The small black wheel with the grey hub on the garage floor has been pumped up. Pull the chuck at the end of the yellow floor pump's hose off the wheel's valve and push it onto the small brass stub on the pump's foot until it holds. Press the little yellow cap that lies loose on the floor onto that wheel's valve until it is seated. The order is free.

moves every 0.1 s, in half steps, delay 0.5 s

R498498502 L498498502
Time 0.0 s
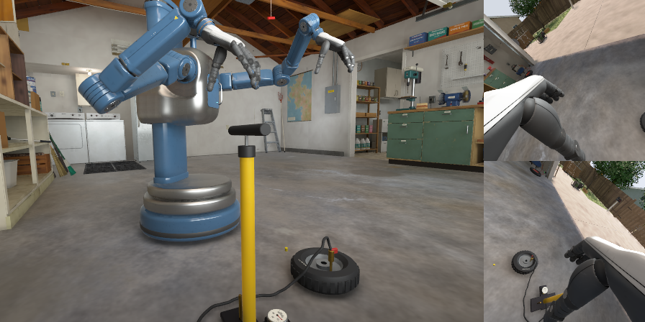C506 R491461476501600500597499474136t521485675i530648677m506649678r482650673l460647646e372465488 L618425587500600500404500527137t522515675i530351677m506351678r482350673l460353646e568407698

hold
Ri501500500m501500500r500485502l500497502
R500496502i503500500m502500500r501441491l502469509
Rm503500500r502416458l509424494
Ri503501500r503429424l511414454
Rr501468434l507445436
Rr501494465l501486451
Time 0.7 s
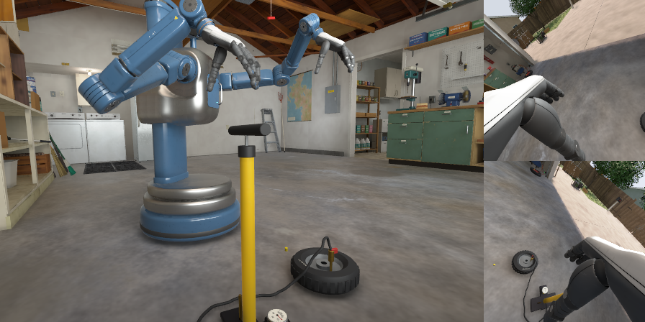C506 R491461476501600500597499474136t521485675i530648677m506649678r482647673l460646646e372465488 L618425587500600500404500527137t522515675i530351677m506351678r482350673l460353646e568407698

Rl500502478
Rr501500497l501501492
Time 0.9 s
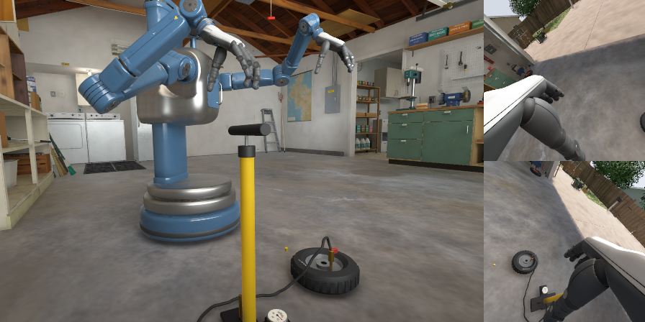C506 R491461476501600500597499474136t521485675i532648677m508649678r483589661l464609655e372464488 L618425587500600500404500527137t522515675i530351677m506351678r482350673l460353646e568407698

R498502502 L500502504
R498514502i500501500l501500498e500516498 L500514504e500520496
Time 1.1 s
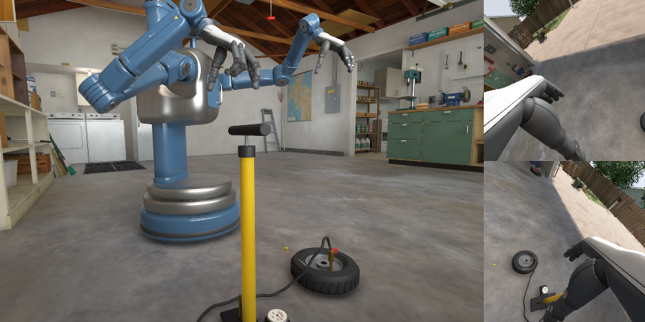C506 R491461476501600500596499474136t521484675i534649677m509649678r485556604l470554608e372465488 L618425587500600500404500527137t522515675i530351677m506351678r482350673l460353646e568407698

R500528502e502530498 L500528504e500534496
R500532502l500500499e502532496 L498532502e499538494
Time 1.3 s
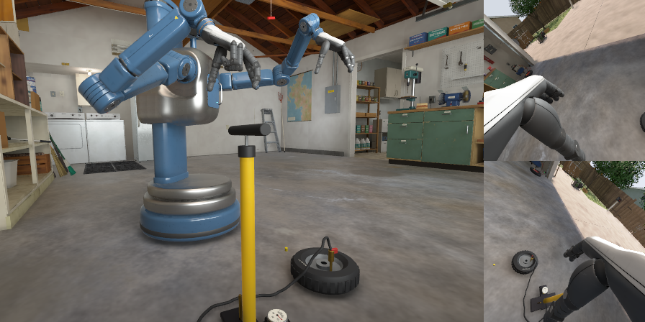C506 R491461476501600500597499474136t521484675i534648677m509649678r485557595l469555589e372465488 L618425587500600500404500527137t522515675i530351677m506351678r482350673l460353646e568407698

R500516502e502518496 L498518500
L498504502
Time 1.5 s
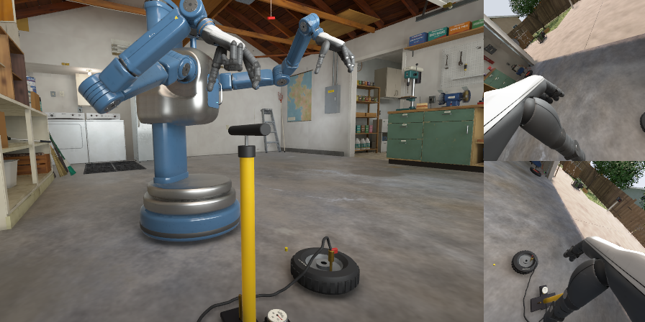C506 R491461476501600500597499474136t521484675i534648677m509649678r486557594l470555586e372465488 L618425587500600500404500527137t522515675i530351677m506351678r482350673l460353646e568407698

hold
hold
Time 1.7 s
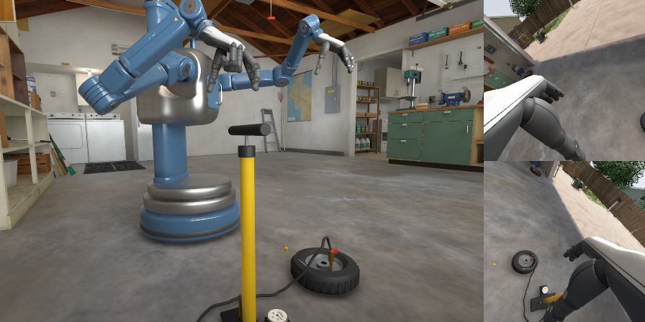C506 R491464476501600500597499474136t521484675i534648677m509649678r486557594l470555585e372468488 L618428587500600500404500527137t522515675i530351677m506351678r482350673l460353646e568411698

hold
R502502502i500498501
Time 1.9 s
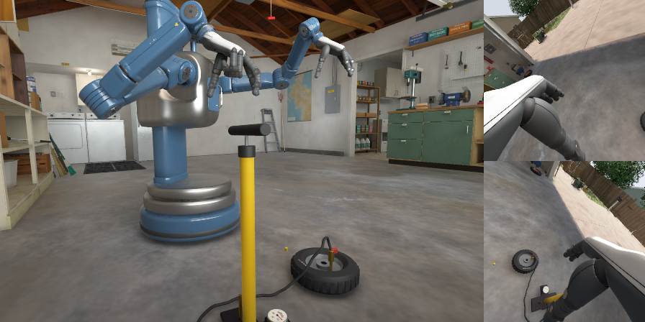C506 R491467476500600500597500474136t521484675i534649677m509649678r486557594l470555585e372471488 L618431587500600500404500527137t522515675i530351677m506351678r482350673l460353646e568413698

R518520506498502500500t500504501i500493501m500496500
R535544511496504502500t500507501i500490501m500493500
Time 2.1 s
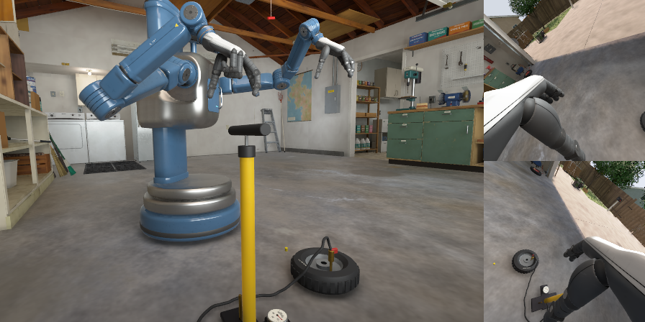C506 R491466476501600500597499474136t521484675i534649677m509649678r486557594l470555585e372471488 L618431587500600500404500527137t522515675i530351677m506351678r482350673l460353646e568413698

R555566517494506503500t500510501i500490500m500490500
R564578520492506503500t500510500m500489500
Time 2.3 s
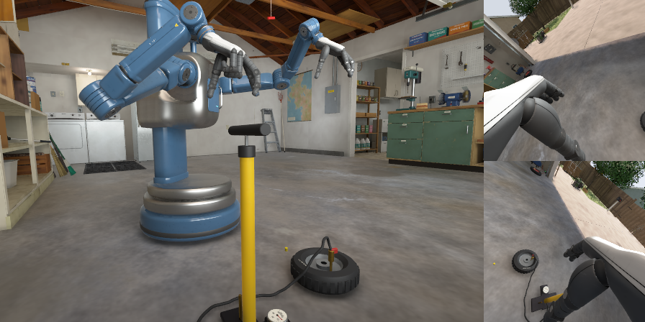C506 R491467476501600500597499474136t521484675i534649677m509649678r486557594l470555585e372470488 L618431587500600500404500527137t522515675i530351677m506351678r482350673l460353646e568413698

R570582520492506501500t500510500i500495499m500489500
R572584523492508501500t500510500i500493500m500489500e527456470
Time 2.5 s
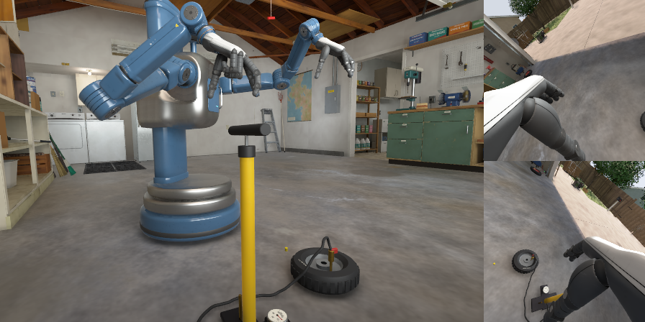C506 R492467476501600500596499474136t521484675i534648677m509649678r486557594l470555585e372471488 L618431587500600500404500527137t522515675i530351677m506351678r482350673l460353646e568413698

R574584523492508499500t500510500i500490500m500490500e537438463
R570580520490506499500t500511500i500489500m500489500
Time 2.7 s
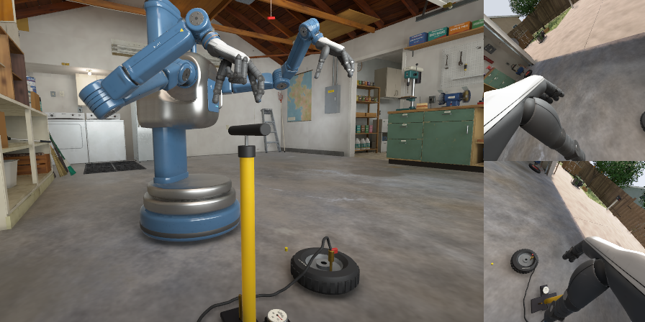C506 R498475478499600498596501471126t522492676i534637679m509642678r486557594l470555585e373469486 L618431587501600500404500527137t522515675i530351677m506351678r482350673l460353646e568413698

R549558514492504497500t500511500i500489500m500489500
R529532511496504496500t500511500i500490500m500489500
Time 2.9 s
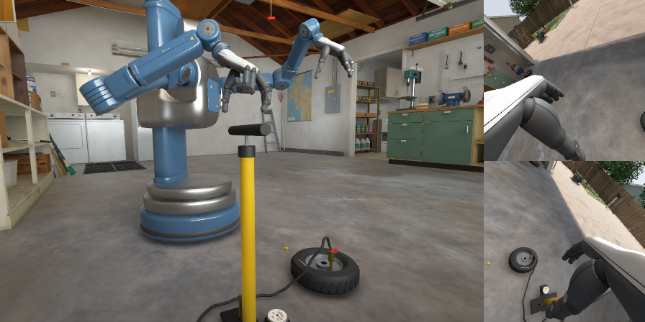C506 R505484479497600495595502469115t522498676i534634678m509635678r486557594l470555585e376465484 L618431587501600500404500527137t522515675i530351677m506351678r482350673l460353646e568413698

R517518508498502496500t500511500i500490500m500489500
R516516505498502498500t500510500i500489500m500489500
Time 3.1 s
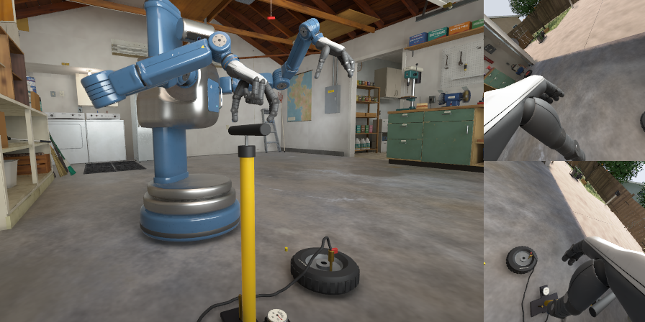C506 R512492481495600493594503466102t522504676i534628678m509628678r486557594l470555585e380458479 L618431587501600500404500527137t522515675i530351677m506351678r482350673l460353646e568413698

R518516506t500510500i500489500m500489500
R515518507498502498500t500509500i500489500m500489500e522446484
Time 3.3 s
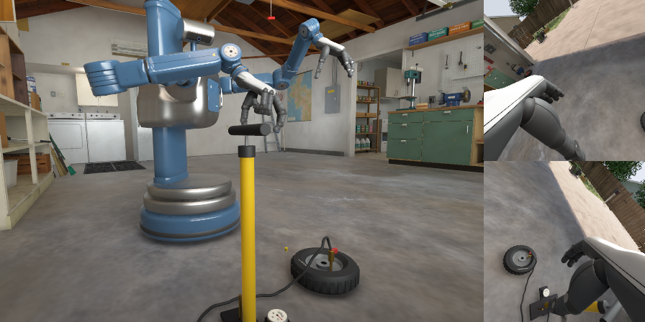C506 R518500483493599490594503465088t522511676i534621678m509621678r486557594l470555585e384450476 L618431587500600500404500527137t522515675i530351677m506351678r482350673l460353646e568413698

R512516503498502498500t500509500i500494500m500495500e519480492
R512516501498502500500t500498500i500499500m501500500e518542504
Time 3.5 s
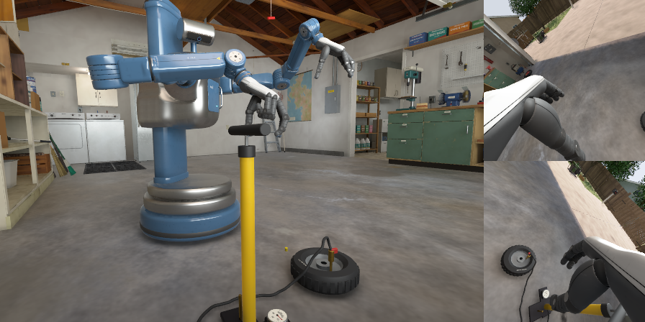C506 R520502483494599490593502464075t522518676i534615678m509614678r486557594l470555585e386448475 L618431587500600500404500527137t522515675i530351677m506351678r482350673l460353646e568413698

R518522506498502500500t501512498i499492498m500493498r500501498l501500498e525594514
R527532510496502500500t500501500i500497500m500497500r500501500l501500500e536606519
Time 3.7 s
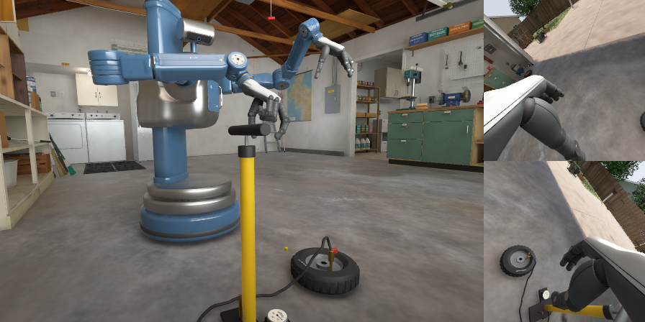C506 R522504484494599489593502463062t522524677i534607678m509607678r486557594l470555585e388443473 L618431587501600500404500527137t522515675i530351677m506351678r482350673l460353646e568413698

R533540513496502502500t500503500m500498500r500500501
R537540513496504502500t500509498i500496499m500496499r500500499l500500499
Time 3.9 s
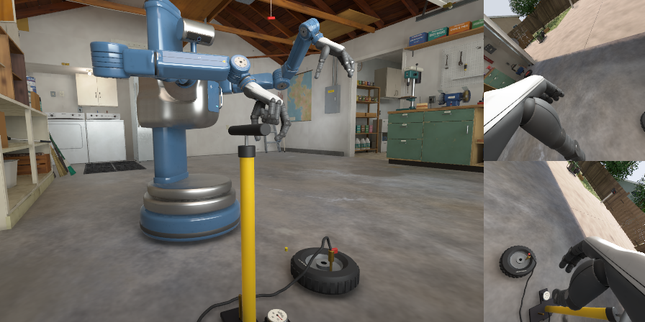C506 R523506484494599488593501463050t522530677i534602678m509601678r486557594l470555585e390440472 L618431587500600500404500527137t522515675i530351677m506351678r482350673l460353646e568413698

R543548514496504502500t499500500i500501500m500501500r500500501l500501500
R555564517494506501500l500501500
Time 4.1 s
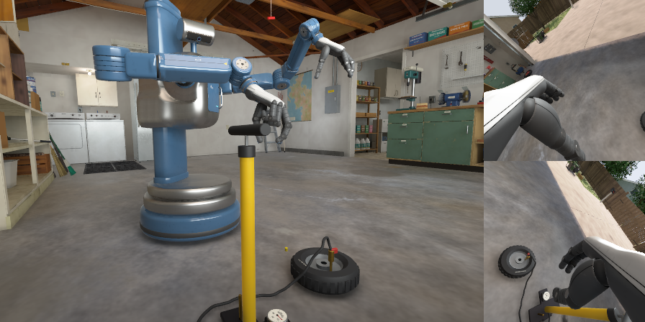C506 R524508484493599489593502462051t522529677i534602678m509602678r486557593l470555585e391443472 L618431587500600500404500527137t522515675i530351677m506351678r482350673l460353646e568413698

R566580520492506501500l500500501
R572586523492508501500
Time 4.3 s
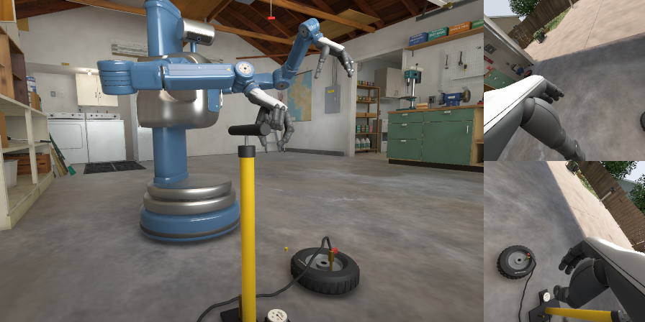C506 R528513485493599487592502461043t522534676i533598678m509598678r486557593l470555585e396458475 L618431586501600500404500527137t522515675i530351677m506351678r482350673l460353646e568413698

R572586523490508501500
R570586520490508501500
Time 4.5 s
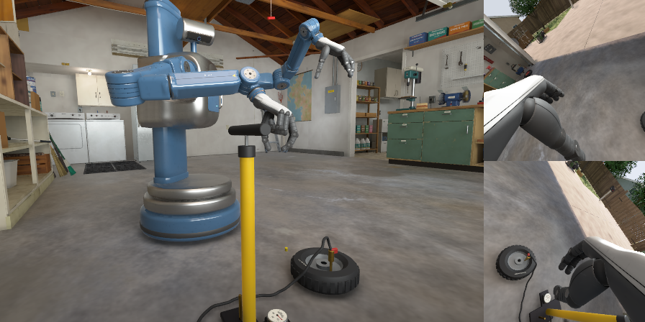C506 R532516486492599486592502460036t522539675i533596677m509596677r486557593l470555584e399462476 L618431587500600500404500527137t522515675i530351677m506351678r482350673l460353646e568413698

R570586520490506501500
R571586518492506501500
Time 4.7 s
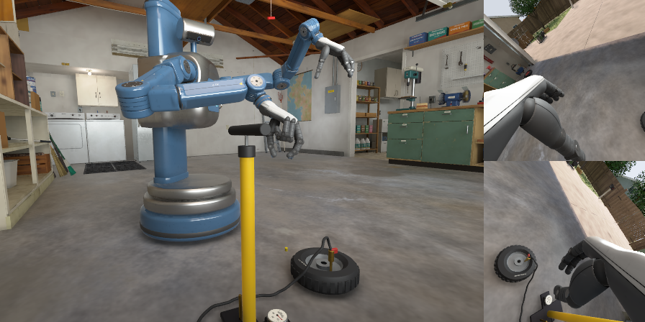C506 R540525488490598484590502457043t521535676i533599678m509599677r486557594l470556585e410477481 L618431587501600500404500527137t522515675i530351677m506351678r482350673l460353646e568413698

R570586520490506501500
R570586520490508501500
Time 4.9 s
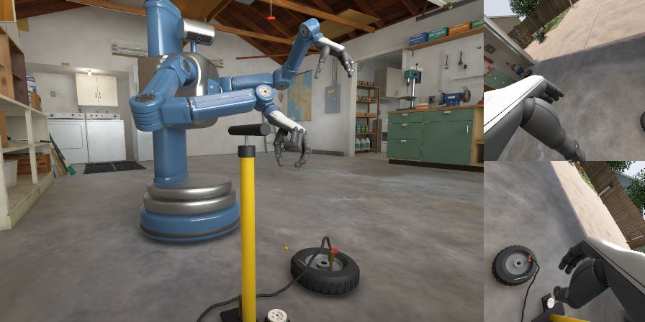C506 R547534490488598482589502455043t521534676i533599678m509599678r486557594l469556585e419486486 L618431587501600500404500527137t522515675i530351677m506351678r482350673l460353646e568413698

R570588520490508501500
R571586518492508501500
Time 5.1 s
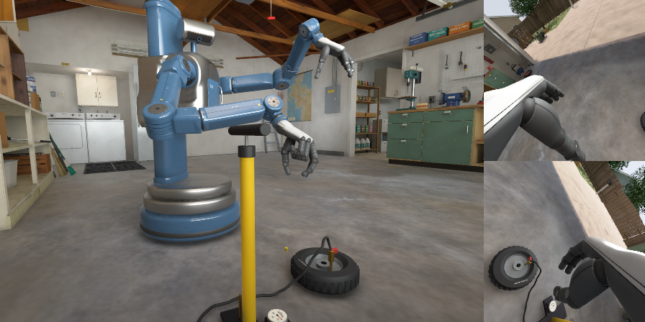C506 R554543492486597480588503452044t521534676i533599678m509599678r486557594l469556585e427493492 L618431587501600500404500527137t522515675i530351677m506351678r482350673l460353646e568413698

R571588518490506501500e579530563
R571586518490506499500e581522563
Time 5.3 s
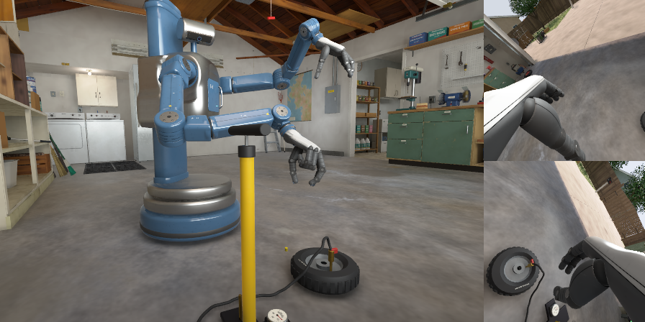C506 R562552494484596478587503450044t521534676i533599678m509599678r486557594l469556585e435499498 L618431587501600500404500527137t522515675i530351677m506351678r482350673l460353646e568413698

R567588516490506499500
R565590514492506499500
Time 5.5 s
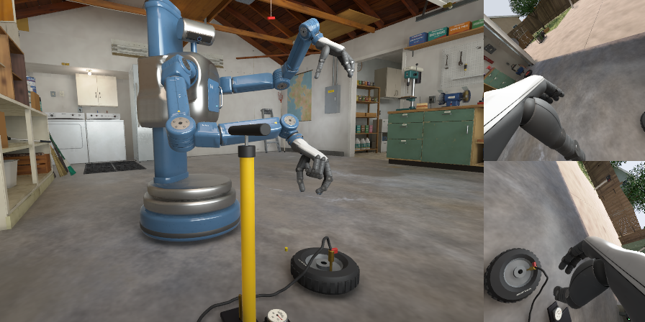C506 R568559495483596476586503448044t521534676i533599678m509599678r486557594l469556585e439501501 L618431587501600500404500527137t522515675i530351677m506351678r482350673l460353646e568413698

R555594509
R540598498496502498500
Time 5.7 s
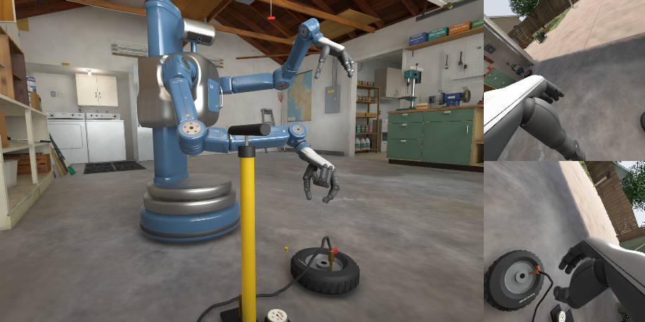C506 R575568497480595474584503446044t521534676i533599678m509599678r486557594l469556585e448505508 L618431587501600500404500527137t522515675i530351677m506351678r482350673l460353646e568413698

R520596484
R498586474
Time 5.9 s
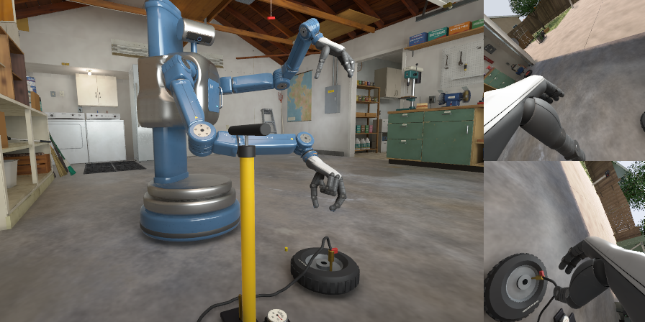C506 R584579499478593471583502444044t521534676i533599678m509599678r486557594l469556585e461508518 L618431587501600500404500527137t522515675i530351677m506351678r482350673l460353646e568413698

R483568470
R476552472
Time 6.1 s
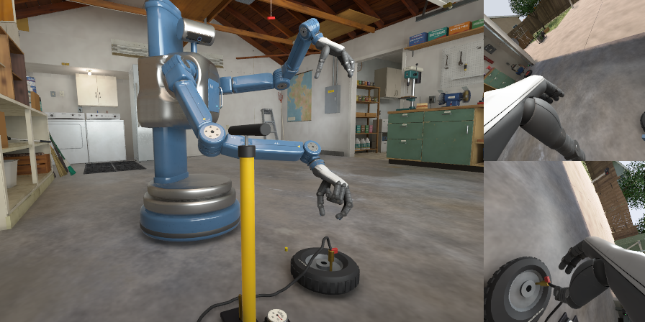C506 R591589500477593470582502442044t521534676i533599678m509599678r486557594l469556585e470509526 L618431587501600500404500527137t522515675i530351677m506351678r482350673l460353646e568413698

R480536480
R487518489
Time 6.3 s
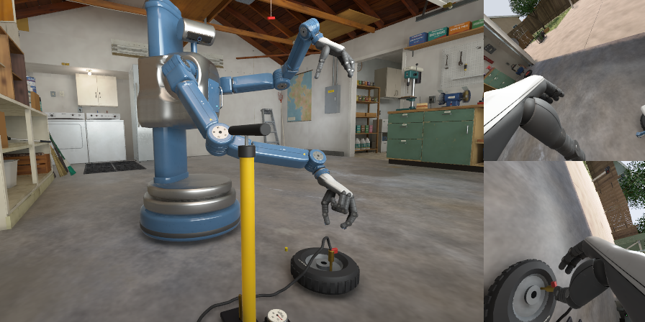C506 R594598499476592470581502442044t521534676i533599678m509599678r486557594l469556585e475509531 L618431587501600500404500527137t522515675i530351677m506351678r482350673l460353646e568413697

hold
hold
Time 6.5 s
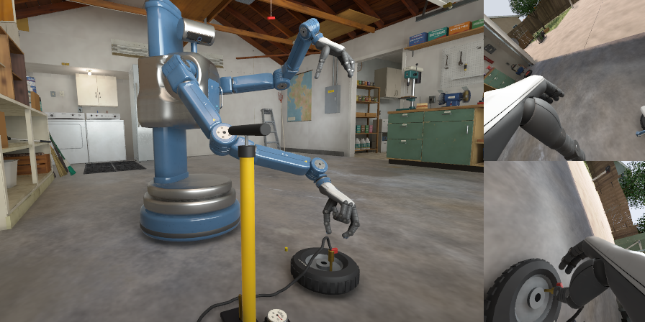C506 R593606496476592469581501442044t521534676i533599678m509599678r486557594l469556585e477509533 L618431587501600500404500527137t522515675i530351677m506351678r482350673l460353646e568413697

hold
hold
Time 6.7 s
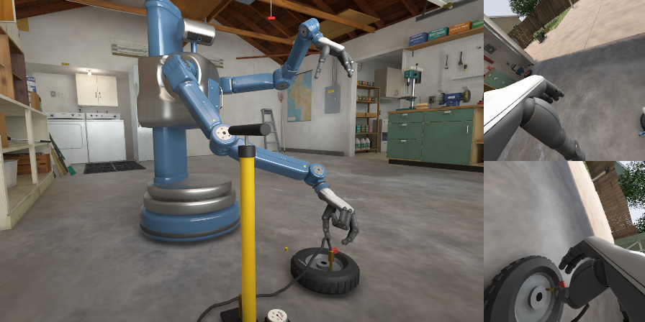C506 R592609494477592469581501442044t521534676i533599678m509599678r486557594l469556585e477509533 L618431587501600500404500527137t522515675i530351677m506351678r482350673l460353646e568413698

R496496500
R496494500
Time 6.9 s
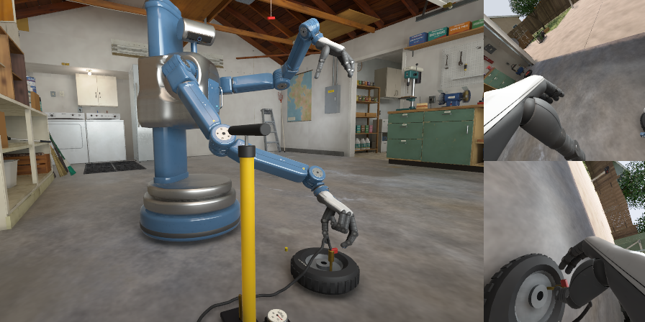C506 R591611494478593469581500442044t521534676i533599678m509599678r486557594l469556585e476510533 L618431587500600500404500527137t522515675i530351677m506351678r482350673l460353646e568413698

hold
hold
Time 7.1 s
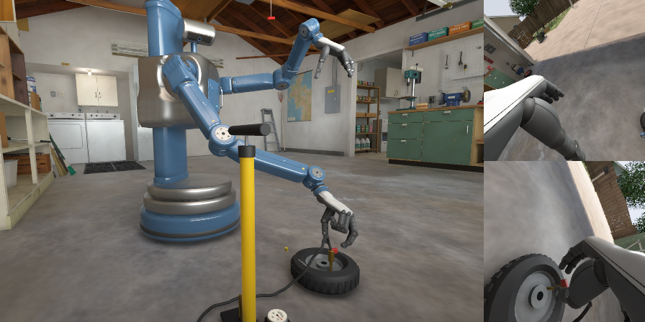C506 R591611493478593469581500442044t521534676i533599678m509599678r486557594l469556585e476510533 L618431587500600500404500527137t522515675i530351677m506351678r482350673l460353646e568413698

hold
R485512483t500503500i500497500m500498500
R475528466t501504500i500498500m500499500r500500499l501500499
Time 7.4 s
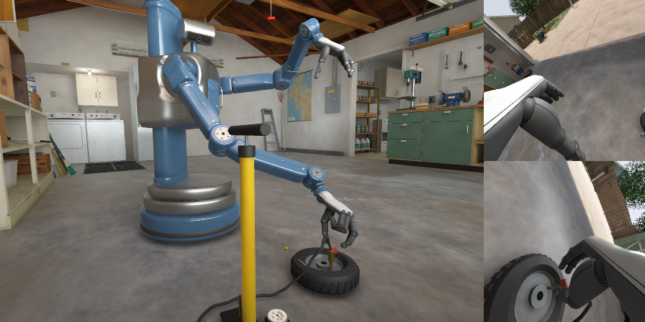C506 R591611493478593469581500442044t521534676i533599678m509599678r486557594l469556585e475510533 L618431587500600500404500527137t522515675i530351677m506351678r482350673l460353646e568413697

R466538457t501514498i499493499m500494499r500500496l501500497
R471536465t500501500i500499500m500498500r499500500l501500500
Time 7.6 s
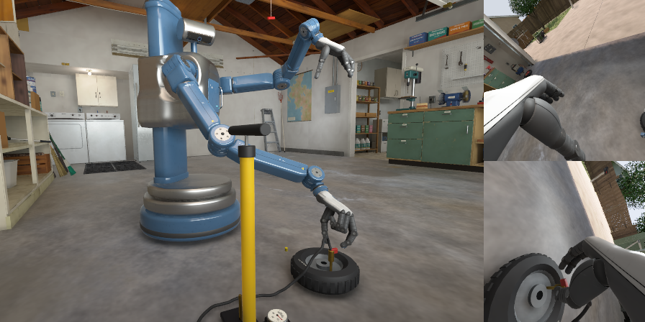C506 R591610493478593469581500442044t521534676i533599678m509599678r486557594l469556585e475510533 L618431587500600500404500527137t522515675i530351677m506351678r482350673l460353646e568413697

R476528474t500506499i500496499m500496499r500500499l500500499
R485518483t500494502i501502501m500502501r500500502l500500502
R491508489t500496501r500500502l500500501
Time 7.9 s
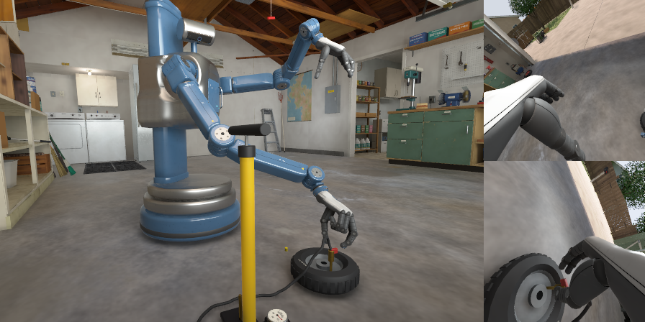C506 R589612491478593469581500442041t521535676i533598678m509598678r486557594l469556585e474510532 L618431587500600500404500527137t522515675i530351677m506351678r482350673l460353646e568413697

Rm500502501
Ri500501500r500500502
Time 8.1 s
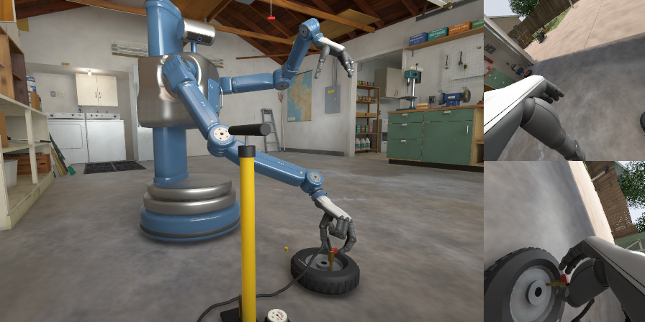C506 R586617487478593470581501442031t522542675i533594678m509595677r486557592l470556583e474510532 L618431587500600500404500527137t522515675i530351677m506351678r482350673l460353646e568413697

Rt500503500i500497500m500498500
Rt500506500i500493500m500495500
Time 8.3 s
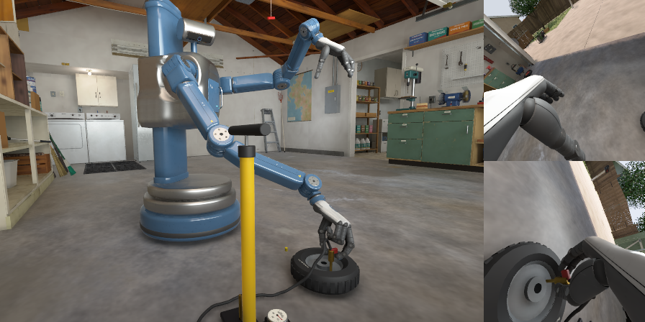C506 R584619484478593470581501442031t522542675i533594677m509594677r486557592l470556583e474510532 L618431587500600500404500527137t522515675i530351677m506351678r482350673l460353646e568413698

Rm500495500
Rt500505500i500493500m500495500
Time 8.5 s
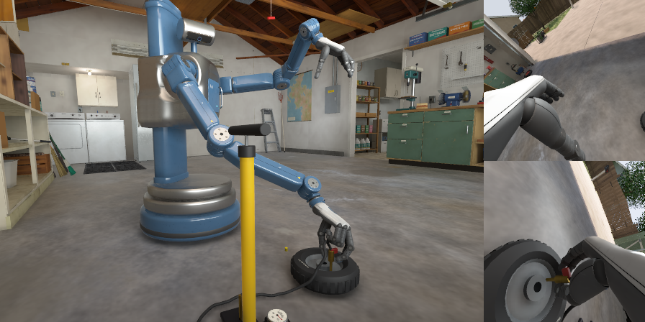C506 R584620484478593470581500442035t522539677i534595678m509596678r486557593l470556584e474510532 L618431587500600500404500527137t522515675i530351677m506351678r482350673l460353646e568413698

Rt500504500i500493500m500495500r500500499
Rt500504500i500493500m500495500r500500499
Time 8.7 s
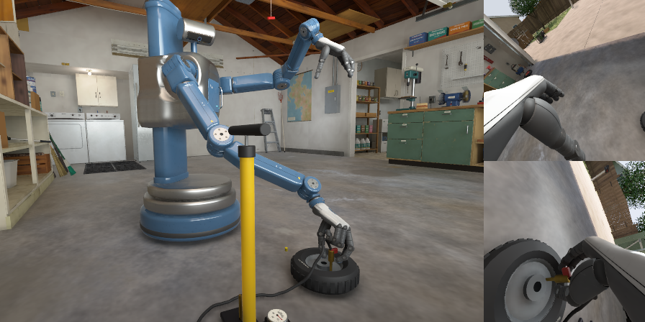C506 R584621483478593469581500442037t521537677i534596678m509596678r486557594l470556585e474511532 L618431587500600500404500527137t522515675i530351677m506351678r482350673l460353646e568413698

Rt500499500i500493499m500495500r499500500
Ri500498499m500495500
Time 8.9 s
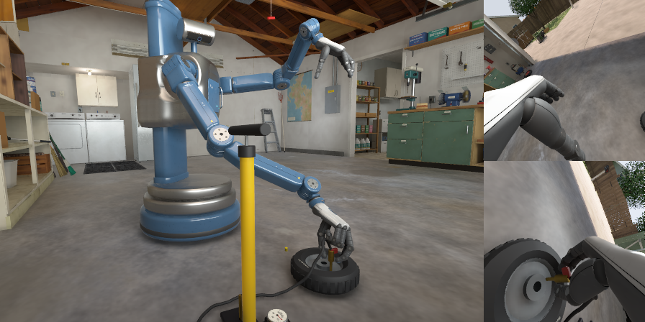C506 R584620483478593469581500442029t521541677i534591679m509593678r486557594l470556585e474511532 L618431587500600500404500527137t522515675i530351677m506351678r482350673l460353646e568413697

Rm500495500
Rm500495500r501500500
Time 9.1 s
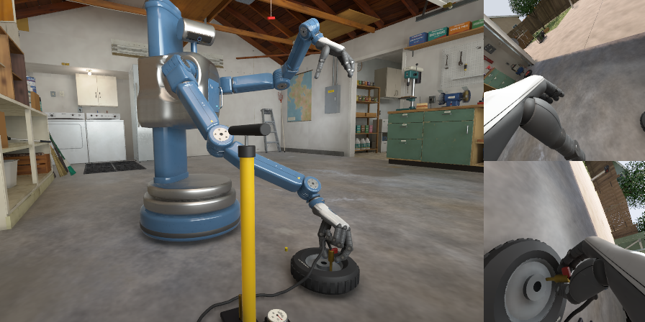C506 R584620483478593469581500442025t522543677i534589679m509591678r486557594l470556585e474511532 L618431587500600500404500527137t522515675i530351677m506351678r482350673l460353646e568413697

Rm500495500
Rm500495500
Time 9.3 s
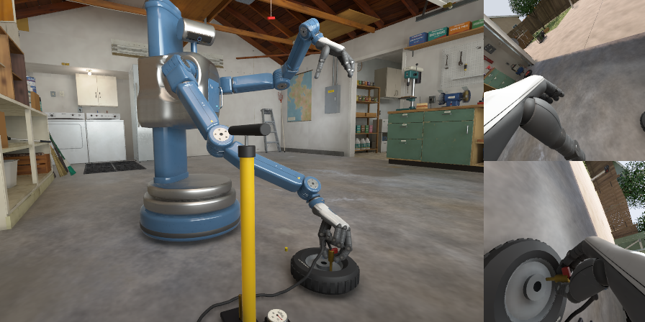C506 R584620483478593469581500442019t521545677i534584679m509587678r486557593l470556585e474511532 L618431587500600500404500527137t522515675i530351677m506351678r482350673l460353646e568413697

Rm500495500
Rm500495500
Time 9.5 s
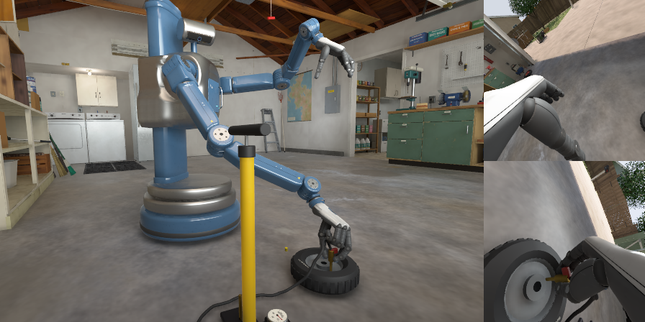C506 R584621483478593469581500442019t521543677i534583678m509584678r485557594l469556585e474510532 L618431587500600500404500527137t522515675i530351677m506351678r482350673l460353646e568413697

Rt500503500m500499500
Rt501513497i498494498m500495497r499500498l501500498
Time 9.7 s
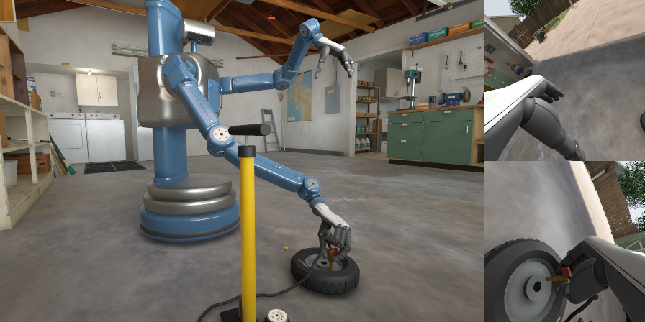C506 R584621483478593469581500442017t521543677i534583678m509581678r486557594l469556585e474510532 L618431587500600500404500527137t522515675i530351677m506351678r482350673l460353646e568413697

Rt502525493i497488497m499490494r500500496l501500496
Rt503534487i497483494m499484491r500500496
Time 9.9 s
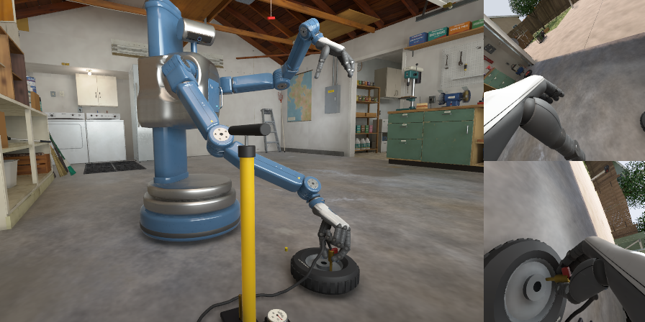C506 R584620483478593469581500442016t521543677i534583678m509578678r486557594l470556585e474510532 L618431587500600500404500527137t522515675i530351677m506351678r482350673l460353646e568413697

Rt503530490i498485495m499486493r500500496l501501496
Rt502523493i498488496m499489495r500500496l501501496
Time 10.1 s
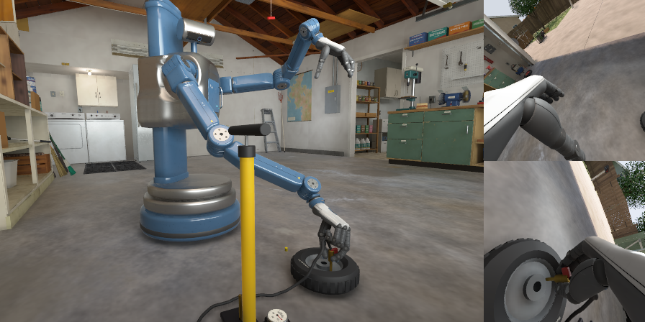C506 R584620483478593469581500442015t521543677i534583678m509576679r486557594l470556585e474510532 L618431587500600500404500527137t522515675i530351677m506351678r482350673l460353646e568413697

Rt502525492i497487496m498489495r500500496
Rt503529490i497485495m498487493r500501496l500501497
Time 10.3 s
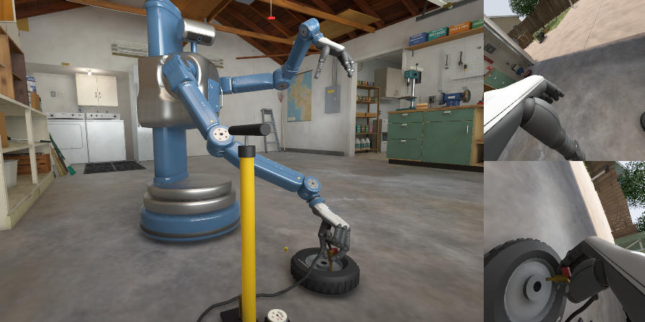C506 R584621483478593469581500442012t521546677i534582678m509576678r486557593l470556584e474510532 L618431587500600500404500527137t522515675i530351677m506351678r482350673l460353646e568413697

Rt503528491i497486495m499487494r499501496l500501497
Rt502524493i497487496m499489495r499501496l500501497
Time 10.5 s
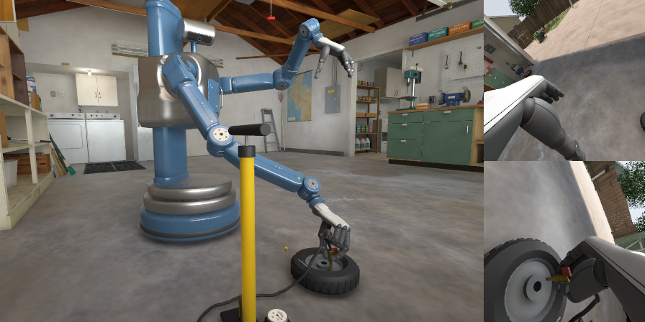C506 R584621483478593469581500442010t521547676i534581678m510575677r486557589l470556581e474511532 L618431587500600500404500527137t522515675i530351677m506351678r482350673l460353646e568413697

Rt503527491i497486495m499488494r499501496l500501497
Rt502525492i497487496m499489495l500501497
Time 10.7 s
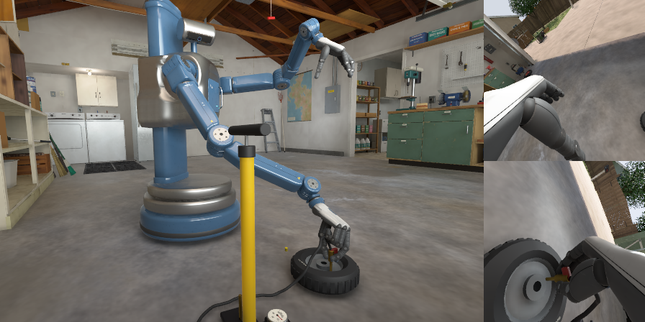C506 R584621483478593470581500442010t521547677i534582678m509574678r487557587l470557578e474510532 L618431587500600500404500527137t522515675i530351677m506351678r482350673l460353646e568413697

Rr500501497
Rm500490495r500502498
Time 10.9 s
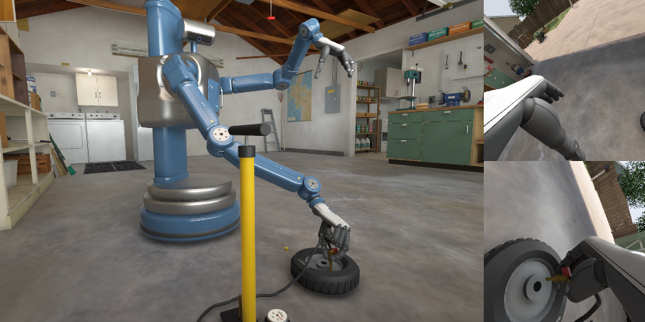C506 R584621483478593470581500442009t521547677i534581678m508573678r486558585l470558576e474510532 L618431587500600500404500527137t522515675i530351677m506351678r482350673l460353646e568413697

hold
Rl500501499
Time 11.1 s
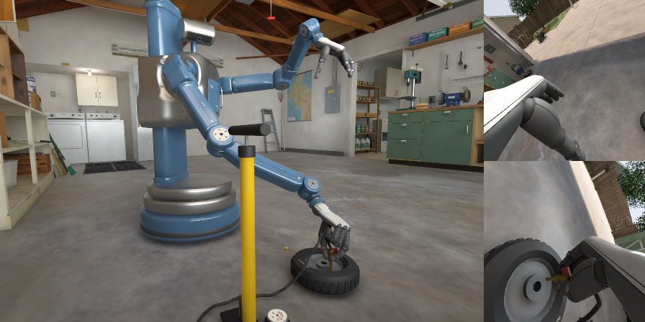C506 R584621483478593470581500442009t521546677i534581678m508573678r486558583l470558575e474510532 L618431587500600500404500527137t522515675i530351677m506351678r482350673l460353646e568413697

Rt502523493i498489496m499493495r500501500l500500501
Rt501512497i499497498m500503498r500499502l501498505
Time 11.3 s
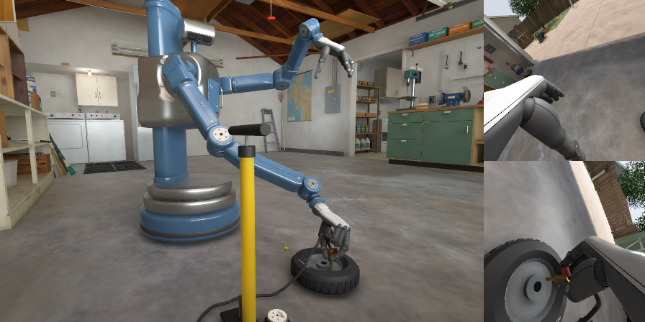C506 R584621484478593470581500442009t521546677i534581678m508572678r486558581l469559573e474511532 L618431587500600500404500527137t522515675i530351677m506351678r482350673l460353646e568413698

Rt500500499i500506499m500514500r500498507l501497509
Rt500497500i500507500m501516501r500497512l501497510
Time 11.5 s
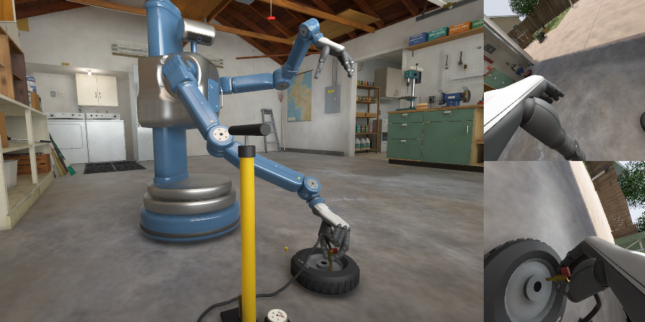C506 R584621483478593469581500442009t522546677i534581679m509572678r486560580l469559573e473511532 L618431587500600500404500527137t522515675i530351677m506351678r482350673l460353646e568413698

Rt500495500i500506500m500515501r500498512
Ri500504500m500506500
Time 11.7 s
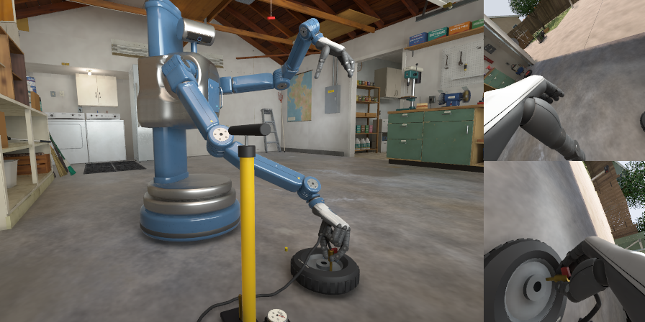C506 R584621483478593469581500442009t522546677i534581679m509572678r486560580l469559572e473511532 L618431587500600500404500527137t522515675i530351677m506351678r482350673l460353646e568413698

Ri500501500m500501500r500500502l500500501
hold
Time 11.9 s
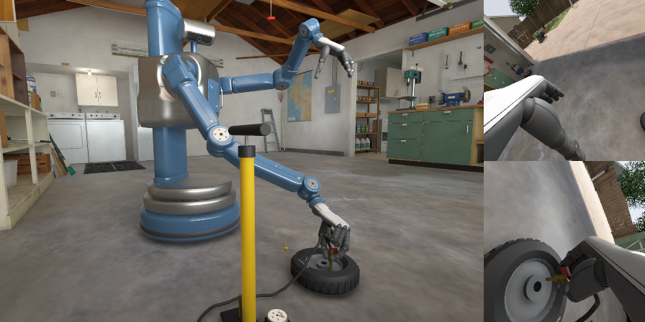C506 R584621483478593469581500442012t522547677i534584678m509577677r486559583l469557577e473511532 L618431587500600500404500527137t522515675i530351677m506351678r482350673l460353646e568413698

R498494504t500501500
R495492508i500499500e500498496
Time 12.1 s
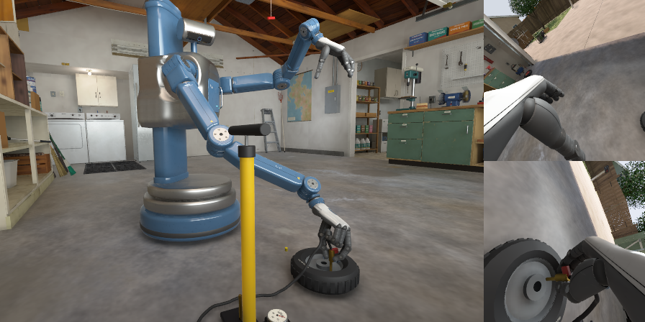C506 R584621483478593469581500442020t522545676i534588678m509587678r486557590l469556582e473511532 L618431587500600500404500527137t522515675i530351677m506351678r482350673l460353646e568413698

R495492508t500504500i500496500m500497500
R498494504t500505500i500494500m500495500
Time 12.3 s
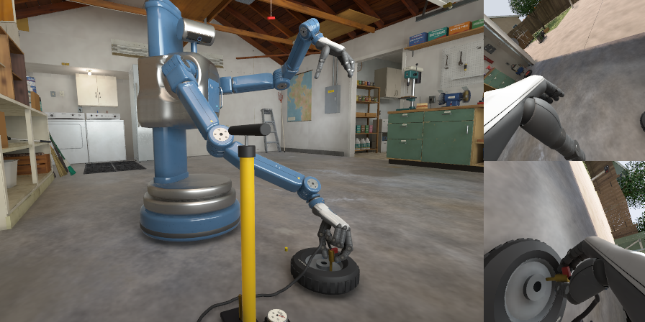C506 R584621483478593469581500442026t522543676i534590678m509591678r486557595l470556584e473511532 L618431587500600500404500527137t522515675i530351677m506351678r482350673l460353646e568413697

Ri500494500
Rt500504500i500501500m500495500
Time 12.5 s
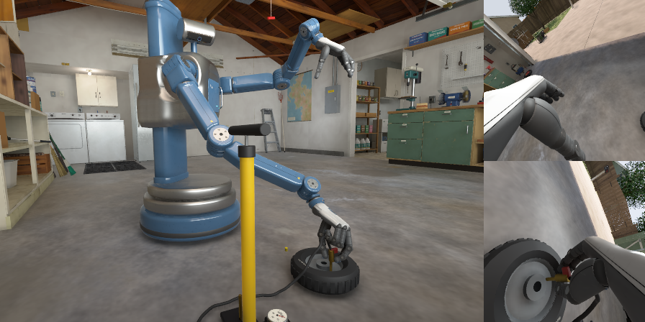C506 R584620484478593469581500442026t522543677i534590678m509590678r486557594l469556584e473511532 L618431587500600500404500527137t522515675i530351677m506351678r482350673l460353646e568413697

Rt500499500m500495500
Rm500495500
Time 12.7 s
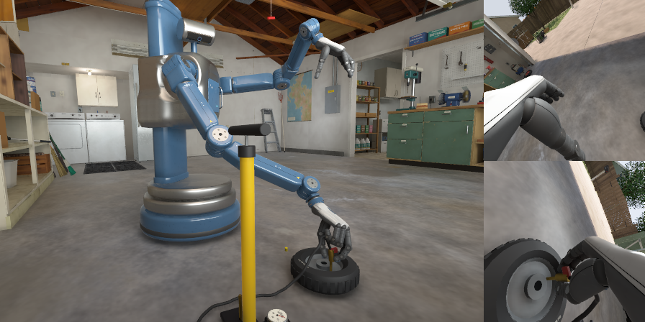C506 R583620484478593469581500442023t522544677i534589678m509589678r486557594l469556584e472511531 L618431587500600500404500527137t522515675i530351677m506351678r482350673l460353646e568413697

Rt500501500i500498500m500500499
Rt501512497i499493498m500497498r500500498l501500499
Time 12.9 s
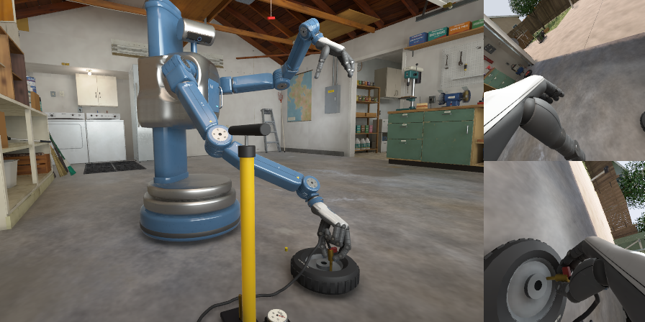C506 R583620484478593469581500442017t522547677i534586679m509586678r486557594l469556584e472511531 L618431587500600500404500527137t522515675i530351677m506351678r482350673l460353646e568413697

Rt501517495i498491497m500494497r500500496l501501496
Rt502517495i498491497r500500496
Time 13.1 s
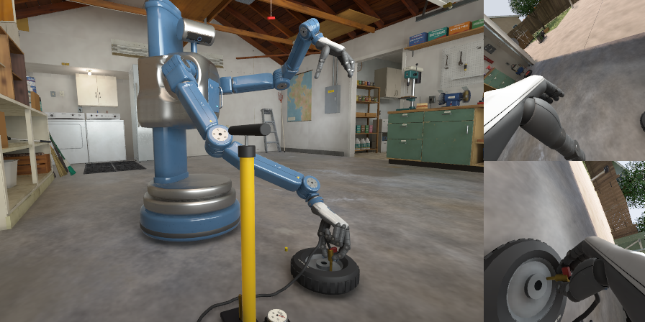C506 R583620485478593469581500442016t521547677i534587678m509583678r486557594l469556584e472511531 L618431587500600500404500527137t522515675i530351677m506351678r482350673l460353646e568413698

Rt502519494i498490497m499492497r500500496l501501496
Rt502522492i498488496m499491496r500500496l501501497
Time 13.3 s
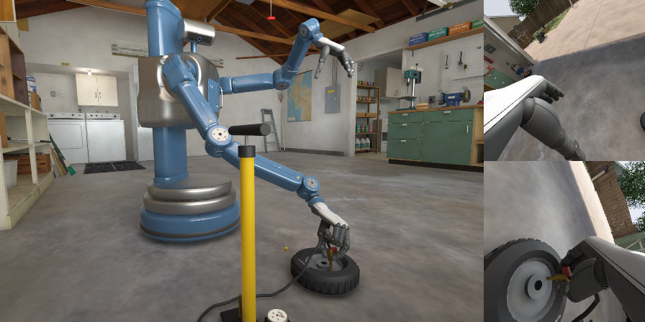C506 R583620484478593469581500442017t521546677i534587678m509582678r486557594l469556584e472511531 L618431587500600500404500527137t522515675i530351677m506351678r482350673l460353646e568413697

Rt503523492r500500496l501501497
Rr500501496l500501497
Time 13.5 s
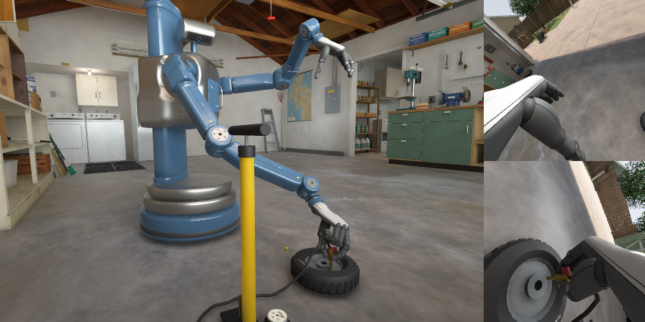C506 R583620485478593469581500442013t521549676i534586678m509581677r486557592l470556583e472511531 L618431587500600500404500527137t522515675i530351677m506351678r482350673l460353646e568413697

Rt503523492i498487496m500491496r499501496l500501497
Rt503524492r499501496l500501497
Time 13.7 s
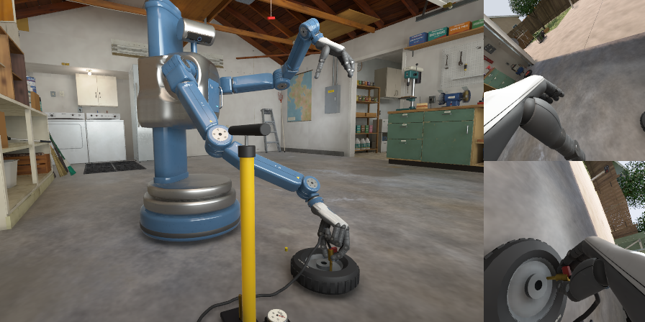C506 R583620485478593469581500442012t521550676i534586678m509581677r486557590l470557580e472511531 L618431587500600500404500527137t522515675i530351677m506351678r482350673l460353646e568413697

Rr499501496l500501497
R502494502t503525491i497486495m499490495r500501496l500501497
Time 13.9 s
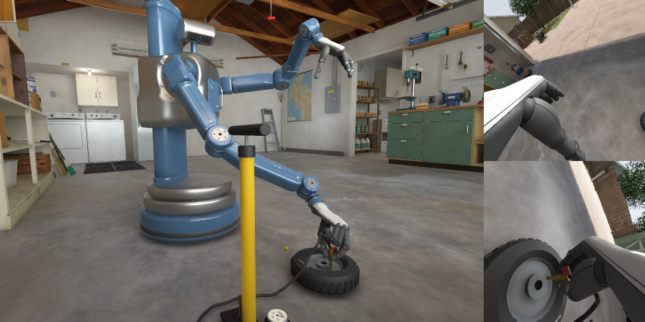C506 R583620485478593469581500442011t521550676i534586678m509580677r486557587l470557578e472511531 L618431587500600500404500527137t522515675i530351677m506351678r482350673l460353646e568413697

Rt503526491r500501497
hold
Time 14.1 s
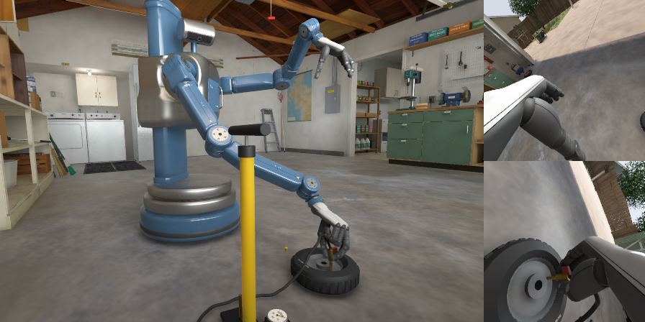C506 R583620485478593469581500442011t521550676i534586678m509580677r487557586l470558576e472511531 L618431587500600500404500527137t522515675i530351677m506351678r482350673l460353646e568413697

R502494502t504529489i498484495m499489495r499502499
Rt504531488i497483494m499488494
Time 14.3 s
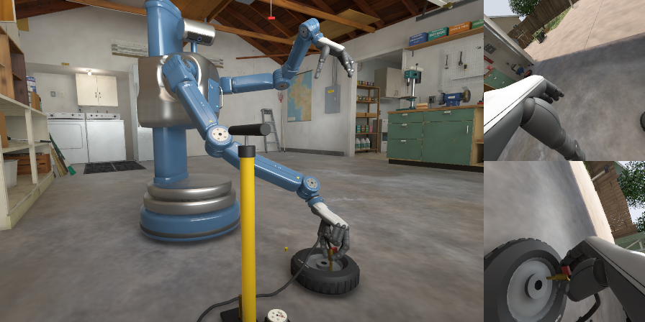C506 R583620485478593469581500442011t521550676i534585678m509580677r486558583l470559574e472511531 L618431587500600500404500527137t522515675i530351677m506351678r482350673l460353646e568413697

R502490502
R502478502r500502499
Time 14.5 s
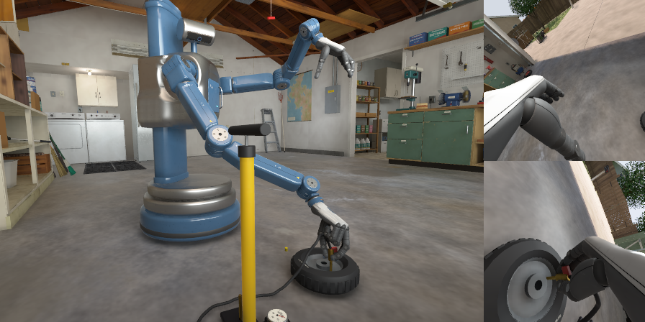C506 R583620485478593469581500442011t521550676i534585678m509580677r486558581l469559573e472511531 L618431587500600500404500527137t522515675i530351677m506351678r482350673l460353646e568413698

R500468500
R498476500
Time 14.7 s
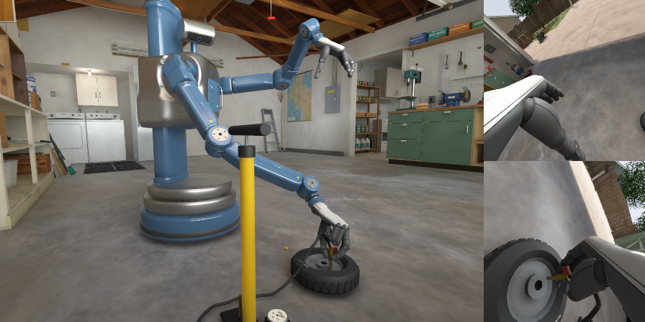C506 R583620485478593469581500442010t521550676i534585678m508579676r486559580l469559572e472511531 L618431587500600500404500527137t522515675i530351677m506351678r482350673l460353646e568413697

R498486500
hold
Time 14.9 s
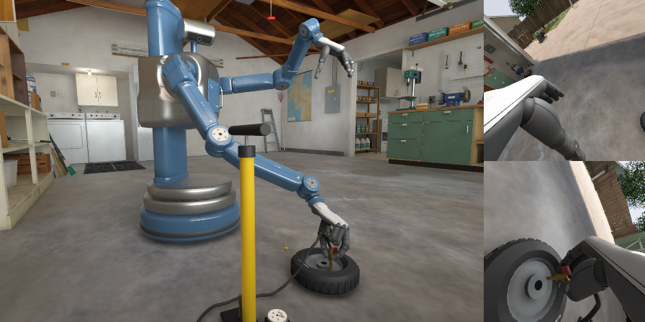C506 R583620485478593469581500442010t521551676i534585678m508579676r485560580l469559572e472511531 L618431587500600500404500527137t522515675i530351677m506351678r482350673l460353646e568413697

hold
R500496500
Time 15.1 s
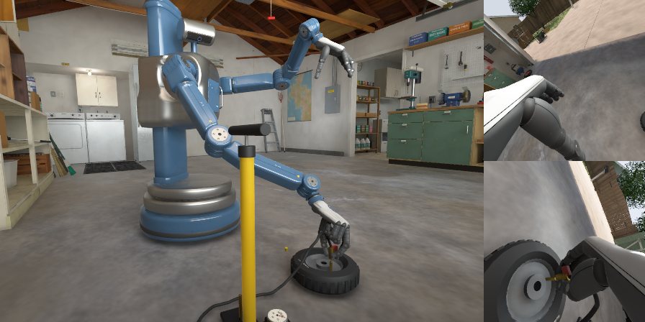C506 R584618485478593469581500442010t521551676i533585678m508578676r486561580l469559572e472511530 L618431587500600500404500527137t522515675i530351677m506351678r482350673l460353646e568413698

R500490500
R496470500500498500500
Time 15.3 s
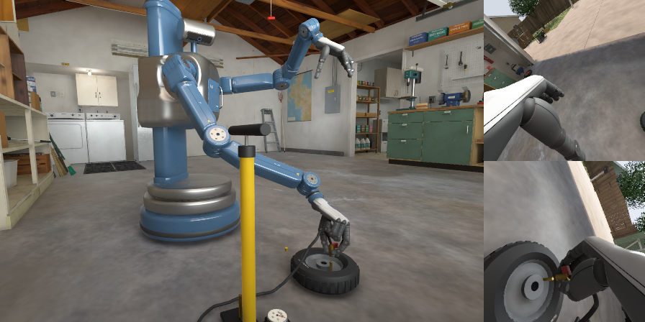C506 R583616485478593469581500442010t521551676i533585678m508578676r486561580l469559572e470511529 L618431587500600500404500527137t522515675i530351677m506351678r482350673l460353646e568413698

R487456493500494500500
R466458481502480502500
R446472471504468504500
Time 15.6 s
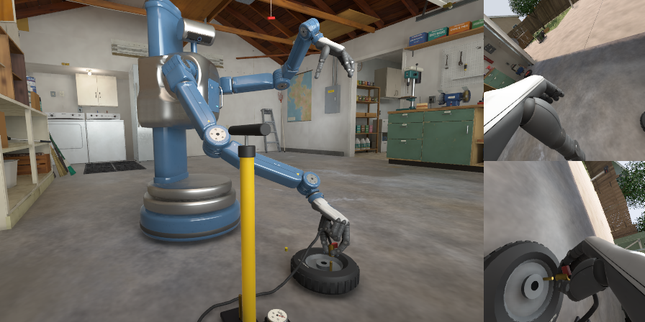C506 R583616485478593469581500442010t521551676i533585678m508578676r486561580l469559572e470511529 L618431587500600500404500527137t522515675i530351677m506351678r482350673l460353646e568413697

R435486466504462504500
R433496466504462502500
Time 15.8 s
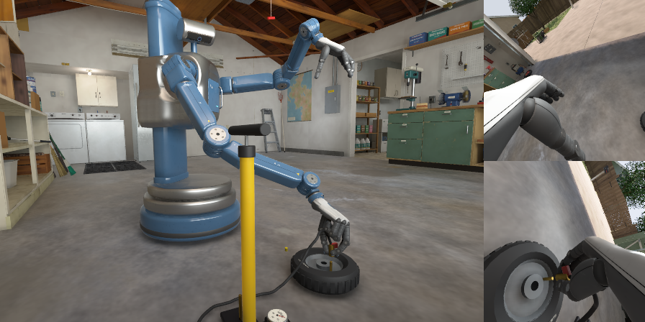C506 R583615485478593469581500442010t521551676i533585678m508578676r486561580l469559572e470511528 L618431587500600500404500527137t522515675i530351677m506351678r482350673l460353646e568413697

R429502465504462502500e422468431
R429502463506462503500
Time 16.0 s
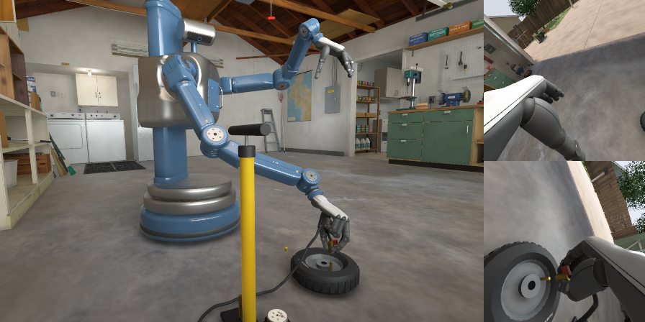C506 R582610484479593469583500444010t521551676i533585678m508578676r486561580l469559572e463511522 L618431587500600500404500527137t522515675i530351677m506351678r482350673l460353646e568413697

R431502464506462505500
R431504464506462505500
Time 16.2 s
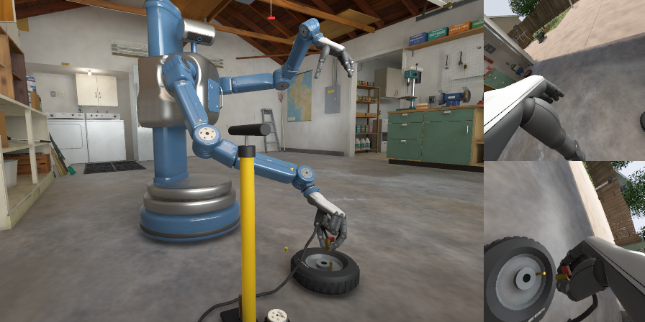C506 R576608481482593467590502455010t521551676i533585678m508578676r486561580l469559572e453509515 L618431587500600500404500527137t522515675i530351677m506351678r482350673l460353646e568413697

R431504464506462505500
R429504463506462503500
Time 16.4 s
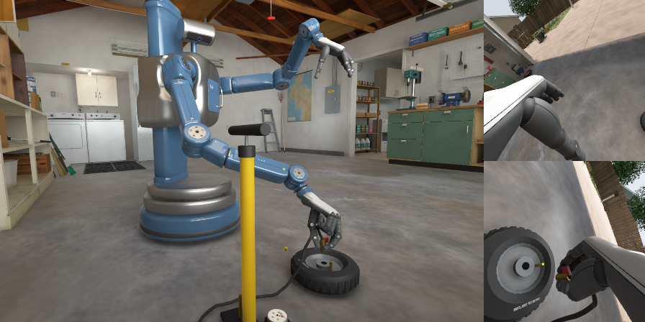C506 R570608477486592465595503468010t521551676i533585678m508578676r486561580l469559572e444506508 L618431587500600500404500527137t522515675i530351677m506351678r482350673l460353646e568413698

R431502464506462503500
R435502466506464503500
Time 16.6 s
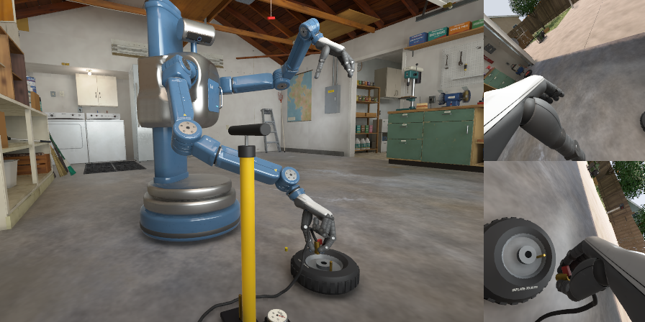C506 R563609474489593464598504481010t521551676i533585678m508578676r486561580l469559572e437502501 L618431587500600500404500527137t522515675i530351677m506351678r482350673l460353646e568413698

R446500471504472502500
R456500476504478502500
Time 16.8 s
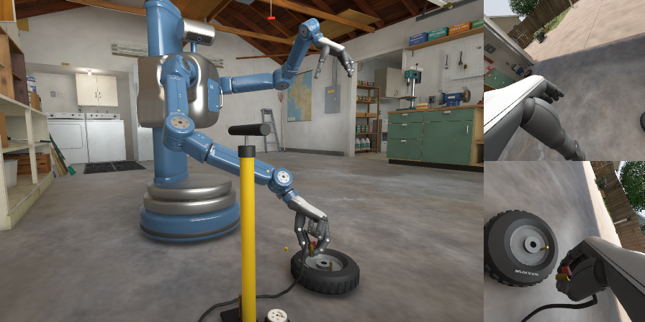C506 R557609470493593464600506495010t521551676i533585678m508578676r486561580l469559572e432497495 L618431587500600500404500527137t522515675i530351677m506351678r482350673l460353646e568413698

R463500483504480502500
R466498481504482502500
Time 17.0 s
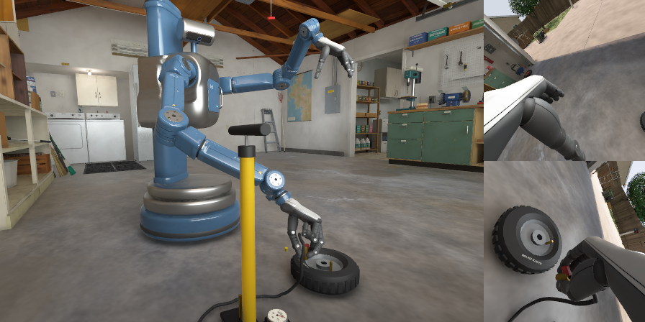C506 R550610467497593464599507509010t521551676i533585678m508579676r486561580l469559572e428490490 L618431587500600500404500527137t522515675i530351677m506351678r482350673l460353646e568413698

R467498485504486502500
R471496485502488502500
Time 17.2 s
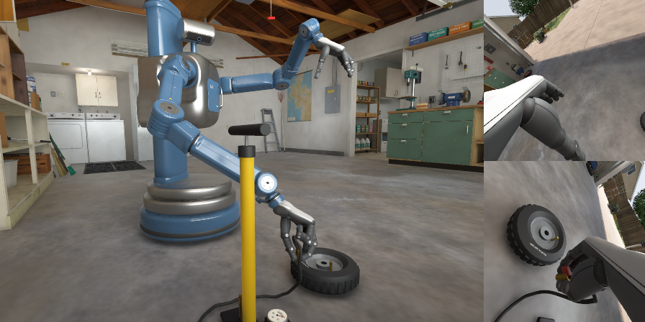C506 R544611464501593465597507521010t521551676i533585678m508579676r486561580l469559572e427484485 L618431587500600500404500527137t522515675i530351677m506351678r482350673l460353646e568413698

R473496490502486502500
R475496490502486502500
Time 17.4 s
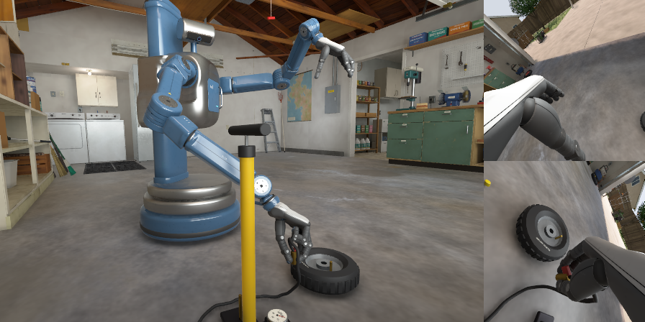C506 R541611461503594465596508528010t521551676i533585678m508579676r486561580l469559572e427479483 L618431587500600500404500527137t522515675i530351677m506351678r482350673l460353646e568413698

R475498490502486502500
R467500485502480502500
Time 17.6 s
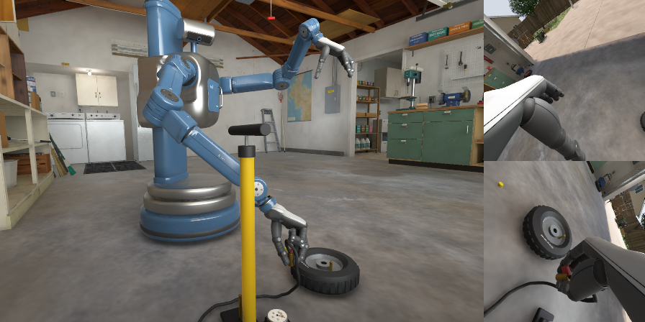C506 R537611459504594466594508534010t521551676i533585678m508579676r486561580l469559572e429475481 L618431587500600500404500527137t522515675i530351677m506351678r482350673l460353646e568413698

R456500478502474502500
R444502471502470502500
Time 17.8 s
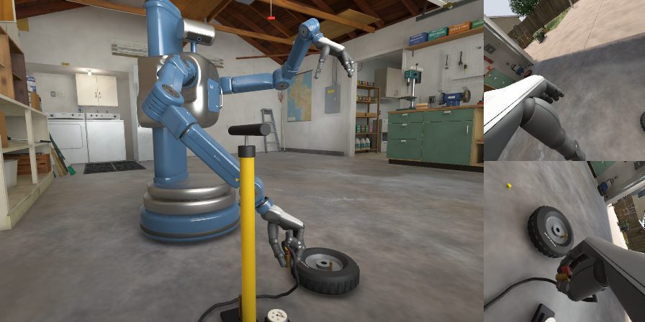C506 R535612458505594467592508538010t521551676i533585678m508579676r486561580l469559572e427474480 L618431587500600500404500527137t522515675i530351677m506351678r482350673l460353646e568413698

R441500467504466502500
R433502464504468502500
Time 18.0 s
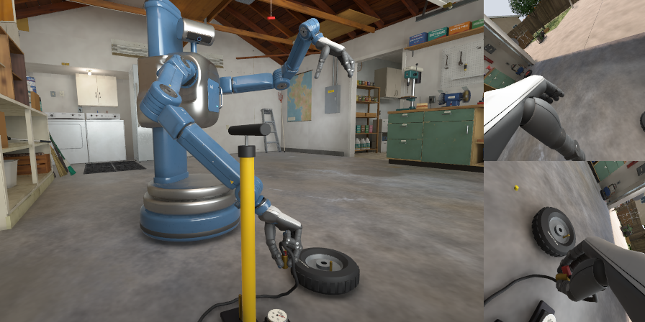C506 R533611457506594467590509542010t521551676i533585678m508579676r486561580l469559572e426474480 L618431587500600500404500527137t522515675i530351677m506351678r482350673l460353646e568413698

R423504459502478502500
R418506456500488502500
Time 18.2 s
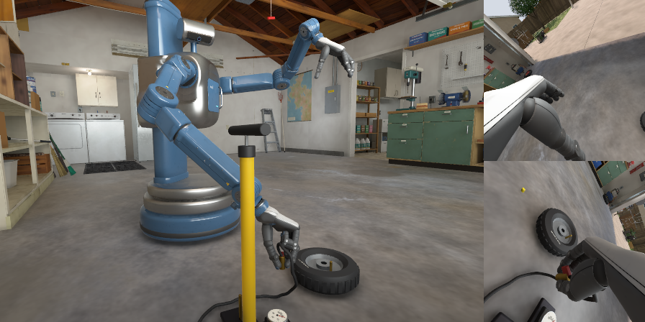C506 R529612455508595468586509550010t521551676i533585678m508579676r486561580l469559572e421478481 L618431587500600500404500527137t522515675i530351677m506351678r482350673l460353646e568413698

R424504457
R435502464
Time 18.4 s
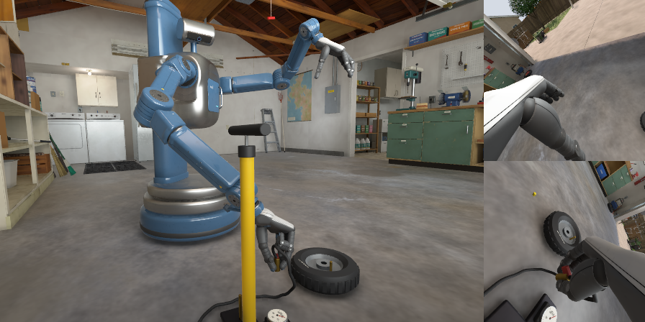C506 R523612452511595470580510559010t521551676i533585678m508579676r486561580l469559572e418480483 L618431587500600500404500527137t522515675i530351677m506351678r482350673l460353646e568413698

R450502473
R466502481
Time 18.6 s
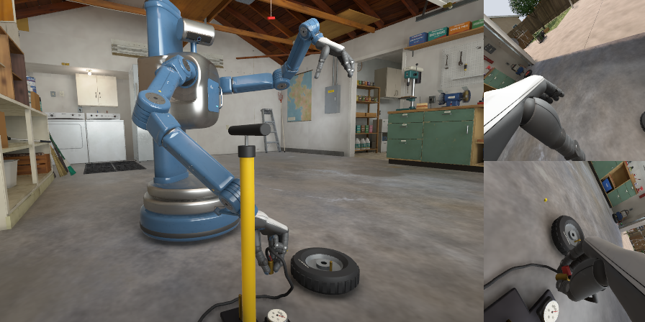C506 R517613448514595473573509568010t521551676i533585678m508579676r486561580l469559572e415481483 L618431587500600500404500527137t522515675i530351677m506351678r482350673l460353646e568413698

R481500490
hold
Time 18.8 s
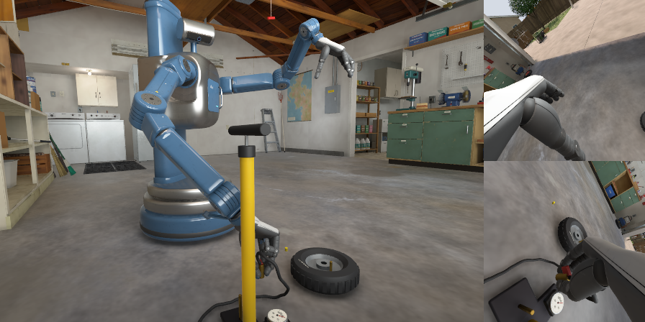C506 R508614444514595473571509570010t521551676i533585678m508579676r486561580l469559572e411481483 L618431587500600500404500527137t522515675i530351677m506351678r482350673l460353646e568413698

hold
hold
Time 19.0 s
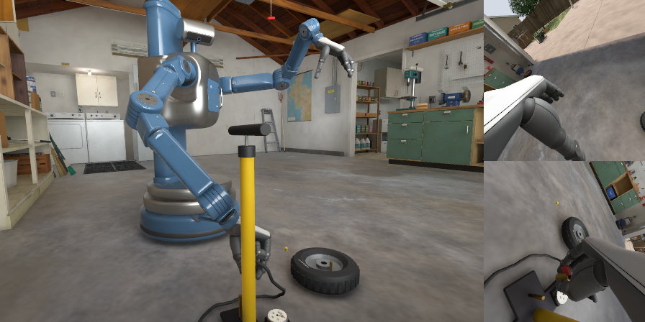C506 R502614440514595473571509570010t521551676i533585678m508579676r486561580l469559572e409481484 L618431587500600500404500527137t522515675i530351677m506351678r482350673l460353646e568413698

R491498489500500500500
R482500474502500500500
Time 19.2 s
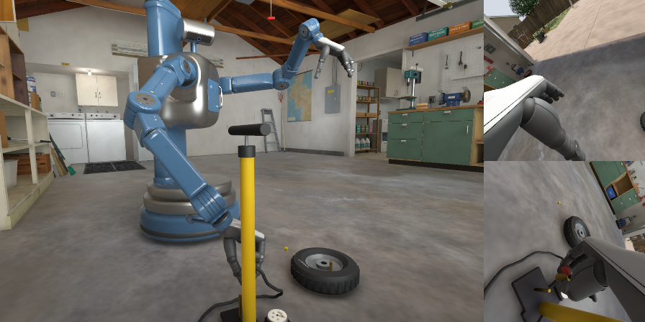C506 R499615438514595473571509570010t521551676i533585678m508579676r486561580l469559572e408481484 L618431587500600500404500527137t522515675i530351677m506351678r482350673l460353646e568413698

R479504468504500500500
R484504472504500500500
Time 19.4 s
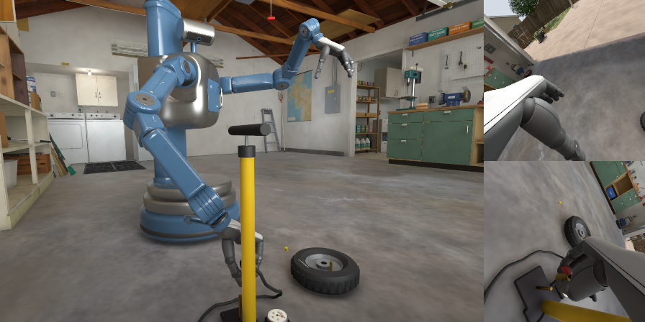C506 R499615438514595473571509570010t521551676i533585678m508579676r486561580l469559572e408481484 L618431587500600500404500527137t522515675i530351677m506351678r482350673l460353646e568413698

R488508481502500500500
R493508491
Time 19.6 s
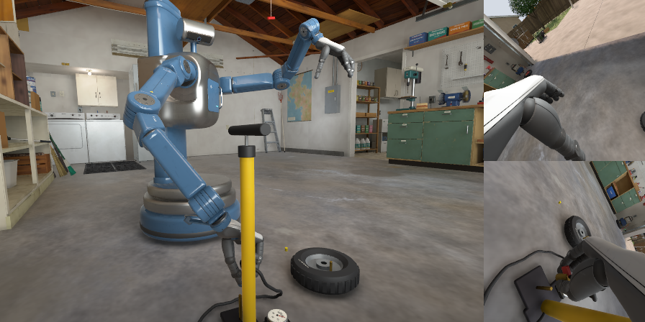C506 R499615438514595473571510570010t521551676i533585678m508579676r486561580l469559572e408481484 L618431587500600500404500527137t522515675i530351677m506351678r482350673l460353646e568413698

R496508498
R500504500
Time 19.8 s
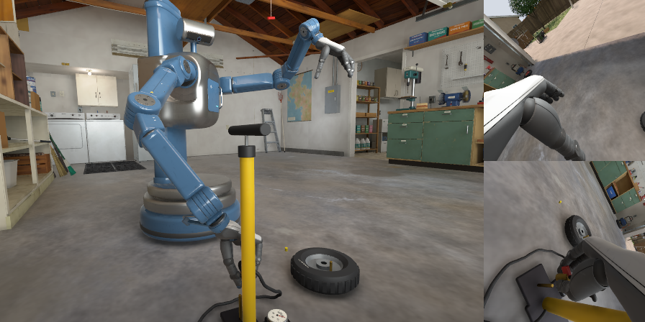C506 R496615435514596474571509570010t521551676i533585678m508579676r486561580l469559572e410483485 L618431587500600500404500527137t522515675i530351677m506351678r482350673l460353646e568413698

R500506500
R500506500
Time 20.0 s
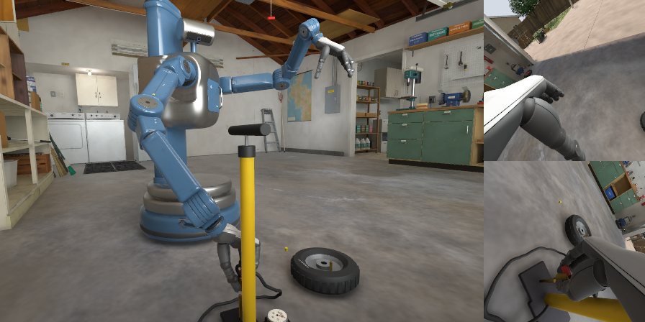C506 R495616432514596476571508570010t521551676i533585678m508579676r486562580l469559572e412485486 L618431587500600500404500527137t522515675i530351677m506351678r482350673l460353646e568413698

R498508502
R496512502
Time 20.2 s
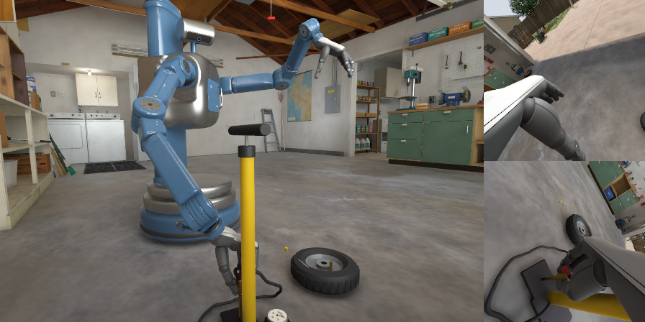C506 R494617432514596476571507570010t521551676i533585678m508578676r486562580l469559572e413486486 L618431587500600500404500527137t522515675i530351677m506351678r482350673l460353646e568413698

R496518504
R494522503
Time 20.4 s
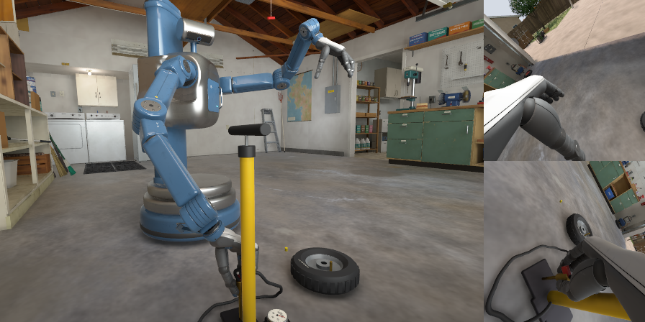C506 R494618431514596476571508570010t521551676i533585678m508578676r486562580l469559572e414487487 L618431587500600500404500527137t522515675i530351677m506351678r482350673l460353646e568413698

R494524503
R494524503
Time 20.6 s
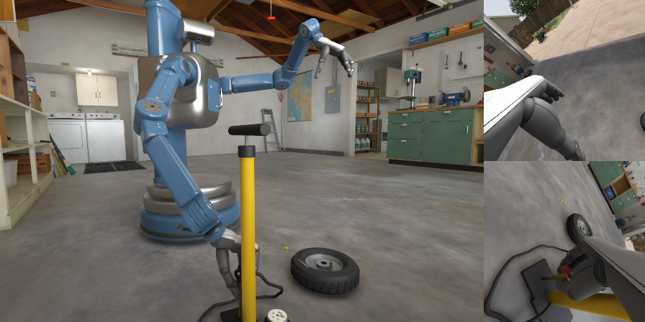C506 R495619431514596476571507570009t521551676i533586678m508578676r486562580l469559572e415487487 L618431587500600500404500527137t522515675i530351677m506351678r482350673l460353646e568413698

hold
hold
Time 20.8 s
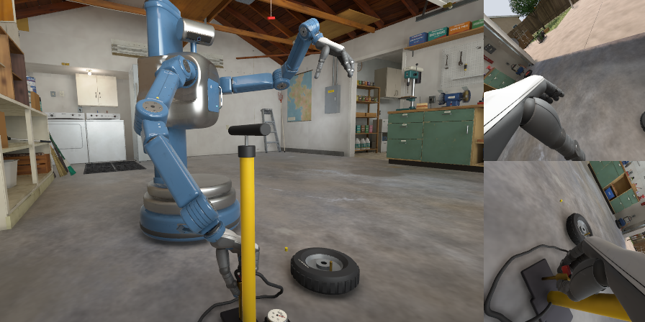C506 R495619431514596476571507570009t520551676i533586678m508578676r486562580l469559572e415488488 L618431587500600500404500527137t522515675i530351677m506351678r482350673l460353646e568413698

R494514501
R494506501
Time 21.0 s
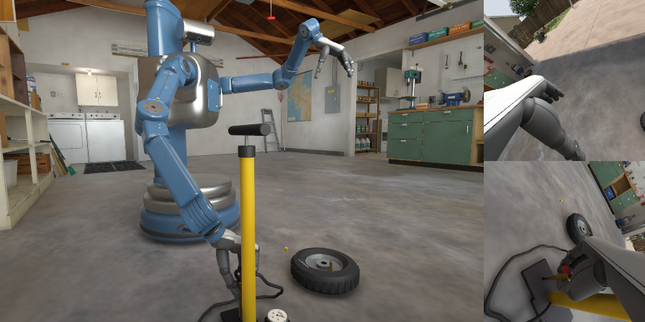C506 R495619431514596476571507570009t520551676i533585678m508578675r486562580l469559572e416489488 L618431587500600500404500527137t522515675i530351677m506351678r482350673l460353646e568413698

R494500501
R494494499
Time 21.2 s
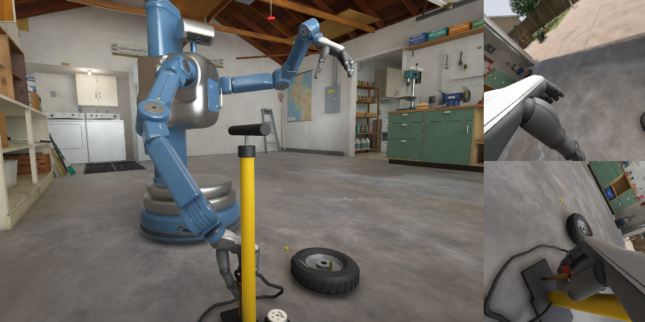C506 R495619432514596476571507570008t520551676i533585678m508577675r486562580l469559572e416489488 L618431587500600500404500527137t522515675i530351677m506351678r482350673l460353646e568413697

R494492499
R496490500
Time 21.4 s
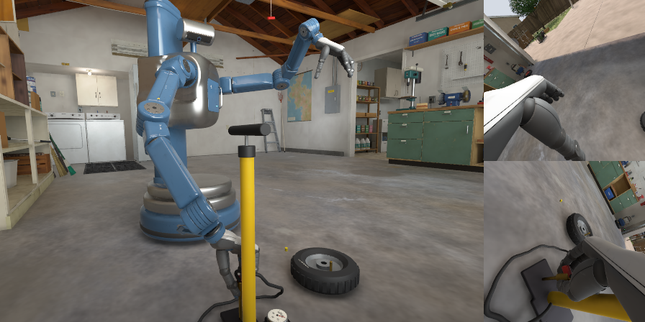C506 R495620432514596476571507570008t519551676i533585678m508577675r486562580l469559572e416489488 L618431587500600500404500527137t522515675i530351677m506351678r482350673l460353646e568413697

hold
R496490500500500500500
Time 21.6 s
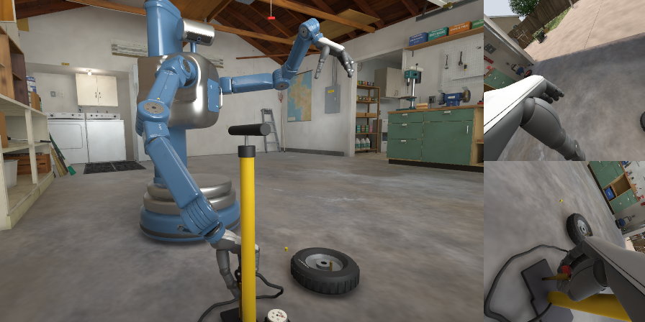C506 R495619432514596476571507570009t520551676i533585678m508578675r486562580l469559572e416489488 L618431587500600500404500527137t522515675i530351677m506351678r482350673l460353646e568413697

hold
hold
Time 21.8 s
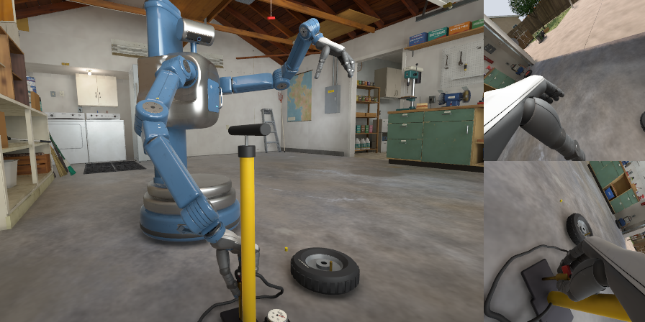C506 R495619432514596476571507570009t520551676i533585678m508578675r486562580l469559572e415488488 L618431586500600500404500527137t522515675i530351677m506351678r482350673l460353646e568413697

R498492500
R498494502t504520493i498490497m501496498r500499502l501499502
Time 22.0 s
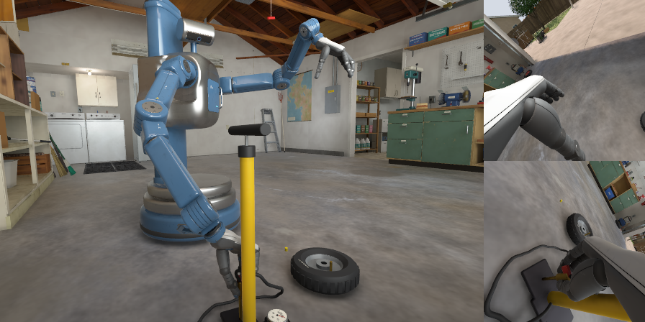C506 R495619432514596476571507570009t520551676i533585678m508578675r486562580l469559572e415488487 L618431586500600500404500527137t522515675i530351677m506351678r482350673l460353646e568413698

R498494502t502501498i500502499m501509501r500498505l501497508
Rt502487500i500510500m501517502r500497507l500498508
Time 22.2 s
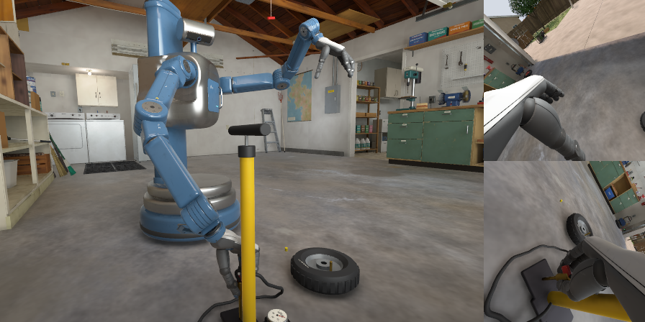C506 R495619432514596476571507570009t520551676i533585678m508578676r486562580l469559572e415488488 L618431586500600500404500527137t522515675i530351677m506351678r482350673l460353646e568413698

R498496502t501485501i500510500m501518502r500497511l501498509
Rt501484502i500509501r500498510l501499506
Rt500494501i500503501m500504501r500497508
Rt500499500i501500500r500499506l500500502
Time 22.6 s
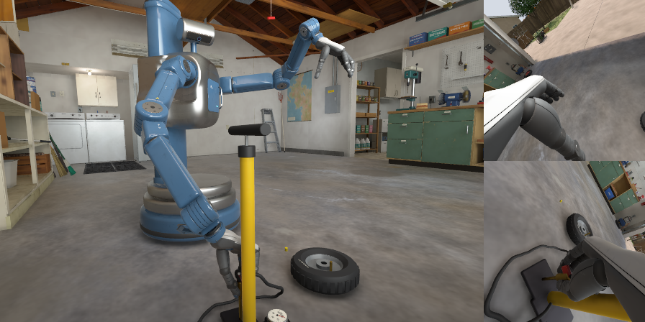C506 R495619431514596476571507570010t520551676i533586678m508579676r486561581l469559573e415488488 L618431587500600500404500527137t522515675i530351677m506351678r482350673l460353646e568413698

Rt500502500i500499500m500499500
hold
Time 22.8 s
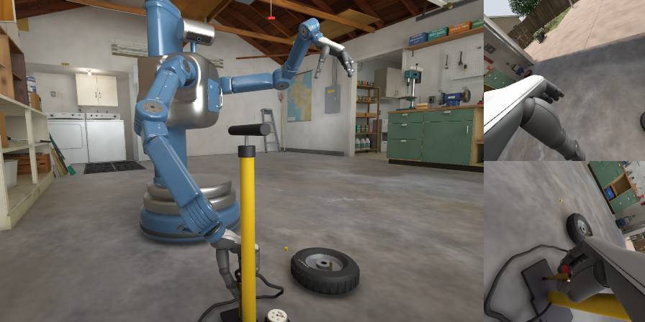C506 R495619432514596476571507570024t521545675i533591678m509590677r486559586l469557580e415488487 L618431587500600500404500527137t522515675i530351677m506351678r482350673l460353646e568413698

R498498502t500501500
hold
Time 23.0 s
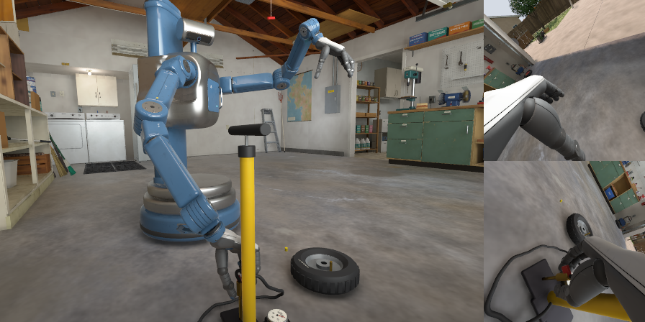C506 R495619431514596476571507570040t521535677i533597678m509597678r486557593l470556584e415488488 L618431587500600500404500527137t522515675i530351677m506351678r482350673l460353646e568413698

R500498502r499500500
Rr499500499
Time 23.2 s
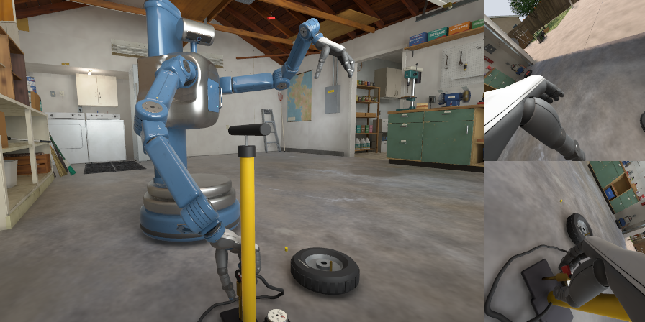C506 R495619431514596476571507570040t521535677i534596678m509597678r486556596l470556585e415488488 L618431587500600500404500527137t522515675i530351677m506351678r482350673l460353646e568413698

hold
Rr500500498
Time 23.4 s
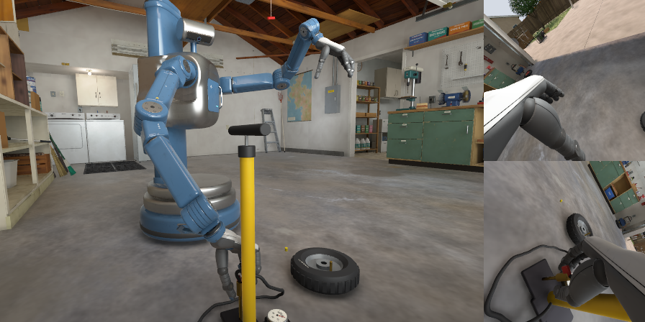C506 R495619432514596476571508570038t522537677i534596678m509596678r486557597l470556585e415488488 L618431587500600500404500527137t522515675i530351677m506351678r482350673l460353646e568413698

R495488506e497492494
R487470515r500501497e467470483
R478444522e438444470
R478416526r501501498e427422463
R487406535r501500500e435410462
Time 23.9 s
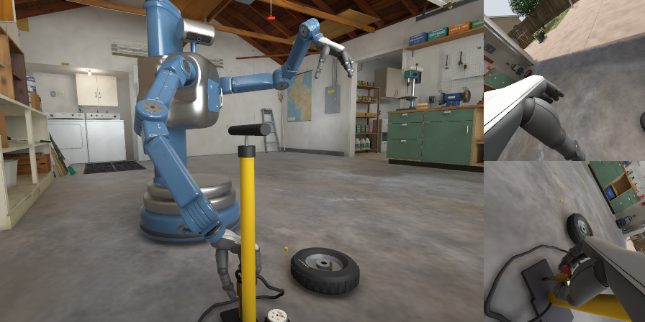C506 R495619432514596476571508570038t522537677i534596678m509596678r485557596l470556585e415488488 L618431587500600500404500527137t522515675i530351677m506351678r482350673l460353646e568413698

R505408551e455412468
R526432573504502498500e476434478
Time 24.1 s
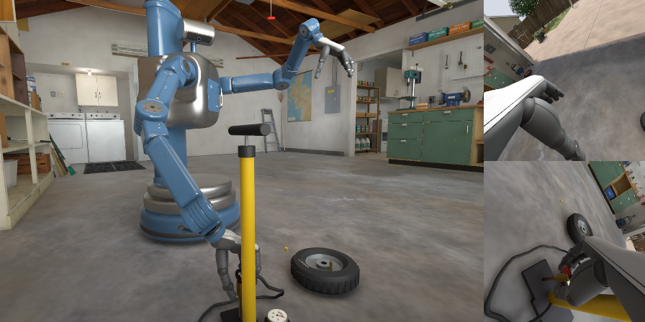C506 R494619432513596476571508570038t522537677i534596678m509596678r485557595l470556585e411485486 L618431587500600500404500527137t522515675i530351677m506351678r482350673l460353646e568413698

R542464590504508498500
R551494601506514499500
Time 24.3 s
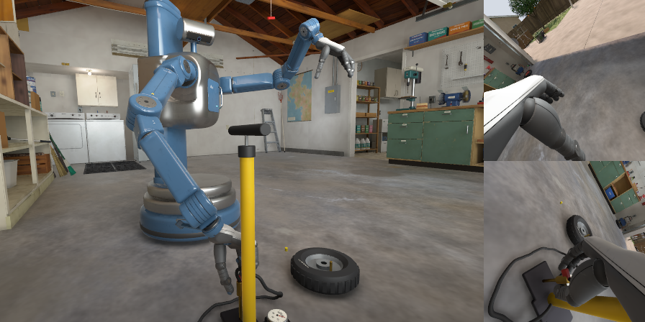C506 R492613435513596475571508570038t522537677i534597679m509596678r485557594l469556585e403476482 L618431586500600500404500527137t522515675i530351677m506351678r482350673l460353646e568413698

R557506604508522499500
R556506595508526499500
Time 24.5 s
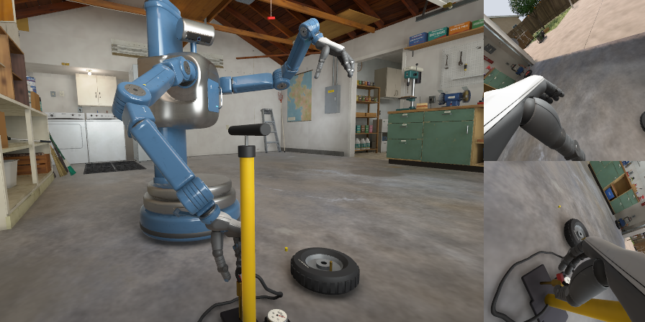C506 R491603438513596475571508570038t522537677i534596679m509596678r486558594l470556585e398466478 L618431587500600500404500527137t522515675i530351677m506351678r482350673l460353646e568413698

R548504587508524499500e530504497
R543504578506520499500
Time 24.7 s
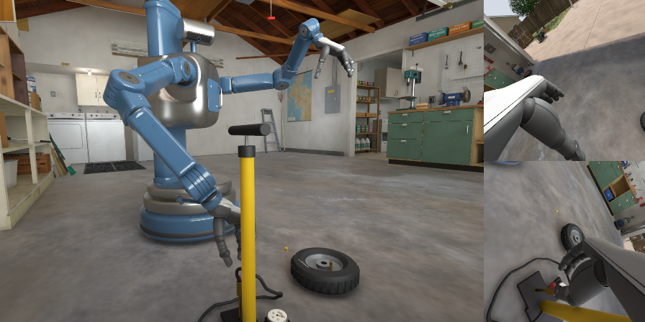C506 R494597446513596475572508569038t522537677i534596679m509596678r486557594l470556585e396461476 L618431587500600500404500527137t522515675i530351677m506351678r482350673l460353646e568413698

R536502564504518498500
R528502551504514498500
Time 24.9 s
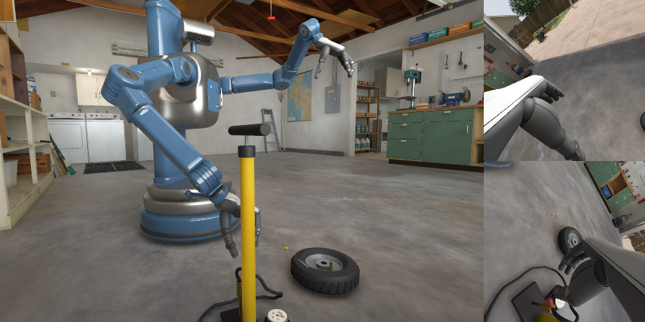C506 R498597454512596476575507566038t522537677i534596679m509596678r486557594l470556585e397461476 L618431587500600500404500527137t522515675i530351677m506351678r482350673l460353646e568413698

R521498536504510498500
R517500536504510500500
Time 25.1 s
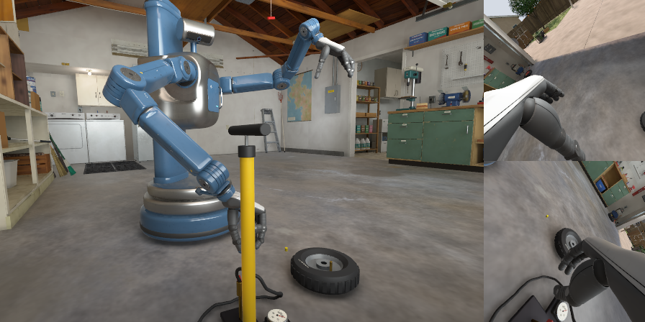C506 R505599466509597478582505557038t522537677i534596679m509596678r486557594l470556585e400461475 L618431586500600500404500527137t522515675i530351677m506351678r482350673l460353646e568413698

R519500536502510500500
R521498538502510500500
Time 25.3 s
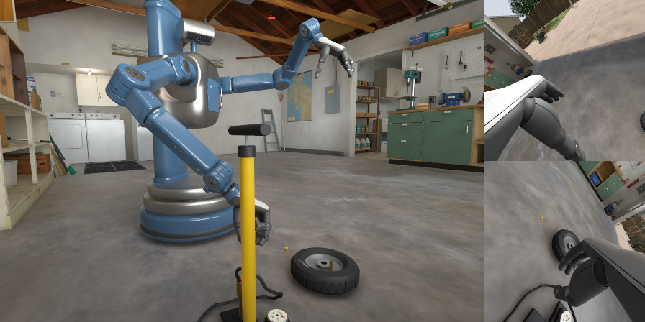C506 R508599472508597479585504553038t522537677i534596679m509596678r486557594l470556585e402460475 L618431587500600500404500527137t522515675i530351677m506351678r482350673l460353646e568413698

R520500542502512500500
R524502548504514498500
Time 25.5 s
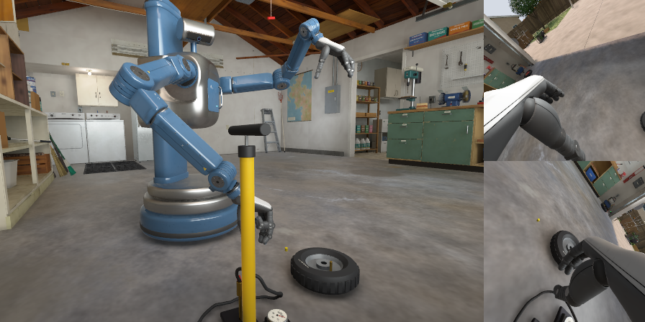C506 R511600477508598480588503548038t522537677i534596679m509596678r486557594l470556585e405460474 L618431587500600500404500527137t522515675i530351677m506351678r482350673l460353646e568413698

R527504553504514498500
R531502553502516498500
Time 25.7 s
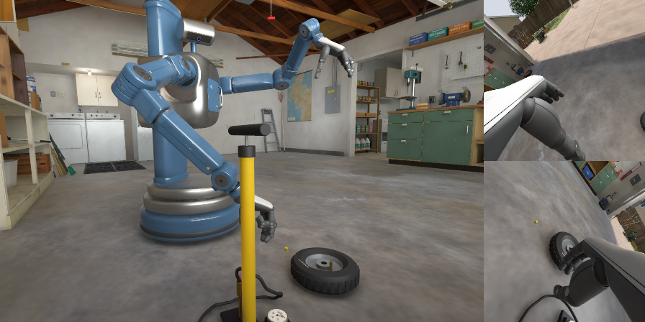C506 R513601481507598482590502544038t522537677i534596679m509596678r486557594l470556585e409460474 L618431587500600500404500527137t522515675i530351677m506351678r482350673l460353646e568413698

R538506572504520500500
R548508589506526501500
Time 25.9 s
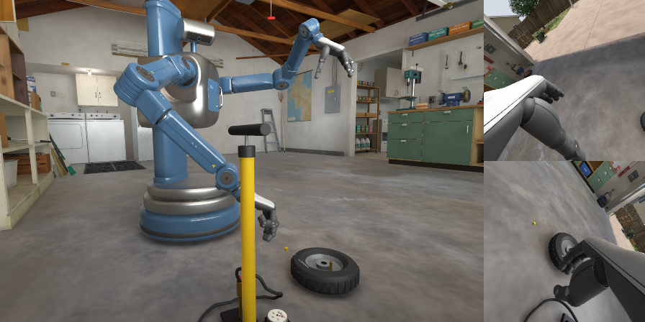C506 R515601485506598482591502541038t522537677i534596679m509596678r486557594l470556585e408463475 L618431587500600500404500527137t522515675i530351677m506351678r482350673l460353646e568413698

R555508599506528499500
R555508599506528499500
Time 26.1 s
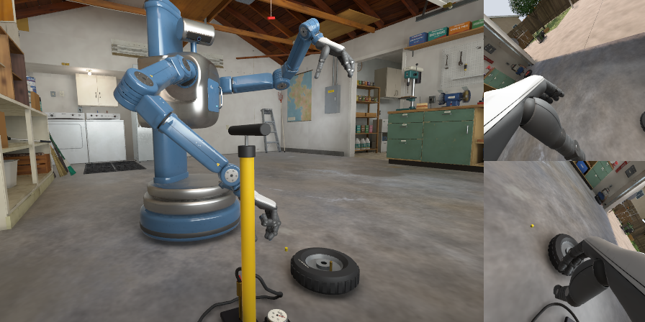C506 R517601489505598484593501538038t522537677i534596679m509596678r486557594l470556585e407465476 L618431587500600500404500527137t522515675i530351677m506351678r482350673l460353646e568413698

R555508599506528499500
R557508602506530499500
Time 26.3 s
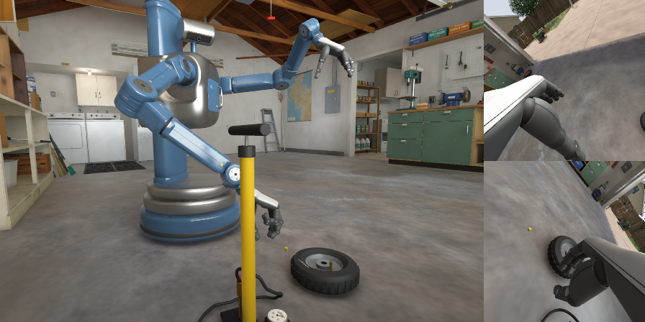C506 R521602496504599485595500531038t522537677i534596679m509596678r486557594l470556585e405475481 L618431587500600500404500527137t522515675i530351677m506351678r482350673l460353646e568413698

R557510604506530499500
R557510604506528499500
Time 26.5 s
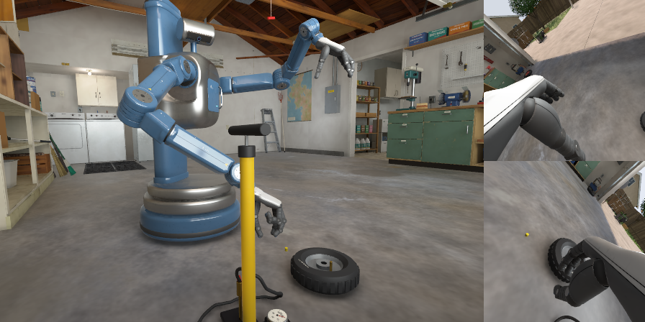C506 R526603506502599488598500522038t522537677i534596679m509596678r486557594l470556585e405486487 L618431587500600500404500527137t522515675i530351677m506351678r482350673l460353646e568413698

R555512603504528498500
R553516601504528498500
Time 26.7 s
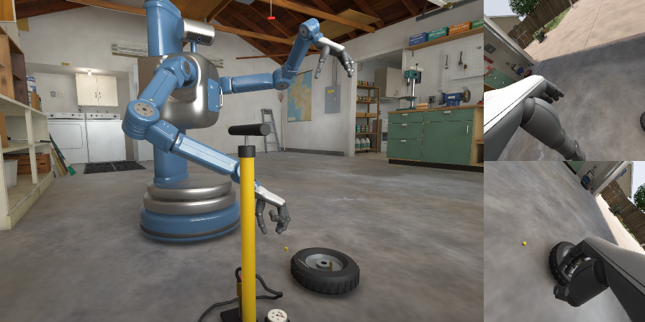C506 R532604516501600490599500512038t522537677i534596679m509596678r486557594l470556585e406496495 L618431587500600500404500527137t522515675i530351677m506351678r482350673l460353646e568413697

R548538591506526499500
R540564572504520500500
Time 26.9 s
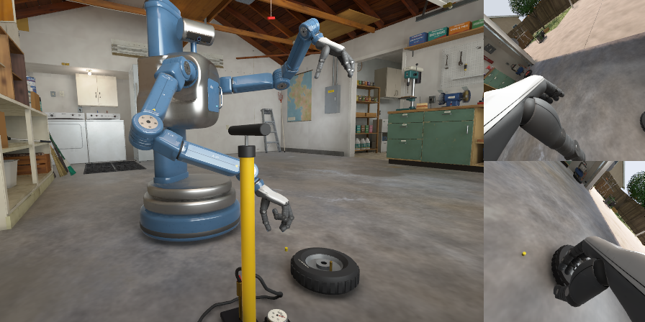C506 R537605526501600493600500501038t522537677i534596679m509596678r486557594l470556585e408507504 L618431587500600500404500527137t522515675i530351677m506351678r482350673l460353646e568413697

R522582546502512500500
R510582523
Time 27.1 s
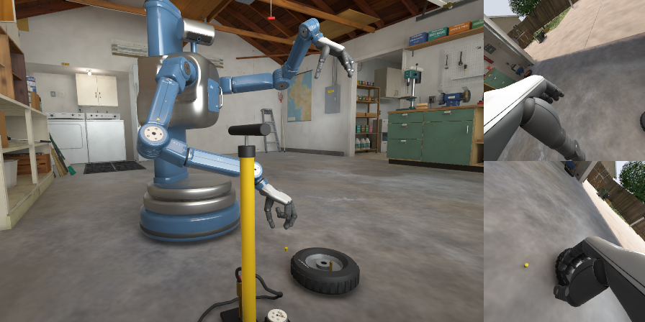C506 R543607536500600496600500491038t522537677i534596679m509596678r486557594l470556585e411516514 L618431587500600500404500527137t522515675i530351677m506351678r482350673l460353646e568413697

R501572508
R502556504
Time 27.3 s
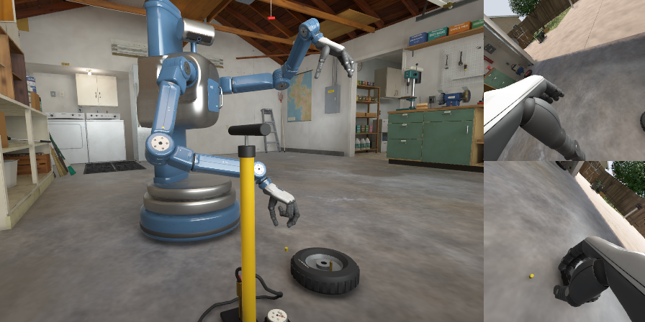C506 R547608543500600498599499483038t522537677i534596679m509596678r486557594l470556585e413520520 L618431587500600500404500527137t522515675i530351677m506351678r482350673l460353646e568413697

R500532504
R500510500
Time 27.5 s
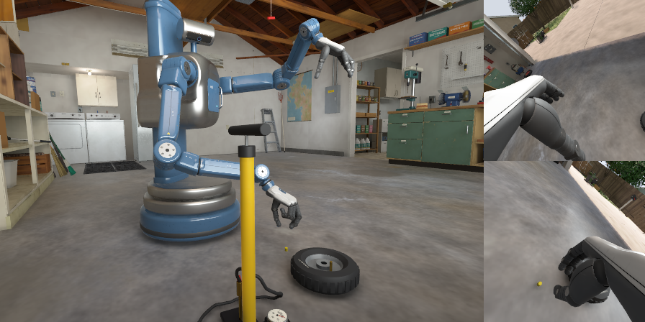C506 R552616552499600500597501474038t522537677i534596679m509596678r486557594l470556585e419528534 L618431587500600500404500527137t522515675i530351677m506351678r482350673l460353646e568413697

hold
hold
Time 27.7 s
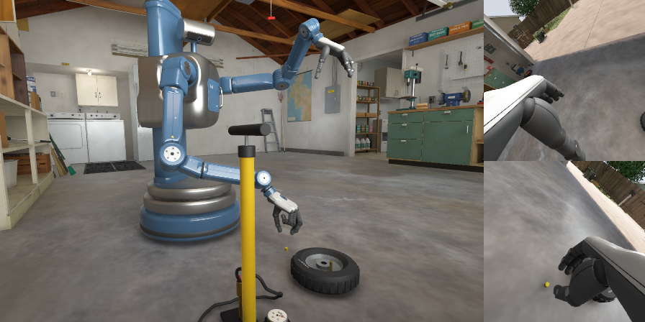C506 R553625553499600500596501473038t522537677i534596679m509596678r486557594l470556585e420530538 L618431587500600500404500527137t522515675i530351677m506351678r482350673l460353646e568413697

hold
R498522504t500503500i500495500m500497500e512502505
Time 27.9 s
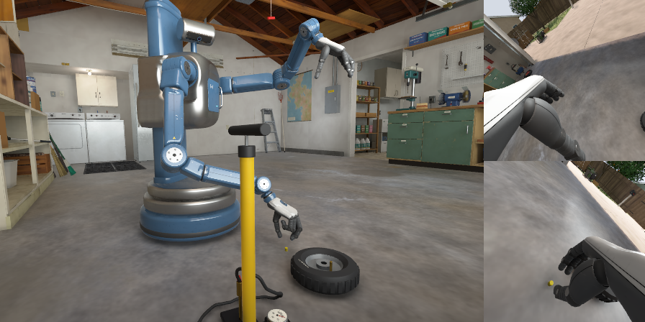C506 R553631554499600500596501473038t522537677i534596679m509596678r486557594l470556585e421530540 L618431587500600500404500527137t522515675i530351677m506351678r482350673l460353646e568413697

R498544504t500505500i500493500m500495500
R498554504t500505500m500495500
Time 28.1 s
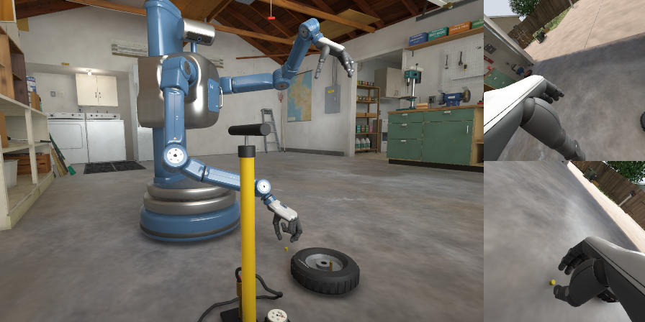C506 R553631554500600500596500473038t522537677i534596679m509596678r486557594l470556585e421530540 L618431587500600500404500527137t522515675i530351677m506351678r482350673l460353646e568413697

R498544504t500502499i500498499m500499499
R496534502t500507499i500496499m500497499r500500498l501500498
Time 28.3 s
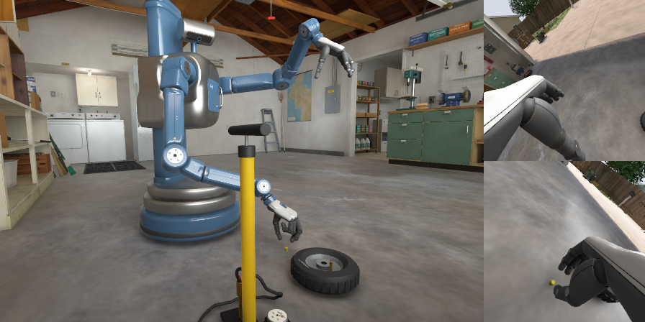C506 R553631554500600500596500473038t522537677i534596679m509596678r486557594l470556585e421530540 L618431587500600500404500527137t522515675i530351677m506351678r482350673l460353646e568413697

R498524502t500502500i500500499m500498500r499500500l501500500
R500510500t500504499i500497499m500497499r500500499l500500499
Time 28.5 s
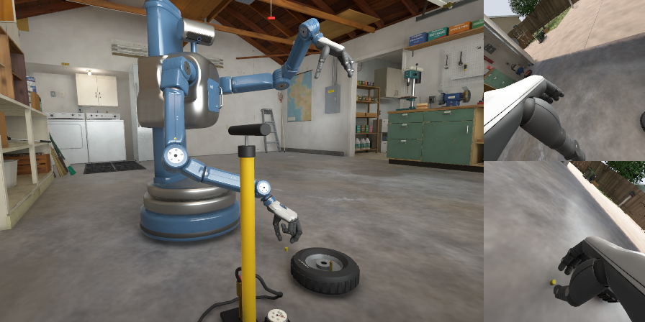C506 R552636554500600500596500473032t522539677i534592679m509594678r486557594l470556585e423531541 L618431587500600500404500527137t522515675i530351677m506351678r482350673l460353646e568413697

Rt500509498i499496499m499495499r500500496l500500496
Rt499498501i500502501m500500501r500500501l500499500
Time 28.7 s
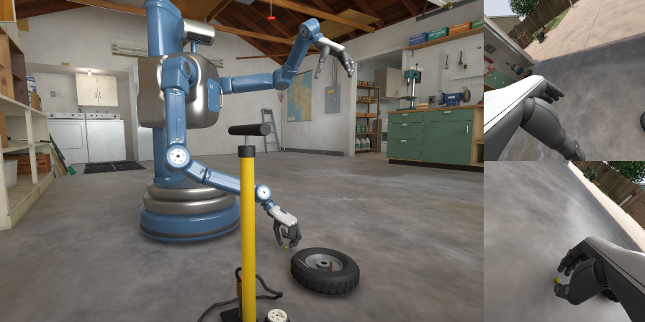C506 R552641554499600500596501473027t522542677i533590678m509591678r486557594l470556585e424531543 L618431587500600500404500527137t522515675i530351677m506351678r482350673l460353646e568413697

Rt499497501i500502501l500500501
Rt500498501i501499501m500499501
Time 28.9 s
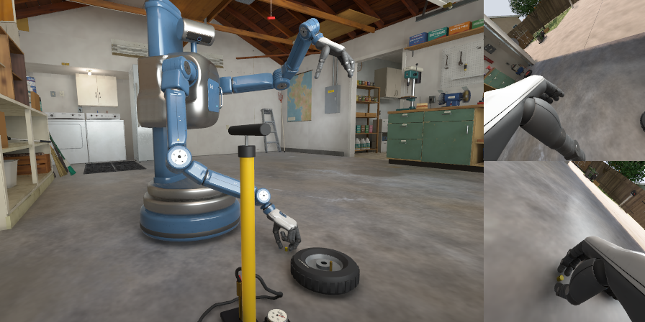C506 R552643555500600500596500473024t522544676i534588678m509591677r486557593l470556584e425532544 L618431587500600500404500527137t522515675i530351677m506351678r482350673l460353646e568413697

Rt500504500i500496500m500495500
Ri500495500
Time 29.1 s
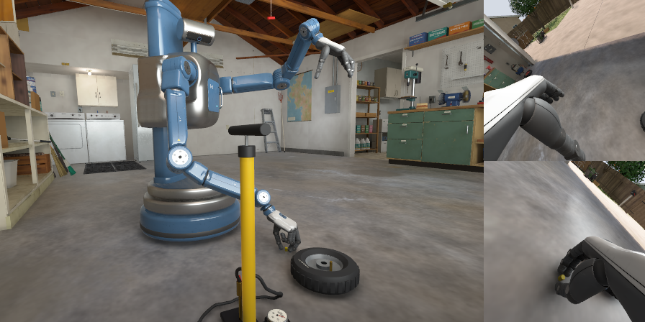C506 R552644555500600500596500473021t522546676i533587677m509589677r486557593l470556584e425532545 L618431587500600500404500527137t522515675i530351677m506351678r482350673l460353646e568413697

Rt500504500i500495500m500495500
Rt500503500i500495500m500495500
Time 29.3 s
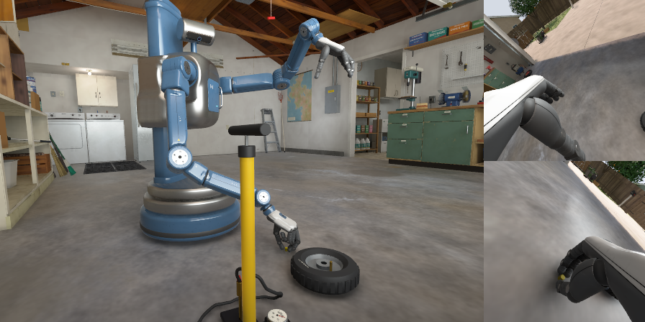C506 R552644554500600500596500473018t521548676i533587678m509588677r486557592l470555583e425532545 L618431587500600500404500527137t522515675i530351677m506351678r482350673l460353646e568413697

Rt500503500i500495500m500495500
Rt500503500i500495500m500495500
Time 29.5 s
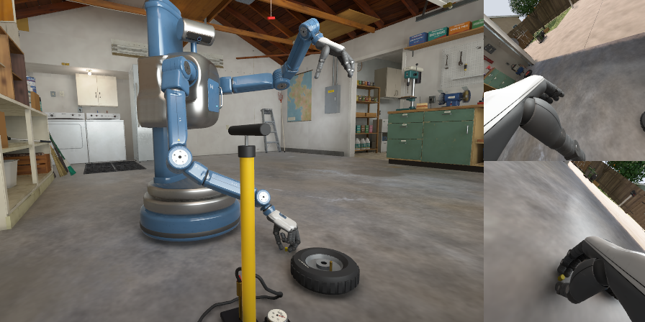C506 R552644554500600500596500473017t521547676i534586678m509586678r486557594l469556584e425532545 L618431587500600500404500527137t522515675i530351677m506351678r482350673l460353646e568413697

Rt500499500i500495500m500495500
Rt500503499i499498499m500498499r500500499
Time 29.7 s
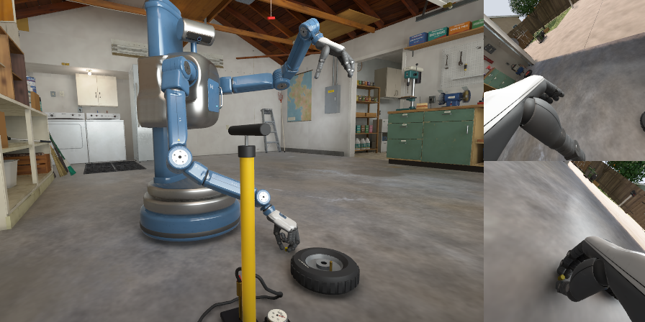C506 R552644554500600500596500473012t521550676i534583678m509583678r486557594l469556584e425532545 L618431587500600500404500527137t522515675i530351677m506351678r482350673l460353646e568413697

Rt501511497i499497498m500496497r500500496l501500497
Rt502518494i498495497m499495496l501501496
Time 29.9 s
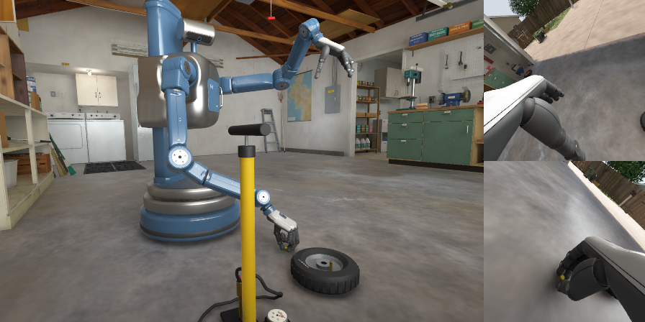C506 R552644554500600500596500473008t521551676i534580678m509580678r486557594l469556584e425532545 L618431587500600500404500527137t522515675i530351677m506351678r482350673l460353646e568413697

Rt502518494i499493497m499493496r500500496
R500498500i498492497m499492496r500500496l501501496
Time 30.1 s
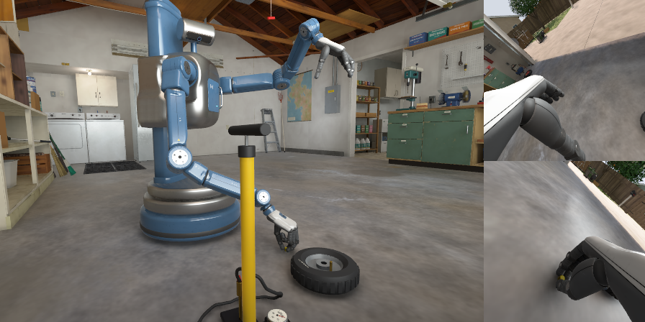C506 R552644555500600500596500473006t521551677i534578679m509578679r486557594l469556584e425532545 L618431587500600500404500527137t522515675i530351677m506351678r482350673l460353646e568413697

Rm500491496r500500496
Rt501514495r500501496l501501497
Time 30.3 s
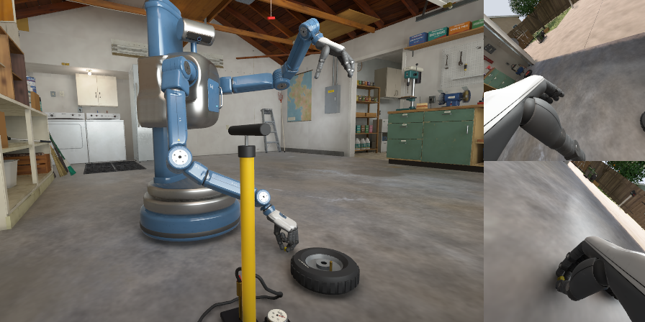C506 R552644554500600500596500473006t521550677i534577678m509578678r486557594l469556584e425532545 L618431587500600500404500527137t522515675i530351677m506351678r482350673l460353646e568413697

Rr500501496l500501497
R500494500
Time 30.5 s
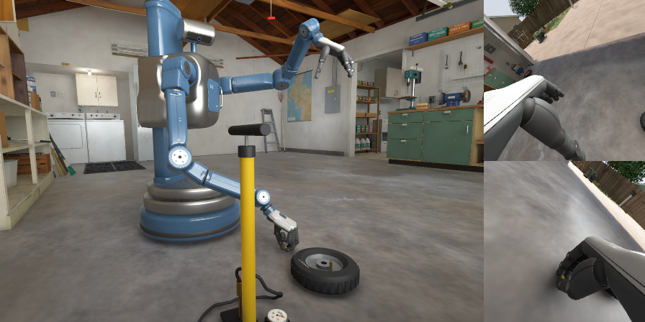C506 R552644554500600500596500473003t522554676i533578678m509579678r486557590l470556581e425532545 L618431587500600500404500527137t522515675i530351677m506351678r482350673l460353646e568413697

R500480500r499501496l500501497
R500460500
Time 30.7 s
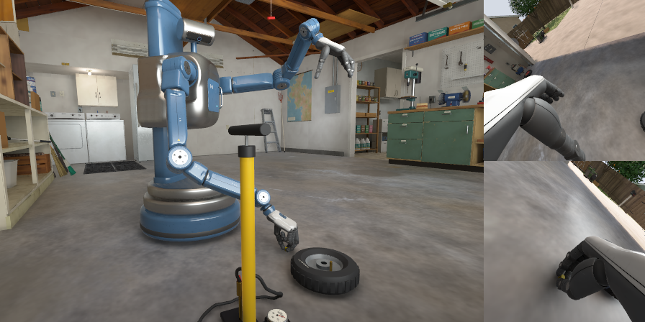C506 R552644554500600500596500473002t522554676i533577677m508579678r486557587l470557578e425532545 L618431587500600500404500527137t522515675i530351677m506351678r482350673l460353646e568413697

R500434500500502500500t500514495r500501497l500501497
R502414496500504500500
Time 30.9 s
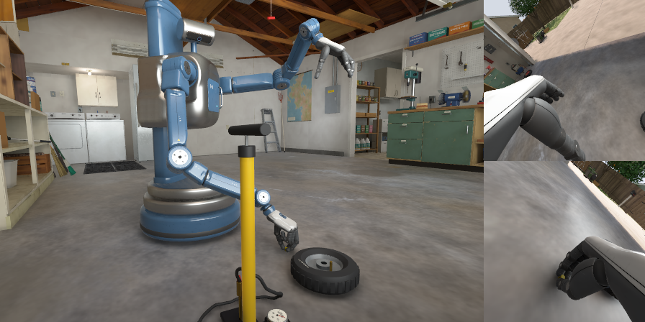C506 R552644554500600500596500473002t522554676i533577677m509579678r486558585l470558577e425532545 L618431587500600500404500527137t522515675i530351677m506351678r482350673l460353646e568413697

R507402485500506500500r500502498e485486465
R513402469500508500500e496484459
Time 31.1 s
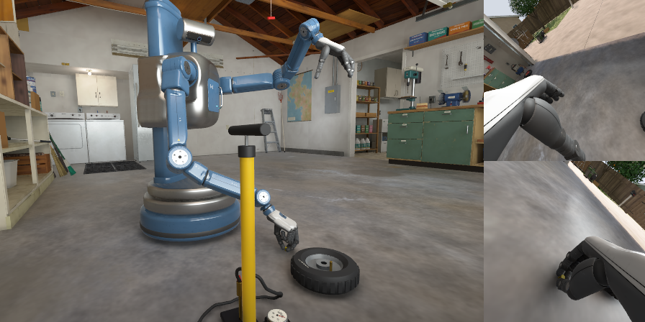C506 R552643554500600500596500473002t522554676i533577677m509579678r486558583l470558575e425532544 L618431587500600500404500527137t522515675i530351677m506351678r482350673l460353646e568413697

R523414448500510502500e510482459
R531434428502510502500e524480460
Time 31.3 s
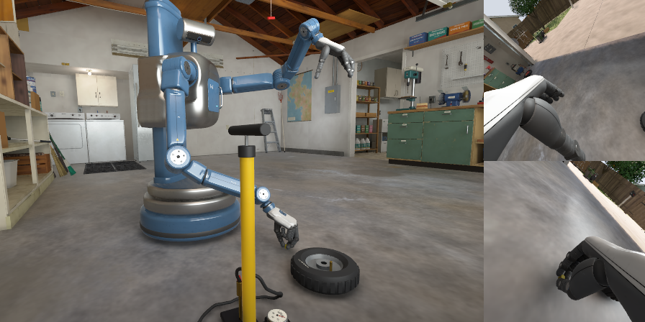C506 R552637554500600500596500473002t522554676i533577677m509579678r486559581l469559573e422531542 L618431587500600500404500527137t522515675i530351677m506351678r482350673l460353646e568413697

R538460409502510502500e536480461
R541480401500512500500e543480468
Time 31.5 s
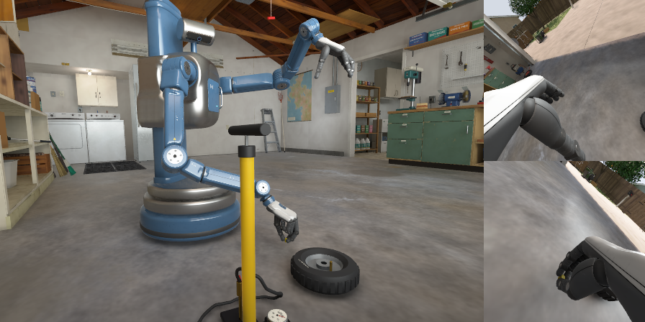C506 R553627553501600500596499471002t522554675i533577677m509579678r486559580l469559572e419530539 L618431587500600500404500527137t522515675i530351677m506351678r482350673l460353646e568413697

R541496399500512500500
R539500397498512500500
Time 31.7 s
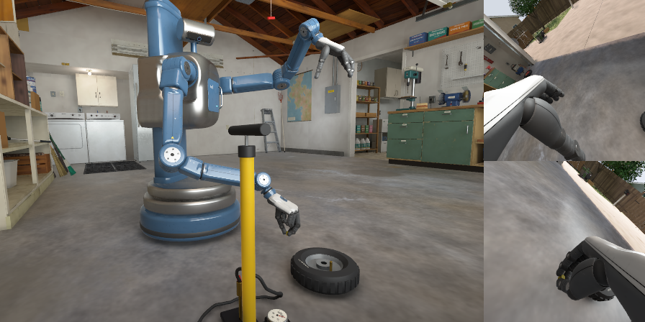C506 R554618549501600500595499467002t522554675i533577677m509578678r486560580l469559572e419529535 L618431587500600500404500527137t522515675i530351677m506351678r482350673l460353646e568413697

R539502399498510500500
R541502401498510498500
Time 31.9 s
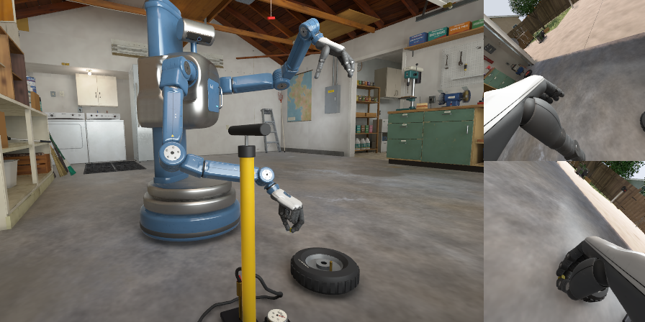C506 R557615542500600500594500465002t522554675i533577677m509578678r486560580l469559572e420528533 L618431587500600500404500527137t522515675i530351677m506351678r482350673l460353646e568413697

R541502399498512498500
R539504401498512498500
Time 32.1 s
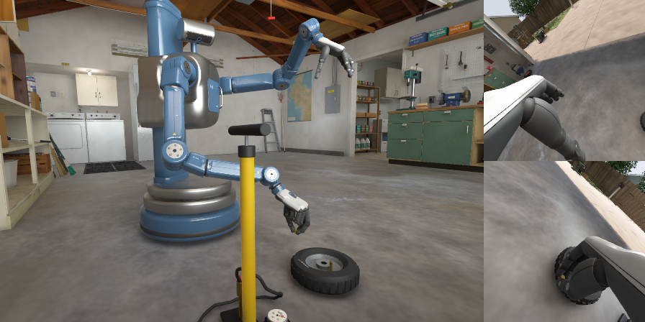C506 R563614530500600500592500460002t522554675i533577677m509579678r486560580l469559572e427524528 L618431587500600500404500527137t522515675i530351677m506351678r482350673l460353646e568413697

R537502405498510498500
R534502411498508500500
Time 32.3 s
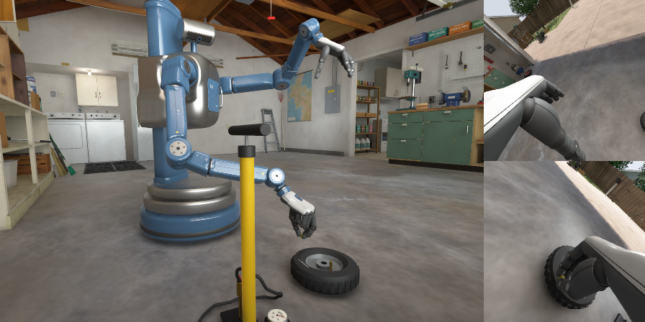C506 R567614519499600500590501457002t522554675i533577677m509579678r486560580l469559572e432523526 L618431587500600500404500527137t522515675i530351677m506351678r482350673l460353646e568413697

R531502424498506500500t499514496i499494499r499501499
R526500438
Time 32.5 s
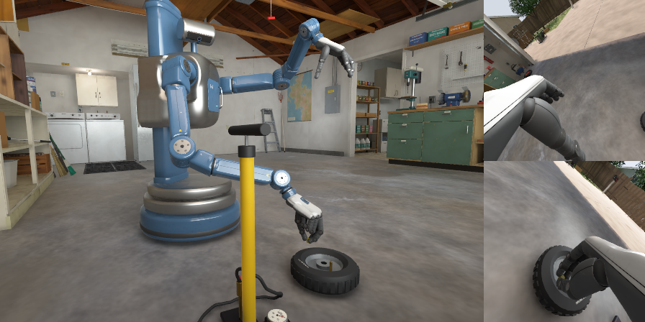C506 R571615509499600501588501453002t522554675i533577677m509579678r486560580l469559572e437521525 L618431587500600500404500527137t522515675i530351677m506351678r482350673l460353646e568413697

R518500453
R513498465
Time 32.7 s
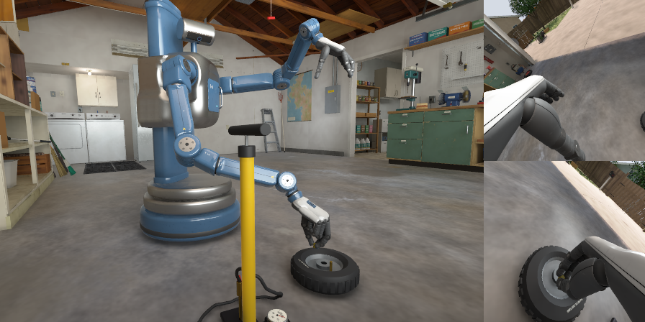C506 R575616498499600501587501450002t522554675i533577677m509579678r486560580l469559572e443519523 L618431587501600500404500527137t522515675i530351677m506351678r482350673l460353646e568413697

R508498483
R503496492
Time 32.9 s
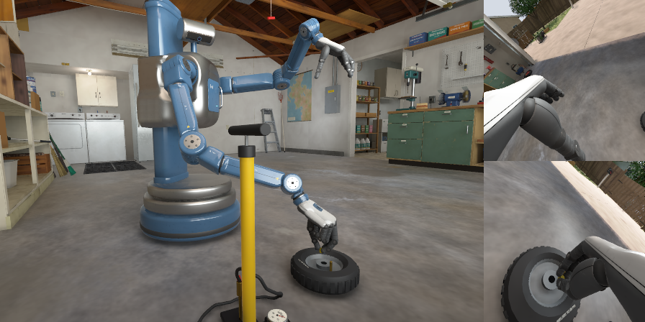C506 R578616492499600501586502448002t522554675i533577677m509579678r486560580l469559572e446517523 L618431587501600500404500527137t522515675i530351677m506351678r482350673l460353646e568413697

hold
hold
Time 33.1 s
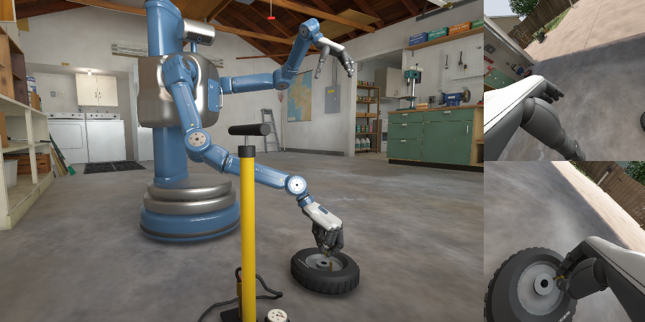C506 R580617485499600501585501448002t522554676i534577678m509579678r485561579l469559572e454514522 L618431587500600500404500527137t522515675i530351677m506351678r482350673l460353646e568413698

hold
R505506509
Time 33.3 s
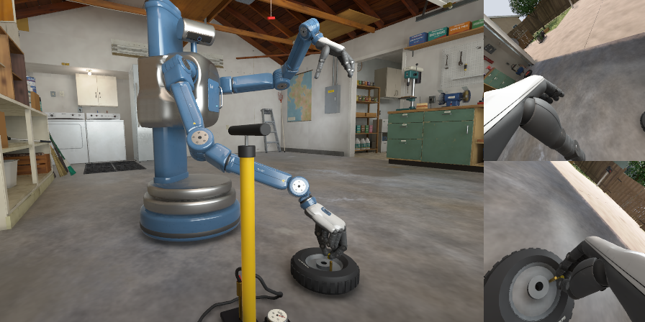C506 R581617482499600501585501448002t522554676i534577678m509579678r485561579l469559572e456513521 L618431587500600500404500527137t522515675i530351677m506351678r482350673l460353646e568413698

R511512515
R511512513
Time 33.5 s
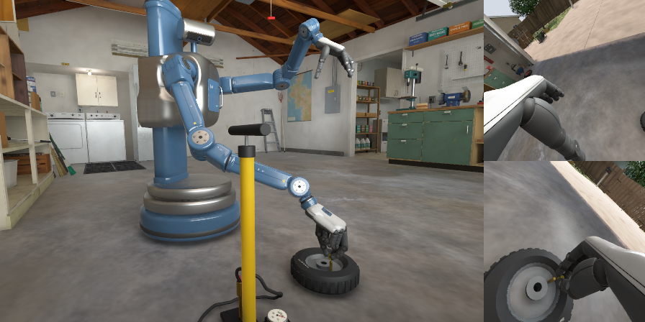C506 R582617482499600500585501448002t522554676i534577678m509579678r485561579l469559572e456513521 L618431587500600500404500527137t522515675i530351677m506351678r482350673l460353646e568413698

R504508504
R498506500
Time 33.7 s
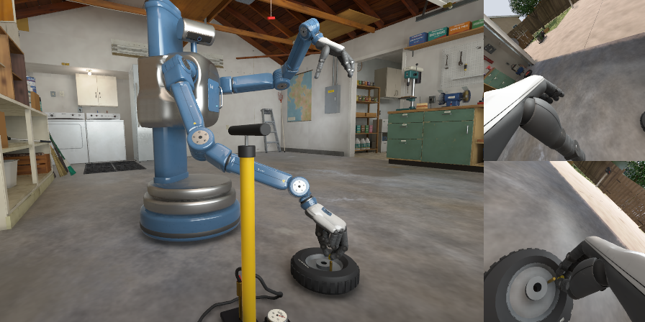C506 R582617482500600500585501448002t522554676i534577678m509579678r485561579l469559572e455513521 L618431587500600500404500527137t522515675i530351677m506351678r482350673l460353646e568413698

R498504500
R498510502
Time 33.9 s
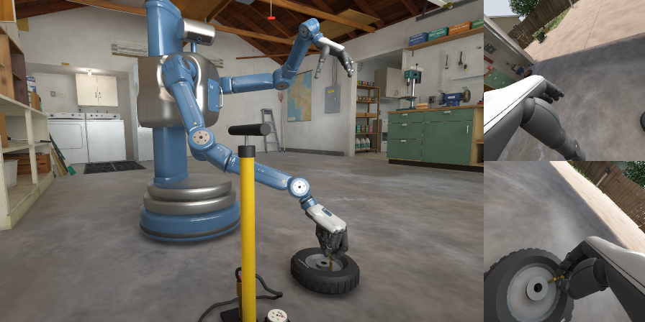C506 R583618483499600500585501448002t522554676i534577678m509579678r485561579l469559572e457513523 L618431587500600500404500527137t522515675i530351677m506351678r482350673l460353646e568413698

R496514502
R496518502
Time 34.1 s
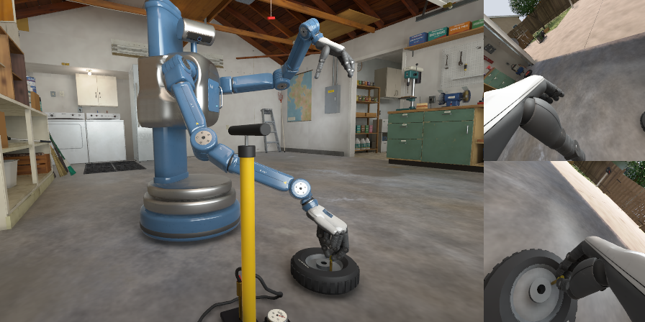C506 R583620484499600500585501448002t521554676i534576678m509578678r485561579l469559572e459513524 L618431587500600500404500527137t522515675i530351677m506351678r482350673l460353646e568413698

R494522501
R494524501500500500500t502516494i498495497
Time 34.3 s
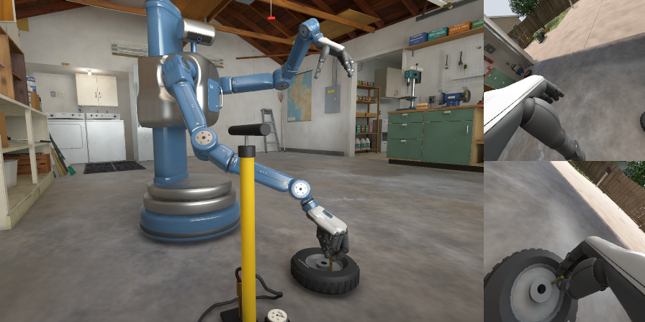C506 R583620484500600500585500448002t521554676i534576678m509578678r485561579l469559572e459513524 L618431587501600500404500527137t522515675i530351677m506351678r482350673l460353646e568413697

R492526503
R492526503
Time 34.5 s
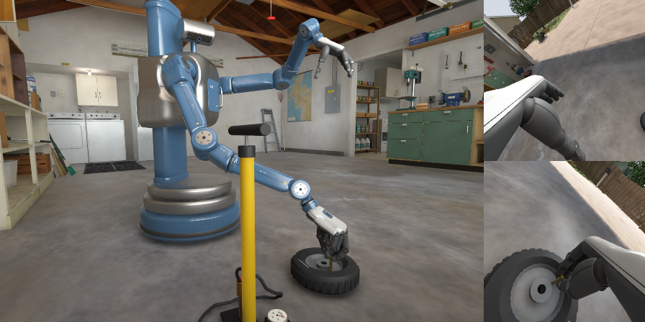C506 R583620484500600500585500448002t521553676i534575678m509578677r485561579l469559572e459513524 L618431587501600500404500527137t522515675i530351677m506351678r482350673l460353646e568413697

hold
hold
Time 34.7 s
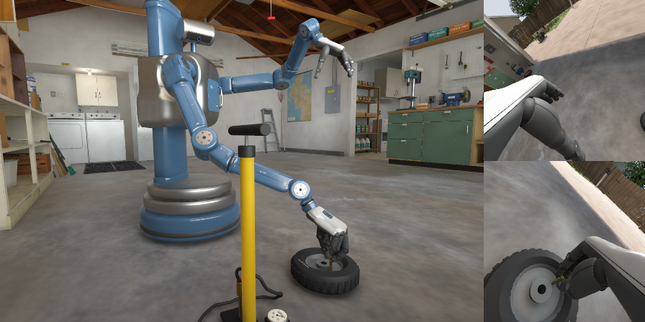C506 R584620484500600500585500448002t521553676i533575678m509577677r485561579l469559572e459513525 L618431587501600500404500527137t522515675i530351677m506351678r482350673l460353646e568413697

R494514503
R494506501
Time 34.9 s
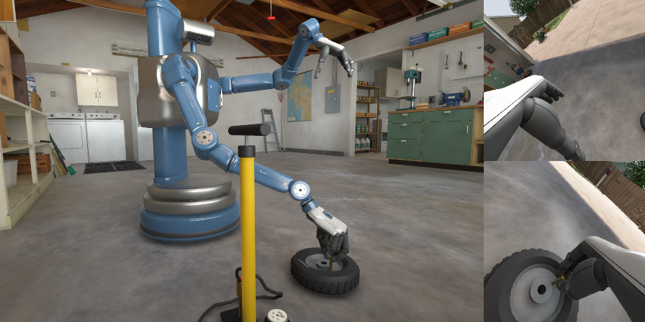C506 R584621484501600500585499448002t521552676i533575677m509576676r485561579l469559572e459513525 L618431587501600500404500527137t522515675i530351677m506351678r482350673l460353646e568413697

R494500501
R496496500
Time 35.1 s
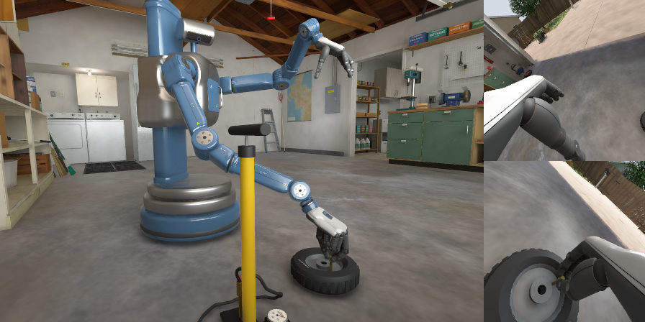C506 R584621484501600500585499448002t522552676i533575677m509576676r485561579l469559572e460513525 L618431587500600500404500527137t522515675i530351677m506351678r482350673l460353646e568413697

R496492500
R498492498
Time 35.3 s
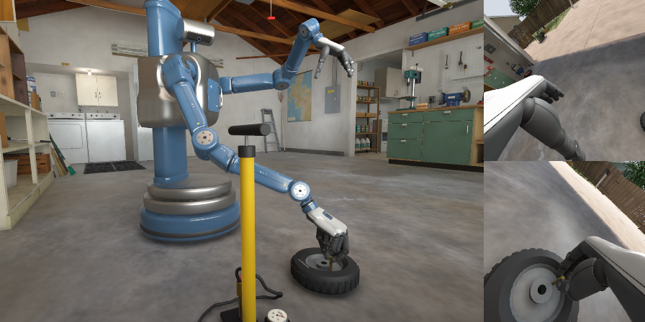C506 R584621484501600500585499448002t522552676i533575677m509576676r485561579l469559572e459514525 L618431587500600500404500527137t522515675i530351677m506351678r482350673l460353646e568413697

R498492498
hold
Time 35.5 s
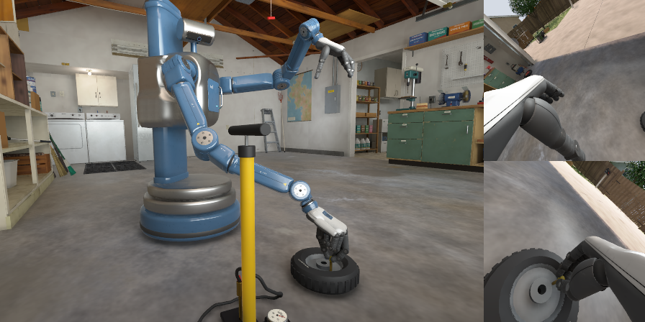C506 R584621484500600500585500448002t522552676i533575677m509577676r485561579l469559572e459514525 L618431587500600500404500527137t522515675i530351677m506351678r482350673l460353646e568413697

hold
R500492500
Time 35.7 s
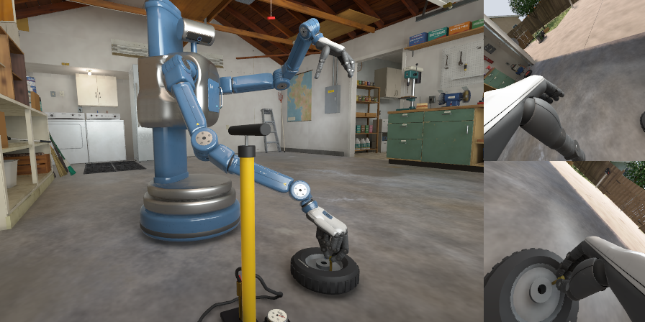C506 R583621484500600500585500448002t522553676i533576677m509577677r485561579l469559572e458514524 L618431587500600500404500527137t522515675i530351677m506351678r482350673l460353646e568413697

hold
R500494502
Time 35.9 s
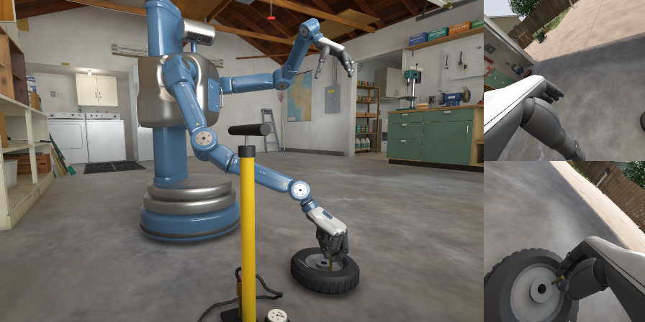C506 R583620484500600500585500448002t522553676i533576677m509577677r485561579l469559572e458514524 L618431587500600500404500527137t522515675i530351677m506351678r482350673l460353646e568413697

R500498502t500512497i499495498m500494498
Rt500504499i500498499m500498499
Rt500500499i500501500m500501500
Rt500500499
Rt500499500i500501500m500501500
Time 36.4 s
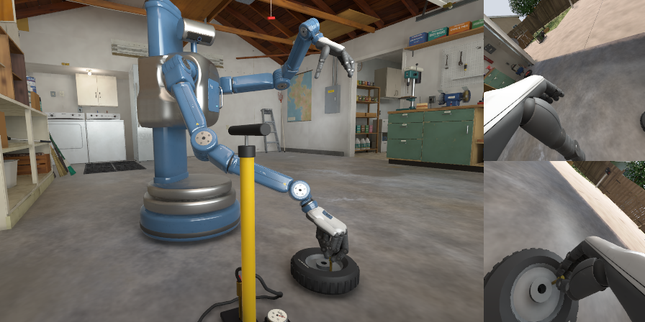C506 R583620484500600500585500448002t522553676i533576677m509577677r485561579l469559572e458514524 L618431587500600500404500527137t522515675i530351677m506351678r482350673l460353646e568413698

Ri500501500m500502500
Rt500497500i500504500m500504500
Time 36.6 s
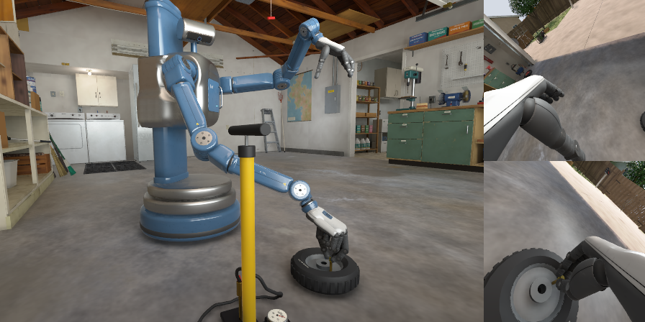C506 R583620484500600500585500448003t522552676i533576677m509577677r485561579l469559572e459514524 L618431587500600500404500527137t522515675i530351677m506351678r482350673l460353646e568413698

Rt500493500i500510501m500510501r500498503l501498503
Rt499489500i500514501m500515501r500498505l500498505
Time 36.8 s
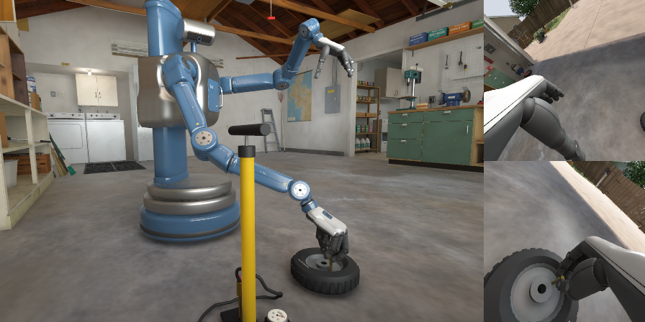C506 R583621484500600500585500448004t522551676i533577677m509578677r485561579l469559572e459514524 L618431587500600500404500527137t522515675i530351677m506351678r482350673l460353646e568413698

Rm500512501r501496507l500497508
Rt499496500i500506500m500505500r501498508l500498507
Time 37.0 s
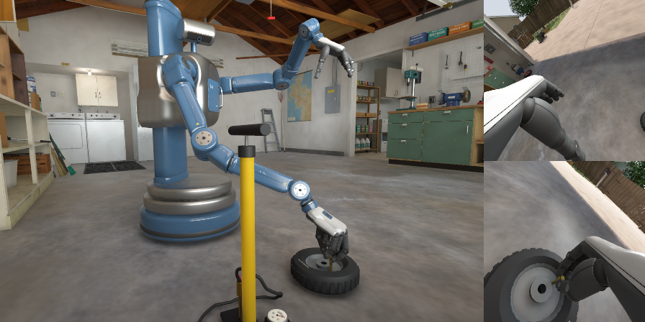C506 R583621484500600500585500448006t522550676i533578677m509579677r485561579l469559572e459514524 L618431587500600500404500527137t522515675i530351677m506351678r482350673l460353646e568413697

Rr500499506l501500504
R500492500m500499500r499501505l501500502
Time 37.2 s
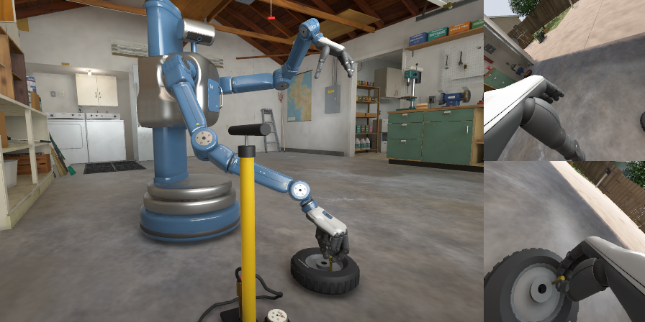C506 R583621484500600500585500448013t522548676i533582677m509583677r485560580l469559573e459514524 L618431587500600500404500527137t522515675i530351677m506351678r482350673l460353646e568413698

R500476500r500500503l501500502e497496490
R498458502r500500503l501500502e486494481
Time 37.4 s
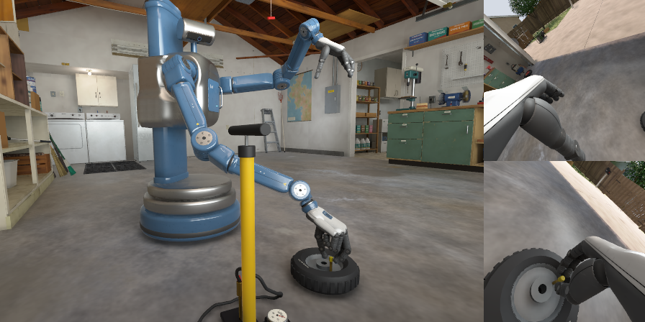C506 R583621484500600500585500448027t522542676i533589678m509591678r486559583l469557576e459514524 L618431587500600500404500527137t522515675i530351677m506351678r482350673l460353646e568413698

R493436505l501500502
R489420511
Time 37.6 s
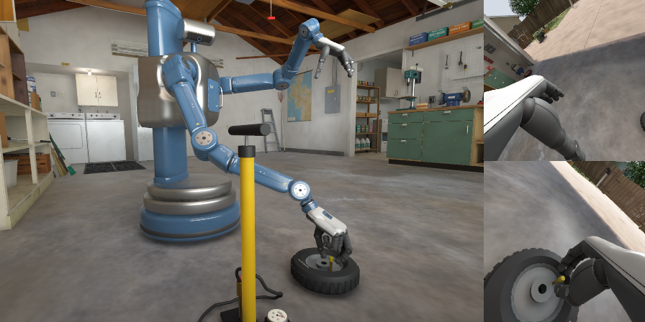C506 R583621484500600500585500448032t521540676i533592678m509594678r486557588l469556581e459514524 L618431587500600500404500527137t522515675i530351677m506351678r482350673l460353646e568413698

R482410516r500500501l500499501
R474410526
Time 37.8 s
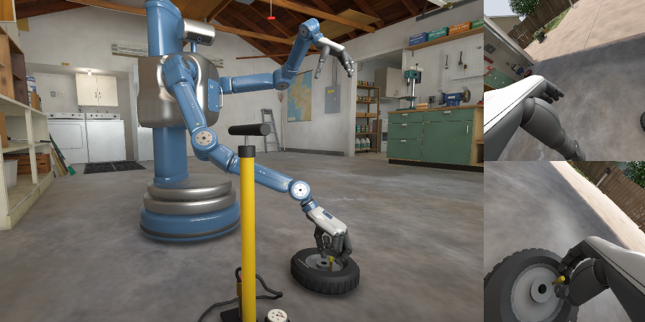C506 R583619484500600500585500448032t521540676i533593678m509593678r486557591l469556582e458514524 L618431587500600500404500527137t522515675i530351677m506351678r482350673l460353646e568413697

R469416533
R467424535
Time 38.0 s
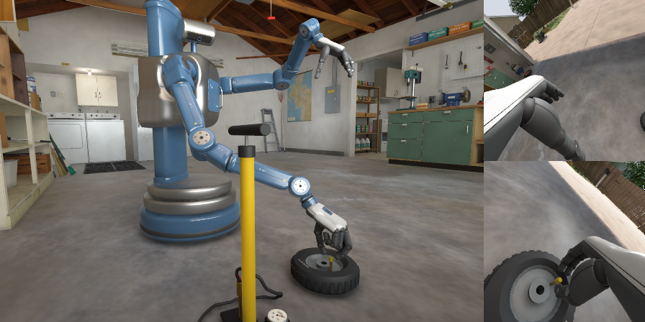C506 R583614485500600500585500448032t521540676i533593678m509593678r486557593l470556583e454513521 L618431587500600500404500527137t522515675i530351677m506351678r482350673l460353646e568413697

R469434533502500502500
R473446528
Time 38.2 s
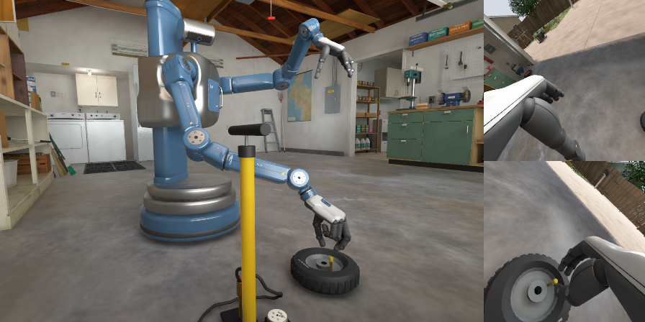C506 R581605486501600499585499448032t521540676i533593678m509593678r486557593l470556584e448513518 L618431587500600500404500527137t522515675i530351677m506351678r482350673l460353646e568413698

R484468517
R493488505
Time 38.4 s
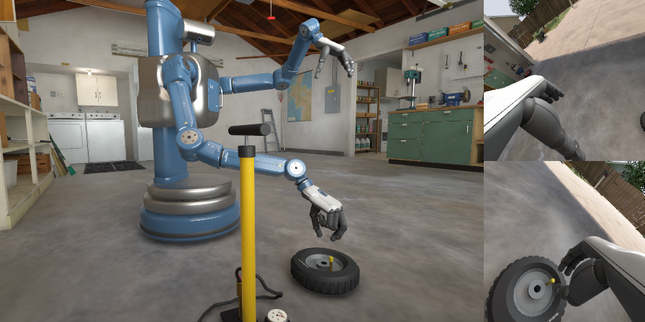C506 R578596489501600499585499448032t521540676i533593678m509593678r486557594l469555584e442513515 L618431587500600500404500527137t522515675i530351677m506351678r482350673l460353646e568413698

hold
hold
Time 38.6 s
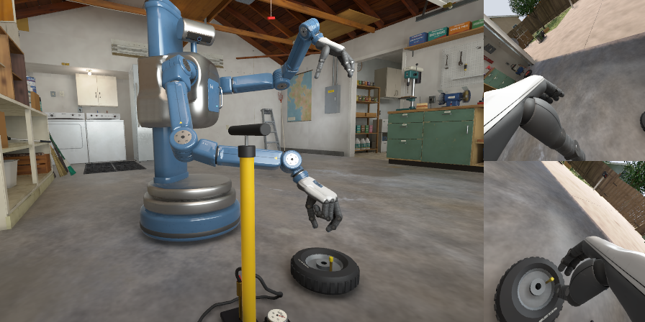C506 R575589493501600499585499448032t521540676i533593678m509593678r486557594l469555584e437513513 L618431587500600500404500527137t522515675i530351677m506351678r482350673l460353646e568413698

hold
hold
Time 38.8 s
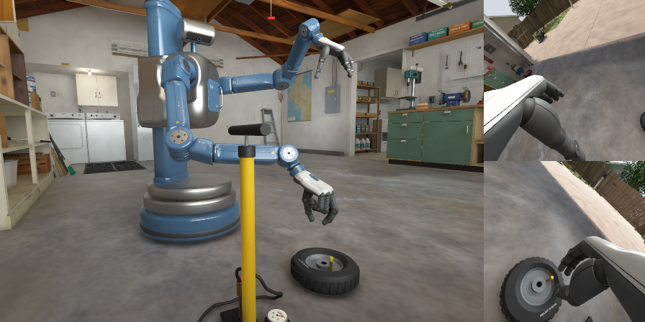C506 R573586495501600499585499448032t521540676i533593678m509593678r486557594l469555584e434513512 L618431587500600500404500527137t522515675i530351677m506351678r482350673l460353646e568413697

hold
hold
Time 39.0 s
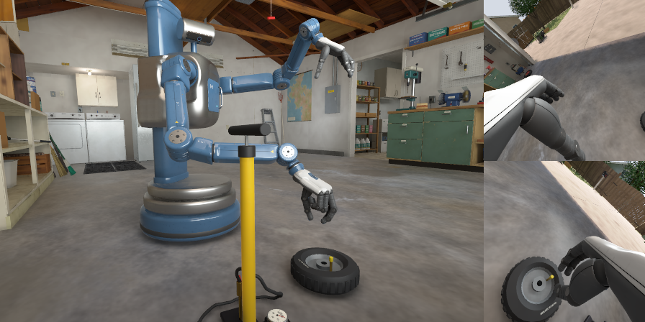C506 R573586495500600500585500448032t521540676i533593678m509593678r486557594l469555584e435512512 L618431587500600500404500527137t522515675i530351677m506351678r482350673l460353646e568413697

hold
hold
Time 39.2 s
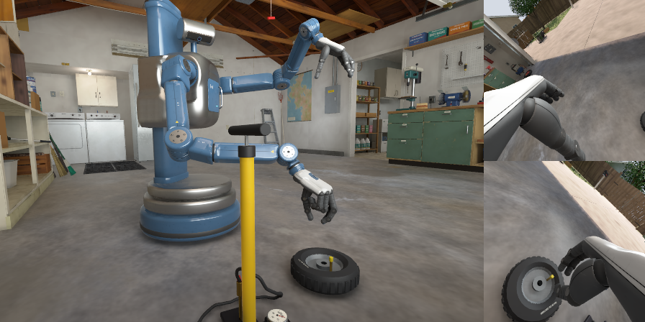C506 R573586495500600500585500448032t521540676i533593678m509593678r486557594l469555584e435512512 L618431587500600500404500527137t522515675i530351677m506351678r482350673l460353646e568413697

hold
hold
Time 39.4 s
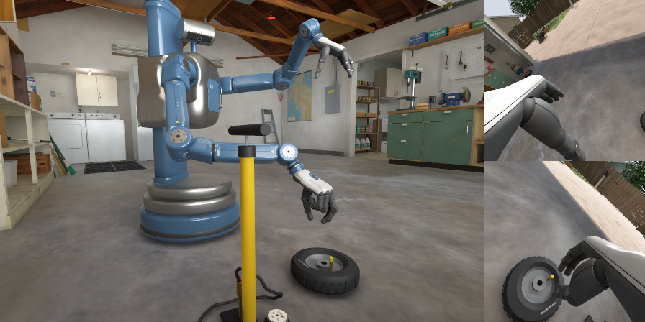C506 R573586495500600500585500448032t521540676i533593678m509593678r486557594l469555584e435512512 L618431587500600500404500527137t522515675i530351677m506351678r482350673l460353646e568413697

hold
hold
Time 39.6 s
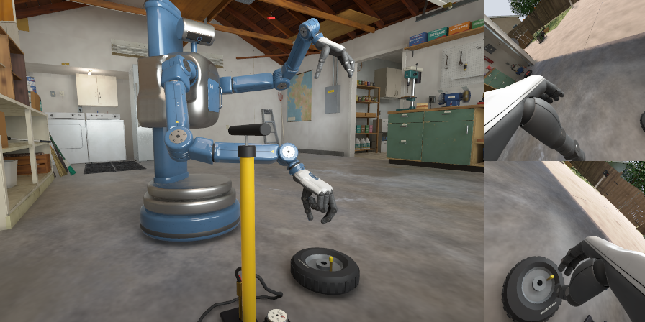C506 R573586495500600500585500448032t521540676i533593678m509593678r486557594l469555584e435512512 L618431587500600500404500527137t522515675i530351677m506351678r482350673l460353646e568413697

hold
hold
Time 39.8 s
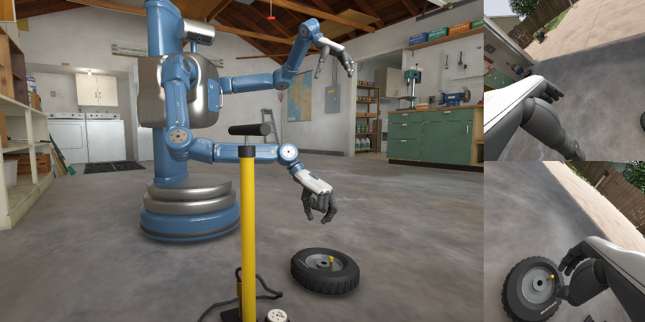C506 R573586495500600500585500448032t521540676i533593678m509593678r486557594l469555584e435512512 L618431587500600500404500527137t522515675i530351677m506351678r482350673l460353646e568413697

done
